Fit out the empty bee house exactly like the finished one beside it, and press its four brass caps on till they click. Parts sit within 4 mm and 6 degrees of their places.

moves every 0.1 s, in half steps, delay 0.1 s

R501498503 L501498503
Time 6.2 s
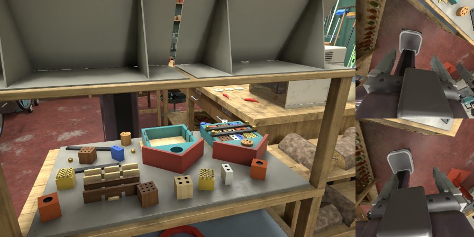C521 R415552511500600501421500439094e409430536 L475535539500600500421500439094e475429588

B503500498
B511501491
B523502482
B535503473
B545503466
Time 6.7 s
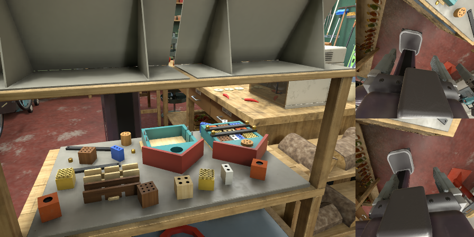C521 R414552508500600501419500442094e410430533 L476535534500600500419500442094e477429583

B553504459
B559504454
B563504451
B564503451
B562503452
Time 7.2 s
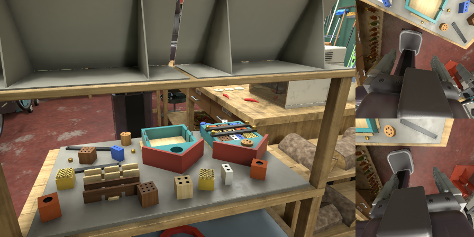C521 R418552490500600501411500454094e416430515 L482535507500600500411500454094e490429555

B559503454
B554504458
B546503464
B536503472
B525502481
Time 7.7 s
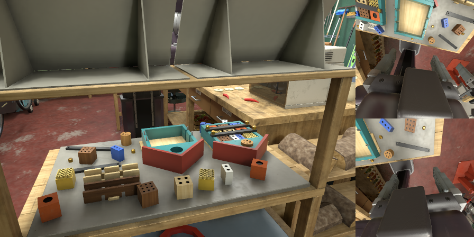C521 R416552468500600501405500469094e419430496 L483535474500600500405500469094e498429523

B513501490
hold
hold
hold
L502500500
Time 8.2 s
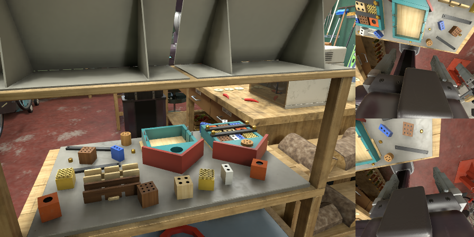C521 R415552466500600501404500472094e419430491 L481535470500600500404500472094e499429516

hold
hold
R500498502
hold
hold
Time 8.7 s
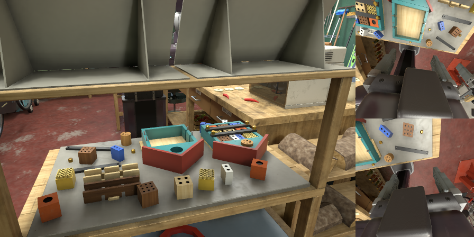C521 R415552465500600501404500472094e419430491 L482535470500600500404500471094e499429516

hold
E503500
E520497
E546494
E567491
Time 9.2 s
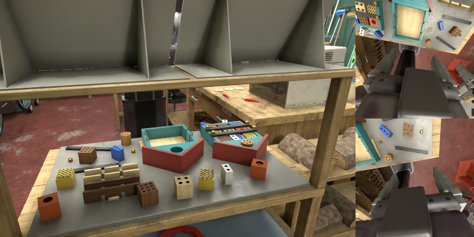C521 R415552465500600501404500472094e419430491 L482535470500600500404500471094e499429516

E568491
E548494
hold
hold
hold
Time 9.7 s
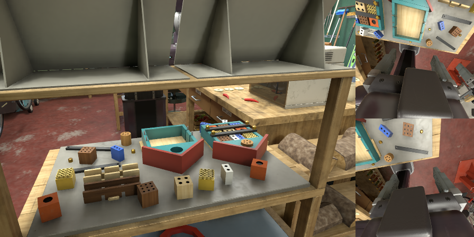C521 R415552465500600501404500472094e419430491 L482535470500600500404500471094e499429516

hold
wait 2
R502484494496500499500 L515494504498500499500
R502466484490500497500 L533490507496500499500
R506444472487500496500 L554484513492500498500
R508428463481500495500 L572478516490500497500
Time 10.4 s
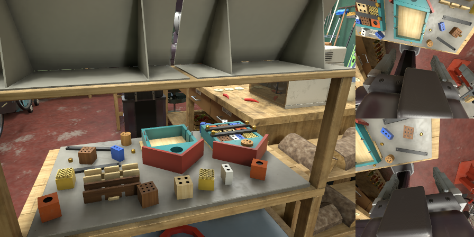C521 R415549463501600498404500472094e419429494 L484534470500600499404500471094e501428517

R509412453477500494500 L586474518488500497500
R509404446475500493500 L598472519488500497500
R507400444475500493500 L605470519487500494500
R507404446475500493500 L605468517487500494500
R507416454477500494500 L605468519487500494500
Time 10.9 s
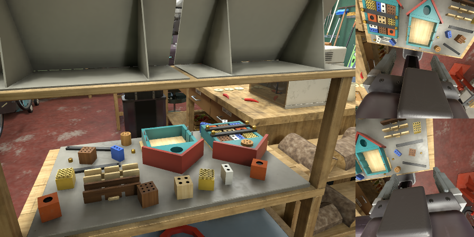C521 R417530452506598481404500472094e421421510 L504529474502599490404499472094e511422529

R506432462481500495500 L607468519487500494500
R503452474487500496500 L607470519487500494500
R502468484492500498500 L607470517487500494500
R502484492496500499500 L607470517488500492500
L607468517488498492500
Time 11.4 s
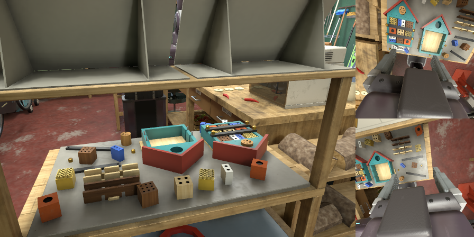C521 R418512442510593465404500472094e422419518 L533521479505597477404498472094e517419542

L603468518489498495500
L597470519489500495500
L583476515489500495500
L565482512491500495500
L545486509
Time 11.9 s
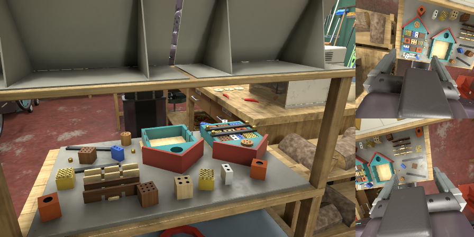C521 R419511442511593464404500472094e422419518 L558513483508594466404499472094e520418547

L529490506497498497500
L516494502
hold
L501498502501500498500
hold
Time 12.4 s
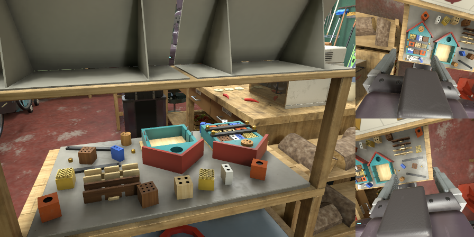C521 R419511442510593464404500472094e422419518 L565511484510593464404499472094e521418547

hold
hold
hold
L500500500
R498502501 L500504500
R499510502e500512500 L499512502e501510498
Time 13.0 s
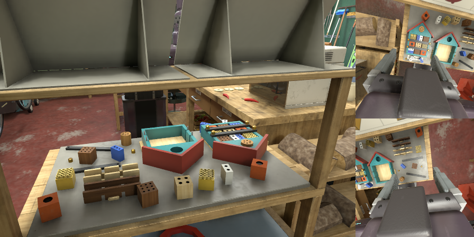C521 R419511442510593464404500472094e422419518 L565511484511593464404500472094e521418547

R499520502e500522500 L498520501e500522500
R500528500e499532502 L499528502e499532502
R500536500e500538500 L500534500e500536500
R499544502e499540498 L499544502e503540497
R499550502e500540494 L499548502e504540495
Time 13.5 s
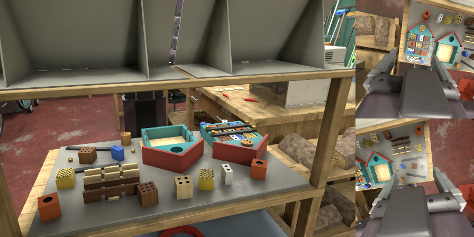C521 R419519441510593464404500472094e422425518 L565519484511593464404500472094e521424546

R499544502e499538496 L499544502e503540497
R500538500e500538500 L500538500e500540500
R499538502e500540500 L499538502e500540500
R499538502e500540500 L499536502e500540500
R499538502e500540500 L499538502e500540500
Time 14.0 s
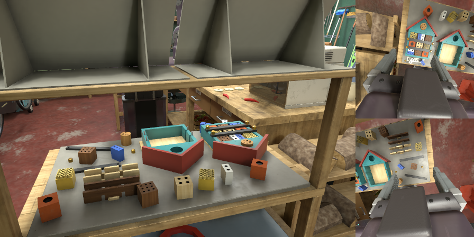C521 R419530442510593464404500472094e422435517 L565530484511593464404500472094e522434546

R499538502e500540500 L499538502e500540500
R499538502e500540500 L499538502e500540500
R500536500e499538502 L500536500e500540500
R500536500e500540500 L500538500e500540500
R499538502e500540500 L499538502e500540500
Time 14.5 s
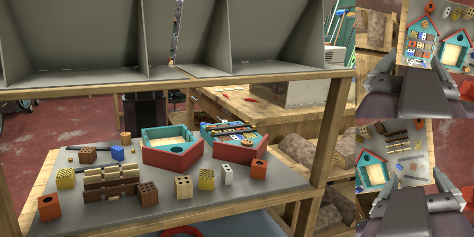C521 R419539441510593464404500472094e422445517 L565539484511593464404500472094e522445546

R499538502e500540500 L499538502e500540500
R499538502e500540500 L499538502e500540500
R499538502e500540500 L499538502e500540500
R499538502e500540500 L499538502e500540500
R499538502e500540500 L500538500e500540500
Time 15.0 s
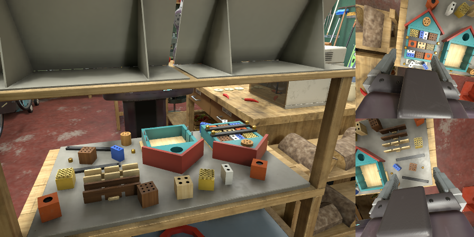C521 R419551442510593464404500472094e422456517 L565551484511593464404500472094e522455546

R500538500e500540500 L500538500e500540500
R500538500e500540500 L499538502e500540500
R499538502e500540500 L499538502e500540500
R499540502e500540500 L499538502e500540500
R499538502e500540500 L499536502e500540500
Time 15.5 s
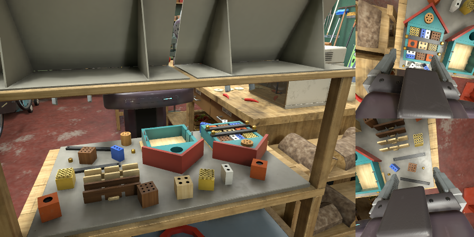C521 R419561442510593464404500472094e422466517 L565561484511593464404500472094e522465546

R500536500e500540500 L500538500e500540500
R500536500e499540502 L500538500e500540500
R499540502e500540500 L499540502e500540500
R499538502e500538500 L499538502e500540500
R499538502e500538500 L499538502e500540500
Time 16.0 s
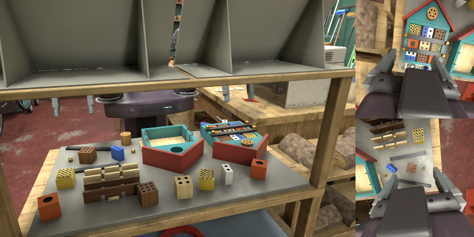C521 R419571442510593464404500472094e422476517 L565572484511593464404500472094e522476546

R499538502e500540500 L500538500e500540500
R499540502e500540500 L500538500e500540500
R500534500e499540502 L499534502e499538502
R500528500e501538504 L499528502e496536505
R499518502e500530506 L499520502e496530505
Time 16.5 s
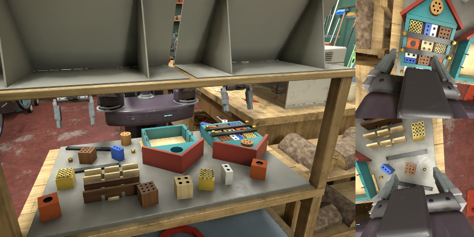C521 R419581442510593464404500472094e422487518 L565581484511593464404500472094e522486546

R499510502e501516504 L500510500e497518503
hold
hold
hold
R504496487497504497500
R509490469491506495460
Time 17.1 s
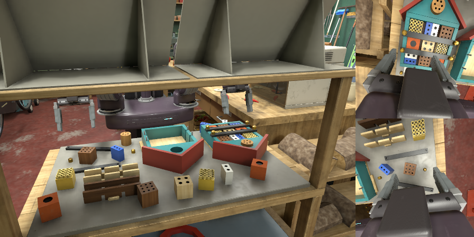C521 R419583442510593464404500472094e422491518 L565583484511593464404500472094e521490547

R516484450483510493460
R522480436478514490460
R526474420475518487470
R529470412473520486500
R528468408471524486500
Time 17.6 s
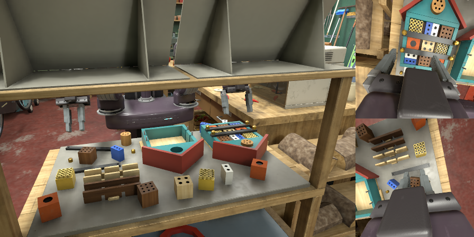C521 R423579428512586450402504482024e422491514 L565583484511593464404500472094e521490547

R525468409471526486500
R521470417473526486500
R519472424475526487500
R513476437478526488500
R510480449482526491500
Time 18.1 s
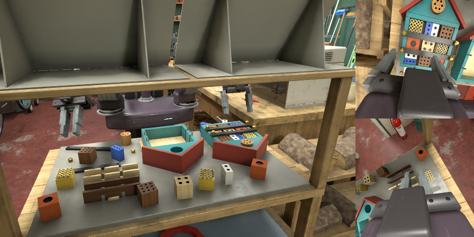C521 R429572405508571430401513502024e424494504 L565583484511593464404500472094e521490547

R509482455486526492500
R506488456488530490500
R505494460490534491500
R508502471492536492500
R513510485498538493500
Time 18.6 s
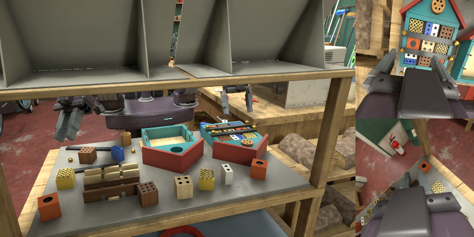C521 R431570393494561421406523525024e427495495 L565583484511593464404500472094e521490547

R517522507506538493500
R522534525512536495500
R525540536516534496500
R526540540518534497500
R526542542519534497500
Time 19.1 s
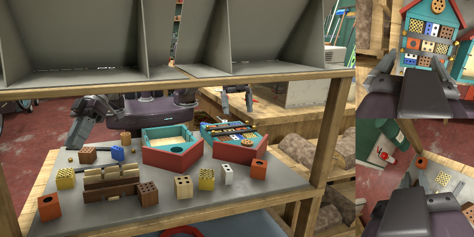C521 R435576394472566430420524555024e435499490 L565583484511593464404500472094e521490547

R527542543519534497500
R529542543518536497500
R529542543518536497500
R529542543519534497500
R527540543519532497500
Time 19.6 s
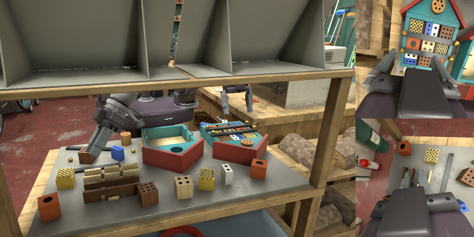C521 R443587405455576454442515580024e445505484 L565583484511593464404500472094e521490547

R526536540518532497500
R525532536516530496500
R521528531513524497500
R514524523509516498500
R508518515506510500500
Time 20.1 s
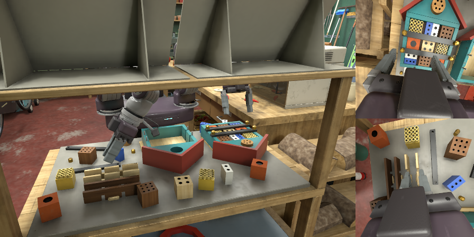C521 R450596415448583479466503594024e452512478 L565583484511593464404500472094e521490547

R504514509504506499500
R500510506
R499506504501502498500
R499502502
hold
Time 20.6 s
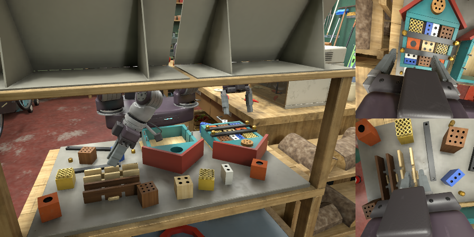C521 R451600417447583484471500596024e453515477 L565583484511593464404500472094e521490547

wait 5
R498498501
R497498503
hold
hold
R498500499
R495510496
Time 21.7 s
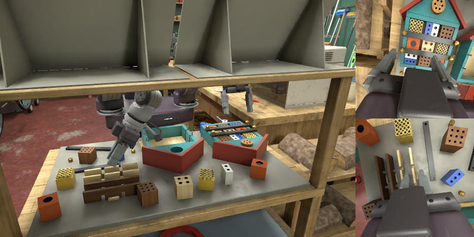C521 R451600417447584484472500596024e453515477 L565583484511593464404500472094e521490547

R491520493499500502500
R491524495 L498498501
R495522496
R496516499
R498508501
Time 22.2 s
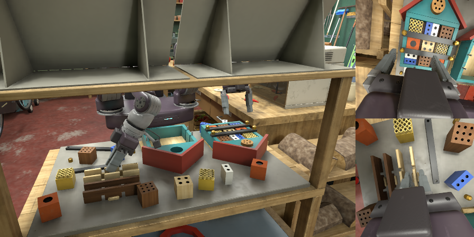C521 R450606416447583484472500596024e454517474 L565583484511593464404500472094e521490547

hold
hold
hold
R499500502500500500476
hold
hold
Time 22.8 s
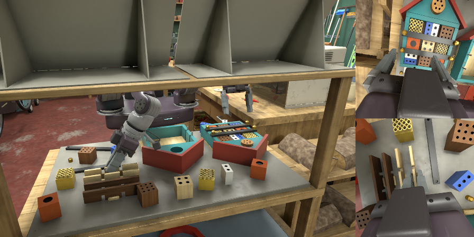C521 R450606416447583484472500596016e454518474 L565583484511593464404500472094e521490547

hold
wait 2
R498482501
R498462506
R496442522
R495434540
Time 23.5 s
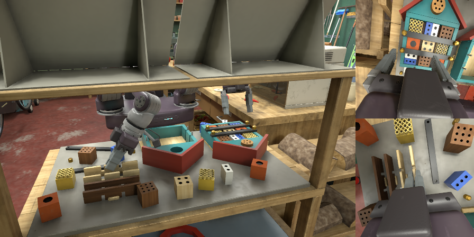C521 R450603416447583484472500596007e453516475 L565583484511593464404500472094e521490547

R499432549
R506438552
R524458555
R542478557
R566490562
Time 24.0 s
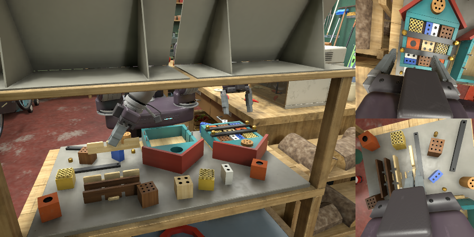C521 R451588428447583484471501596007e451505487 L565583484511593464404500472094e521490547

R586494565501502498500
R595496568
R598496567
R596498564502500499500
R592498563
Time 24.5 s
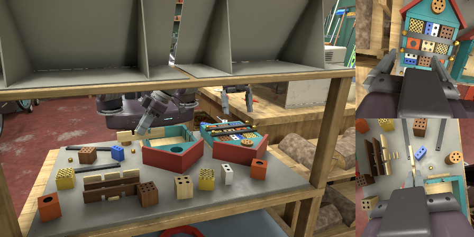C521 R472586443447583484472501596007e460505494 L565583484511593464404500472094e521490547

R580498556
R566498545
R547502534
R531504523
R517502513
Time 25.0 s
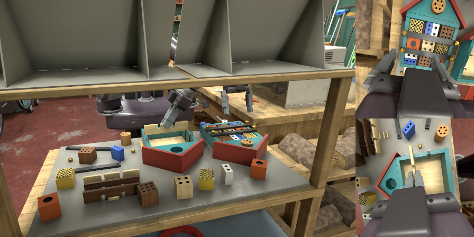C521 R492586456447583484472500596007e470510499 L565583484511593464404500472094e521490547

R508502508
hold
hold
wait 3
R498498499
R495498495
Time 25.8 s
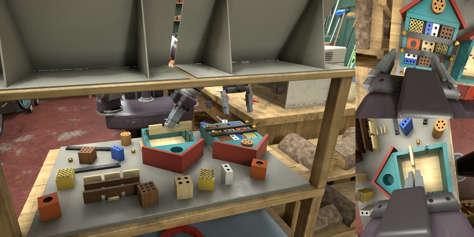C521 R495587458447584484472500596007e472511499 L565583484511593464404500472094e521490547

R494498492502502501500
R494500490
R496504493
R496508499
R498510501
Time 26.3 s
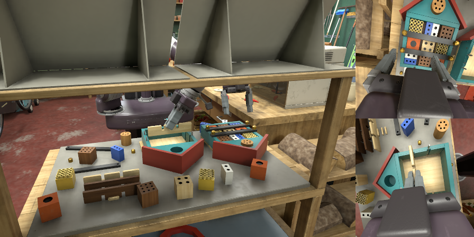C521 R494588456447583486473499596007e472512498 L565583484511593464404500472094e521490547

R498510501
R498510501
R498510501
R498510501
R498510501
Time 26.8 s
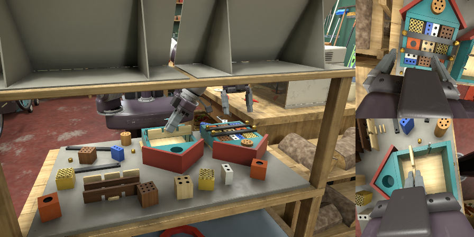C521 R494591456447583486473499596007e473513497 L565583484511593464404500472094e521490547

R498510501
R498510501
R498510501
R498512501
R498514501
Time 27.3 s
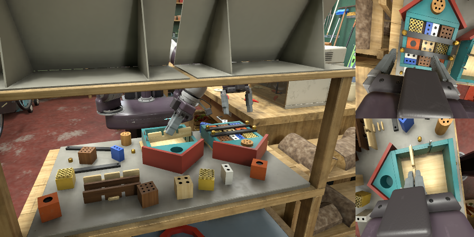C521 R494593456448584486473499596007e473514497 L565583484511593464404500472094e521490547

R498514501
R497514503
R499514504
R499514502
R498498501500500500500
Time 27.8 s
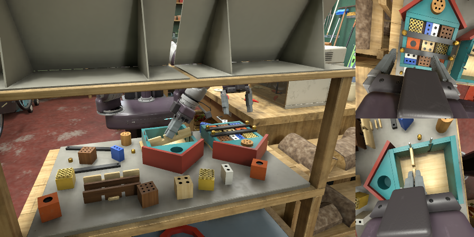C521 R494596456448584486473500596007e474515496 L565583484511593464404500472094e521490547

R498492501499500502500
hold
hold
hold
hold
R499494502499500502500
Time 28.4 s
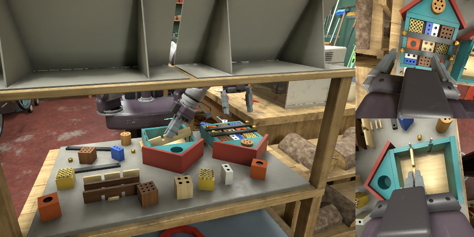C521 R494596456447584486473499596007e474515497 L565583484511593464404500472094e521490547

R499490502
R499490502
R498494501501500498500
hold
hold
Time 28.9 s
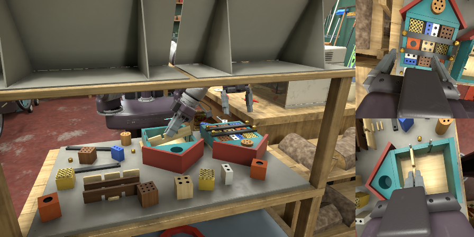C521 R494595456446583486473499596007e474515497 L565583484511593464404500472094e521490547

hold
R499498502498500506500
R499496502495500517500
R499496502491498525500
R499498504490498528500
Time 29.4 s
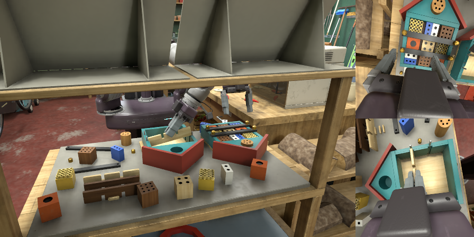C521 R494594456442580485473499596007e476517497 L565583484511593464404500472094e521490547

R498498501500500500500
hold
hold
hold
hold
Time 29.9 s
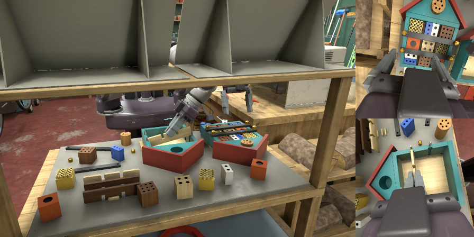C521 R494594456438577483473499596007e478518497 L565583484511593464404500472094e521490547

hold
hold
R498494501
R498490501
R498490501
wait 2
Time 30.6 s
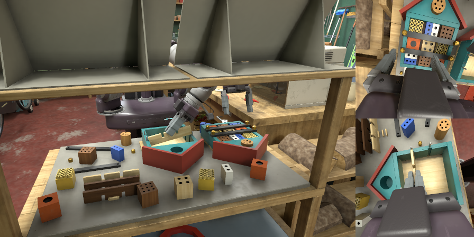C521 R494593456438577483473499596007e477518497 L565583484511593464404500472094e521490547

hold
hold
R497498503496500507500
R496496505491502518500
R496498505490502522500
R497506503
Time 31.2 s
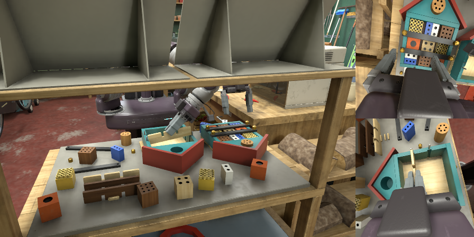C521 R494593456433571480473501596007e479520497 L565583484511593464404500472094e521490547

R495510503498500506500
R498496501500500500500
R497494503
hold
hold
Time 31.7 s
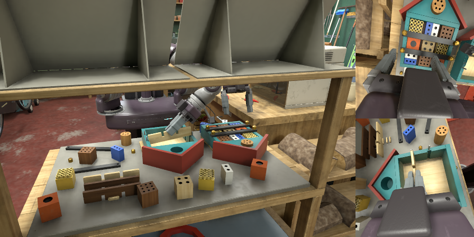C521 R494593456430569479473502596007e481522497 L565584484511593464404500472094e521490547

hold
hold
R498494501501502502500
R498490501
R497490503
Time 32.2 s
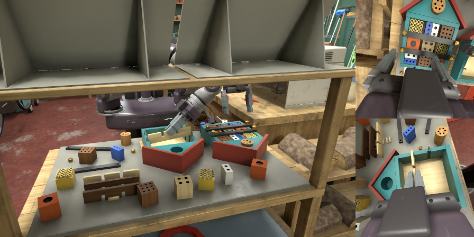C521 R494592456430568480473501596007e481522497 L565583484511593464404500472094e521490547

hold
hold
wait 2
R496490501
R496484501
R496482501
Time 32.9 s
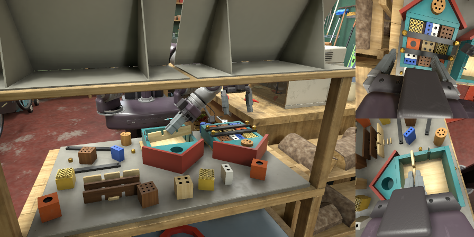C521 R494591456430568479473501596007e481521498 L565583484511593464404500472094e521490547

R495482503
R496486505
R495492511
R492496514
R490498514501500498500
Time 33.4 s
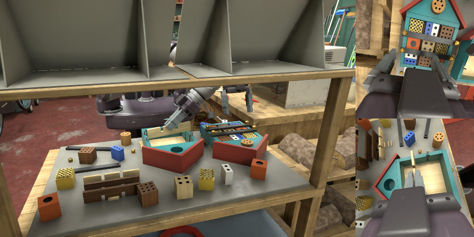C521 R493587457430568480474501596007e480519498 L565583484511593464404500472094e521490547

R489502509501500496500
R490504506502500494500
R493506502502500492500
R498506501503500490500
R498506501503500488500
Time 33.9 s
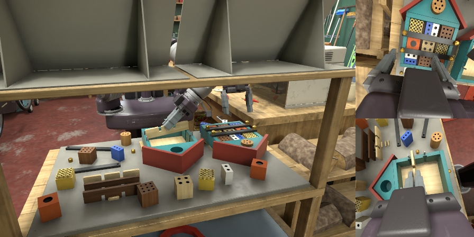C521 R492588459432571481473501596007e477516499 L565583484511593464404500472094e521490547

R499508502504500485500
R498510501505500483500
R498510499505500483500
R498510501504500485500
R498510501504500487500
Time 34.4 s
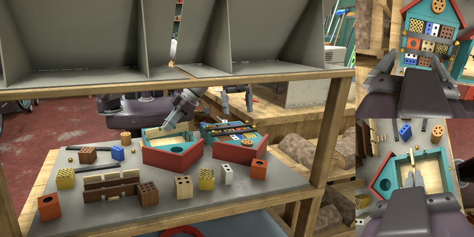C521 R492590459439577482473501596008e474513499 L565583484511593464404500472094e521490547

R496508499503500488500
R498506499503502490500
hold
R498500501501500496500
R500494500
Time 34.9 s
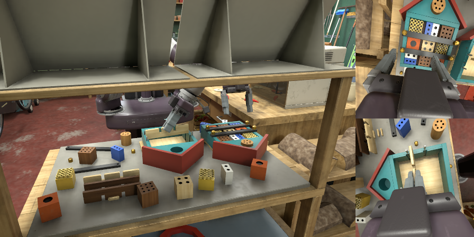C521 R492591459445582484474501597007e472511499 L565583484511593464404500472094e521490547

R504488501
R506488500
R508492500
hold
R500496500
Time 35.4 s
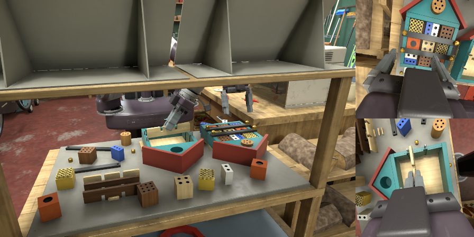C521 R493589459446583485474501597007e472511499 L565583484511593464404500472094e521490547

hold
R498498501
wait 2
R496498499
R495498496502498501500
R495500495
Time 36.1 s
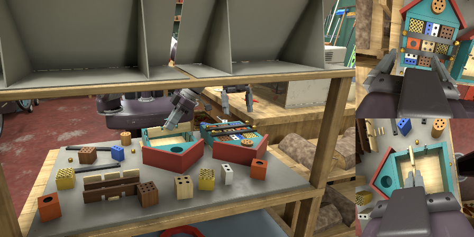C521 R494589458446583485474501596007e472511499 L565583484511593464404500472094e521490547

R498502491
R500502492501500498500
R500502492
R499504496
R499506498
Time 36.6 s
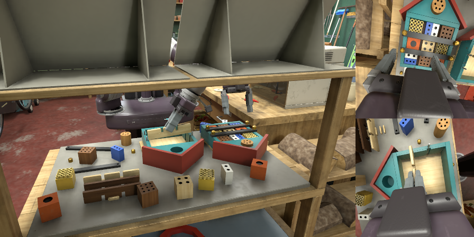C521 R494590456447583485473500596007e472513498 L565583484511593464404500472094e521490547

R498508501
R496508501
R496508501
R496508501499500502500
R498510501499500504500
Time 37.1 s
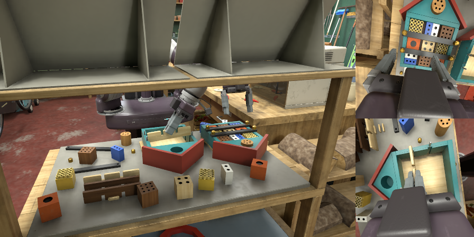C521 R494592456447583485473500596007e473513497 L565583484511593464404500472094e521490547

R499510502498500506500
R499508502
R499508502
R498510501
R498510501
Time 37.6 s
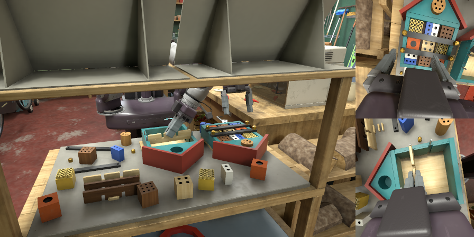C521 R494595456444581485473500596007e475516497 L565583484511593464404500472094e521490547

R498510501
R498510501
R498510501
R498510501
R497510503499500502500
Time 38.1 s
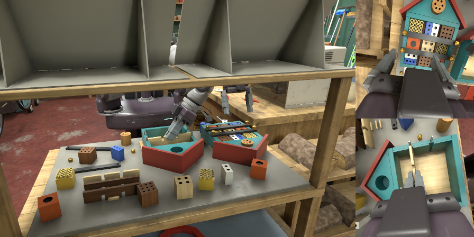C521 R494598456444581485473500596007e476517496 L565583484511593464404500472094e521490547

R498510501
R498510501
R498510501
R498510501
R498510501
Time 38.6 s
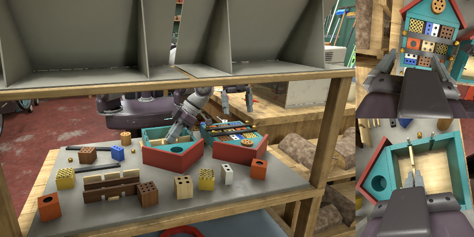C521 R494601456443581485473499596007e477519496 L565583484511593464404500472094e521490547

R498510501498500499510
R498506501498500499508
hold
hold
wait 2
R498482501
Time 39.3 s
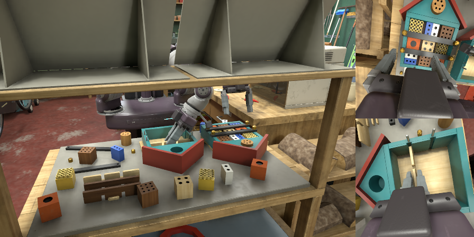C521 R494604456443581484473500596015e478520495 L565583484511593464404500472094e521490547

R498466501
R492456498
R486458492501500498509
R471466477
R454476462
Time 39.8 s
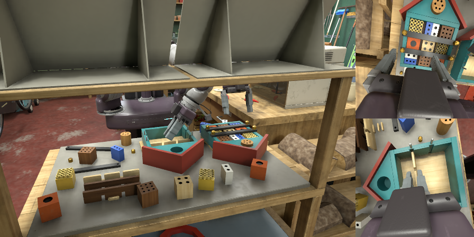C521 R493596455444581484473500596025e475516496 L565583484511593464404500472094e521490547

R438478447
R426478438501498498500
R417484431
R414492428501498498500
R417504431501500498500
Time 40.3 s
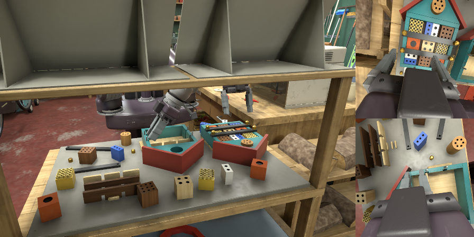C521 R477591441445582484472500596024e465511491 L565583484511593464404500472094e521490547

R423512433
R424522431
R427530428499498498500
R441528428
R459522430
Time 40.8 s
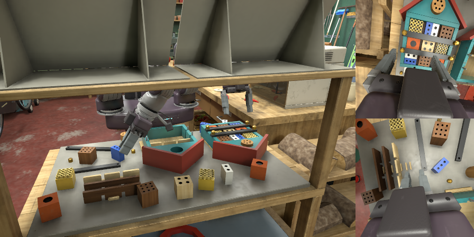C521 R457595423447583485472499596024e456512481 L565583484511593464404500472094e521490547

R480510438
R496504449
R502502463
R504504478
R503504488
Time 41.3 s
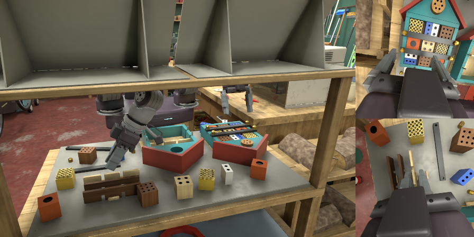C521 R452598408447583485472499596024e454521472 L565583484511593464404500472094e521490547

R502502494
hold
hold
hold
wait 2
R497514503
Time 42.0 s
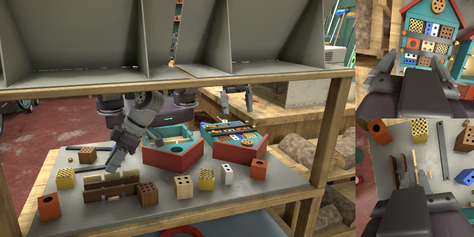C521 R453599406447583485472500596024e455522470 L565583484511593464404500472094e521490547

R496528507
R496532507
R497524503
R497518503
R498510501
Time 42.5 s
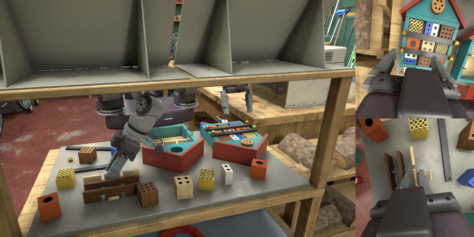C521 R452604407447583485472500596024e455524469 L565583484511593464404500472094e521490547

R499504502
hold
R499498502499500498476
hold
R498498501500500500500
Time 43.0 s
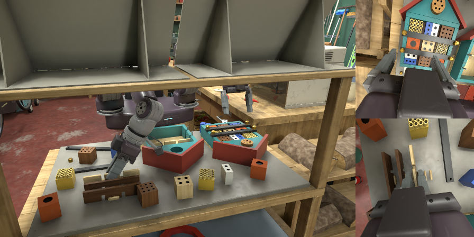C521 R452607407447584484472500596008e455525469 L565583484511593464404500472094e521490547

hold
hold
hold
R499482502
R499468504
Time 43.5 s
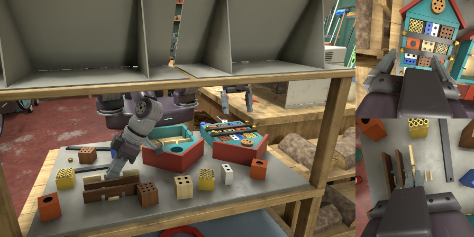C521 R452607407447584485472500596007e455525469 L565583484511593464404500472094e521490547

R497462512
R491468525
R485476546
R482482566
R482482580
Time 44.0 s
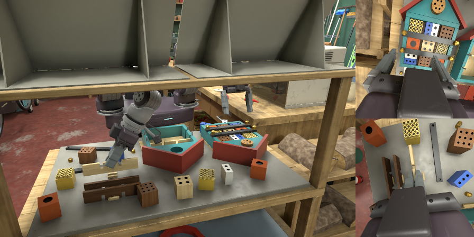C521 R450599413447584484471501596007e453517474 L565583484511593464404500472094e521490547

R485480585
R494476573
R504472559
R515462550
R528454549502502501500
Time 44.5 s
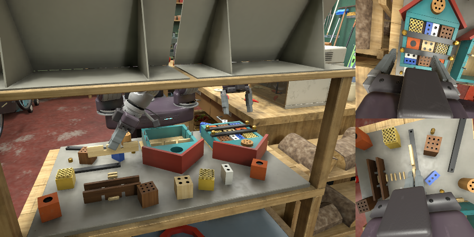C521 R449594430448584484471501596007e450506487 L565583484511593464404500472094e521490547

R542454551
R555460555
R564474559
R572488562
R577498567
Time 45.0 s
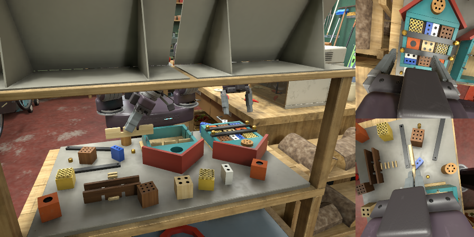C521 R460584443447583484472500596007e452501497 L565583484511593464404500472094e521490547

R582500571
R583500573501502498500
R580500570
R569500559
R554500546
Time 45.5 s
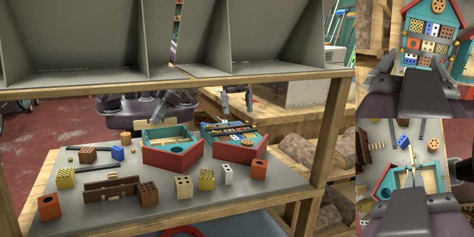C521 R483584462447583484472501596007e462503503 L565583484511593464404500472094e521490547

R536502533
R525504523
R513506512
R505506505
R499504504
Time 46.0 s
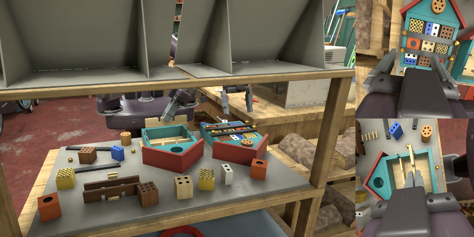C521 R491585468447583485473500596007e467505506 L565583484511593464404500472094e521490547

hold
R498498501
hold
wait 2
R498502501
R498506501502500501500
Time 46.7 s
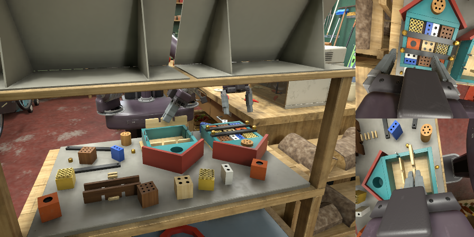C521 R491586469447584485473500596007e467506506 L565583484511593464404500472094e521490547

R496510501
R496510501501500496500
R498510501502500494500
R498510501502500492500
R498512501502500492500
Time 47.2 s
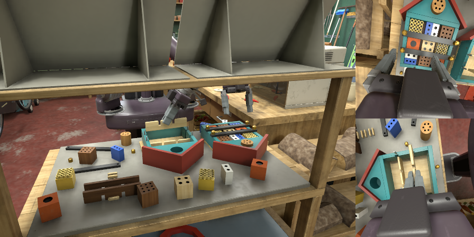C521 R490588469449585486473500596007e467506505 L565583484511593464404500472094e521490547

R496510501
R496510501
R496510501501500498500
R496510501
R496508499
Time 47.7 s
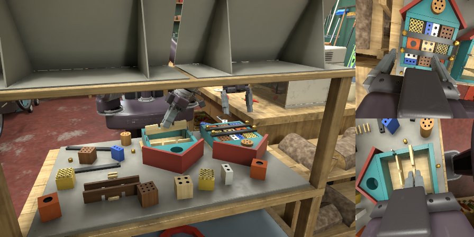C521 R490592469452587487473499596007e467506505 L565583484511593464404500472094e521490547

R498508501499500502500
R498508501498500506500
R499510502496500507500
R499508502496500507500
R499510502
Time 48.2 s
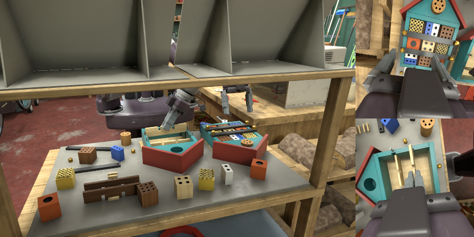C521 R490594469449585486473500596007e469508504 L565583484511593464404500472094e521490547

R498510501
R498510501500500500500
R498510501
R498510501
R498510501
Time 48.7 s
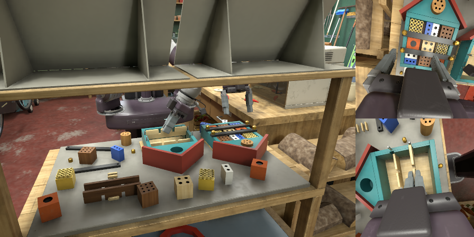C521 R490597469447584485473500596007e471509504 L565583484511593464404500472094e521490547

R498510501
R498510501
R498510501500500500500
R498510499
R498510499
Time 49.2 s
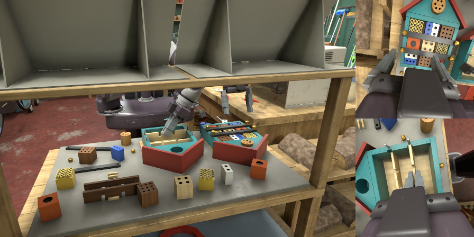C521 R490600469447584485473500596007e472511503 L565583484511593464404500472094e521490547

R498510501
R498510501
R498512501
R498510501500500500510
R498506501500500500508
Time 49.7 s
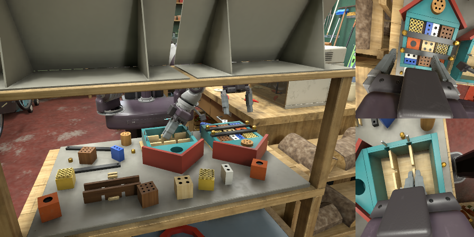C521 R490604469447584485473500596007e473512502 L565583484511593464404500472094e521490547

hold
hold
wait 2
R498482501
R498466501
R497456497
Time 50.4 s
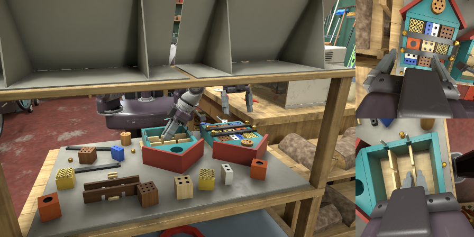C521 R490603469447583485473500596015e473512502 L565583484511593464404500472094e521490547

R493458490499500502509
R483466472
R474476453499500502500
R463478432499500504500
R455478417498500506500
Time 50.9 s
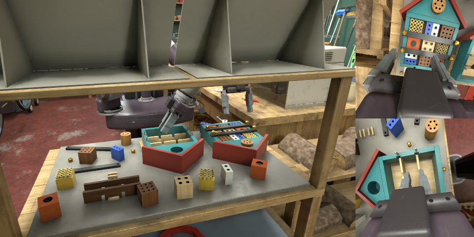C521 R488594463446583485473499596024e469509501 L565583484511593464404500472094e521490547

R451478407496500505500
R448482404496500505500
R446490402496500507500
R447498400496498507500
R447506398496498507500
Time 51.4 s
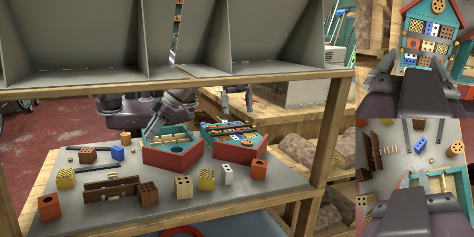C521 R476590440442580485473499596024e465512490 L565583484511593464404500472094e521490547

R447510400496498505500
R448516403496498505500
R450518403496498505500
R451520407496500507500
R455518417
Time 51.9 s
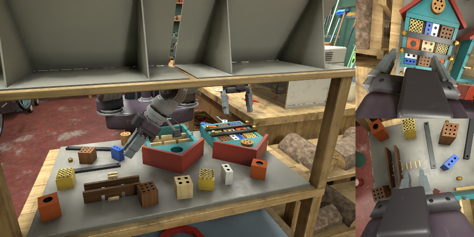C521 R464592417439577484473499596024e462522475 L565583484511593464404500472094e521490547

R464514434497498503500
R474512451497498503500
R483512470
R492512485
R498508493
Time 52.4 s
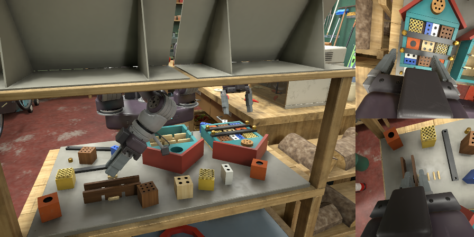C521 R455597398436575483473499596024e460534466 L565583484511593464404500472094e521490547

R499504498
R498502499
hold
hold
hold
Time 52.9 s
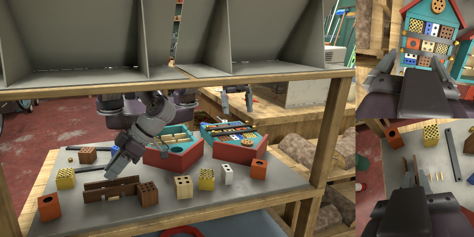C521 R454598397436574482473500596024e460535465 L565583484511593464404500472094e521490547

hold
R496514505498498499500
R496528507
R498530508
R499524504
R499518502
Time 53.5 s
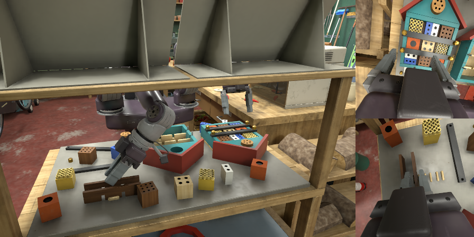C521 R454604398436574481472500596024e460536465 L565583484511593464404500472094e521490547

R498510501
hold
hold
R499498502
R499500502500500500476
hold
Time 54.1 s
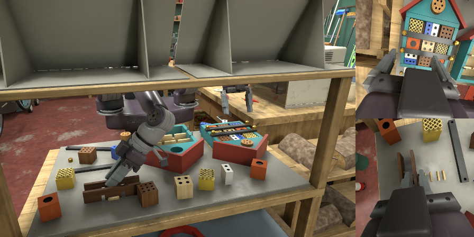C521 R454606398436574481472500596024e460537465 L565583484511593464404500472094e521490547

hold
hold
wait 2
R499482502 L499500487498504499500
R500466506500496500500 L498504468496510501466
R508458515500490500500 L500508448494516500500
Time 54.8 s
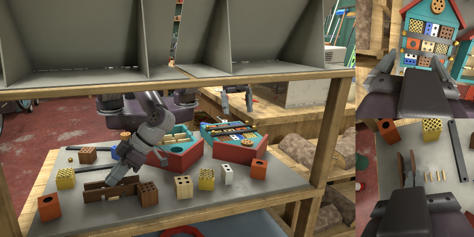C521 R454606398436574481472500596007e460536465 L565583484511593464404500472094e521490546

R514462525500484500500 L500508432492520500500
R523460536500476500500 L501510415489524501500
R529458543500470500500 L500512402487528501500
R534456551500466500500 L500514396487530501500
R535456553502464501500 L501514392485530500500
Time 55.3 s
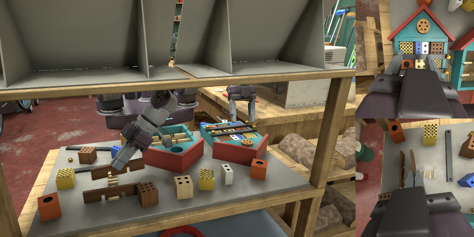C521 R459595405440574469455501589007e460522474 L566587464502590456400498491060e530494534

R535462553502464501500 L501512392485532500500
R535472551502464501500 L500512394485532500500
R535484551500464500500 L499512394485530500500
R537492554500462500500 L498514396485530500500
R538498556500462500500 L499514406487528501500
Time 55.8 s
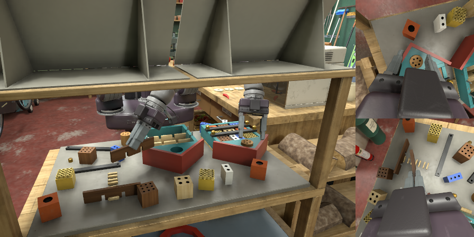C521 R469587418453574451428500570007e458508490 L567591436488585449402498519060e540506515

R538498556502462499500 L500512419487524501500
R538498556502462499500 L499512437489518501500
R538498556502462501500e492474537 L498512456492512500500e510530478
R540498557500462500500 L499510473494508500500e510528480
R540498557501462498500 L500508484e508522488
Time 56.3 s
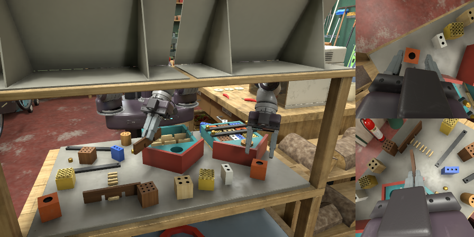C521 R479587432472574439409500541007e454500503 L567595417477581446407499538060e547519502

R540500557501462498500 L500508494498502499500e506516493
R540498557502462501500e489484532 L499502498e501506496
R540500557502462501500e492484529 L498500499e501502496
R540500557500462500500e490486528
R540500557500462500500e487490523
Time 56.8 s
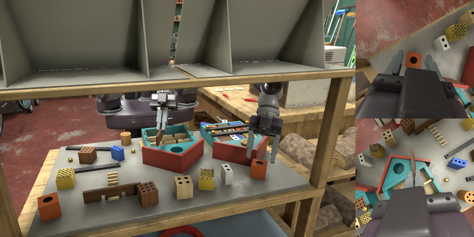C521 R490587447494574433400500508007e451496512 L567597415476580445408500540060e548522500

R539498554500464500500e486492521
R533498546501470498500e489494518
R527500539501476498500e492496512
R517504528502482501500e496500505
R511508520502488501500e502502501
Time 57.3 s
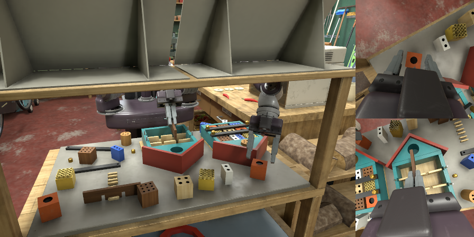C521 R499587460514574434402500479007e448494517 L567597415476580445408500540060e548522500

R506508510500492500500e504502499
R503506505e505502497
Re503502497
R498500501
hold
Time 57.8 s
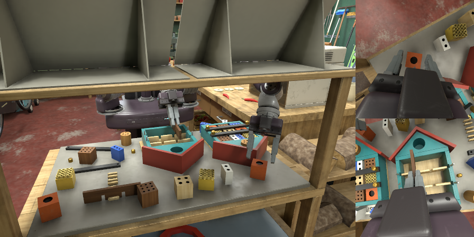C521 R501589462518574436404500473007e449494518 L567597415476580445408500540060e548522500

hold
hold
hold
hold
L495496503
hold
hold
L498496501
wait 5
R498500501504500501500 L499500502
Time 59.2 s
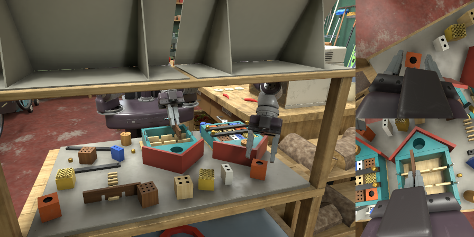C521 R501589462518574436404500473007e449494518 L567597415476580445408500540060e548521500

R499504504510498503500 L499504502
R501506502512498503500 L499508502
R499506502 L499508502
R498508501 L499508502
R498508499 L498508501
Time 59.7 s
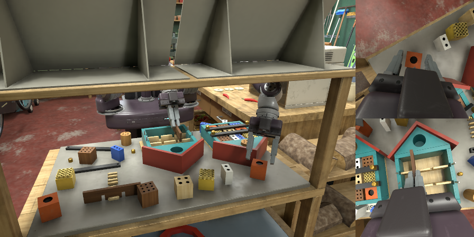C521 R501590463517579440404499472007e449494517 L567598415476580445408500540060e548522500

R500508500498500499500 L498508501
R500508500496500499500 L498508501
R498508501494500498500 L498506501
R497508503493500496500
R495508503492500498500
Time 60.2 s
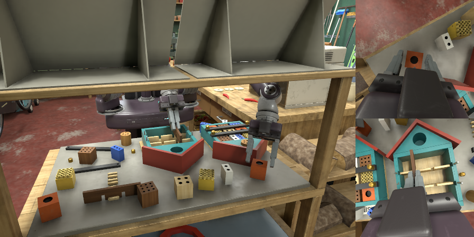C521 R501593462517577439404499472007e451495516 L567601415476580445408500540060e548523499

R497510503
R498510501
R498510501
R498510501
R498510501
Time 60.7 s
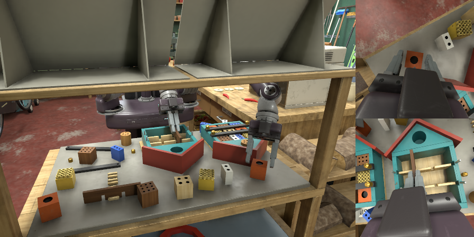C521 R501596463518575436404499472007e453497516 L567601415476580445408500540060e548523499

R498510501
R498510501
R498510501
R498510501
R498510501
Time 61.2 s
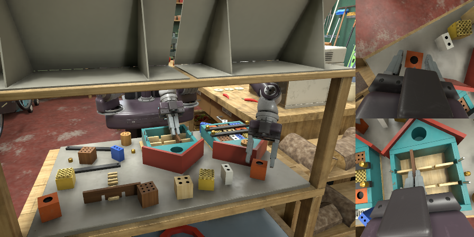C521 R501599463518575436404499472007e455498515 L567601415476580445408500540060e548523499

R498510501
R498510501
R498510501e514504494 Le500504500
R498510501
R498508501499500498500
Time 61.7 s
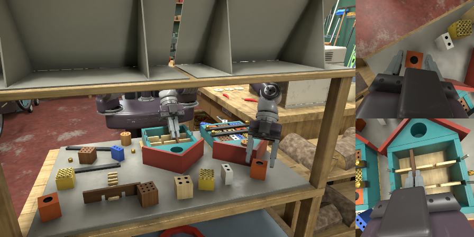C521 R501602463518575436404499472007e458500514 L567601415476580445408500540060e548524499

hold
hold
hold
R499500502500500500510 L499498502500500500474
R499500502500500500508
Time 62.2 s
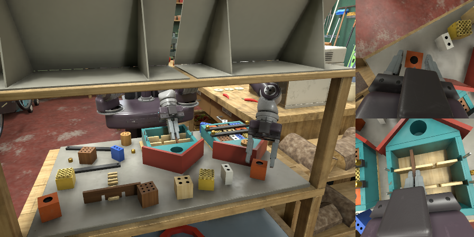C521 R501603463518574436404500472007e459500514 L567601415476580445408500540060e548524499

hold
hold
hold
hold
R498482501 L497482503498500501500
R498466501 L496462507495500503500
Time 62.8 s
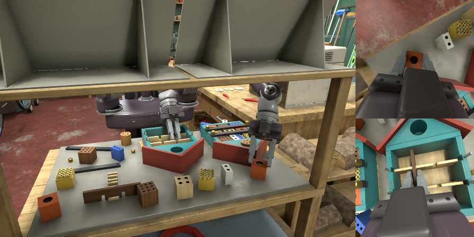C521 R501604463518574436404500472015e459501514 L567601415476580445408500540044e548524499

R496452501 L493438517488500505500
R494448500500500500540 L491422525481500507500
R480460497502500501540 L489422532481500509500
R465476492504500501540 L487432538483502508500
R444488484504500501540 L484454550486500506500
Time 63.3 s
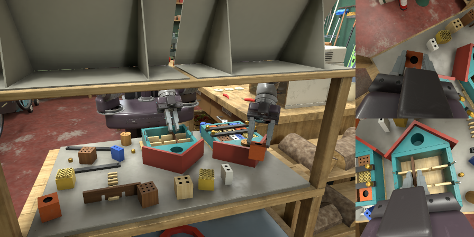C521 R499593462518575437404500472015e451495516 L566585421472571435408500539044e546515508

R425492477506502502540 L478474562490498506500
R406496474508502502525 L473488567495494503500
R396496471508502502500 L472492563499488502500
R392496470509502505500 L473496546501480502500
R397498469509502505500 L472496532503474503500
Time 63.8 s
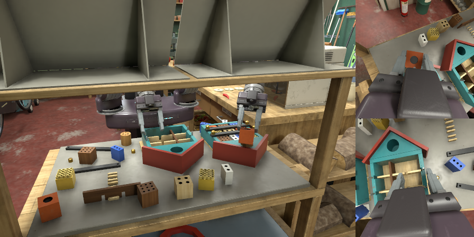C521 R480592457517579441404500472061e437491517 L561580434474565429406500535044e541505521

R411502471507502504500 L471496521504470501500
R426506473505502504500 L470494517504466501500
R442516476 L470494517503462503500
R453524476504502501500 L472494517503462503500
R453518468504502501500 L472494517503462503500
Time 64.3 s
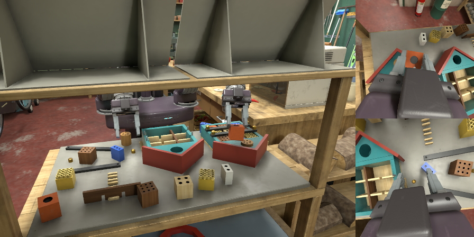C521 R458594449515583447404500473061e430490517 L553580440496567426400497503044e529499529

R446508454505502504500 L472494517503464503500
R441500436505502504500 L470494517503464503500
R437500422506502502500 L470496517503462505500
R432500415506502502500 L470496517503462505500
R433500413506502502500 L472496519503464503500
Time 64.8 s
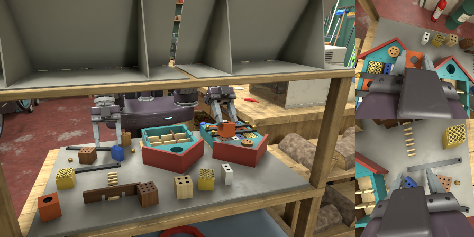C521 R446596436514586451404501474061e428492507 L547579444516569430404495472044e520497537

R433498413505502504500 L472494519503464503500
R432498415505502504500 L472494519503462503500
R437498422505502504500e485514465 L472496519503462503500e485488487
R446500433505502504500e479528448 L472498517503466503500e486488482
R468498458 L482498512501478502500
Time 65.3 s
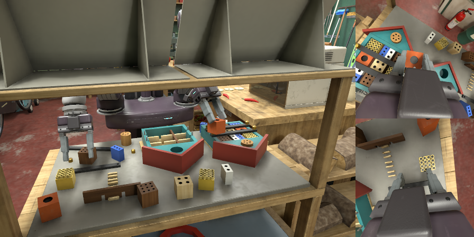C521 R427596412511590457403500475061e423497490 L539578449538572442421493439044e515495539

R490498483
hold
R501496502 L501498502
R498498499500500500500 L499500502500498500500
R489498487 L488500507502484501500
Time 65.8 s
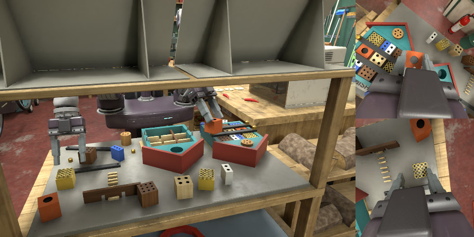C521 R424596408511590458403500475061e421499486 L537578450541573445425493434044e514495537

R480500474502500501500 L477500516503470503500
R480502476 L469500521503464503500
R488502484502500501500 L469502521503464503500
R494500492 L471502523503462503500
R499502498 L471504523503462503500
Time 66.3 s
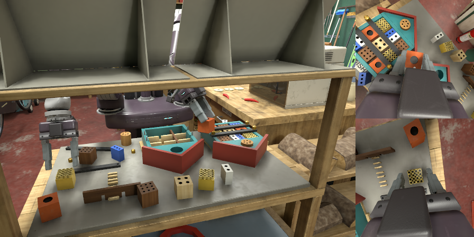C521 R421597403511591459403500475061e420502482 L531579454553575460446494416044e510495533

L471504523503462503500
L469502522503462503500
L469502522503462503500
L469502522503462503500
L469504522503462503500
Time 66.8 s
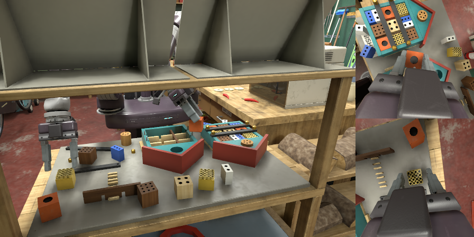C521 R420597403510591459403500475061e419503481 L523580459561577483478496403044e505498526

R499498502 L469504522503462503500
L467502522501462502500
L467502522501462502500
L471502521503466503500
L476502518503470503500
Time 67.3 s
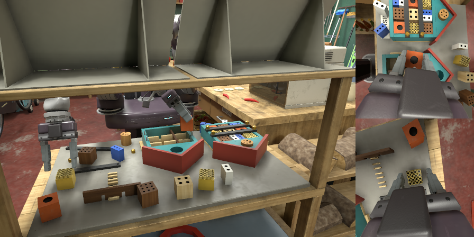C521 R420597403510591459403500475061e419503481 L514581465561579506512498401044e500501518

L481506516501476502500
L486510513501484502500
L493516509500490500500
L499520504
L501518502
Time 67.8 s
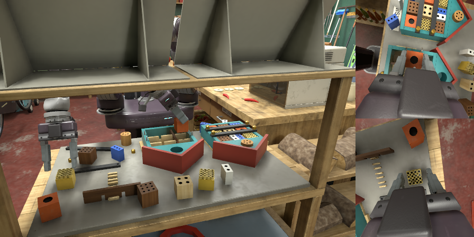C521 R420597403510591459403500475061e419503481 L510584467558580516528500404044e498504514

L501510502499500502500
L501504502
hold
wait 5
R503496503 L503498503
hold
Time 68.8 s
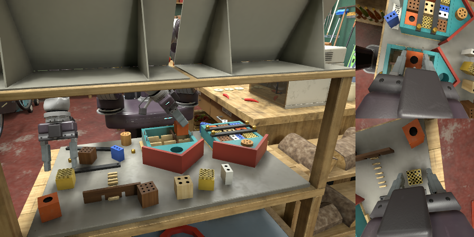C521 R420597403510591459403500475061e419503481 L510586467558580516528500404044e497505513

R503496503
L501498502
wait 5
R501500504
R503504505500498500500 L503498505501502498500
R503506505 L503500505
R503506505 L501504504
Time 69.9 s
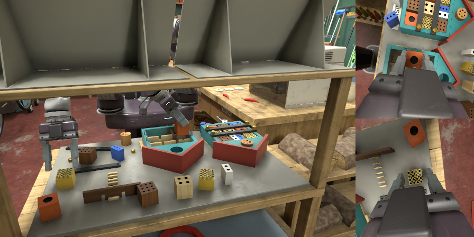C521 R421598403511591459403500475061e419503481 L510586467558580516527500404044e497505513

R503506505 L501508502
R503506505498498499500 L503510503
R503508505 L503510503
R501508504 L501510502
R501508502 L501510502
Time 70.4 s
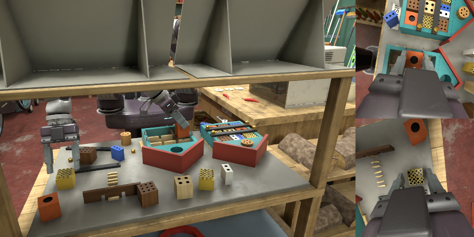C521 R421600404512590459404500474061e419503480 L510589468559579516527500404044e497506512

R501506502 L501510502
R501504502 L501508502
L501508502
R501500502 L501510502
L501510502
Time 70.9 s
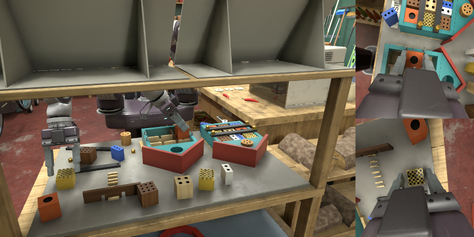C521 R421602404512590459404500474061e419504479 L511592468558579516527500404044e497507511

L501510502
L501510502
L501510502
L501508502
L501508502
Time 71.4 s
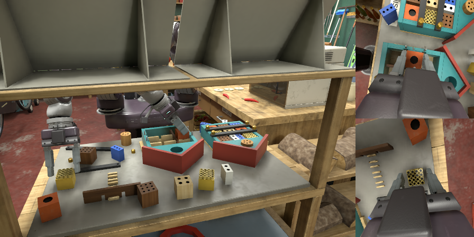C521 R421602404512590459404500474061e419504479 L511595468558580516527500404044e496508510

L501510502
L501510502
L501510502
L501506502
L501502502
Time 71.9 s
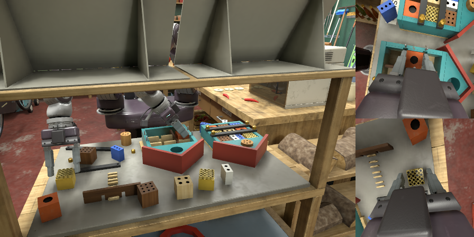C521 R421602404512590459404500474061e419504479 L511597468558580516527500404044e496510509

hold
R501496502499500502478 L501500502500500500510
L501498502500500500507
R501498502
hold
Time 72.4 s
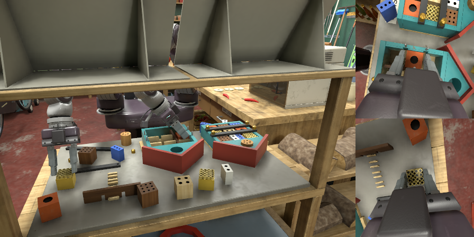C521 R421602404511590459404500474044e419504480 L511598468558579516527500404052e496510509

hold
hold
R507486506 L501484502
R516474511 L505468504500502500509
R534468520 L516458509499508502500
R554470530 L531458515501514502500
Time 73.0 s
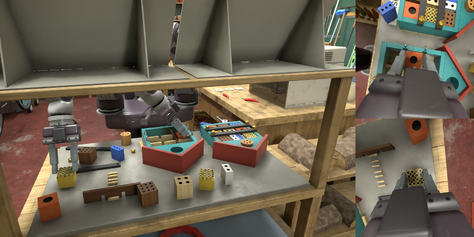C521 R422600405511591459404500474043e420502481 L511595468559580516527500404060e496508510

R572470539501498498500 L547470517503522505500
R583468544 L561482521503528505500
R588468548 L570490524503532505500
R592466551 L574490527503536505500
R592466551 L575492527504538507500
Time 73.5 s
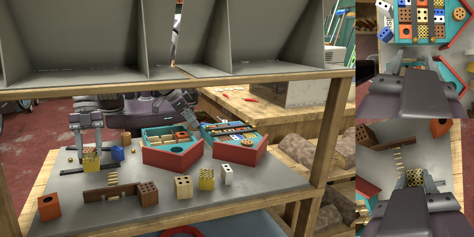C521 R440593414511590459404500473043e428496491 L523589472557582505506502400060e504500522

R592466551 L575492527504536507500
R594468551 L575492527505536505500
R594470551 L574490527505536505500
R594478551502500499500e512496518 L570490526503536505500e522476548
R594488551 L564492524503532505500e516478538
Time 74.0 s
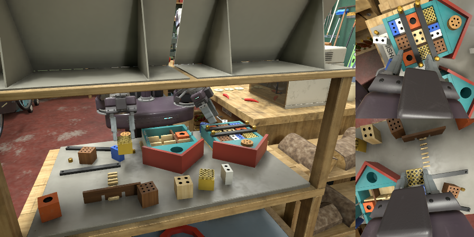C521 R461585426511590459404499473043e435492502 L541588478552585492476505403060e514494537

R596496552 L550496520503526503500e511484526
R596498552 L539498515501518502500e508492517
R595500554 L526504509501512502500e506496508
R595502554 L515510506502508501500e504502499
R592502551 Le502502499
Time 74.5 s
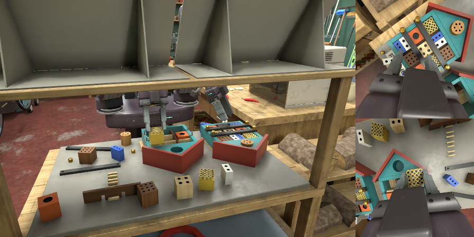C521 R488583440510591459404499474043e443492506 L555587483545588482453505412060e517490544

R585502546
R570502540
R555502532
R538506521
R523508513
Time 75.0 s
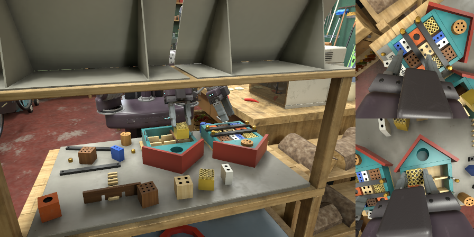C521 R506584450511591459404499474043e453496508 L556588484544588482452506413060e517491543

R510510509
R505506505
hold
R499500502
hold
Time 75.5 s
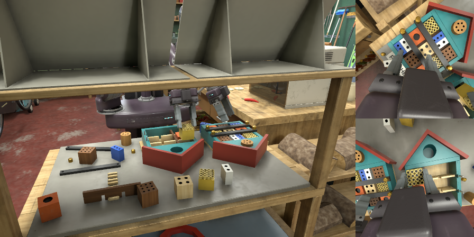C521 R511586452511591459404500473043e456497508 L556588484545588482452506413060e517491543

hold
hold
hold
hold
R496498499 L496498501
hold
R496498501
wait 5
R498500501501498498500
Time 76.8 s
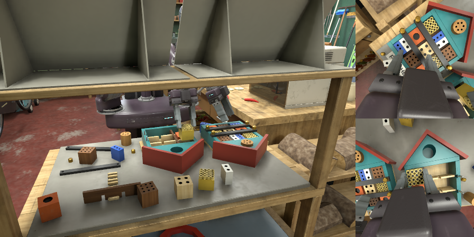C521 R511586452511591459404500473043e455497508 L555588484545588482452506413060e517491543

R497504503
R496508505498498499500
R497510503498498499500
R499508502
R500508500
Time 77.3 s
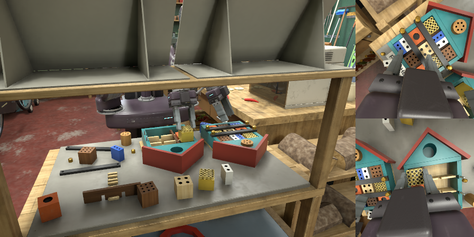C521 R510588452513590459404500472043e455497507 L555588484545588482452506413060e517491543

R501510498
R501510498
R498510499
R498510501
R498510501
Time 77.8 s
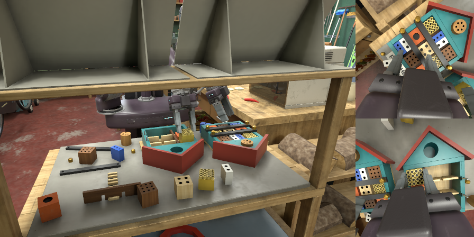C521 R511591452513590459404500471043e457498506 L555588484545588482452506413060e517491543

R499510502
R499510502
R498510501
R498510501
R498510501
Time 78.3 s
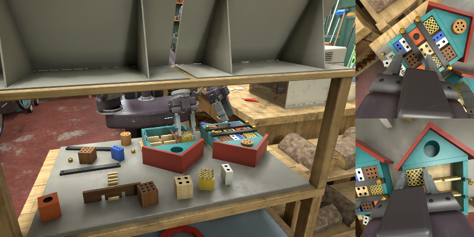C521 R511594452513590459404500472043e458499506 L555588484545588482452506413060e517491543

R498510501
R498510501500500500510
R499504502500500500508
R499500502
hold
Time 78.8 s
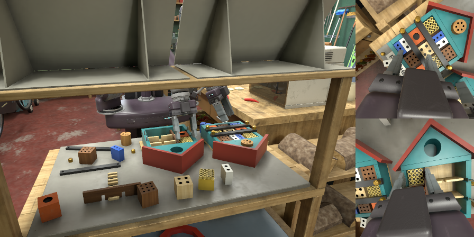C521 R511596452513590459404500472051e459500505 L555588484545588482452506413060e517491543

hold
hold
R502486501499500498500 L497492512
R511476499500500494473 L493486525
R522474496500500485500 L489480539
R533482493502500480500 L488478544
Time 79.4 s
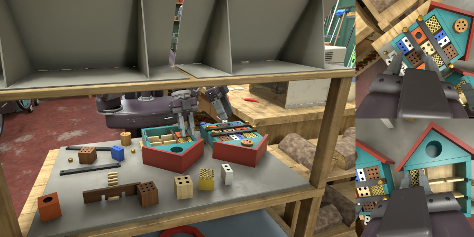C521 R513594452515590459404503472024e459499505 L555587487545588481452506413060e516490546

R547486488502500471500 L489482540
R559484483501500465500 L491488533
R560480477500500463500 L491496525
R559478475499502460500 L493502517
R556478470497504460500 L496502507500500500500
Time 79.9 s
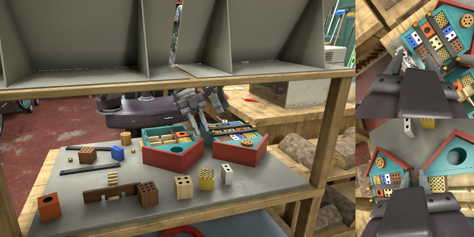C521 R526590447539583460409529472024e459500503 L552584495545588481452506413060e513489557

R551478466494504461500
R543474466493504465500
R532472467494506469500
R524468465492510471500
R515464461491514473500
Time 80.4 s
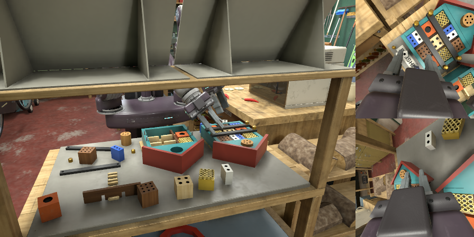C521 R538584439560566455420555474024e460503499 L552584496544588481452506413060e513489558

R502466457492518477500e452604530 Le500502500
R479480463495522488500e435638548 Le501494496
R447496473499532498500
R412510473500544506500
R390518471503552513500e446586543
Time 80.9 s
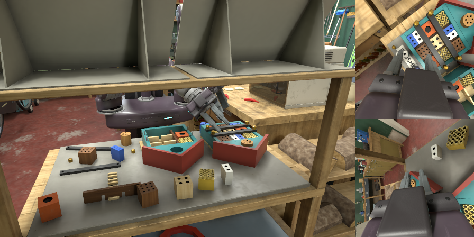C521 R539579431561558446424563483024e456515502 L552584496544588481452506413060e513489557

R393518474503550518500e471530523 Le501500498
R416518483507540519500e494496507
R427520488507536519500e500492500
R427518488507536519500
R424518489509536519500
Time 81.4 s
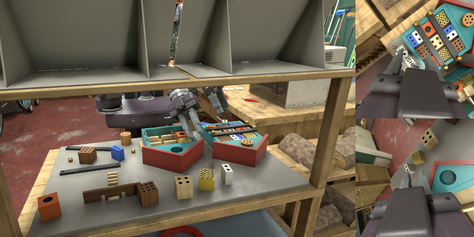C521 R515583426528567431416551516024e448524508 L552584496544588481452506413060e513488557

R424518491510536517500e507490490 Le500502500
R424518491510536517500e512482487 Le500504500
R425516492509536519500e516480481 Le499504502
R425516494509534519500e517480478 Le499504502
R433514494508530517500e516482480 Le499504502
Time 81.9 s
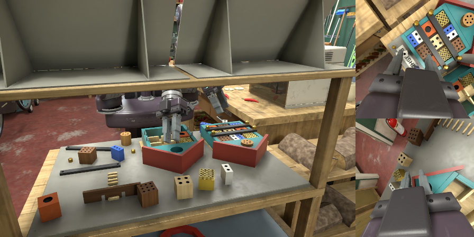C521 R496586423495574432419537546024e450521505 L552584496545588481452506413060e513489557

R459510499505520512500
R485506502
hold
hold
hold
hold
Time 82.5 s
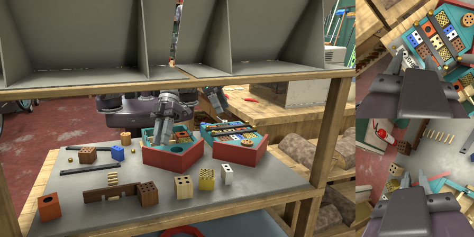C521 R489588422483575436423530556024e452519503 L552584496545588481452506413060e513489558

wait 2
R469506498503514505500
R443510495505526512500
R440510494507528512500
R454506495506522510500
R461504497504518509500
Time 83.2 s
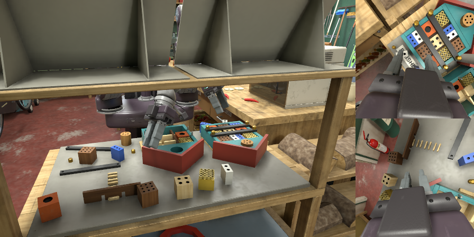C521 R481589421470575441429524567024e454517499 L552584496545588481452506413060e513489558

R463504498504516509500
R469504498502514507500
R482502499501508504500
Re513478485 Le500502500
hold
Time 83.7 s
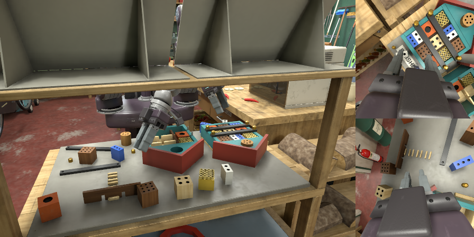C521 R473591420458574448437517576024e458509492 L552584496545588481452506413060e513489558

L499498502
hold
hold
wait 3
R499496502
hold
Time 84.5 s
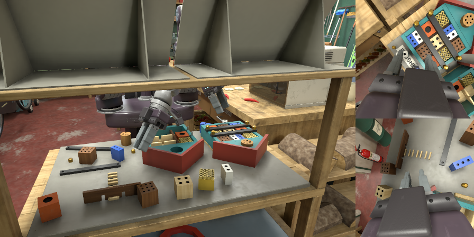C521 R473591420458574448437517576024e460507491 L552584496545588481452506413060e513489558

hold
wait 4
Re503494497 Le502500501
hold
hold
R500498500
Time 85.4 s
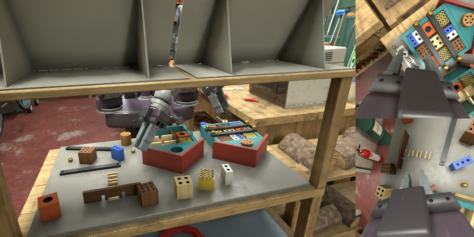C521 R473591421458574448437517576024e460506490 L552584496545588481452506413060e513489558

R510498501499498496500 L498494501
R522498502501494490500 L498492501
R537498500505490483500 L499496502e501494498
R550498499506486477500e498494501 L499504502e503492490
R561498498506482472500
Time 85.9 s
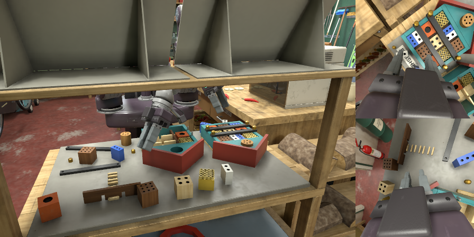C521 R476591421463576447436520574024e460505491 L552583496544588481452506413060e513489558

R571498499507478469500
R575494500505478466500
R577494501505480466500
R577496499503480466500
R579496499501480465500
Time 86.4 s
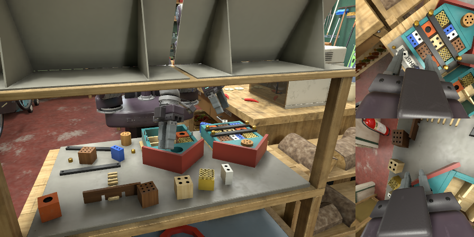C521 R494591420492585448431533565024e458504492 L552584496545588481452506413060e513488557

R577496499498480462500
R576498496496480462500
R572504493494482463500
R567508490491486466500
R549508489489490472500
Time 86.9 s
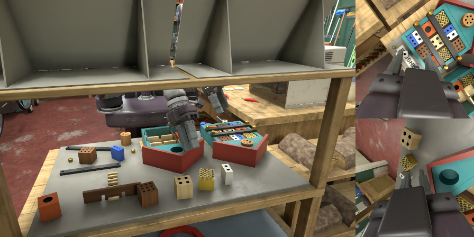C521 R516591419530581450436556552024e459505490 L552584496545588481452506413060e513488557

R533506493493492479500
R528502495496494484500
R526502497496494486500e503522497 Le500498500
R525496492490496483500
R527480485486496477500
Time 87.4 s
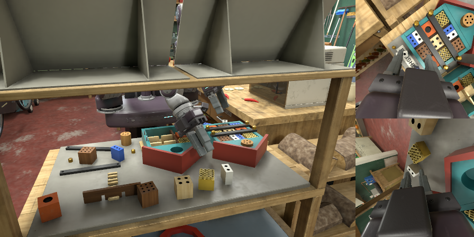C521 R526593417546572448443569545024e462510487 L552584496545588481452506413060e513488557

R529462477478498473500
R528452468475502472500
R519448462472506474500
R506446456469510477500e495526503 Le500498500
R492446454468514481500
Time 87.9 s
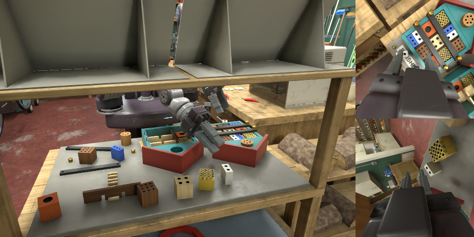C521 R533585411560551439459586532024e461516488 L552584496544588481452506413060e513488557

R480448453469520485500
R468452452470524489500
R457462455472528494500
R448466456475530499500
R440472461477532502500
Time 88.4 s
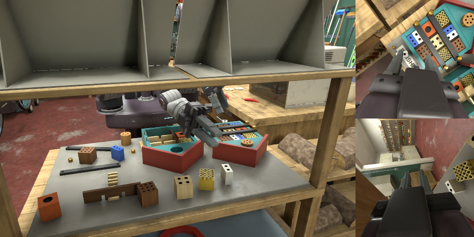C521 R528572397552522417475596510024e460520487 L552584496544588481452506413060e514488557

R435478465479534507500
R431486472483534510500
R428490476486536513500
R426496482490536514500
R427500486494536515500
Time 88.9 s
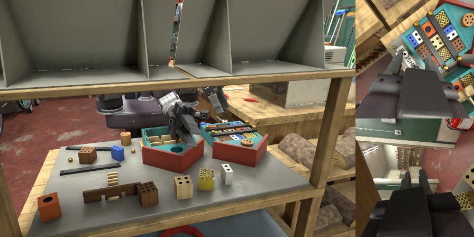C521 R512567388525509404470595501024e461521486 L552584496545588481452506413060e513488557

R425502492496536515500
R426508496500536516500
R428514505505534518500
R431516510507534519500
R430516512509534519500
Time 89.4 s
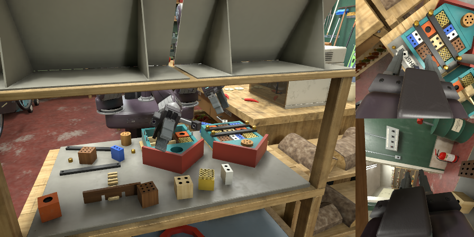C521 R493569385493508401458590510024e462522484 L552584496544588481452506413060e513488557

R432520514511534520500
R435522517513532520500
R448516517510526515500
R472508511506514508500
hold
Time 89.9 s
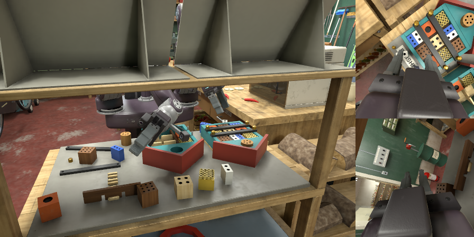C521 R476574388464513407449580531024e463523483 L552584496545588481452506413060e514488557

hold
R499498502
R490502507503506503500
R469512521512516510500
R454520531519522514500
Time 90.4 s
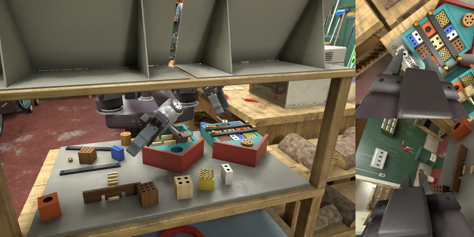C521 R475575389461514409448578534024e463523483 L552584496545588481452506413060e514488557

R447524535522526517500
R448524537524526517500
R449524540527526516500
R451520540527526516500
R455516543527526514500
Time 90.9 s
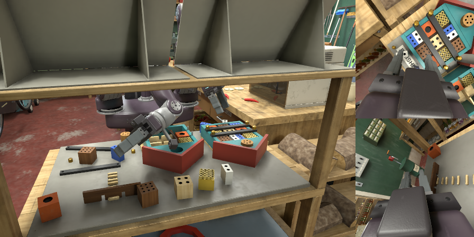C521 R463581398440524423448562559024e463523482 L552584496545588481452506413060e514488557

R460508547530524512500
R467500551533522509500
R473496553533520507500
R475498553536518506500
R477500554536518506500
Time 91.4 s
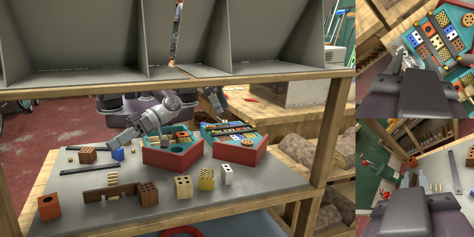C521 R453583410424534444457537582024e463520483 L552584496545588481452506413060e513488557

R477502554536518506500
R481502547532518505500
R484504535528516506500
R490504514522512504500
R497502489516510502500
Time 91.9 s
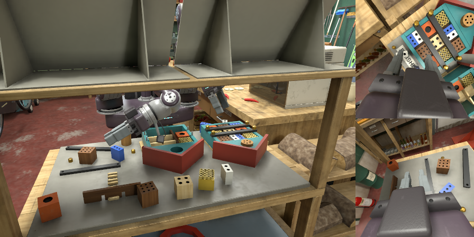C521 R448584421416543468469509594024e462519483 L552584496545588481452506413060e514488557

R506504464510506501500
R514512442506504502500
R518526428
R520544422501500498500
R518550428
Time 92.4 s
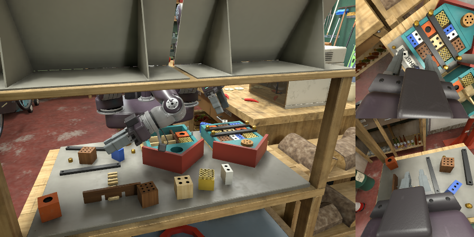C521 R451587411413544477475500597024e465530473 L552584496545588481452506413060e513488557

R512544443499498496500
R510530457500496494500
R507508467501496490500
R506494471502498486500
R505494474503498480500
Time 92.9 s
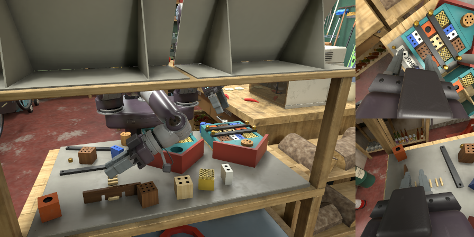C521 R454596398415548477474500597024e467548465 L552584496545588481452506413060e513488557

R506502477505498474500
R506504479506498471500
R503504482506500471500
R503504488507500475500
R502506492505500483500
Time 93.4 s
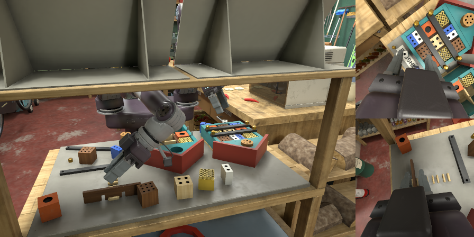C521 R456596391428567480474500596024e463549461 L552584496545588481452506413060e513488557

R501506496503500488500
R499508498
R498508499501500496500
hold
R499500502
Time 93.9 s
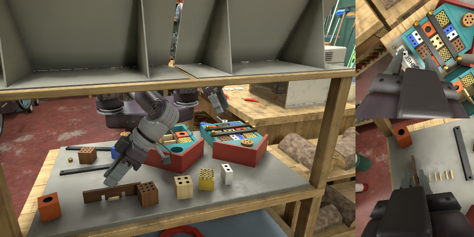C521 R456599389435574483474500596024e462551460 L552584496545588481452506413060e513488557

hold
hold
hold
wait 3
R497498503
hold
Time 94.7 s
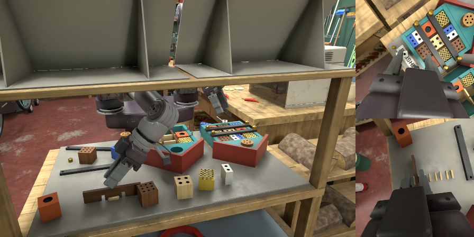C521 R456599389436575483474500596024e462551460 L552584496545588481452506413060e513488557

hold
hold
R499512504498498499500
R499526502
R499526502500498500500
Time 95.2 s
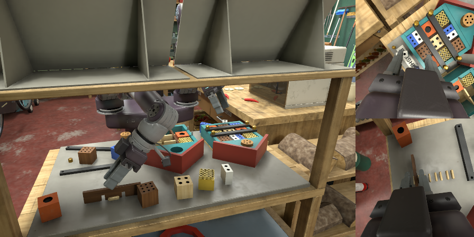C521 R456601390436574482473500596024e461549460 L552584496545588481452506413060e513488557

R499522502
R499514502500498500500
R499510502
hold
hold
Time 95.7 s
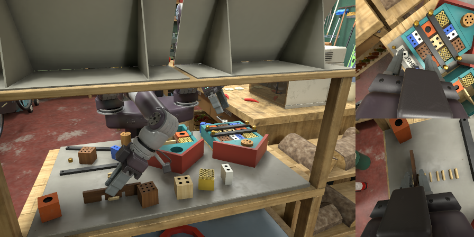C521 R456606389436574481472500596024e462550460 L552584496545588481452506413060e513488557

R499498502500500500476
hold
hold
hold
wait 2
R499482504 L495500488498506499500
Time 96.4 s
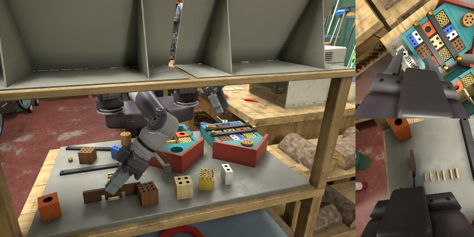C521 R457606389436574481472500596007e462551460 L552584496545588481452506413060e513488557

R500466506500498500500 L489502472496512499500
R504462516500492500500 L481504455496518499500
R508466525500484500500 L477506442494524498500
R513468535500476500500 L473508426492532498500
R519466545500472500500 L470508415492536500500
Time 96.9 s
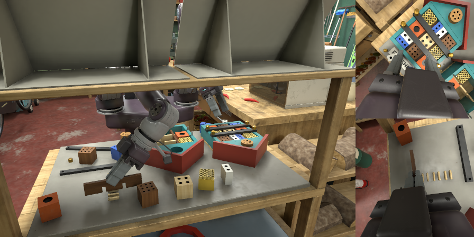C521 R457600391436574478468500595007e461541463 L550585488543587475444505418060e515488552

R522464554500466500500 L467508410492538500500
R523464558500464500500 L465510409490538499500
R523464560500464500500 L465510411490538497500
R525464559502464499500 L465508411490540497500
R527472559502462499500 L465506409488540499500
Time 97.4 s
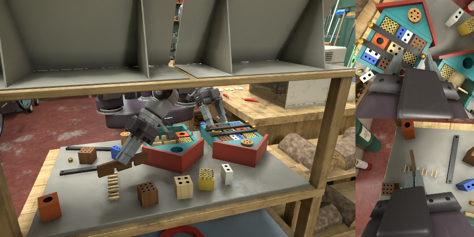C521 R463591405446573458439501579007e459518480 L541588464532584456419501442060e516491537

R527480559502462501500 L465506409488538499500
R527490559500462500500 L465506411490538499500
R525496559500464500500 L465506411490538497500
R527498559500462500500 L465506411490540497500
R527498559502462501500 L465508411490538499500
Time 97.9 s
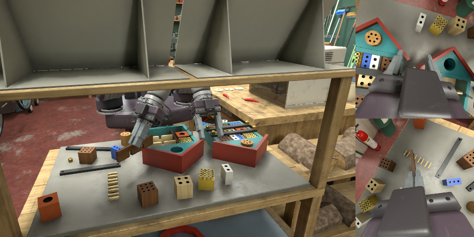C521 R469587419462574444418501557007e453505496 L534591442518580442405499469060e518497523

R527498559502462501500 L467508410490538499500
R529500560500462500500 L469508408490538499500
R529498560500462500500 L476508408490532497500
R529498560500462500500 L485506411492526498500
R528498562502462501500 L496500424494516500500
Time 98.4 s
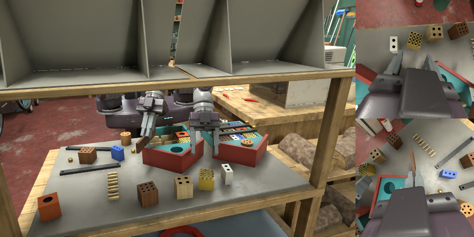C521 R477587436485574434402500522007e447499508 L525595417497575434400499504060e520506507

R528498562502462501500 L504498441496508501500
R528498562500464500500 L507496460
R528498558500464500500e481484524 L505498476498502499500e503512488
R525500551500468500500e489482516 L504498487e503510490
R520502541501476498500e493488510 L502500492e502506494
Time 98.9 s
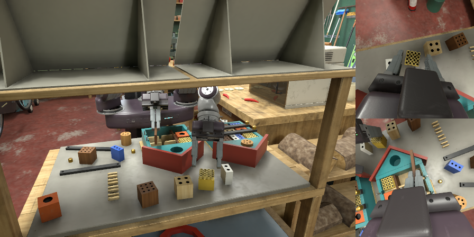C521 R484587452507574433401499489007e440495518 L525596403491573432401500512060e522513497

R515504527501484498500e496496505 Le501504496
R509506519500488500500e501500504
R505506512500492500500e504502501
R502506507
hold
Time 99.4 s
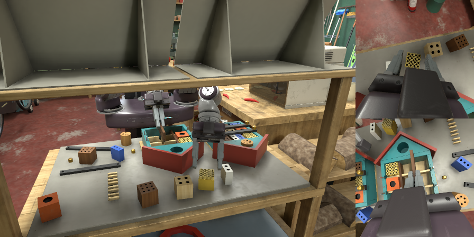C521 R487589459517574435403500474007e439494519 L526596402491573432401500512060e522513497

hold
hold
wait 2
R500500500503498503500 L499500502
R502500501511498505500 L500504500
R504500501513498506500 L500508500
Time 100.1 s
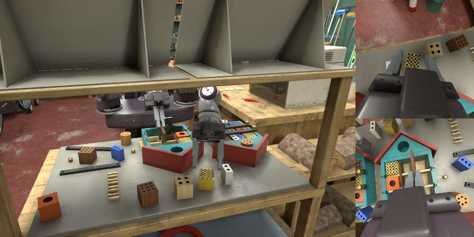C521 R488590459517575436404499473007e439494519 L526596402491573432401500512060e522513496

R503504503 L500508500
R499508502 L498506501500502500500
R498508499 L498506501
R501508498 L499508502
R500510500496500499500 L499510502
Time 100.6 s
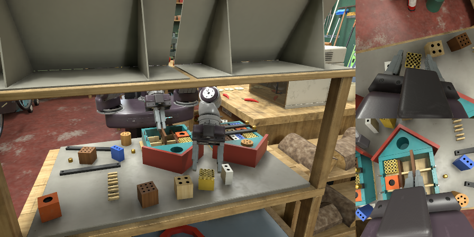C521 R488591459516579440404499472007e441493517 L526598401491573432401500513060e523515496

R499510504492500498500 L499508502
R499508504492500498500 L499508502
R499508504494500498500 L500504500
R497510503
R498510501
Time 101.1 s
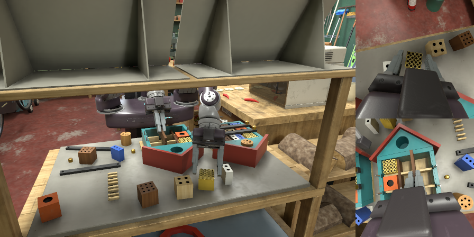C521 R488594459517576437404498472007e442496517 L526601401491573432401500513060e523517495

R499510502
R499510502
R499510502498500499500
R498510501
R499510502
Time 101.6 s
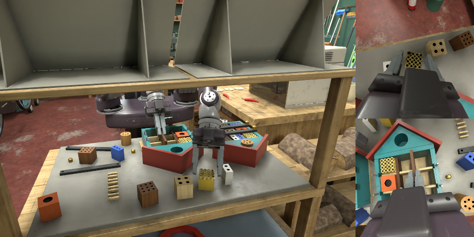C521 R488597459517575436404498472007e444497516 L526601401491573432401500513060e523517495

R499510502
R499510502
R499510502
R499510502
R499510502
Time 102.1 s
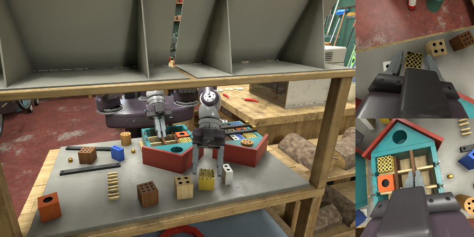C521 R488600459517575436404498472007e446499515 L526601401491573432401500513060e523517495

R498510501
R498510501
R499508502
hold
hold
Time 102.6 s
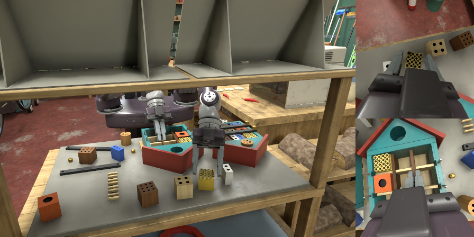C521 R488603459517575436404498472007e447501514 L526601401491573432401500513060e523517495

hold
R498498501500500500510 L499498502501500498479
R499498502500500500508
hold
hold
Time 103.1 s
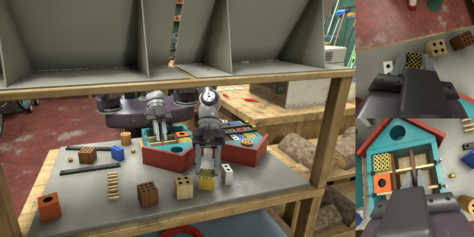C521 R488603459517575436404498472017e447501514 L526601401491573433401500513044e523516495

L498500501498500499495
hold
hold
hold
hold
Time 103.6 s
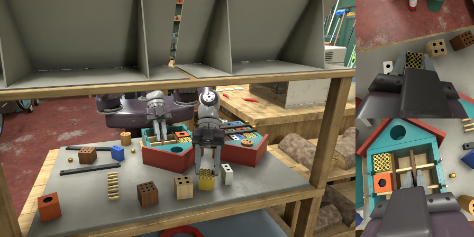C521 R488603459517575436404498472015e447501514 L526601401492573432401501513043e522517495

R498484501 L496484505501502502500
R498466501 L490466512501506502500
R495454503500498500500 L480446526500514500500
R492452506500496500540 L468436541500522500500
R485462508501490502540 L459432551500528500500
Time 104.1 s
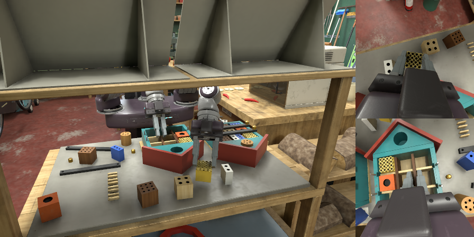C521 R488597459518575437404499471015e444498516 L523594405487573433402501520043e522512498

R477474508503484503538e466474511 L456436554500532500500e496474528
R468478510505476504500 L456456554500534500500e496468543
R461480514507472506500 L456476554500532500500e497476534
R454484516508468508500 L452488561499534502500e496482528
R451492518508466508500 L448496567501538502500e497486526
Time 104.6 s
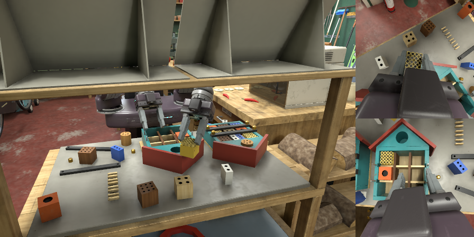C521 R481591462526578443410497456057e433491521 L513583417471573438410501543043e521503509

R451500520509464507500 L446498568502540501500e495486524
R449506519508464508500 L446500568500540500500e495486519
R449510519508466508500 L445500570500540500500
R451512518508466508500 L447498570499540502500
R451514518509466507500 L447500570501540502500
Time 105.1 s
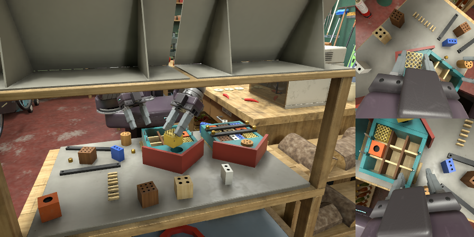C521 R467591467537585461431496428057e423491529 L498582435450573453431500573043e519499516

R451514518509466507500e505494489 L447500570502540501500
R453514518506468508500e506494485 L449502571500540500500
R458514515506472508500 L452500568500538500500
R465512513507478506500 L459502559502534501500
R475510510505484505500 L466502547502528501500
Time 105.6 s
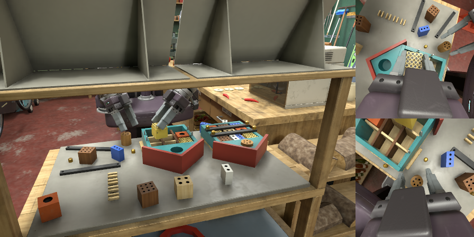C521 R456594471541588478455499411057e424490527 L485583452438573472459500591043e517496520

R484512506503488503500 L476506535499520502500
R491512504501492502500 L485508525499512502500
R495510503 L492508512500506500500
R499506502 L496506507500504500500
R499502502
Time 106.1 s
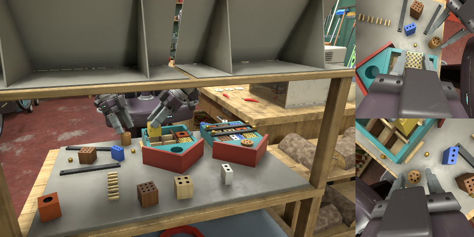C521 R453597472541590483462500408057e424490523 L480584459434573481471500596043e516496520

hold
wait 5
R502500501 L502500501
hold
hold
hold
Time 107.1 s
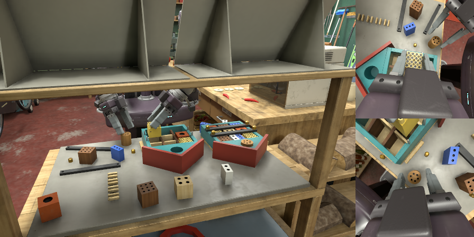C521 R453598472541590483462500408057e424490523 L480585459434572481472500596043e516496520

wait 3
R501500502 L499500502498500499500
R501504502 L499506502497502497500
R503506505500498500500 L499510502497502497500
R503508505 L499510502
R503508505 L499510502
R501508502500498500500 L500510500
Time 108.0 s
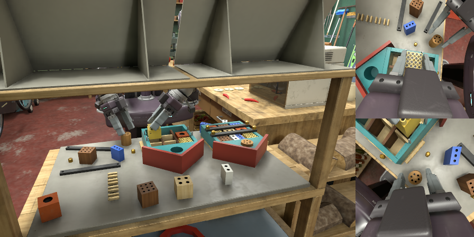C521 R453599473541590483462500407057e424491522 L480587459435573481473502596043e516497519

R501506502 L500510500
R501508502 L499510502
R501508502 L499508502
R499508502 L499508502
R499506502 L499510502
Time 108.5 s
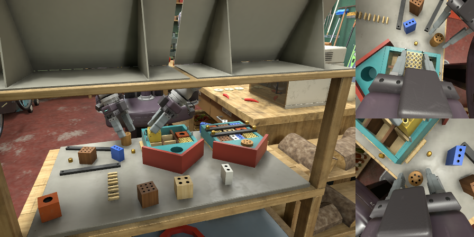C521 R454601473541590484463500407057e424492520 L480590459435573481473502596043e516498518

L499510502
L502510501
L502510501
L499510502
L499510502
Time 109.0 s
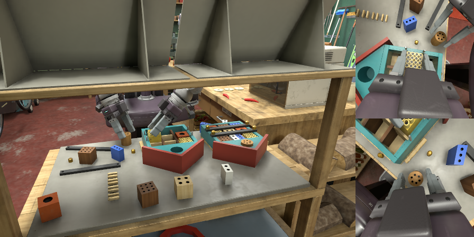C521 R454602473541590484463500407057e425492520 L480593459435573481473502596043e516499516

L499510502
L501510502
L501508502
L499508502
L500508500
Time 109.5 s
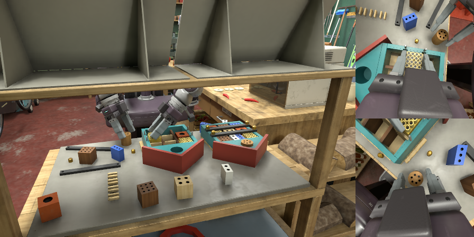C521 R454602473541590484463500407057e425492520 L480596459435573481473502596043e516501514

hold
hold
hold
R499498502499500502474 L499498504500500500510
L499498502500500500507
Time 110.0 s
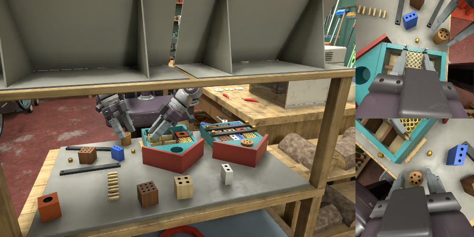C521 R454602473541590484463500407057e425492520 L480597459435573481473502596043e516501513

hold
hold
hold
hold
R504484499 L505486505500498500500
R510464494501502498500 L514474510502494499487
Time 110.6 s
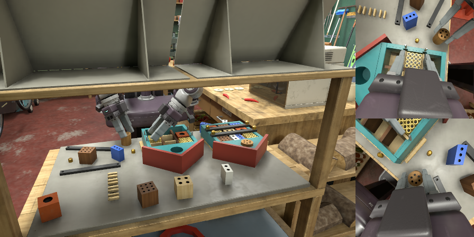C521 R454602473540590484463500407040e425492520 L480597459435573481473502596050e516501513

R523444484501504498500 L528474518505488497500
R534434474500508500500 L544482527506482493500
R544428469500510500500 L561486536509476490500
R547428465501510498500 L574488541513470489500
R550446462501512498500 L579488545516468488500
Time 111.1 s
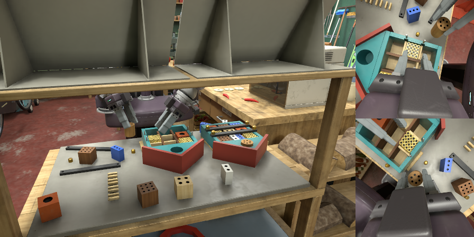C521 R460589468539590482459500409040e424488525 L489592464440577476461499592037e518496523

R554468457501514498500 L582488548516466488500
R566486448501516498500 L584490548514466485500
R577496439499518498500 L584494550514466485500
R585500432499520498500 L584500550516466486500
R588502429499522498500 L585504551516464488500
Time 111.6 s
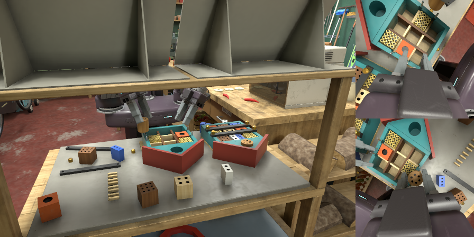C521 R476581455537590478448500415040e429488517 L509590476457585471435493576037e519490538

R588504429499522498500 L585508551516464486500
R583508432499520498500 L585508551516466486500
R570510441499516498500 L584508550516466486500
R557512452499514498500 L583508552516466486500
R538512467501512498500 L582508554516464486500
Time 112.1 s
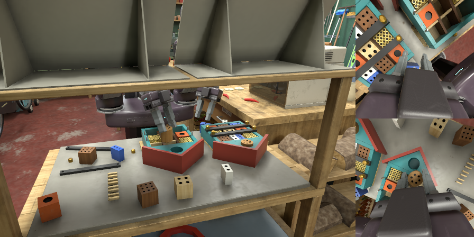C521 R497583438532590471434500425040e444494501 L531591489475593472414492551037e519488546

R522512479 L582506554516466486500
R511510491 L577508551514468487500
R504508495498502499500 L569510544514470487500
L554512536511476489500
L538516527508484492500
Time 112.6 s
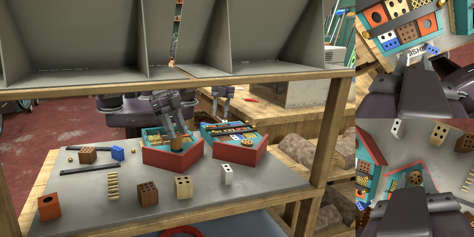C521 R504586432531590469430500429040e449498496 L551594502492597479403497523037e521488548

L520518516505492495500
L510518507503496497500
L503512503
L499506502
L498502501
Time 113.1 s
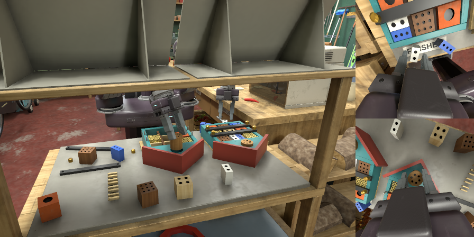C521 R503586432531590469429500429040e449498496 L557598506497598482401499515037e524489546

hold
R499498502
hold
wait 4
R495498503 L498498501
hold
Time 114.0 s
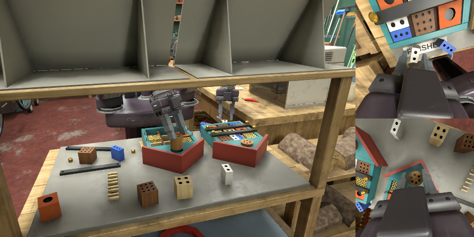C521 R504586432531590469429500429040e449498496 L557598506497598483401500516037e525489545

hold
hold
L498498501
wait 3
R499500502 L498500501
R499502502500498500500 L498504501
R501504502 L498506501
R501504502498498499500 L498508501
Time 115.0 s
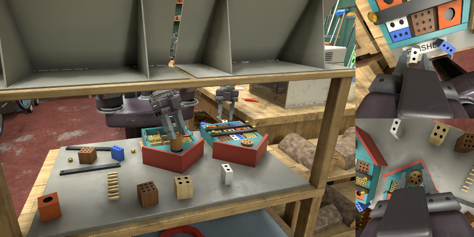C521 R503587432531590469430500429040e449498496 L556599506497598483401500516037e525489545

R501506502498498501500 L498508501
R499508502 L498508501
R498508501 L498508501
R498508501 L498508501
R498508501
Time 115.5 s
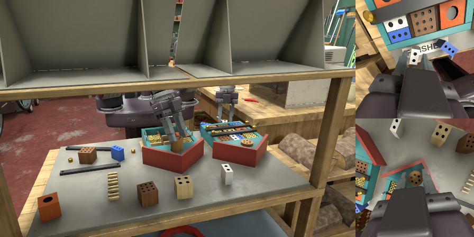C521 R504588432531590469431499428040e450499495 L556601505497598483401500516037e526490544

R498508501 L498502501e497506503
R498508501
R498508501
R499508502
R499508502
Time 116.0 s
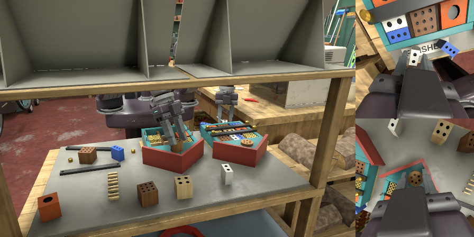C521 R504591432531590469431499428040e450500494 L556602505497598482401500516037e526491544

R498508501
R498508501
R498508501
R499508502
R497510503
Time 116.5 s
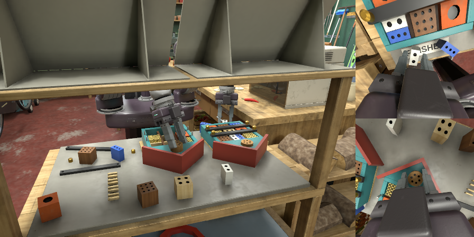C521 R504594432531590469431499428040e451501493 L556602505497598483401500516037e526491544

R497510503
R498506501
hold
hold
R498498501500500500510 L498498501500500500475
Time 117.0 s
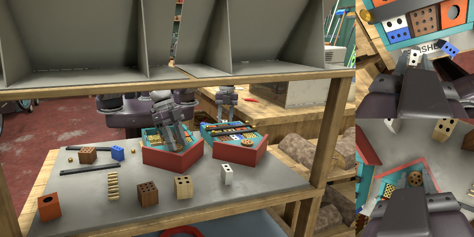C521 R504596432531590469431499428040e452502493 L556602505497598483401500516037e526491544

R498498501500500500508
hold
L499498502
hold
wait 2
R498482501 L492484500
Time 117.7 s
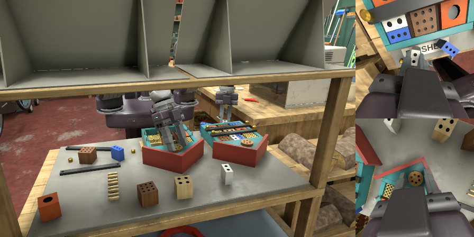C521 R504596432531590469431499428048e452502493 L556602506497598483401500516021e526491544

R495468503500500500490 L484468498500498500500
R484468506502498501500 L469454493500494500500
R466478509503498503500 L453446489500492500500
R443490511505496505500 L441442481500490500500
R423498516508496508500 L429444478500488500500
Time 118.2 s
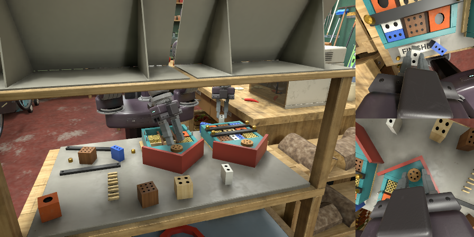C521 R501591433530591470431499427038e449499495 L551594504498598483401500512021e518489550

R403504521509494511500 L416450474499486502500
R390506523511494511500 L409460470499486502500
R383508525511494513500 L404476463499484502500
R383512525513494514500 L405488455499484502500
R390518523513494514500 L415490441499484504500
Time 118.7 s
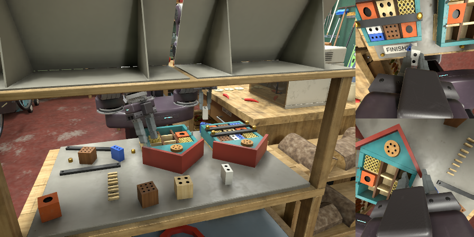C521 R476592438524595479435499424038e438495499 L530583496502599483400501499021e512488560

R399518520511494513500 L425488427499486504500
R416516518509494511500 L434490415499486502500
R436512515506496508500 L440496411498486501500
R460514510504498507500 L443502407498486501500
R478514504 L445508408498488501500
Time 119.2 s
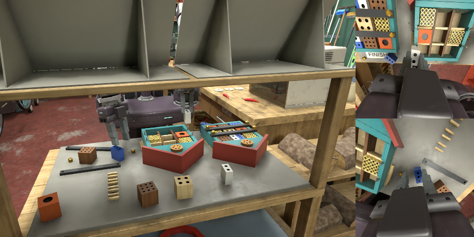C521 R453596443516598488439501421038e431493500 L512581477503599484401501486021e513488545

R489510501 L450512411498488501500
R495506503 L452514418498488501500
L459514432498490501500
L467512447498494501500
L477510463498496501500
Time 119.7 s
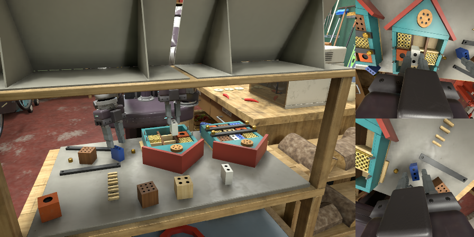C521 R450598443514598489440500420038e430494498 L500584456505599484403501475021e508494524

L486508475
L492506485500498500500
L496502493
L499502498
hold
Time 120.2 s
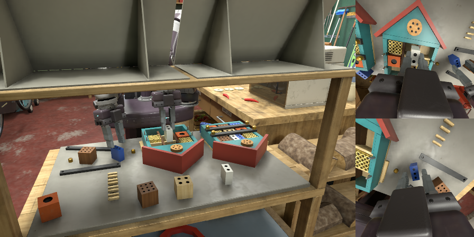C521 R450598443514598489440500420038e430494499 L496586449505599484404501472021e506497518

hold
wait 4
R501498502 L501498502
R504498501 L503498503
hold
hold
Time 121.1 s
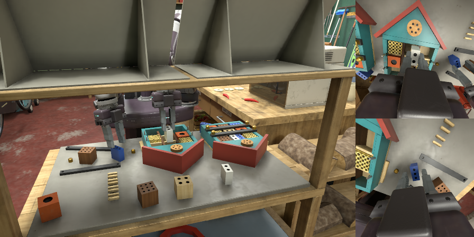C521 R450598443514598489440500420038e430494498 L496586449505599484404501473021e506497518

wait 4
R499502502 L499500504498500501500
R501506502500498500500 L501500504497500503500
R501508502 L503502505497500503500
R504508501499498502500 L503504505497500503500
R502508501499498502500 L501506504
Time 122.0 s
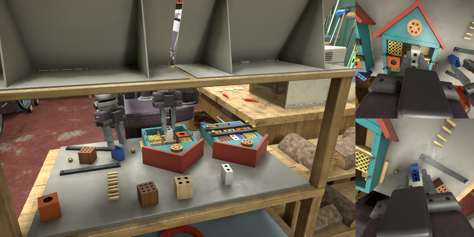C521 R450600443514598490440500420038e431495497 L496587449504598482404499473021e506497519

R501508502 L501506502499500502500
R499510502 L499506502
R501510502 L500506500
R501506502 L498506499
R501502502 L500504500
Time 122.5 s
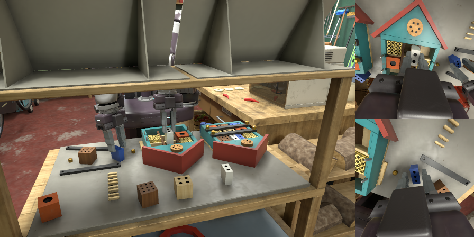C521 R450602443514599490441500419038e431496496 L496589449502598482404497473021e506497518

L500504500
L499506502
L499508502
L499510502
L501510502
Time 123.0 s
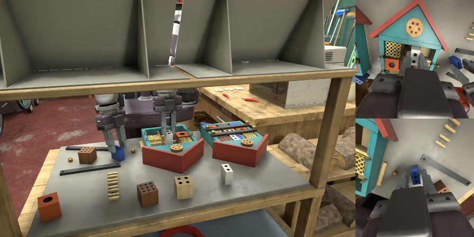C521 R451603443514599490441500419038e432496495 L496591449502598482404497473021e506498517

L501508502
L499508502
R499498502 L499508502
L499508502
L501508502
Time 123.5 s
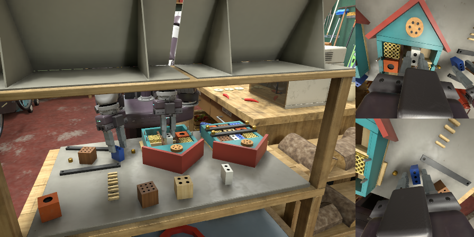C521 R451603443514599490441500419038e432496495 L496594449502598482404497473021e506498516

L501510502
L499510502
L499508502
L499508502
L501510502
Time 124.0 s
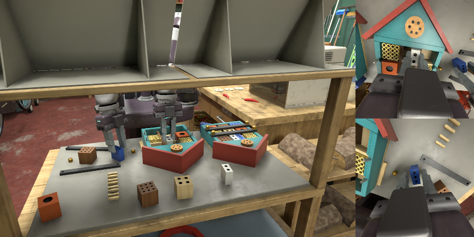C521 R451603443514599490441500419038e431496495 L496596449502598482404497473021e506499514

L501510502
L502508501
L500508500
L499506502
hold
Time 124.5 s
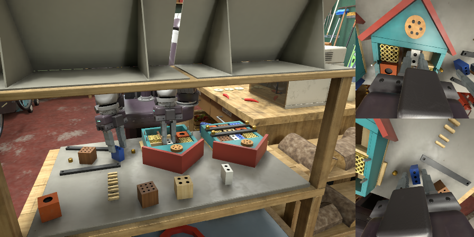C521 R451603443514599490441500419038e431496495 L496599449502598482404497472021e505500513

hold
hold
R501498502500500500475 L499498502500500500510
L499498502500500500507
hold
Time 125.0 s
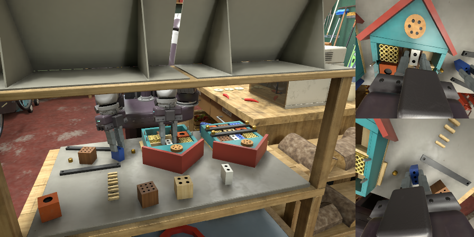C521 R451603443514599490441500419021e432496495 L496600449502598482404497472030e505500513

hold
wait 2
L503484503500498500500
L508472508500496500510
L516468523500490500500
R499498502 L529474539500484500500
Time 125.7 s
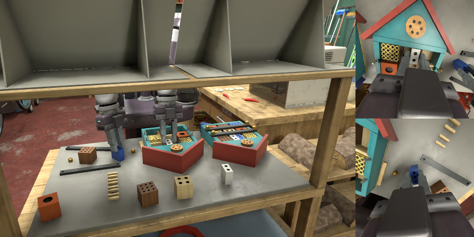C521 R451603443514599490441500419021e432496495 L497597449503598482404497471029e506499514

L545478556500476500500
L555480569500470500500
L561482579502466499500
L566486585502464499500
L567494587502462499500e518476563
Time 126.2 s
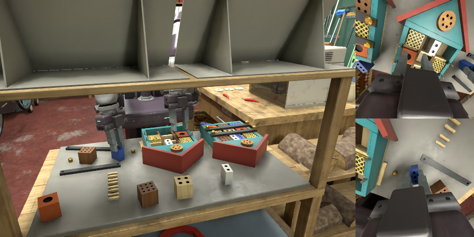C521 R451603443514599490441500419021e431496495 L508591464506598482413497451038e511493528

L567500587502462499500e516480561
L567502587502464499500e513486558
L565506587502464499500e509492557
L560506581503466497500e504494551
L553506571503470497500e501498542
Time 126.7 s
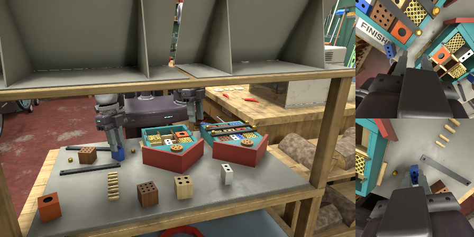C521 R451603443514599490441500419021e432495495 L525591486511598486433497426038e515488545

L542504557502476499500e500498531
L530506542502480499500
L520508526502488499500
L512508516502494499500
L506506508
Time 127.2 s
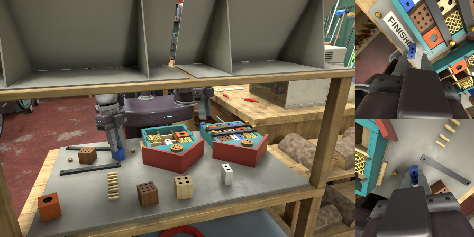C521 R451603443514599490441500419021e432495495 L534593499514598490449499414038e515488552

L503506505500498500500
hold
hold
hold
hold
hold
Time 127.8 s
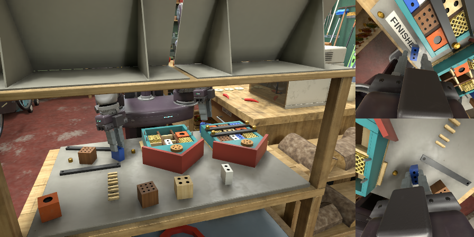C521 R451603443514599490441500419021e432495495 L535595500515598491450499413038e515488551

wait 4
L498514501
L496528501501500498500
L496532501
L498526501
L499518502
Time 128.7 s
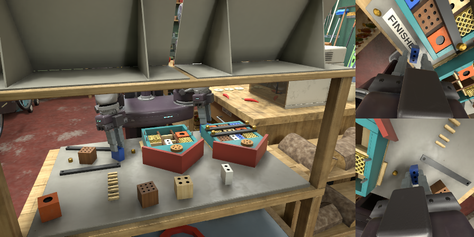C521 R451603443514599490441500419021e432495495 L535599500515598491450500413038e516489547

L499510502
L500504500
hold
hold
L499498502500500500474
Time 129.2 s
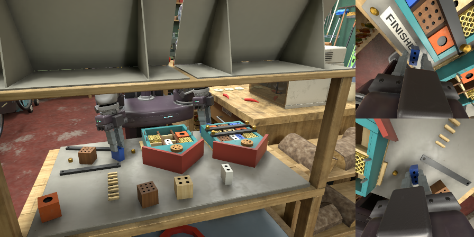C521 R451603443514599490441500419021e432495495 L535602500515598491450500413038e516489544

hold
hold
hold
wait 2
L499482502
L499462502
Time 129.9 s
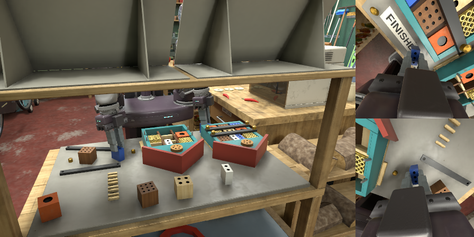C521 R451603443514599490441500419021e432495495 L535602500515598491450500413021e516489544

L499440502
L499428502
L499428498500502500500
L494442492500504500500
L484462477502512501500
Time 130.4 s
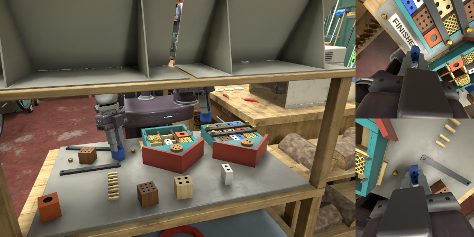C521 R451603443514599490441500419021e432495495 L534586499515598490449500414021e514487557

L472480459502518501500
L461490439500526500500
L450492428500532500500
L443492420499538502500
L441494415498540501500
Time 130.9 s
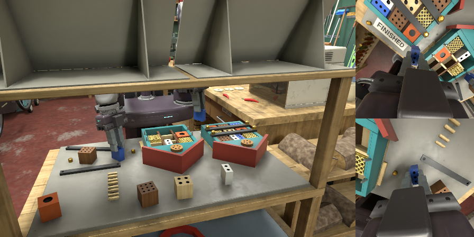C521 R451603443514599490441500419021e432495495 L525582486514598489433502426021e514487551

L439496412498540501500
L439498412498540501500
L441504415499540502500
L442508417498538501500
L449512430498532501500
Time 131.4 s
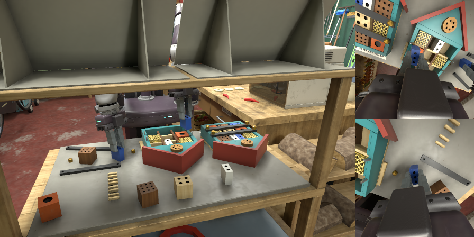C521 R451603443514599490441500419021e432495495 L510582463509599486411501454021e512490532

L460512443498526501500
L473514461498520501500
L482514474498512501500
L491512487499506502500
L495508495
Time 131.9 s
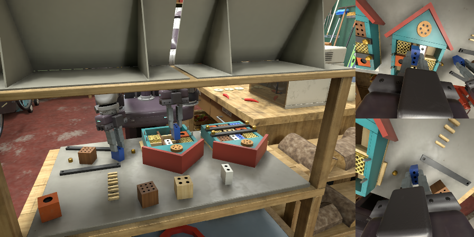C521 R451603443514599490441500419021e432495495 L502585451505598484404500471021e508495520

L500504500500502500500
hold
hold
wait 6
L501500502499500498500
L501504504499500496500
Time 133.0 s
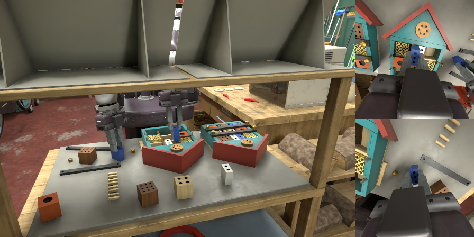C521 R451603443514599490441500419021e432495495 L502586451505599484404500472021e508495519

L501508504499500496500
L501510504
L501510502
L500510500
L498510499
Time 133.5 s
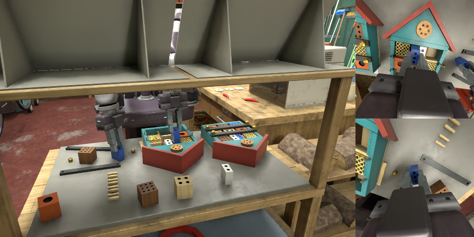C521 R451603443514599490441500419021e432495495 L502589451507598483404503472021e508496518

L498508499
L500508500
L499510502
L501512502
L501498502
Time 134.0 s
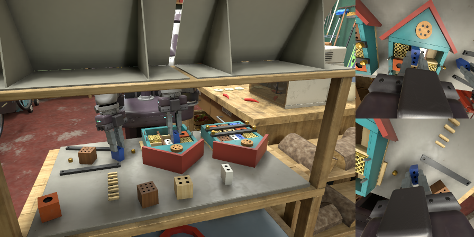C521 R451603443514599490441500419021e432495495 L502591450507598483404502472021e507497517

hold
hold
hold
hold
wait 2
L499494502
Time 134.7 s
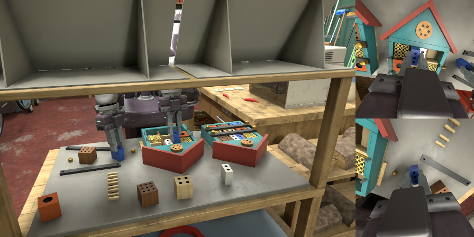C521 R451603443514599490441500419021e432495495 L502591450507598483404502472021e507497517

L499490502
L499490502
hold
L501498502
hold
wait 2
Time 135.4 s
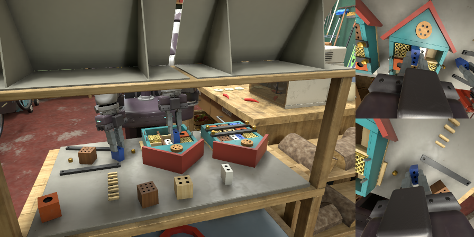C521 R451603443514599490441500419021e432495495 L502590450507598483404502472021e507496518

hold
L503498505501502496500
hold
L501500502
L500502500
L500506500
L499510502
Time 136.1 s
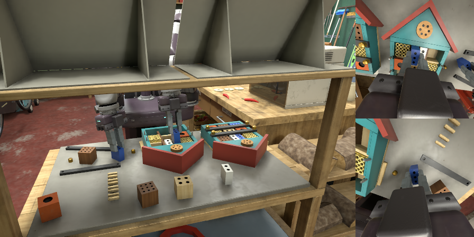C521 R451603443514599490441500419021e432495495 L502590451509598484404504473021e507497517

L499512502
L499512502
L501498502
hold
hold
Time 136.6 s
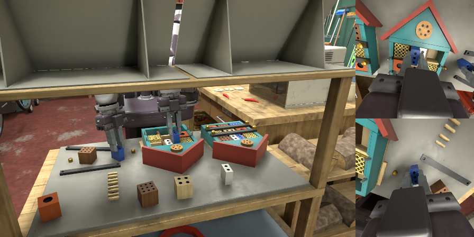C521 R450603443514599490441500419021e432495495 L502591450509598484404504473021e507497517

hold
hold
hold
L501494502
L501490502
L499490502
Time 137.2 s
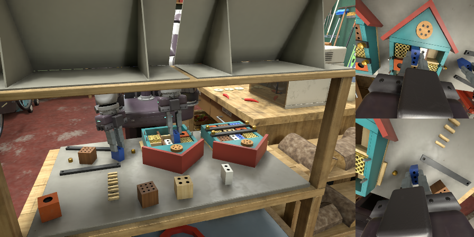C521 R451603443514599490441500419021e432495495 L502590451509598484404504473021e507497517

hold
hold
hold
hold
L501498504499500504500
L500498506495498509500
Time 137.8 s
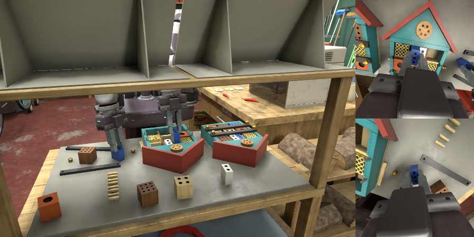C521 R451603443514599490441500419021e432495495 L502590451509598484404504473021e507496517

L501500504495498511500
L501506502
L499510502
L499510502
L499512502
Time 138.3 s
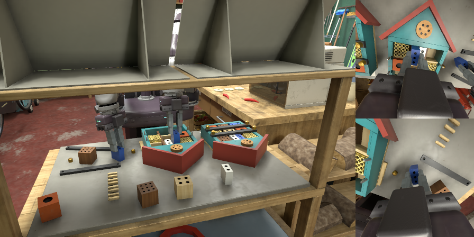C521 R451603443514599490441500419021e432495495 L502591451503598481404498472021e508496518

L499516502
L501498502
hold
hold
hold
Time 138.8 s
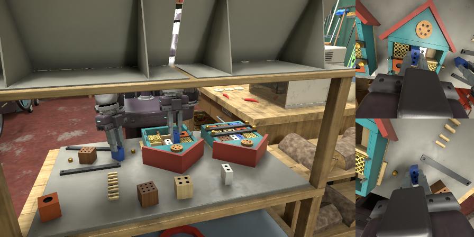C521 R451603443514599490441500419021e432495495 L502591451503598481404498472021e508496518

hold
hold
L499494502
L499490502
L499490502
hold
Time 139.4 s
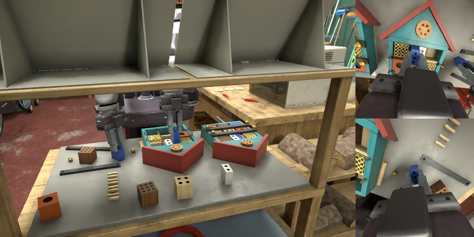C521 R451603443514599490441500419021e432495495 L502590451503598482404498472021e508496519

hold
hold
L501498502
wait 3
L499498502499500502500
L500500500497500503500
L500502500
L500506500
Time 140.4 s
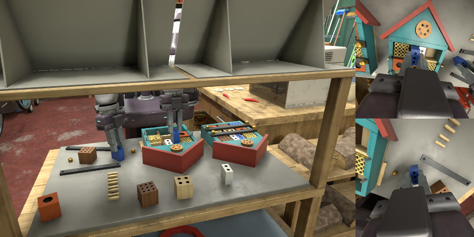C521 R451603443514599490441500419021e432495495 L502590451502598481404497472021e509496519

L499508502
L499510502
L499510502
L499510502
L499510502
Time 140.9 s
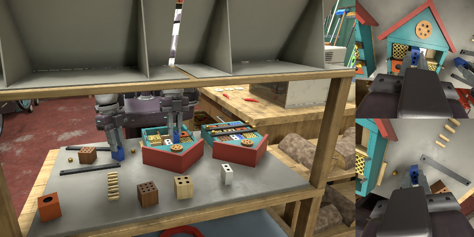C521 R451603443514599490441500419021e432495495 L502592451502598480404496472021e509496518

L501510502
L501510502
L501510502
L499512502
L499510502
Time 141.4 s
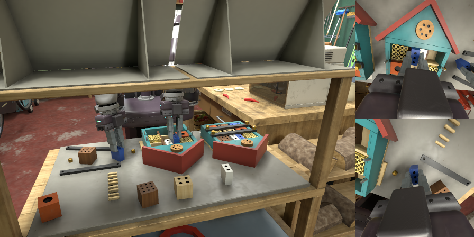C521 R451603443514599490441500419021e432495495 L502595451502598480404496472021e508497517

L499510502500500500510
L499506502500500500507
hold
hold
hold
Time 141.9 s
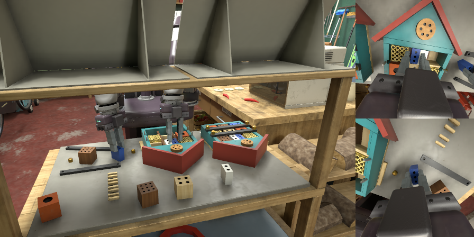C521 R451603443514599490441500419021e432495495 L502597451502598481404497472028e508498515

hold
R499498502500500500511
hold
hold
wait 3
R501486502 L512488495498500499500
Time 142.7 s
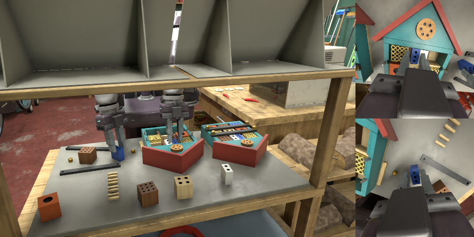C521 R450603443514599490441500419032e432495495 L502597451502598481404497472028e508498515

R501474502500504500529 L525478486494502498510
R501474502500508500500 L545474473490504497500
R499484502500514500500 L563478461488506497500
R500492500500520500500 L581486448485508494500
R500494500500526500500 L594494439483508493500
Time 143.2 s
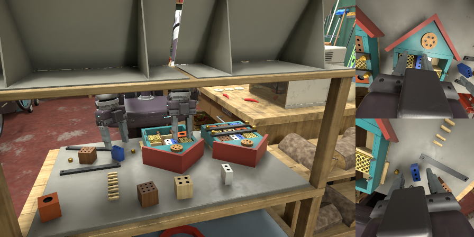C521 R450599443513599489436500423061e431494498 L510593445503597475403497475038e512497516

R500496500500532500500 L596502438481508493500
R499496502500536500500 L592508438481508493500
R499496502500536500500 L580516437485508494500
R499496502500536500500 L566518433489506495500
R500498500500536500500 L546514438493504496500
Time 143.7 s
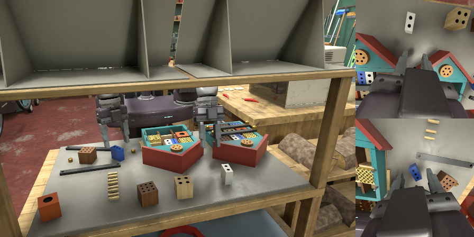C521 R450598443509599486417500444061e432493499 L533594429505592462402499483038e521503508

R500498500500538500500 L530506450494502498500
R498496501501538498500 L518500466496500499500
R497496503499536498500 L510500478
R498496501500536500500 L503502488
R499496502500536500500 L502500494
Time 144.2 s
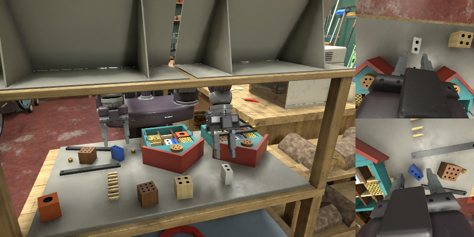C521 R450598443505598483403500474061e432493500 L541597417506591459401499484038e525510500

R499496502500538500500
R499496502500538500500
R498496501500536500500
R498498501500536500500
R499498502500538500500
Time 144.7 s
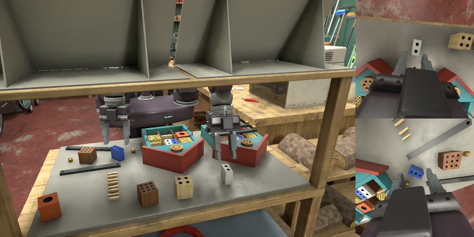C521 R450597443499598483400500507061e434493500 L542597416506591458401500484038e525510499

R499498504500538500500
R499496504500536500500
R499496502501536498500
R498496501501534498500
R497498503500530500500
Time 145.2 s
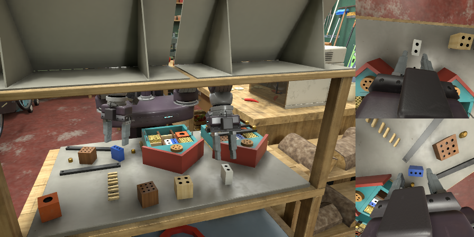C521 R450597443493598484408500540061e435493500 L541597416506591458401500484038e525510499

R499500504500522500500
R499500502500516500500
R499504502500512500500
R499506502500508500500
R499506502
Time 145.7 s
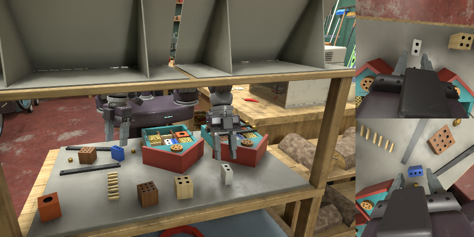C521 R449597443490599486418500557061e436494499 L541597416506591458401500484038e525510499

R499504502
R499502502
hold
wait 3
R499508502498502499500
R498516501
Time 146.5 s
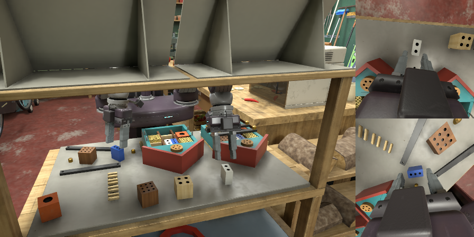C521 R449598443490599486418500558061e436494498 L541597416506591458401500484038e525510499

R498518501500502500500
R499514502
R500508500
R500504500
R499502502
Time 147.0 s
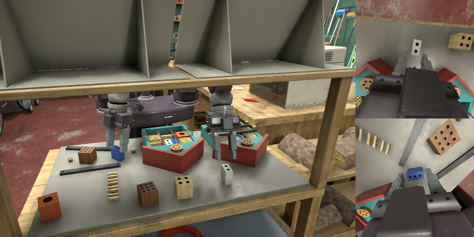C521 R449602443490598486419500559061e437496496 L541597416506591458401500484038e525510499

hold
hold
R499498502500500500474
hold
hold
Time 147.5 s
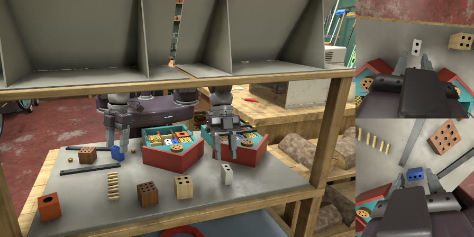C521 R449603443490598486419500559047e437496496 L541597416506591458401500484038e525510499

hold
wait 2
R505482505500498500500
R513466512500494500500
R530454525500484500500 L499498502
R548448536500476500500
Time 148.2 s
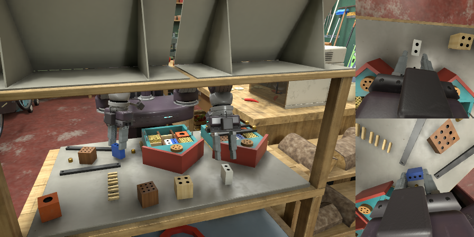C521 R450599444490598486418500558044e437495498 L541597416506591458401500484038e525510499

R564440547500470500500
R572434555500466500500
R572442555502466501500
R568454552502468499500
R570474553502466499500
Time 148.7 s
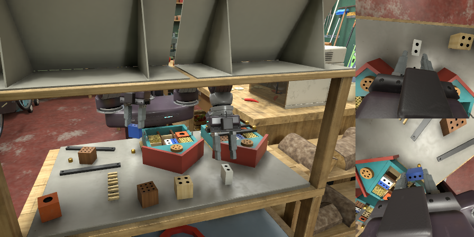C521 R464586454493598482407500537044e436490511 L542597416506591458401500484038e525511499

R576490556501464498500
R578502561502462501500
R580506562502460499500
R582510562502460499500
R579510559501462498500
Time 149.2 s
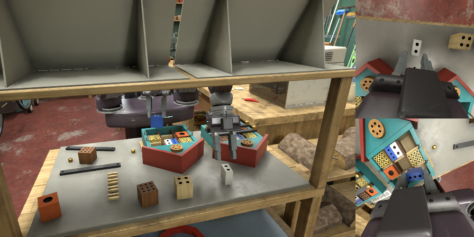C521 R485582469499598482400499503044e439489516 L542597416506591458401500484038e525511499

R567510552501468498500
R555510542501474498500
R539510532501480498500
R525512522500486500500
R511510511
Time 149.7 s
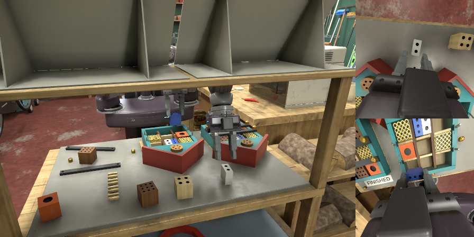C521 R501585481504598482403499477044e447491517 L542597416506591458401500484038e525511499

R505508505500496500500
R501504502
hold
hold
hold
hold
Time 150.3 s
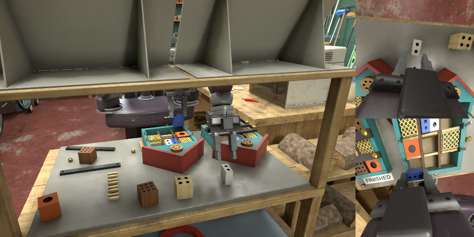C521 R503587482504598482404499473044e448492517 L542597416506591458401500484038e525511499

hold
hold
R498500501
R496500501
hold
hold
hold
R499498502
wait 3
L498498499
R498500499502500499500 L499500496
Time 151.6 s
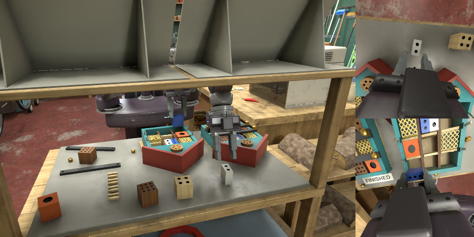C521 R503587482504598482404499473044e448492517 L542597416506591458401500484038e525511499

R497504497 L500500492
R497504497 L499500489
R496506499500498500500 L499500489
R498506501 L498500491
R498508501 L500500492
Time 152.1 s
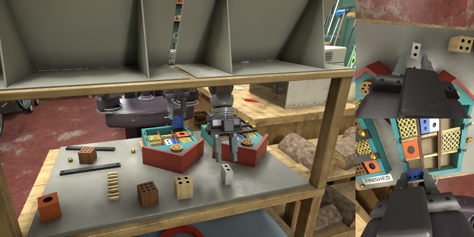C521 R502589481505599484404500472044e449492516 L542598414506591458401500484038e525512497

R499506502 L498500491
R499504504 L498502491
R499504504 L498502491499502498500
R499506504 L500500492
R499508502 L500500492
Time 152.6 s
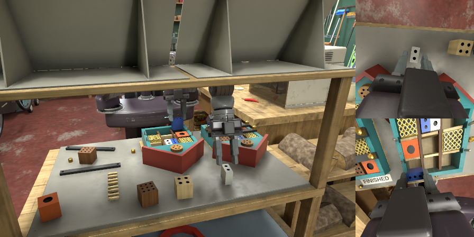C521 R502590481505599484404500472044e449493516 L542598411507590458401500485038e526514496

R499508502 L500502492
R499510502 L498504493
R499510502 L497504495
R498510501 L499506498
R498510501 L500508500
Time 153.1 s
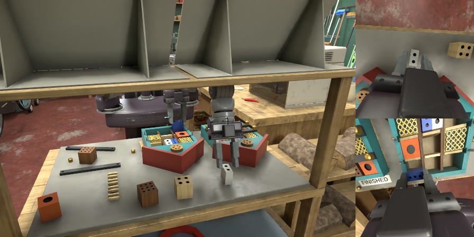C521 R503593482505599484404500472044e451493515 L542599409507590458401501485038e526516494

R498510501 L500508500
R499510502 L499506502
R499510502 L498502501
R499510502
R498510501
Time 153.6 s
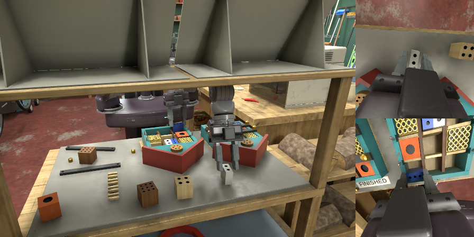C521 R503596482505599484404500472044e452494514 L542602409507590458401500485038e526517493

R498506501 L499498502
R498502501
hold
R499500502500500500510 L498498501500500500474
R499498502500500500507
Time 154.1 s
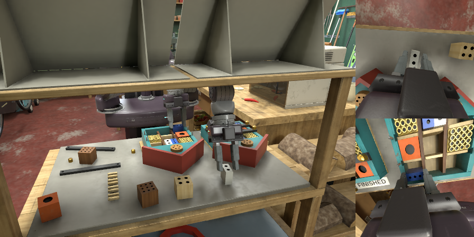C521 R502598482505599484404500472044e453495514 L542602409507590458401501485037e526517493

hold
L499498502
hold
hold
R490490493498500499500 L496490513
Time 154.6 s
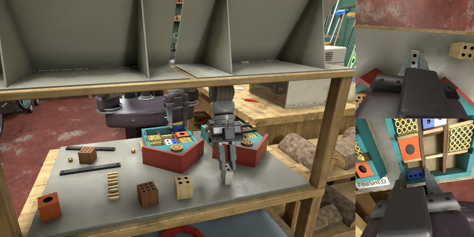C521 R503598482505599484404500472051e453495514 L542602409507590458401500485021e526517493

R479482480496498499510 L491482526500502500500
R461480460494498498500 L483480547500506500500
R448484442494496498500 L475482561500510500500
R436486426492496498500 L471472567502518501500
R429486418490494497500 L467460566502528501500
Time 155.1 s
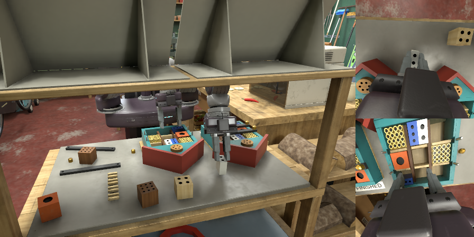C521 R494594472507598481405501470061e448493513 L538598419505590457400500490021e524510500

R424486414488494497500 L464452561502534501500
R423486412488494497500 L465450557502538501500
R423488410488494497500 L466448555502540501500
R423492410488494497500 L464452554502540501500
R423496412488494499500 L465464552502540501500
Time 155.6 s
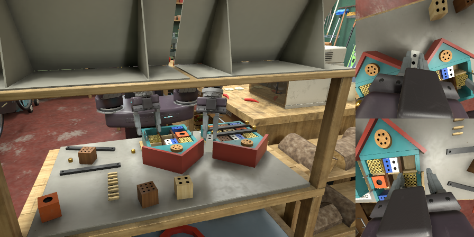C521 R477592452512596475406502465061e439491509 L531587432493590458402501518021e522499514

R423500412488496499500 L467476553500540500500
R423502410490496499500 L466486555499540502500
R421506410490494497500 L466488555501540502500
R421506411488494497500 L468490555502540501500
R420508413488494499500 L467492557502540501500
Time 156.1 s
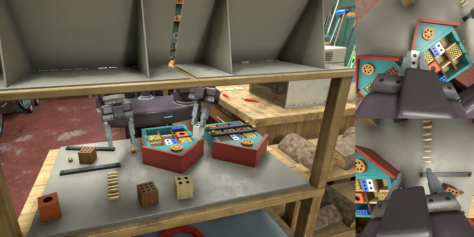C521 R458592429516593468409502460061e433494498 L522581446479590463414500551021e521494525

R423506412488494499500 L465494557502540501500
R423506412488496497500 L465494557500540500500
R423508412488496497500 L467496557500540500500
R423508412488494497500 L467498557502540501500
R425506413490494497500 L467498557502540501500
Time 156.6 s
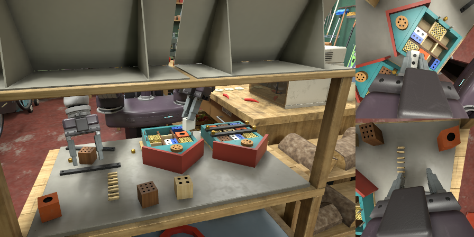C521 R439594406521590461411502455061e425501484 L513580460468590472436501577021e519491533

R431506412490494497500 L470498556502540501500
R444506410490496499500 L473498553502536501500
R458504412490498499500 L476500547502532501500
R479502426494498498500 L482504536499524502500
R495498443 L486508527499518502500
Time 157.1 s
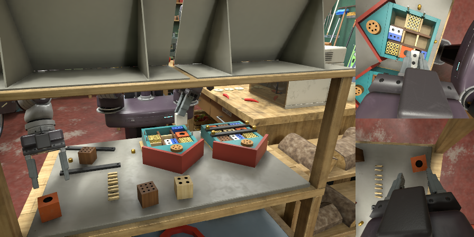C521 R423596381526586456413500450061e416514469 L505581474460591486466500594021e517490538

R504498462 L493516517500512500500
R505500476 L499520510
R504500487 L501518504
R502500492 L501510502
L499504502
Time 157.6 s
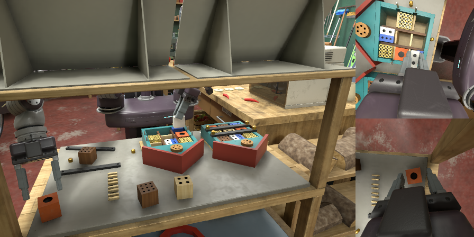C521 R423597373526586456414501450061e416522463 L503585477459591489473500596021e517491537

R502498501498500499500
R501498502
L501498502
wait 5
R503496503
hold
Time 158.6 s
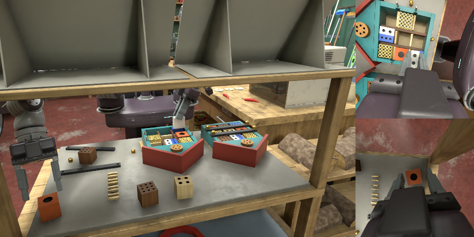C521 R423597373526586455414500450061e416522463 L503585477459591488472500596021e517491537

hold
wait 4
R501500502 L501500502
R503504503 L500504500
R505506504499498502500 L500506500498500499500
R507506504 L500506500496502501500
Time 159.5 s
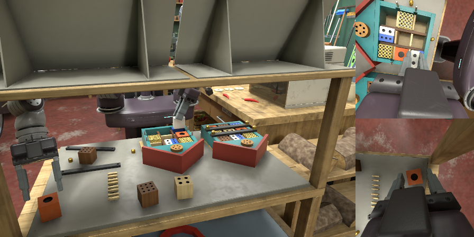C521 R423597373526586455414500450061e416522463 L503586477459591488472500596021e517491537

R507506504500498500500 L501506502
R505506504 L501508502
R503508503500498500500 L501508502
R501508502 L499506502
R502508501 L501506502
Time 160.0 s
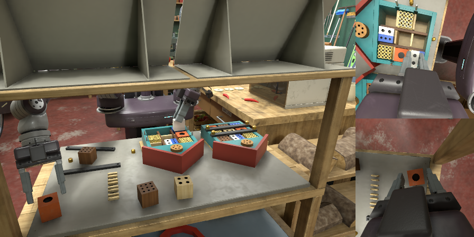C521 R425600374527586456414500448061e416523462 L503588476459590487473501596021e518492536

R501508502 L501504504
R501506502 L501506504
L501506502
L501508502
L501508502
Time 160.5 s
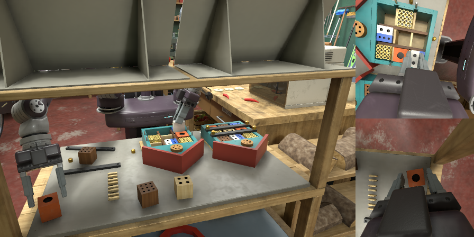C521 R425602373527586456415500448061e416524461 L503590477459590487473501596021e518492535

L501508502
L501508502
L501508502
L499508502
L499508502
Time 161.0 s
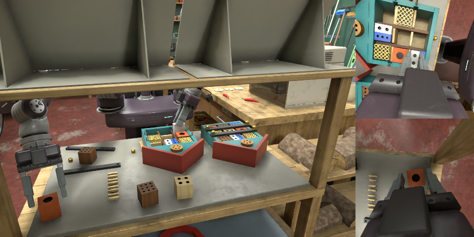C521 R425602373527586456415500448061e416524461 L504593477459590487473501596021e518493533

L501508502
L501510502
L501510502
L499508502
L499508502
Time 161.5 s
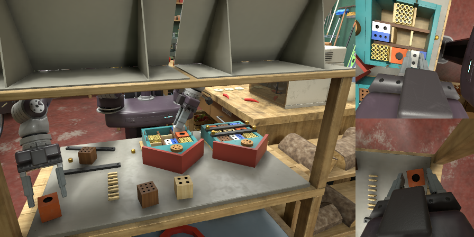C521 R425602373527586456415500448061e416524461 L504595477459590487473501596021e518494531

L501506502
hold
hold
hold
R501498502500500500474 L499498502500500500510
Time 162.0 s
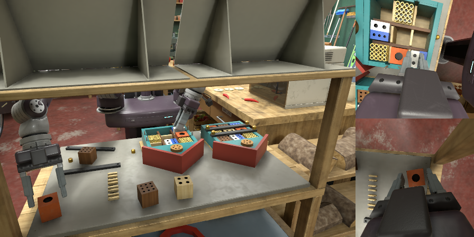C521 R425602373527586456415500448061e416524461 L504597477459590487473501596021e519494530

L499500502500500500507
hold
hold
L501498502
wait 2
R504486509500498500500 L501488496500496500500
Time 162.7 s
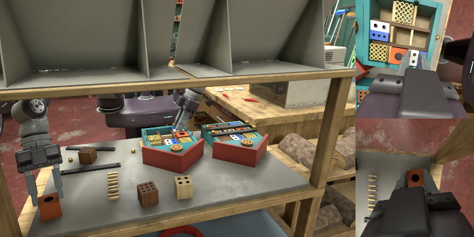C521 R425602373527586456415500448044e416524461 L504597477459590487473501596028e519494530

R510474517500494500500 L501478488498494499533
R521470535498486501500 L500480477498488501500
R532476555498480501500 L501488465498480501500
R544476574500474500500 L502494449497472503500
R551476587502468501500 L503494437495468503500
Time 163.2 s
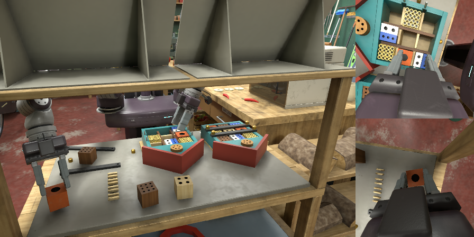C521 R428598378529586457418499442044e418517466 L503594473460590484467502594061e518494531

R555476594502464501500e514446546 L503494430495464503500e500508484
R556476597500464500500e508470523 L503492428495462503500e498504468
R556474599501464498500e514456547 L503492428495462505500e500500477
R555476600500464500500e508476529 L504494426493462504500e497508466
R555476600502462501500e515462550 L504494426493462502500e497506481
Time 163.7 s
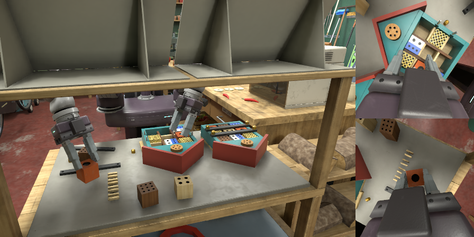C521 R442592403541586469440499420044e421505479 L504592454465588468438503578061e518495523

R555476600502462501500 L504492426493462502500
R553474600500462500500 L504492426493462502500
R554474598500462500500 L506494427493462504500
R554476598502464501500 L506494427493462504500
R555476600502462501500 L506496427495462503500
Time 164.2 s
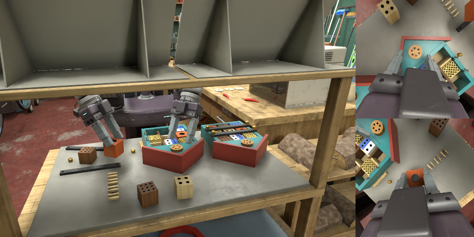C521 R456587428549586483469499405044e425496493 L506591434476586454415505553061e516499515

R553476600500462500500 L503498428495462503500
R553478600501462498500 L503500428493462502500
R551484599502462499500 L505502429493462502500
R551490599502464501500 L505504429493462502500
R547494592500466500500 L505506429493462504500
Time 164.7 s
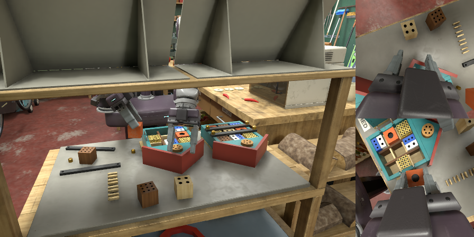C521 R469582453551586500502499400044e428491507 L507591415491583446402504522061e513504504

R541498582501468498500 L507508431493462504500
R532504565502476499500 L508506436493464502500
R522510548502484501500 L506506441494468500500
R513516527500490500500 L505504454496474501500
R505518512 L503504468496480501500
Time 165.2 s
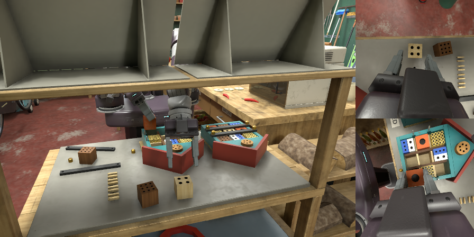C521 R478583472549586512525500403044e429490514 L509594398507581442401501490061e509515493

R503516505 L502506480496488501500
R501508504 L501508488498492499500
L502506494
R499500502 L501504498
L502502501
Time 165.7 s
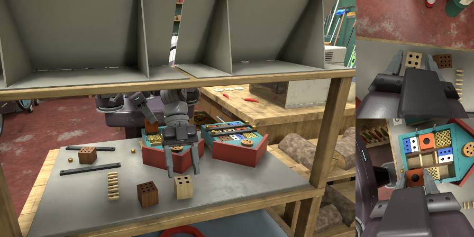C521 R479587473549586513527499404044e430490512 L509596392513580442402500479061e507521489

hold
L501498502
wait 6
L501496504
hold
hold
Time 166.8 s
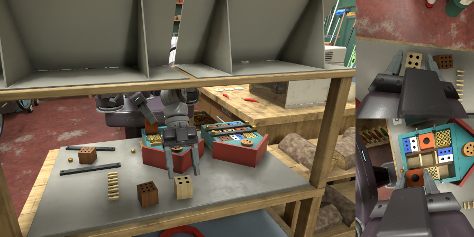C521 R479587473549586513527499404044e430490512 L509596392513580441402501479061e507521489

hold
L500500500
R503498503502498499500 L500504500
R505500504504498499500 L498508501499500502500
R505504504504498499500 L498508501
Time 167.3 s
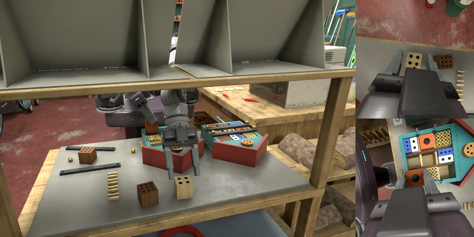C521 R479587473550586515528500404044e430491512 L509597392513580441402500479061e507521488

R501506502 L499508502
R499506502 L499508502
R499506504 L499510504
R499504504 L499510502
R499504504 L501510502
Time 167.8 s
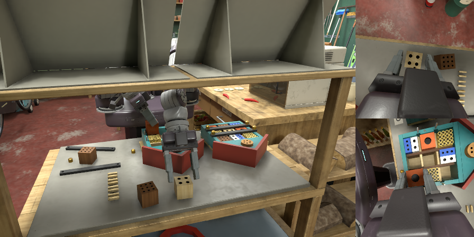C521 R480589474550585516528502404044e431491510 L509600392512580441402500479061e507523488

R499504502 L501506502
R499506502
R499508502 L499498502498502499500
R499510502
R499510502
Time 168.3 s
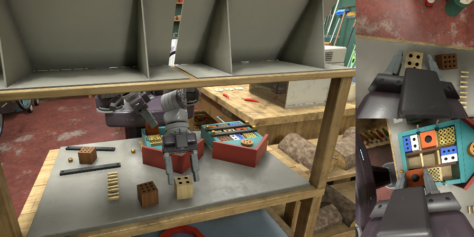C521 R479591474550585516528502404044e432492509 L509601392512580441402500480061e507523487

R499508502 L501498502
R499508502
R501508502
R501508502
R499508502
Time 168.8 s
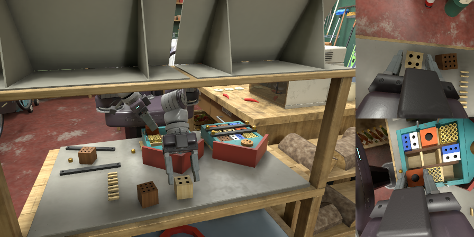C521 R480594474550585516528502404044e433493507 L509601392512580441402500480061e507523487

R499508504
R499508502
R499506502
hold
hold
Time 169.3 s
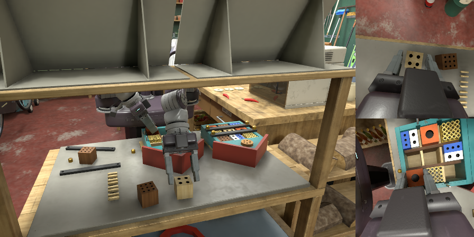C521 R479596474550585516528502404044e433494505 L509601392512580441402500480061e507523487

R501498502500500500510 L499498502500500500474
R501498502500500500507
hold
hold
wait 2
R494484498499502502500 L500484506
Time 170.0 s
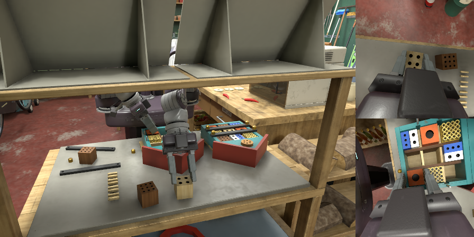C521 R479596474550585516528502404051e433494505 L509601392512580441402500480043e507523487

R487470494499502504510 L498468514
R467466483498506506500 L494452529500498500500
R446476470497510510500 L491446545
R425490456498514516500 L490438557
R409504446497518518500 L489436563500498500500
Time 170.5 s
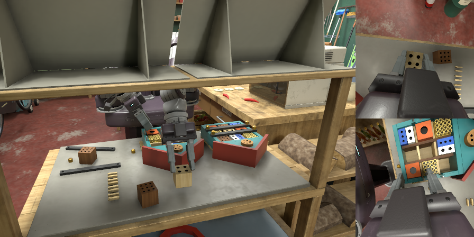C521 R473591470547587513524502403061e430492509 L508593397513579441402500479043e507516493

R400512441497520520500 L488448567
R396514440496520522500 L487466569502496501500
R397514438497520524500 L486482581
R399512439496520522500 L482492593502496501500
R402512443496520522500 L482496601
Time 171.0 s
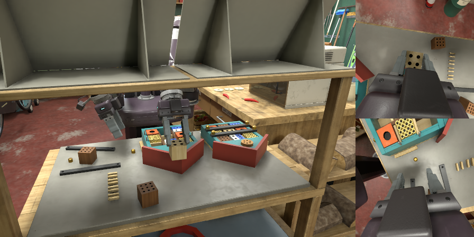C521 R448593455533594505507503400061e425492503 L505582414514579441403499477043e506502508

R410512450497518520500 L481498607502496501500
R426510459497514518500e491510481 L482500609e499466570
R445508468496512513500 L483502607502496501500
R466510480 L482504603
R480512490498504506500 L484506595502496499500
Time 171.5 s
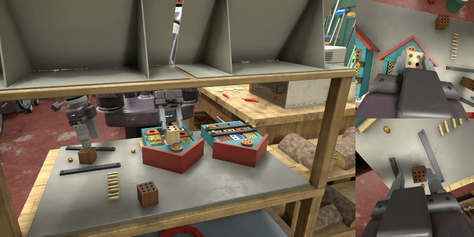C521 R428596442519598499493500400061e421495496 L500582441515579441403499474043e506493527

R491508495 L488508582
R496506499 L491508564502498501500
L492510543
L496510528
L498508516
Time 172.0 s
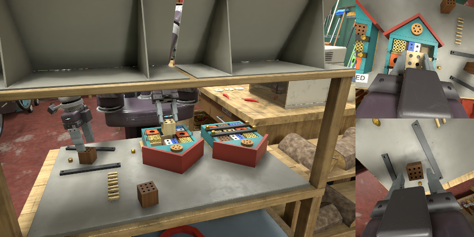C521 R425598441517599498491500400061e420497494 L496583458516580442404500473043e507491539

L499508510
hold
hold
hold
hold
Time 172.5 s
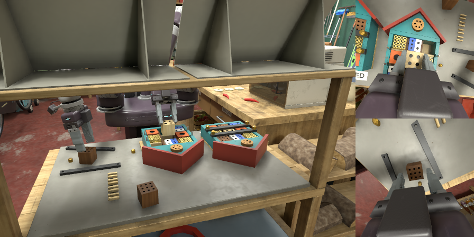C521 R425598440517599498491500400061e420497494 L496585461516580442404500472043e507492540

hold
R502500501
R502504501 L501502502
R503508503 L502504501498498499500
R503508503500498500500 L502504501
R503508503 L501504502e495500495
R501508502 L501508502e496500493
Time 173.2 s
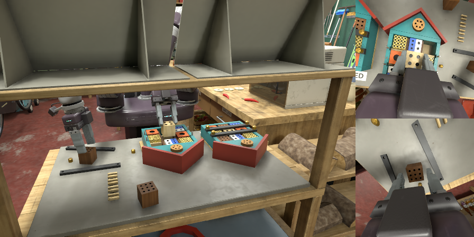C521 R425600440517599498492500400061e420497493 L496586461517580442404500472043e507492539

R501510502 L501510502e496502493
R501510502 L501510502e500506494
R501506502 L501510502e495504495
L501510502e496504493
L501510502e494502492
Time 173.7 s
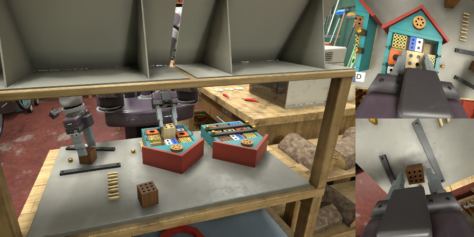C521 R425602441517599498492500400061e420498492 L496589461517580442404500472043e506493538

L499510502e494502492
L499510502e494502492
L499508502e496504493
L501508502e498504493
L501510502
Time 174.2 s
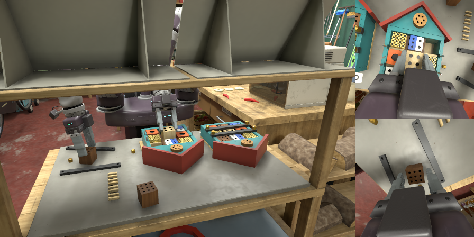C521 R425602441517599498492500400061e420498491 L496592461517580442404500472043e505494535

L501510502
L501510502
L501508502
L501510502
L499506502
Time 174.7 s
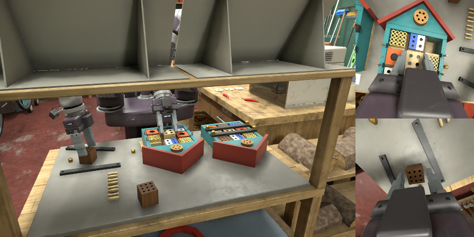C521 R425602441517599498492500400061e420498492 L496595461517580442404500472043e504495534

L499502502
hold
R499500502500500500474 L501500502500502500510
L501498502500502500507
R502498501 L502498501500500500500
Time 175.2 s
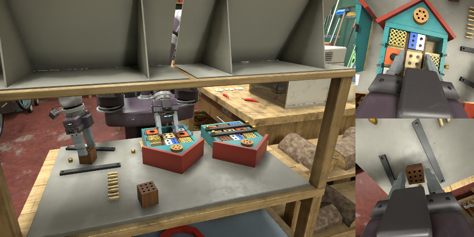C521 R425603441517599498492500400056e420498491 L496596461517580442404500472054e504496533

hold
hold
hold
R507484506 L507488506
R517470513500498500500 L516476509502500501510
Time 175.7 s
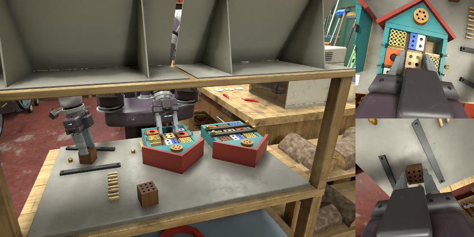C521 R425602440517599498492500400044e420498491 L496596461517580442404500472050e504496533

R539462523500494500500 L537476517506500502500
R559462533500490500500 L556482524512500503500
R577460544501488498500 L576484532515500504500
R588456549501486498500 L587486537517500505500
R586456549501488498500 L587488537517500505500
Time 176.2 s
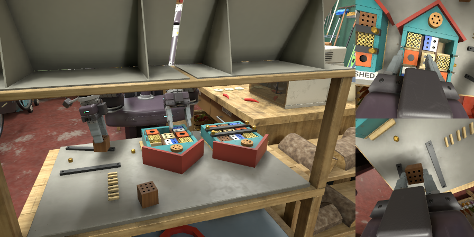C521 R439593448517599499499499400044e425494500 L509591466514585449404500473060e510490539

R579460545502488499500 L584488534516498502500
R577462544502488499500 L581486531516498502500
R585460546501486498500 L580486533516500502500
R593464553501486498500 L574486531515500504500
R597478556503486497500 L561490527512500503500
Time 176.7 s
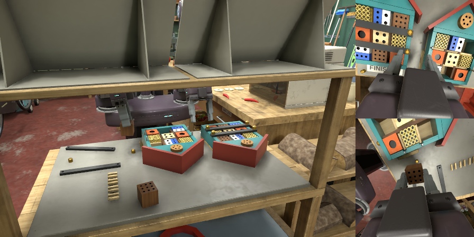C521 R460583459516599501511499401044e429490512 L530588475511592461404500473060e515485544

R597490556503486497500 L544496521508500500500
R597498554501484496500 L528504512506500500500e505506497
R590504550501486498500e530500496 L515508506e504506495
R577512544501488498500 Le501504496
R559516533502492499500
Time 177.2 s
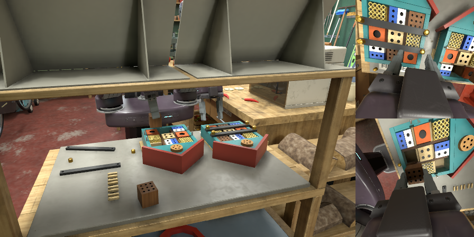C521 R483582473516599504523500403044e434489515 L538588478509594467404500473060e517486545

R537516523501494498500 L499498502
R521514514501496498500
R510512507
hold
R499502502
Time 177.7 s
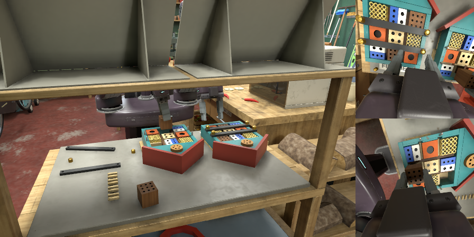C521 R491586477517599505527500404044e440490513 L539588479509594467404500473060e517486545

hold
hold
R500498500
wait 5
R496500501 L498500499
hold
hold
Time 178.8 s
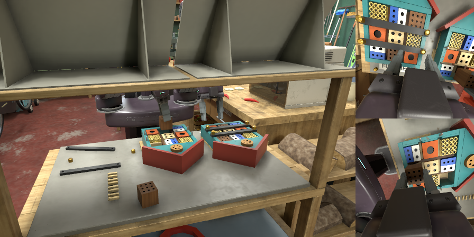C521 R491587477517598505527500404044e440490513 L539588478509594467404500472060e517486544

R500498500
L498498501
hold
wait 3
R498500499
R499504498502498501500
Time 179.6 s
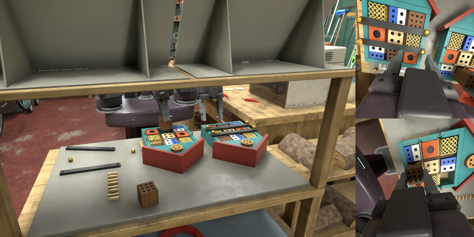C521 R491587477517598505527500404044e440490513 L538588478509594467404500473060e517486544

R497508497504498501500
R499510498
R498510499
R498510501
R497510503
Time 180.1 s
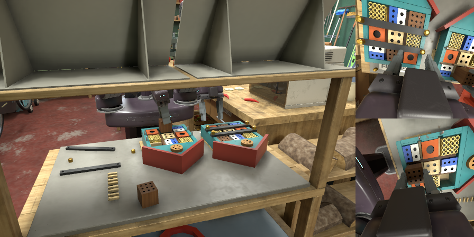C521 R491589476516598507528502404044e441491511 L538588478509594467404500473060e517486544

R499510504
R499510504
R498510501
R498510501
R499510502
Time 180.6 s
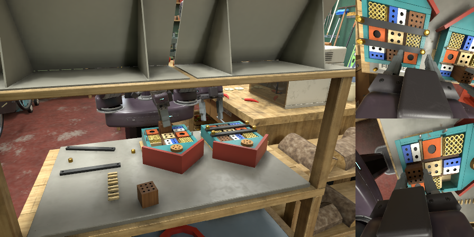C521 R490592476516598507528502404044e442492510 L538588478509594467404500473060e517486544

R499510502
R499510502
R498510501
R498510501
R498510501
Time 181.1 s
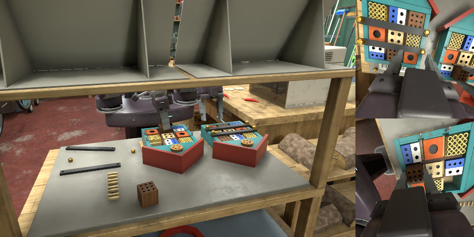C521 R490595476516598507527502404044e444493509 L538588478509594467404500473060e517486544

R499510502
R499510502500500500510
R499504502500500500507
hold
hold
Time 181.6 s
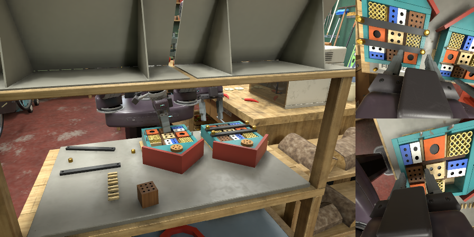C521 R490598477516598507527502404051e445494508 L538588478509594467404500473060e517486544

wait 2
R498492491498504499500
R497484482499508498510
R496484468497516495500
R495490457496522493500
R493494444494528490500
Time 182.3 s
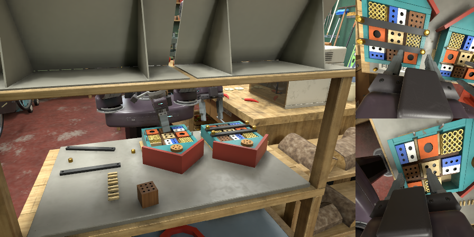C521 R490596474517598505524501403061e444493507 L538588478509594467404500473060e517486544

R491494435495532488500
R491494429493536488500
R491494427493536488500
R491494429493536488500
R491492427493536490500
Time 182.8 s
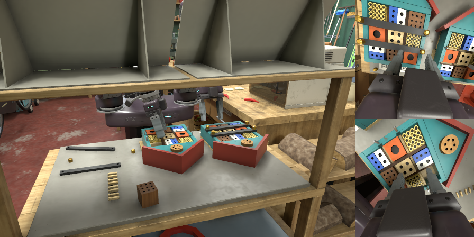C521 R489594456528596494493496400061e442494503 L538588478509594467404500473060e517486544

R491494427493536490500
R491492427493536488500
R491492429493536488500
R489492428493536488500
R489492428493536488500
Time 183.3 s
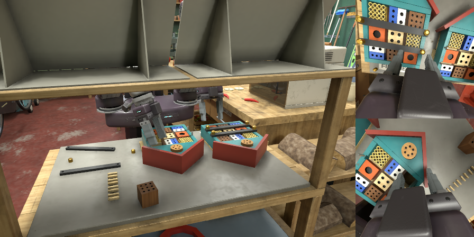C521 R487593439533592481464493407061e441497496 L538588478509594467404500473060e517486544

R491494429491536487500
R491494429491538489500
R491496429493538490500
R489502428493536488500
R489508428493536488500
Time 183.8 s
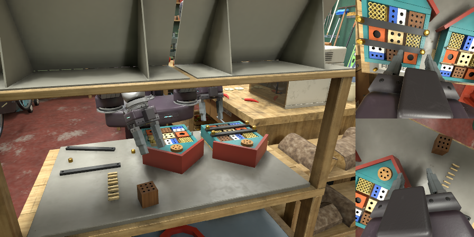C521 R485592420533587464435493424061e442500490 L538588478509594467404500473060e517486544

R489512428493536488500
R489512426493534488500
R494512424493530490500
R501510423494524492500
R506506433495516495500
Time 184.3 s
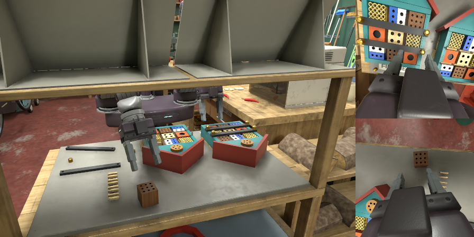C521 R482595400529582450415498448061e444507479 L538588478509594467404500473060e517486544

R508502448497508497500
R507500467 L499498502
R506500479
R503500488
R502500494
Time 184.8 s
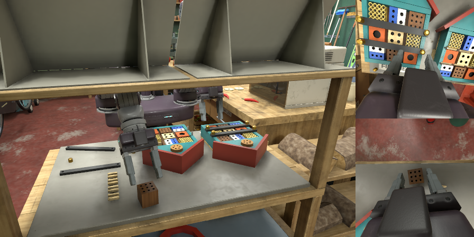C521 R483596386526580446410500457061e446514472 L538588478509594467404500473060e517486545

hold
hold
hold
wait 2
R501508502
R501518502
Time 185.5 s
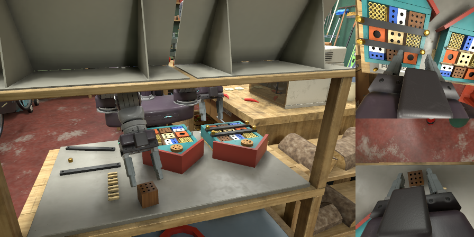C521 R484597385526580446410500457061e447515471 L538588478509594467404500473060e517486544

R501522502
R499516502
R499510502
R499506502
R499504502
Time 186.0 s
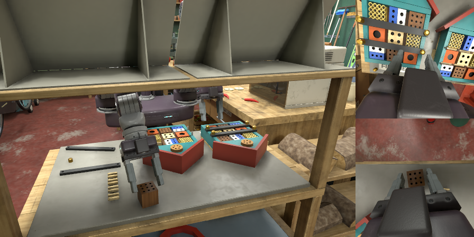C521 R484601385526580446410500457061e447517470 L538588478509594467404500473060e517486544

hold
hold
R499498502500500500474
hold
hold
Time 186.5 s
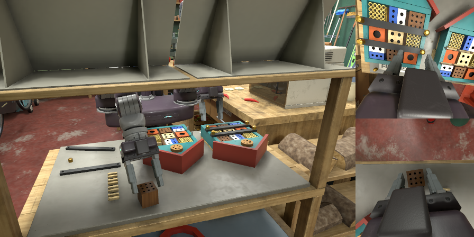C521 R484602385526580446410500457045e447518470 L538588478509594467404500473060e517486545

hold
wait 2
R498484508500502500500
R499468518
R501458542500504500500
R501458565500504500500
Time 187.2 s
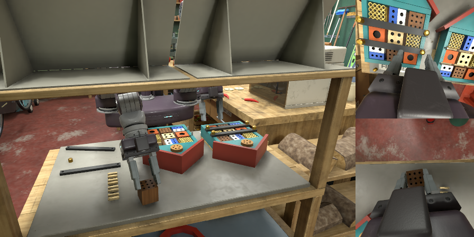C521 R484599386525580445409500458043e447515472 L538589478509594467404500473060e517486544

R502456584500506500500
R503452594502508501500
R503450601502508501500
R503452601502508501500
R503466601502508499500
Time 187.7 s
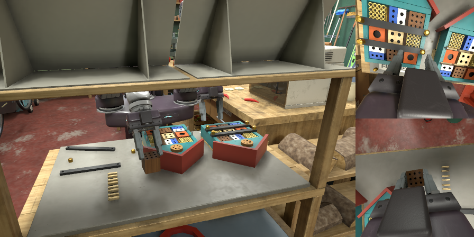C521 R484588407522580444407500463043e445501489 L538588478509594467404500473060e517486544

R503480602502508499500
R502492604502508501500
R502498604502508501500
R501502592502508501500
R500504575502506501500e486494542
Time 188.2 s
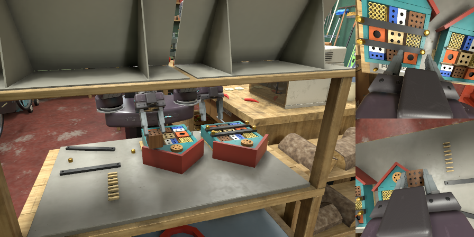C521 R485583430519580442405500469043e439495509 L538588478509594467404500473060e517486544

R501510550e494494523
R500514531500502500500e499498510
R500512516e503500503
R499508510e504500501
Re504500499
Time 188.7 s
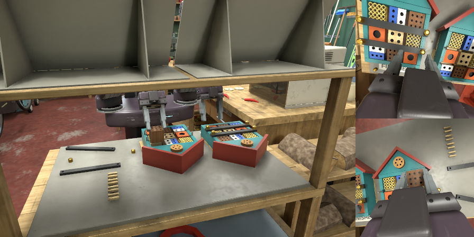C521 R485585444516580442404500473043e437495515 L538588478509594467404500473060e517486544

hold
hold
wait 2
R500500500
R502506501501500498500
R501510502
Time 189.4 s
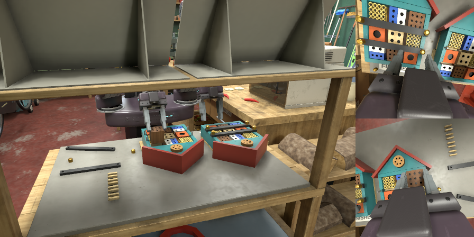C521 R485586445516580442404500473043e438495515 L538588478509594467404500473060e517486544

R501510502e508500494 Le500502500
R499508502e508500494
R498510499e506502493
R499510498
R498510499
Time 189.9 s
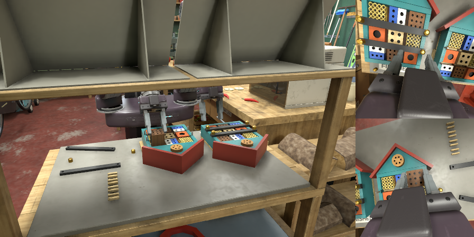C521 R485589444517580442404501473043e439495513 L538588478509594467404500473060e517486544

R498510501
R498510501
R499510502
R499510502
R500510500
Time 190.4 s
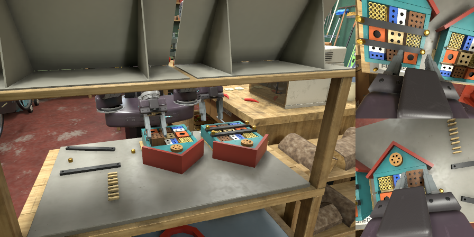C521 R485592444517580442404501473043e440497512 L538588478509594467404500473060e517486544

R500510500
R498510501
R498510501
R499510502
R499508502500500500510
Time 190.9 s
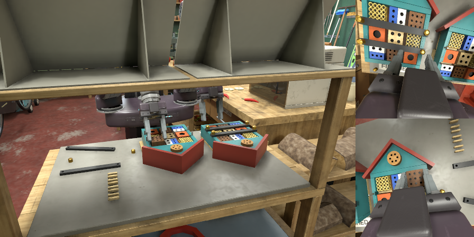C521 R485595444517580442404501473043e441499511 L538588478509594467404500473060e517486544

R499504502500500500507
hold
hold
hold
hold
R493486502500496500500
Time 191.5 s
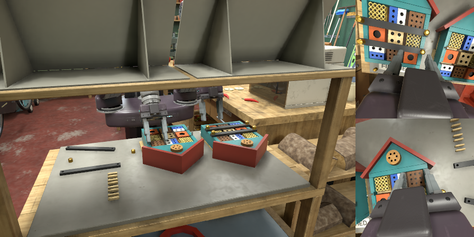C521 R485596444517580442404501473051e441500511 L538588478509594467404500473060e517486544

R487474503499492502482
R473474507501488502500
R462480510503482505500
R449484513505474505500
R438486514504468507500
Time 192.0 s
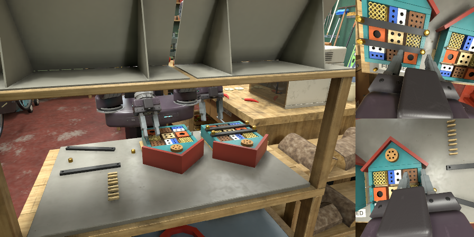C521 R479591446521581445407499462033e436496514 L538588478509594467404500473060e517486544

R430496514506464508500
R427506515506464508500
R429518517506464510500
R429520517506464510500e480496490
R426522519506462510500e478504490
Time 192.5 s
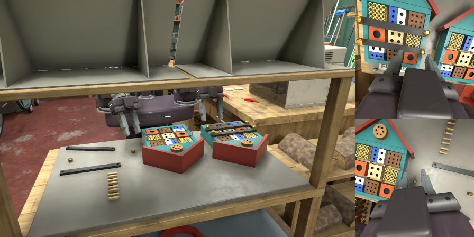C521 R462592450532585458424496435033e429488514 L538588478509594467404500473060e517486544

R426522521506464508500e478510490 Le499502504
R425524523506464508500e478508481
R426522521506464510500e478506475
R426524519507464510500e478506469
R424524518507462510500e474508466
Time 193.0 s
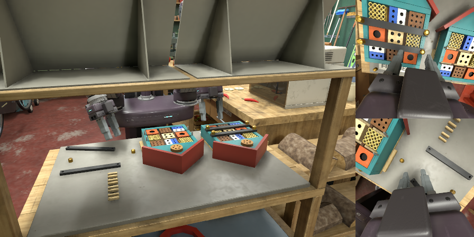C521 R443597455537589474450496413033e423489510 L538588478509594467404500473060e517486545

R424524520506462510500e472510467
R424522518506464510500e469510469
R429520517506466510500e471510469
R437518518506470510500
R448516515504476507500
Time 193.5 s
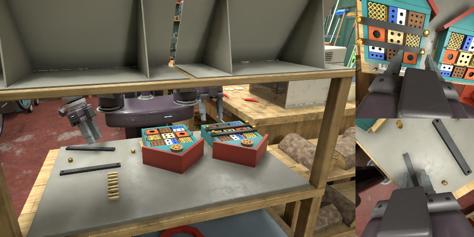C521 R425603460537592491481498402033e416492502 L538588478509594467404500473060e517486544

R460514510502480507500
R476514506503486505500
R486514504
R493510502501498502500
R496506501
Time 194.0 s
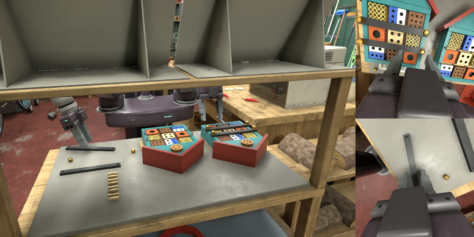C521 R417606461535594498493500400033e411494498 L538588478509594467404500473060e517486544

hold
hold
hold
hold
hold
hold
R501498502
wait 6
R505508505500498500500
R508514508500496500500
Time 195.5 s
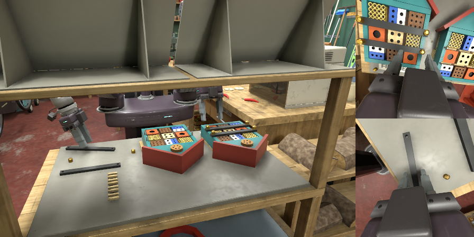C521 R417607461534594498494500400033e411494497 L538588478509594467404500473060e517486544

R507516506
R503514503
R501510502
R499506502
hold
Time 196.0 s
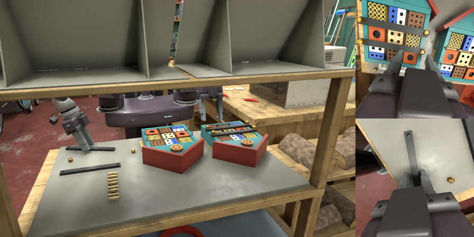C521 R418611462534594499495500400033e410496494 L538588478509594467404500473060e517486544

hold
R502500501500498500468
hold
hold
R499498502
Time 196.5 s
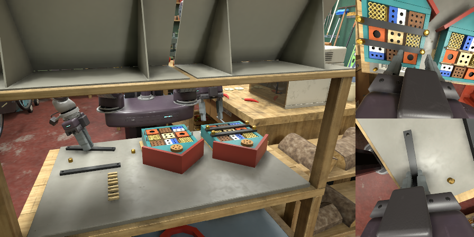C521 R418611462534594499496500400017e410496494 L538588478509594467404500473060e517486544

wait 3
R506484502
R514470502
R534460505498496499500
R552454506498494499500
R570446509500492500500
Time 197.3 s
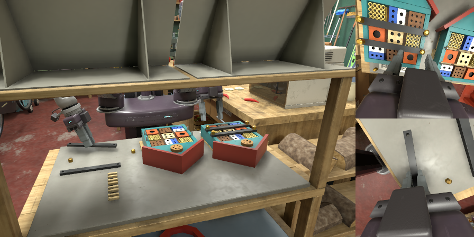C521 R421607463534594499497500400017e413494498 L538588478510594467404500473060e517486544

R580440510501490498500
R583440509501488498500
R581444508501490498500
R583460509501490496500
R587478510501488496500
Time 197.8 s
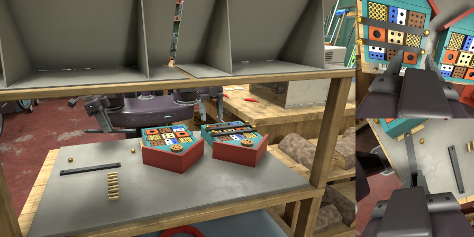C521 R440593465533594501505500400017e423488511 L538588478510594467404500473060e517486544

R595490510501488498500
R601494510501488498500
R607494511501486498500
R607494511499486496500
R601496511499488496500
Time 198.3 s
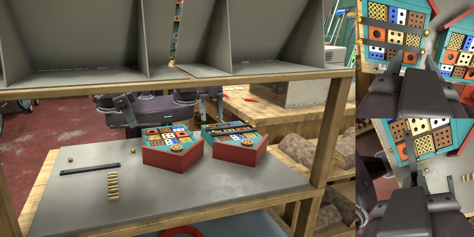C521 R464590467532594505516500401017e429488511 L538588478510594467404500472060e517486544

R595496510501490496500
R581496508501490498500
R564498508501492498500
R542502505499494498500
R526506503
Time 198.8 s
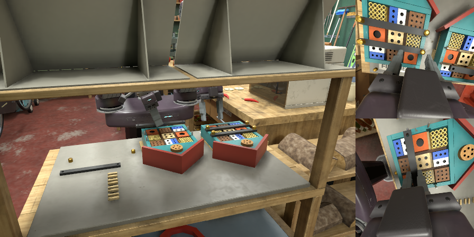C521 R486589469532594509525500403017e438490507 L538588478509594467404500472060e517486544

R514508502
R506506500
R502502501
hold
hold
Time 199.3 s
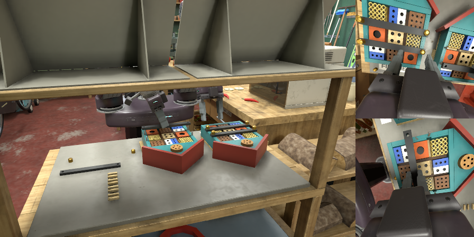C521 R491591469533594508526499404017e440491506 L538588478509594467404500472060e517486544

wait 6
R499502502502498501500
R499506502503498503500
R499510502503498503500
R499512502
R499510502
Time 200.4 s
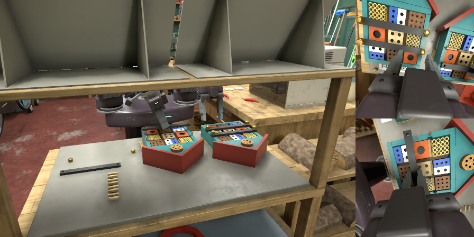C521 R491592469532594510527501404017e441492504 L538588478509594467404500473060e517486544

R498510501
R498510501
R498512501
R499512502
R499510502502500501510
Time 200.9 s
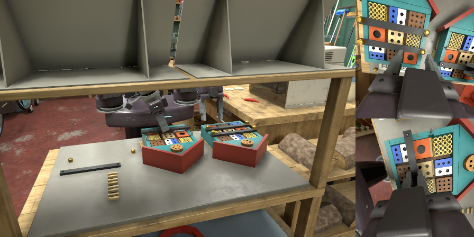C521 R491596469532594511528502404017e443493503 L538588478509594467404500473060e517486544

R499506502500500500507
hold
hold
hold
hold
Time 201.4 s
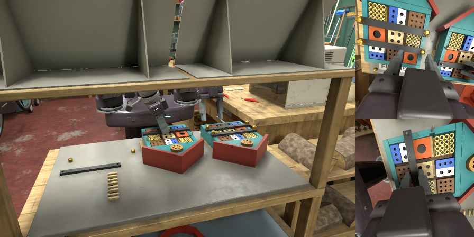C521 R491597469531594511528502404024e443493502 L538588478509594467404500473060e517486544

R496484499
R491472495500500500508
R478470488
R463478475
R444484462
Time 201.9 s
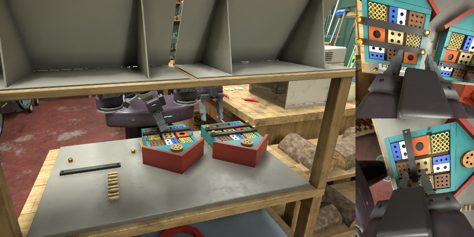C521 R489593468532594511528502404032e441492503 L538588478509594467404500473060e517486544

R427488449
R417498441
R411510438498500499500
R411520438
R411526438
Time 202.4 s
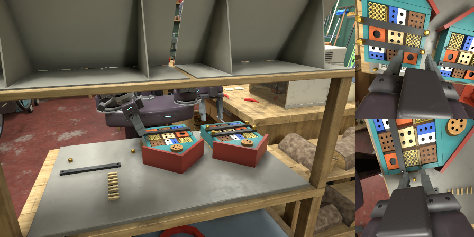C521 R468592453533594511528502404032e434493498 L538588478509594467404500473060e517486544

R411528438
R411530438
R411530438498502501500
R413530440
R420528444
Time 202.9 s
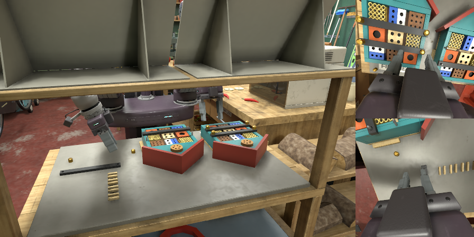C521 R446599437533594511527501404032e426499484 L538588478509594467404500473060e517486544

R429524451498500501500
R443520459
R458518472
R474516482
R488512492
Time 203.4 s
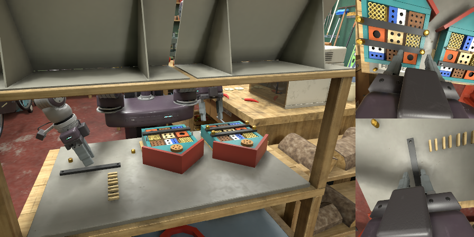C521 R431605426533594510527501404032e418507474 L538588478509594467404500473060e517486544

R495508496
R498504499
hold
R499500502
hold
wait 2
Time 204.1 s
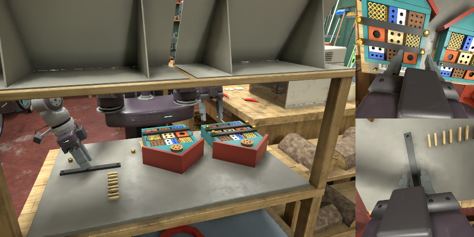C521 R430607425533594510527501404032e417509472 L538588478509594467404500473060e517486544

R499506504498500499500
R496514505498498499500
R499514504
R499512502
R499508502
R499504502
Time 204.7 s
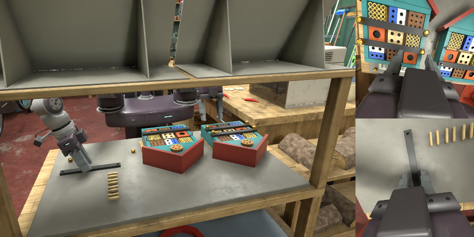C521 R429610426533594509528500404032e417510471 L538588478509594467404500473060e517486544

hold
R501500502
R501498502500500500468
hold
R499498502
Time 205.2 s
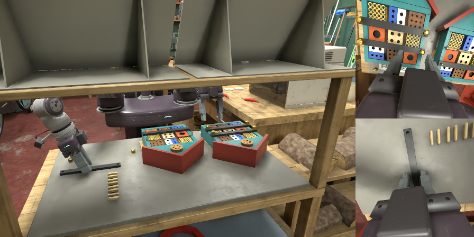C521 R429611426533594509528500404031e417511471 L538588478509594467404500473060e517486544

hold
hold
hold
R505482504 L510502515504502501500
R514466508 L525504530508506500471
R533450517 L540508549514510502500
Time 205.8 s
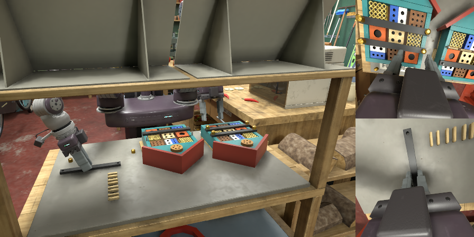C521 R430609426533594509528500404017e417510472 L539589480509594468404500474060e517486545

R551442527 L553510565518512503500
R566436533 L563514578522514504500e514506502
R573434537 L571516586524516503500e521506498
R577448538501500498500 L571516586525518501500e527506491
R580464539 L565518578523516500500e533504486
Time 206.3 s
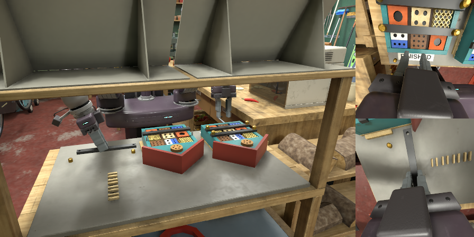C521 R444594433532594509528499404017e424501483 L554592498503599484401500486031e521487545

R590480544 L554532567520514502500e539510478
R599486548 L543544554516510500500e547514474
R604490552 L532546540513508499500e547516474
R606490550 L524542532511506499500
R604492552 L515532521
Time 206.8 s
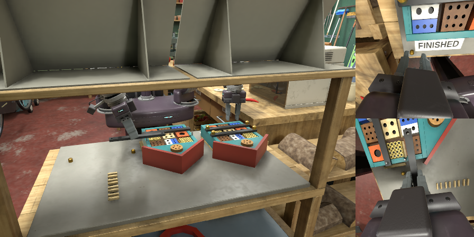C521 R469590445532594509527500404017e433496492 L566602512500600498400500497031e531489540

R599492548 L507522512
R586494543 L502512507
R569496536 L499506504
R549502526501502498500
R531506517
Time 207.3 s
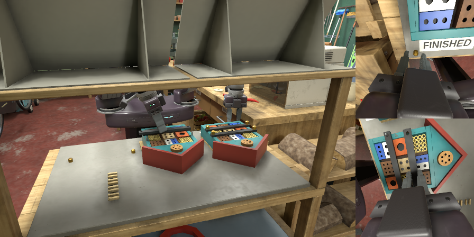C521 R491589455532594509527499404017e442495498 L568606514500600500400500497031e537491537

R516508509
R507506504
hold
R499500502
hold
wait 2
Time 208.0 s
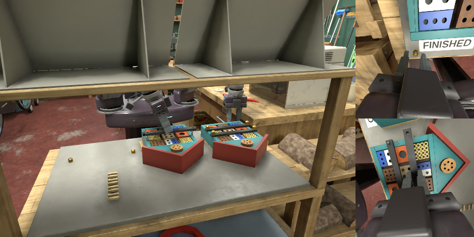C521 R494591456533594509527499404017e444496498 L567606514500600500400500497031e537491537

hold
hold
R496498501
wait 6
R498500501 L498500501502502501500
R496502501502498501500 L498504501
R496504501 L498508499
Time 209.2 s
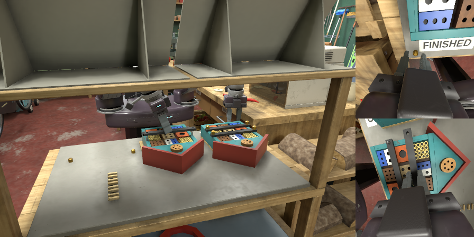C521 R494591456533594509527499404017e444496497 L567606514500600500400500497031e537491537

R496502499502498501500 L498510499
R496504501502500501500 L496508501
R496506501 L496508501
R498510501 L498508501
R498510501 L498508501
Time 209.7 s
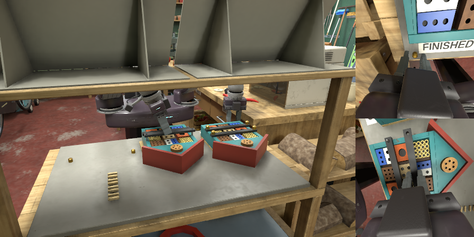C521 R493593456532594511528501404017e444497496 L567609513500600501400500498031e538493535

R498510501 L498508501
R498508501 L498510501
R498508501 L498508501
R499510502
R499508502
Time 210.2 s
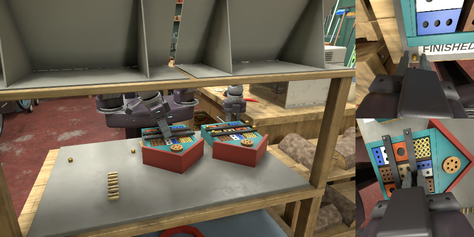C521 R493595456532594511528501404017e445498495 L567612513500600501400500498031e541494534

hold
hold
hold
R498498501500500500510 L499498502500502500469
R498498501500500500507
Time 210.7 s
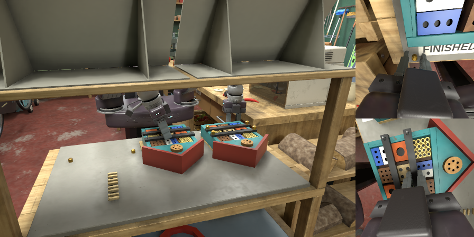C521 R493597456532594511528501404017e446498494 L567612513500600501400500498027e541494534

hold
hold
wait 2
R498484501 L494484498
R493470502500498500507 L487468494
R482468503500496500500 L471454484
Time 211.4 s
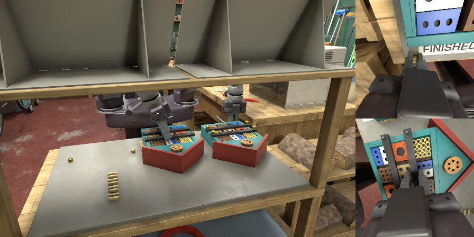C521 R493596456532594511528502404024e445498495 L567611513500600501400500499014e540493534

R468474502498492499500 L456446473
R446482501498488499500 L444438464e436484530
R425486502498484501500 L437436459499498502500
R408494503499480504500 L433448456
R403500504499476504500 L433464456
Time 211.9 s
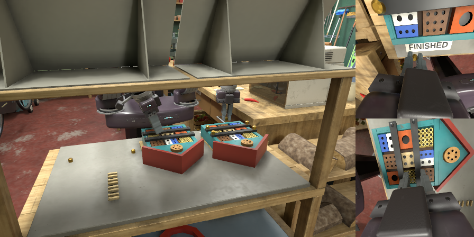C521 R483590456531594512536500407031e439495499 L556597506501600501400501498014e525489541

R412514502497478503500 L427480449
R429524501498482501500 L419488442498500501500
R454540502499490502500 L411492440
R477552502499494502500 L407492439
R491552502 L411492440
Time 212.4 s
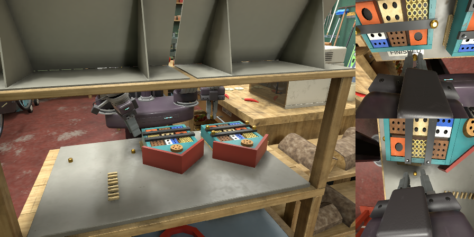C521 R464593456528595515550499413031e433495497 L539592494501600500400501498014e519488540

R498546501 L417492441
R499532502 L429494451
R499520502 L442496463
R499510502 L459500476
R501506502 L475506485
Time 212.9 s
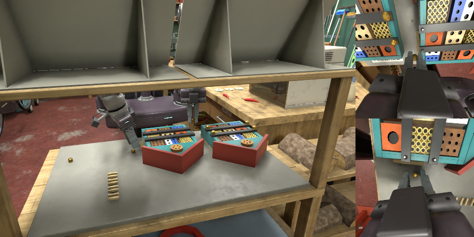C521 R463605456527595516551500414031e434498491 L518590478501600500400501498014e515490532

R501502502 L486508492
L493506496
hold
L500500500
hold
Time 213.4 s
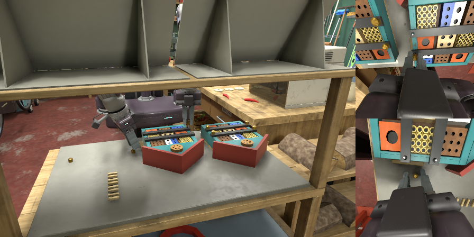C521 R463606457527595516551500414031e434499491 L514592476500600500400500498014e514491529

hold
hold
hold
hold
R501498502 L501498504
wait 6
R499500502 L499500502
R499504502 L498504499
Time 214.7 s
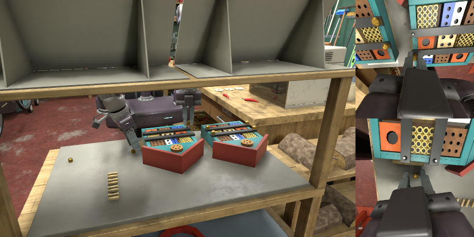C521 R463606457527595516551500414031e435499491 L514592476500600500400500498014e514491529

R499508502 L498506499
R499510502499502502500 L498506499
R499510504 L499506502499500502500
R499508504 L499508502
R499508502 L499508502
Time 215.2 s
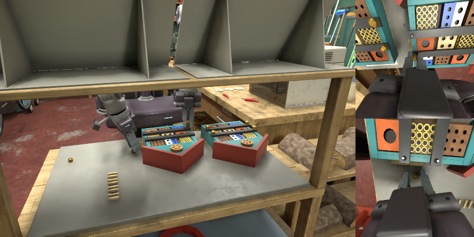C521 R463608457527595515551500414031e435500490 L514593475500600500400500498014e514491528

R499508502 L500508500
R499508502 L500506500
R499508502
R499506502
hold
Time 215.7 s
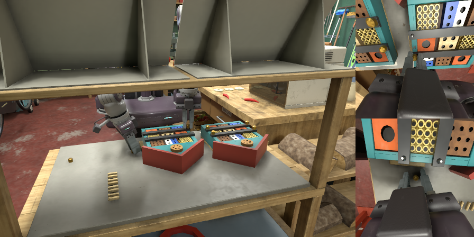C521 R463611457526595515551500414031e436501488 L514595475499600500400499498014e514492527

R500500500
R500500500500500500469 L499502502500500500510
L499502502500500500507
R499498502
hold
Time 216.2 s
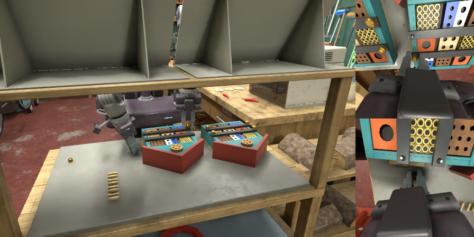C521 R463611457526595516551500414014e436501488 L514596475499600500400499498021e514492527

L499498502
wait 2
L499490502
L499480502
L499476502
L501478502
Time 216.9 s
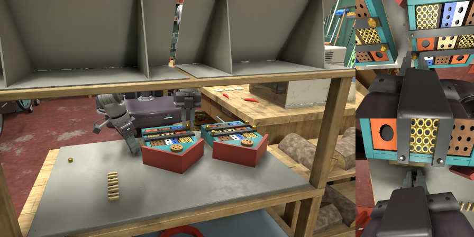C521 R463611457526595516551500414014e436501488 L514594475499600500400499498021e514491528

hold
L500498500
hold
L499500502500500500479
hold
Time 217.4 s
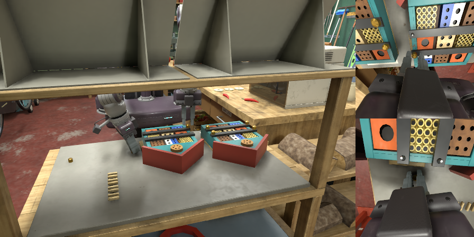C521 R463611457526595516551500414014e436501488 L514591475499600500400499498021e514491529

hold
hold
L499500502
L499506502
L499510502
L499514502
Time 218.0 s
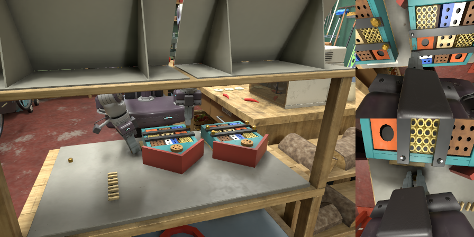C521 R463611457526595515551500414014e436501488 L514592475499600500400499498000e514491529

L499520502
L499524502500500500500
L501528502
hold
hold
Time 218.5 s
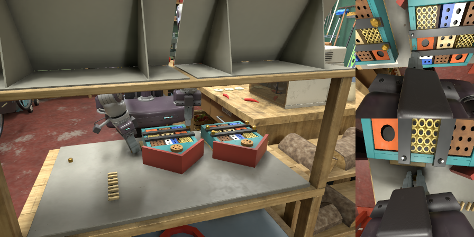C521 R463611457527595515551500414014e436501487 L514592475500600499400500498000e514491529

hold
L499510502500500500500
R502496499 L501494502
R502484501 L508486502498500499500
R503466503 L515478504494498500540
R504446507 L535480510492494500540
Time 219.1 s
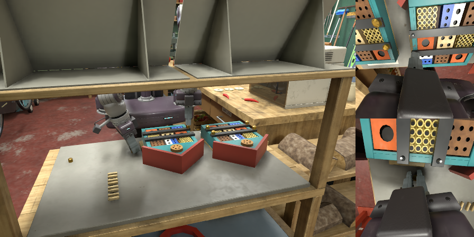C521 R463610457526595516551500414014e435501488 L515591475500600499400500498000e514491530

R507432510 L555484511488490499540
R519426516 L573490512486488498527
R528430520502498501500 L579492514484488498500
R536446527 L571494514487490496500
R538466529 L555498511489492495500
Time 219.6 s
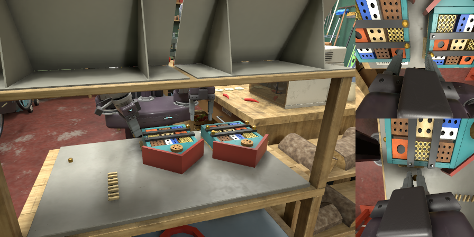C521 R466594460526595515551500414014e434494500 L529588478501599488400500490060e517489538

R530486525 L536504506493494496500
R520500518 L522508504496496499500
R512506510 L510506503498498499500
R505506505
R501502502
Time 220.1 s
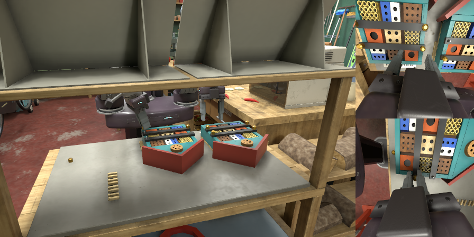C521 R473591465526595516551500414014e435493504 L538589479503598482401500485060e519488540

R499500502
hold
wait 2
R498502501
R497506503
R497508503
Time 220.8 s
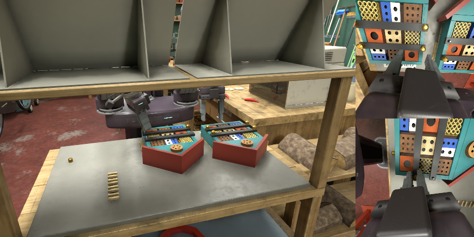C521 R473592465526595516551500414014e435493504 L538589479503598482401501485060e519488540

R497510503
R499510502
R499510502502498501510
R499506502500498500507
R499502502500500500500
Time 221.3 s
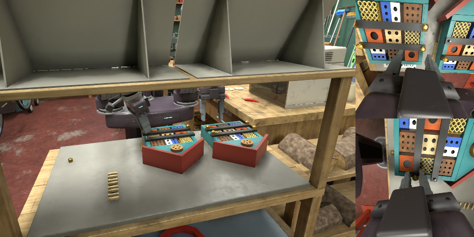C521 R473594465526595517552501415024e436493502 L538589479503598482401501485060e519488540

hold
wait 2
R499490502
R499482502
R499476502
R501476502
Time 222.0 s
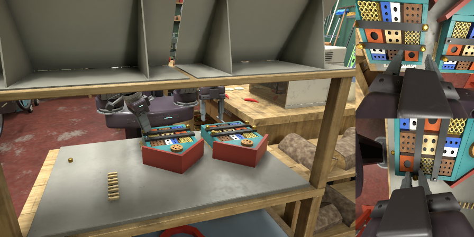C521 R473593465526595517552501414021e436493503 L538589479503598482401501485060e519488540

R503486503
R505498505
hold
hold
hold
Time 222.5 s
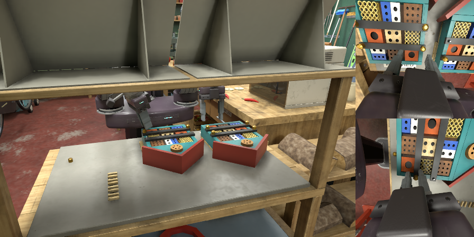C521 R474590466526595517552501414021e435492504 L538589479503598482401501485060e519488540

R499498502500500500479
hold
hold
hold
R498502501
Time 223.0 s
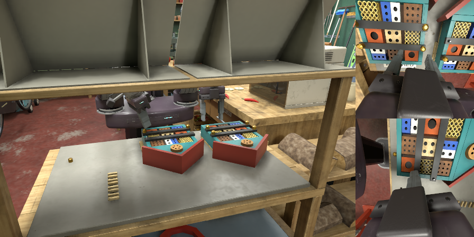C521 R474590466526595517552501414000e435492504 L538589479503598482401501485060e519488540

R498506501
R499510502
R500512500
R499516502
R499520502
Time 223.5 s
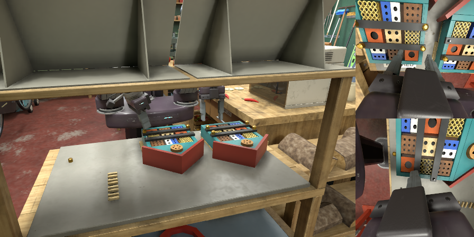C521 R474591466526595516552501414000e436493504 L538589479503598482401501485060e519488540

R499522502
hold
L499500498
hold
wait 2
R499508502
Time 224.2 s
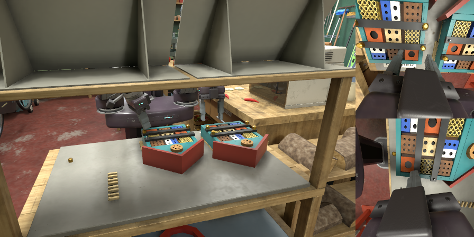C521 R474592466526595516552500414000e436493503 L538589480503598482401501485060e519488540

R498496501500500500500
R492488500500502500500
R483482495498506499531
R464490488498512499500
R448502479500520500500
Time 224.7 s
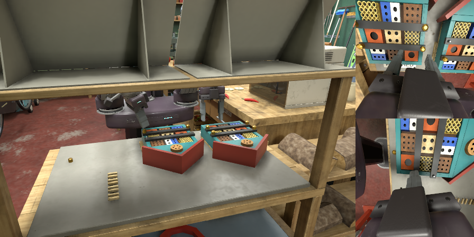C521 R471589465526595515549500413015e434492505 L538589479503598482401501485060e519489540

R427514471500526500500
R413520463500532500500
R403524461500534500500
R399526459500536500500
R395526458499536502500
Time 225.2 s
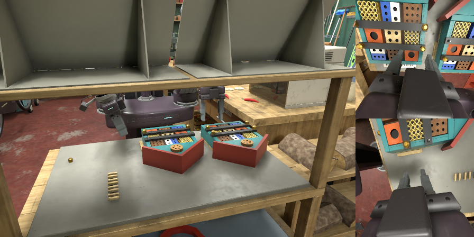C521 R451594456531595508525500403031e428492503 L538589479503598482401501485060e519488540

R395524458499536502500
R397524461499538502500
R397524459499538502500
R404524463499534502500
R414522466499530502500
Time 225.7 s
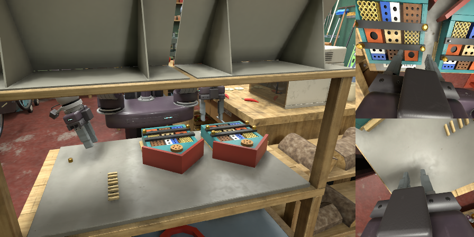C521 R425600445532595498493501400031e417496495 L538589479503598482401501485060e519488540

R431518472499524502500
R448514479499518502500
R468512489499512504500
R483512495499508502500
R492508498
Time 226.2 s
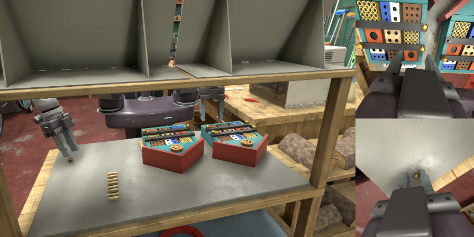C521 R412604440531595493477501403031e410500489 L538589479503598482401501485060e519488540

R496506499
R499502502
hold
hold
hold
hold
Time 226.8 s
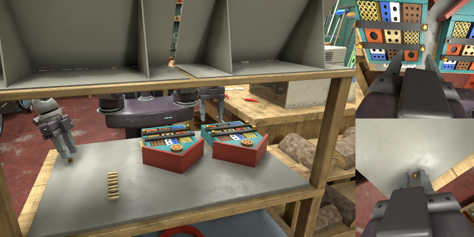C521 R410606439530595493475500403031e409501488 L538589479503598482401501485060e519488540

R503508503499500502500
R507518504
R507522504
R503518503
R500512500
R499506502
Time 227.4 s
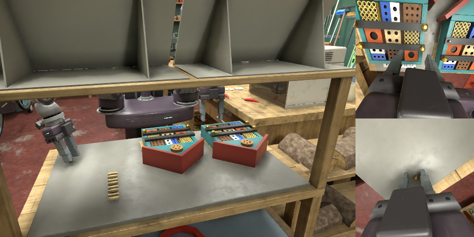C521 R412610440530595493475500403031e409502486 L538589479503598482401501485060e519488540

hold
R501500502
hold
R499498502500500500469
R499498502
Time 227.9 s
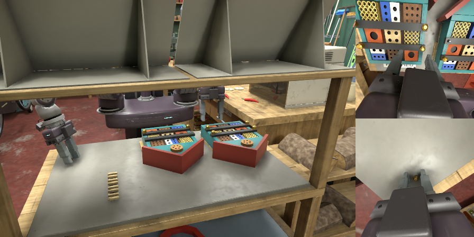C521 R412611439530595492475500403030e409503485 L538589479503598482401501485060e519488540

hold
hold
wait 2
R508486502 L486500504502498501500
R517474505498498499500 L469502508502498501471
R537470510498492499500 L448504515504496501500
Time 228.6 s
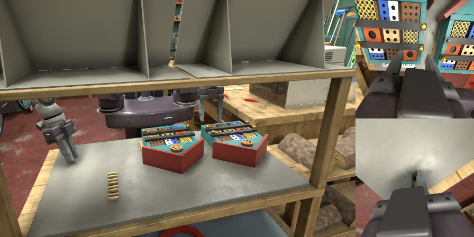C521 R412610439530595492475500403014e409503486 L536589479503598483401501485060e519488540

R556472514500486500500 L433504519506496502500
R575472515500482500500 L416506520508494502500
R589472516500480500500 L402508523510494503500
R598468519501478498500 L395512525509492505500
R600468522501478498500 L394514524509492505500
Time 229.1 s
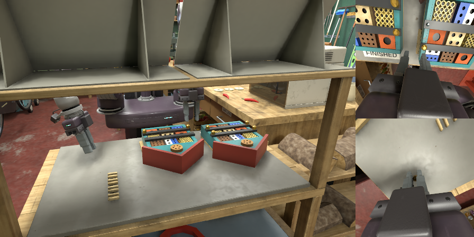C521 R430603443529596496489499401014e418498491 L515591483504599489402502480031e514488542

R600468522501478498500 L395516525511494505500
R602468520501476498500 L395518525511494505500
R602468520501476498500 L406518524509494505500
R600468520501478498500 L419516521507494504500
R596470521501478498500 L440524514505496505500
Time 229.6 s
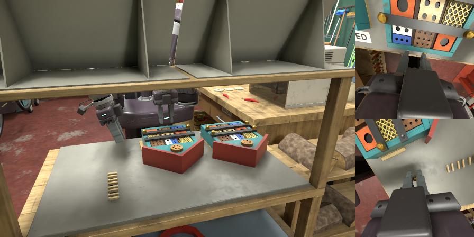C521 R455595448529596502509500400014e428495497 L490595489503600497403502474031e507489537

R588472518501480496500 L457534511503498505500
R575478515501482496500 L475540508503498503500
R559484510501486498500 L484540504
R542494507501490498500 L491530502
R528502506 L497520503
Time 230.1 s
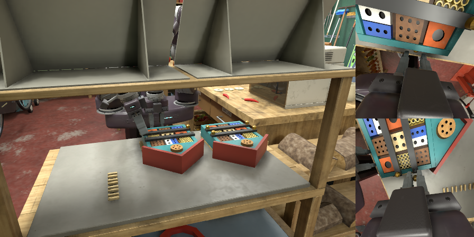C521 R474590451529595507525500403014e435495499 L482604490501600500404501472031e501493529

R515504504 L499512504
R507504504498498499500 L499506502
R503502503 L499502502
hold
hold
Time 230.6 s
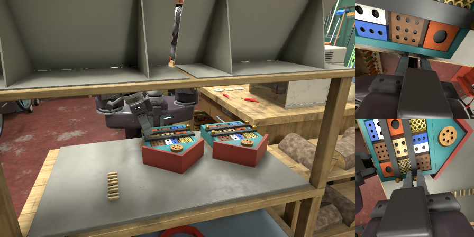C521 R477591452530595508527499404014e437495498 L481607491501600500404501472031e500494527

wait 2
R499500502502500501500 L500500500
R499504502502498501500 L499504502
R499508502502498501500 L499508502499500502500
R499508502 L499510502
R499508502 L501508502
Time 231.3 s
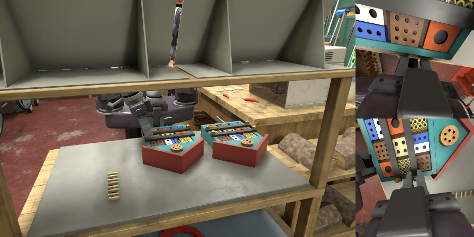C521 R477593452529595509527501404014e438496497 L481608490500600500404500472031e499494526

R499508502 L501508504
R501506502 L499508504
L499508502
L499508502
L499508502
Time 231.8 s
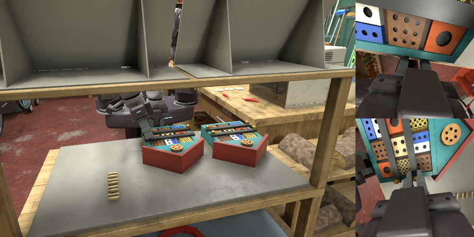C521 R477594452529595509527501404014e438496496 L481611491500600500404500472031e498495524

L499506502
hold
hold
R499498502499500502510 L501498502500500500469
R499498502499500502507
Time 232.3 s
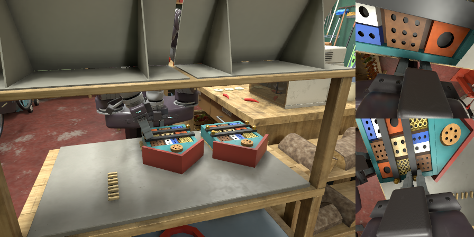C521 R477594452529595509527501404014e438496496 L481612491500600500404500472029e498496523

hold
hold
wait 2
R499490502
R499482502
R501478502
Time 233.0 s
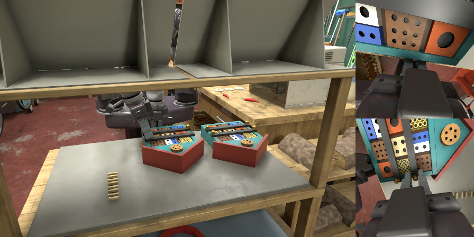C521 R477593452528595509527501404021e438496496 L481612491500600500404500472014e498496523

R503478503
R505486505
R507496506
hold
hold
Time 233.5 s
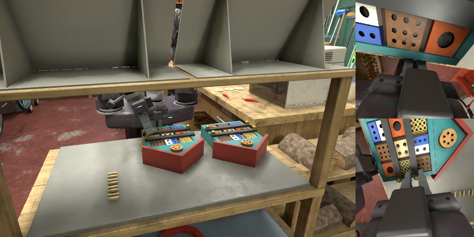C521 R478590452528595509527501404021e438495498 L481612491500600500404500472014e498496523

hold
R499500502501500498479
hold
hold
hold
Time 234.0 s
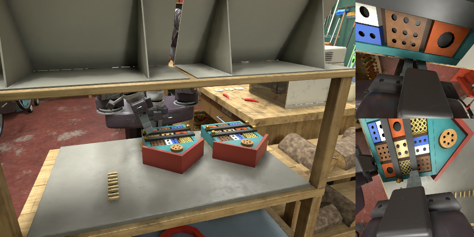C521 R478591452529595509527501404000e438495497 L481612491500600500404500472014e498496523

R501500502
R501504502
R499508502
R499512502
R499516502
R499522502
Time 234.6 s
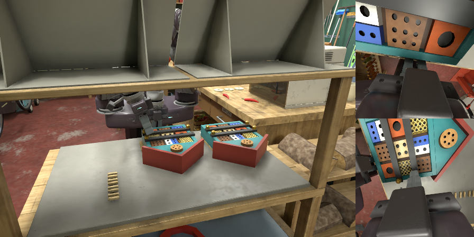C521 R478591452529595509527501404000e438496497 L481612491500600500404500472014e498496523

R499524502
hold
hold
hold
R499508502
R499496502500500500500 L501496498
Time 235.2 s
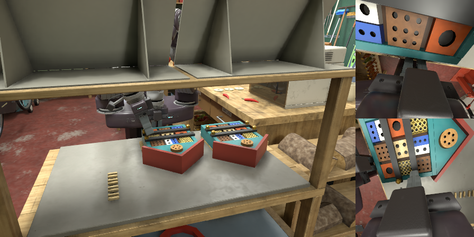C521 R478592452530595508527500404000e438496497 L481612491500600500404500472014e498496523

R495486503 L501482498
R486476504499506498540 L500464500
R467474507501514498540 L504444499
R448476508500520500540 L509432496500502500500
R429478509500526500540 L515436490500504500500
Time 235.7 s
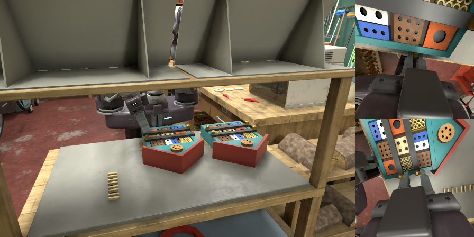C521 R475588453531595507523500403030e435494500 L482605490500600500404500472014e501493528

R416476510500530500540 L523450484500506500500
R406476511500534500525 L542466470501508498500
R404476510499536502500 L557478458501512498500
R404476511499536502500 L575482446501514498500
R403474512499536502500 L586482439499518498500
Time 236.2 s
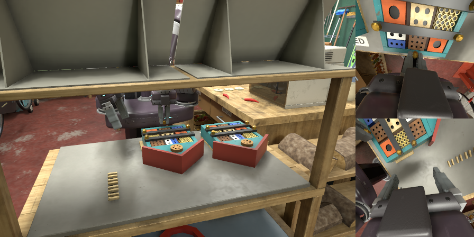C521 R451582455532595497493499400094e426489512 L492593483499600501402499480014e507490533

R401474512502536501500 L589484435499518498500
R401476512502536501500 L586488439499518498500
R408478510501532502500 L575496446499516498500
R419480508499530502500 L562502457499512498500
R435484509499524502500 L543506471499508498500
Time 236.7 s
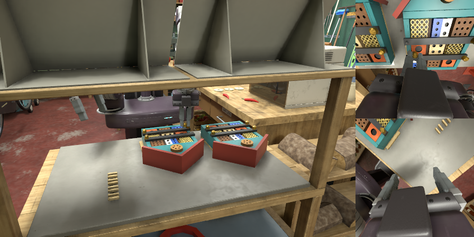C521 R429576457531594488465500406094e422488523 L511590469499600501400499493014e513493525

R450490507499518502500 L528508481498506499500
R465500505501512502500 L515510490
R479506502 L507508496
R491506502
R497502503499502502500
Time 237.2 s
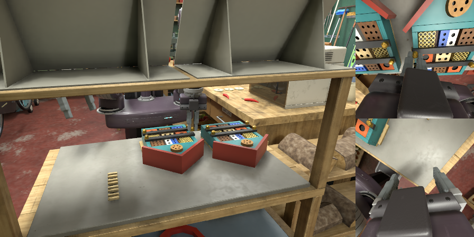C521 R418575458529594484452500412094e422488524 L518592464499600500400499498014e515495520

hold
hold
hold
hold
L499500502501502498500
L498504506
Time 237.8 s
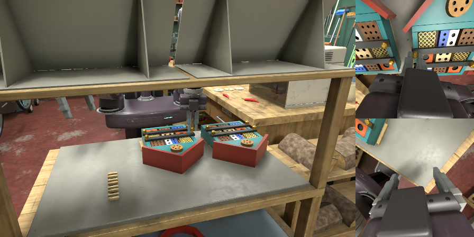C521 R417575459528595484451499413094e422488525 L518592464500600500400500498014e515495520

L498506506498502499500
L499508504
L501510502500500500510
L501508502500500500507
R500498500
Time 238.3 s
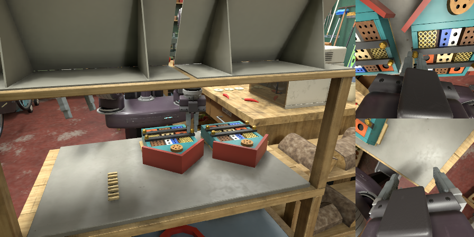C521 R417575459528595484451499413094e422488525 L518595465500600500400500499024e515495520

L499500502500500500500
hold
hold
L502490501
L502480501
L501476498
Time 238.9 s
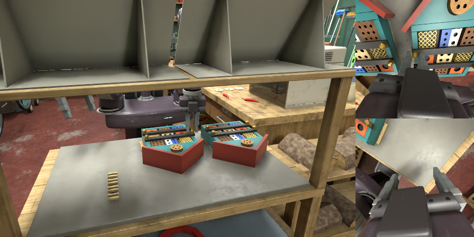C521 R417575458528595484451499413094e422488525 L518594465500600500400500499021e515495519

L499478496
L500488492
L502498492
hold
hold
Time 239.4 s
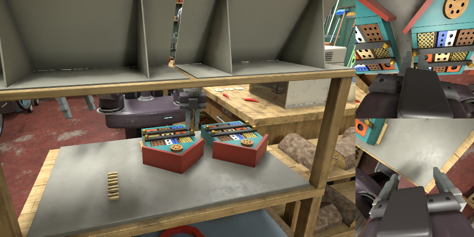C521 R417575458528595484451499413094e422488525 L518591463500600500400500499021e515495520

L499498502
L499498502500500500479
hold
hold
hold
L499500502
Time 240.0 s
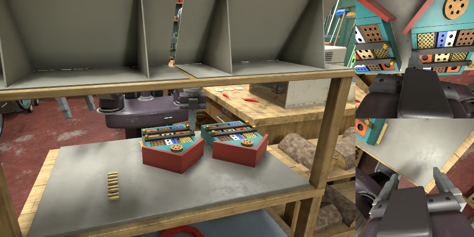C521 R417575458528595484451499413094e422488525 L518591463500600500400500499000e515495520

L499504502
L499510502
L501514502
L501516502
L501522502
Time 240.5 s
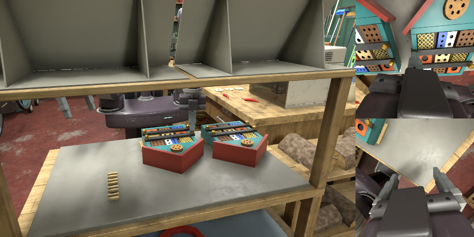C521 R417575459528595484451499413094e422488525 L518592463501600500400501499000e515495519

L501524502
hold
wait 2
L502508501
L502494501500500500500
L508482502498500499500
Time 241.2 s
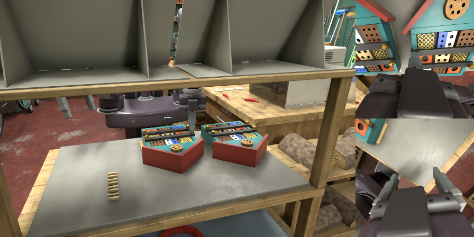C521 R417575459528595484451499413094e422488525 L518592463501600499400501499000e515495519

L517474507496498501540
L536472512492494500540
L556470516486490498540
L575466521482486497540
L589464525480484497539
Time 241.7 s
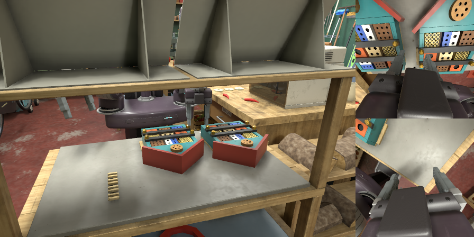C521 R417575458528595484451499413094e422488525 L525586464501600493400501495055e517492526

L596462527478482496500
L596462527478482496500
L591464525480482497500
L583468523482484497500
L568474517487488496500
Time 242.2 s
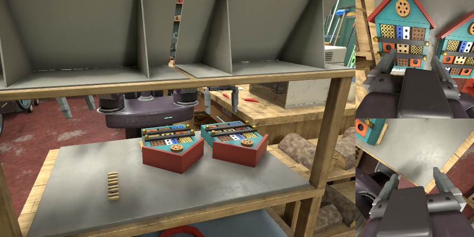C521 R417575459528595484451499413094e422488525 L548577471505597475402500480094e520489540

L553482513488490497500
L535494510
L521504508497496497500
hold
L502502501
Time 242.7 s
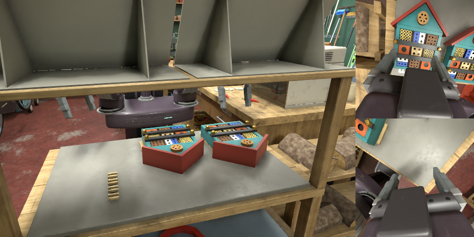C521 R417575459528595484451499413094e422488525 L560574474509594467404500473094e521488544

L500500500500500500500
hold
hold
hold
hold
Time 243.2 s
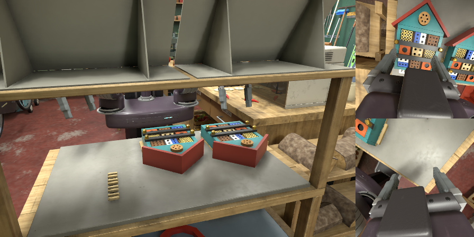C521 R417575459528595484451499413094e422488525 L560575474510594467404500472094e521488543

hold
hold
hold
hold
hold
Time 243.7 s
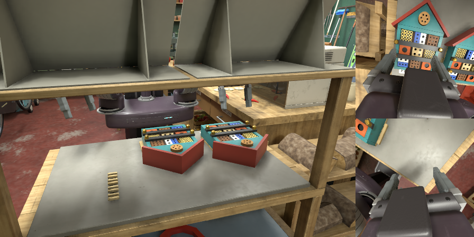C521 R417575459528595484451499413094e422488525 L560575474510594467404500472094e521488543

done
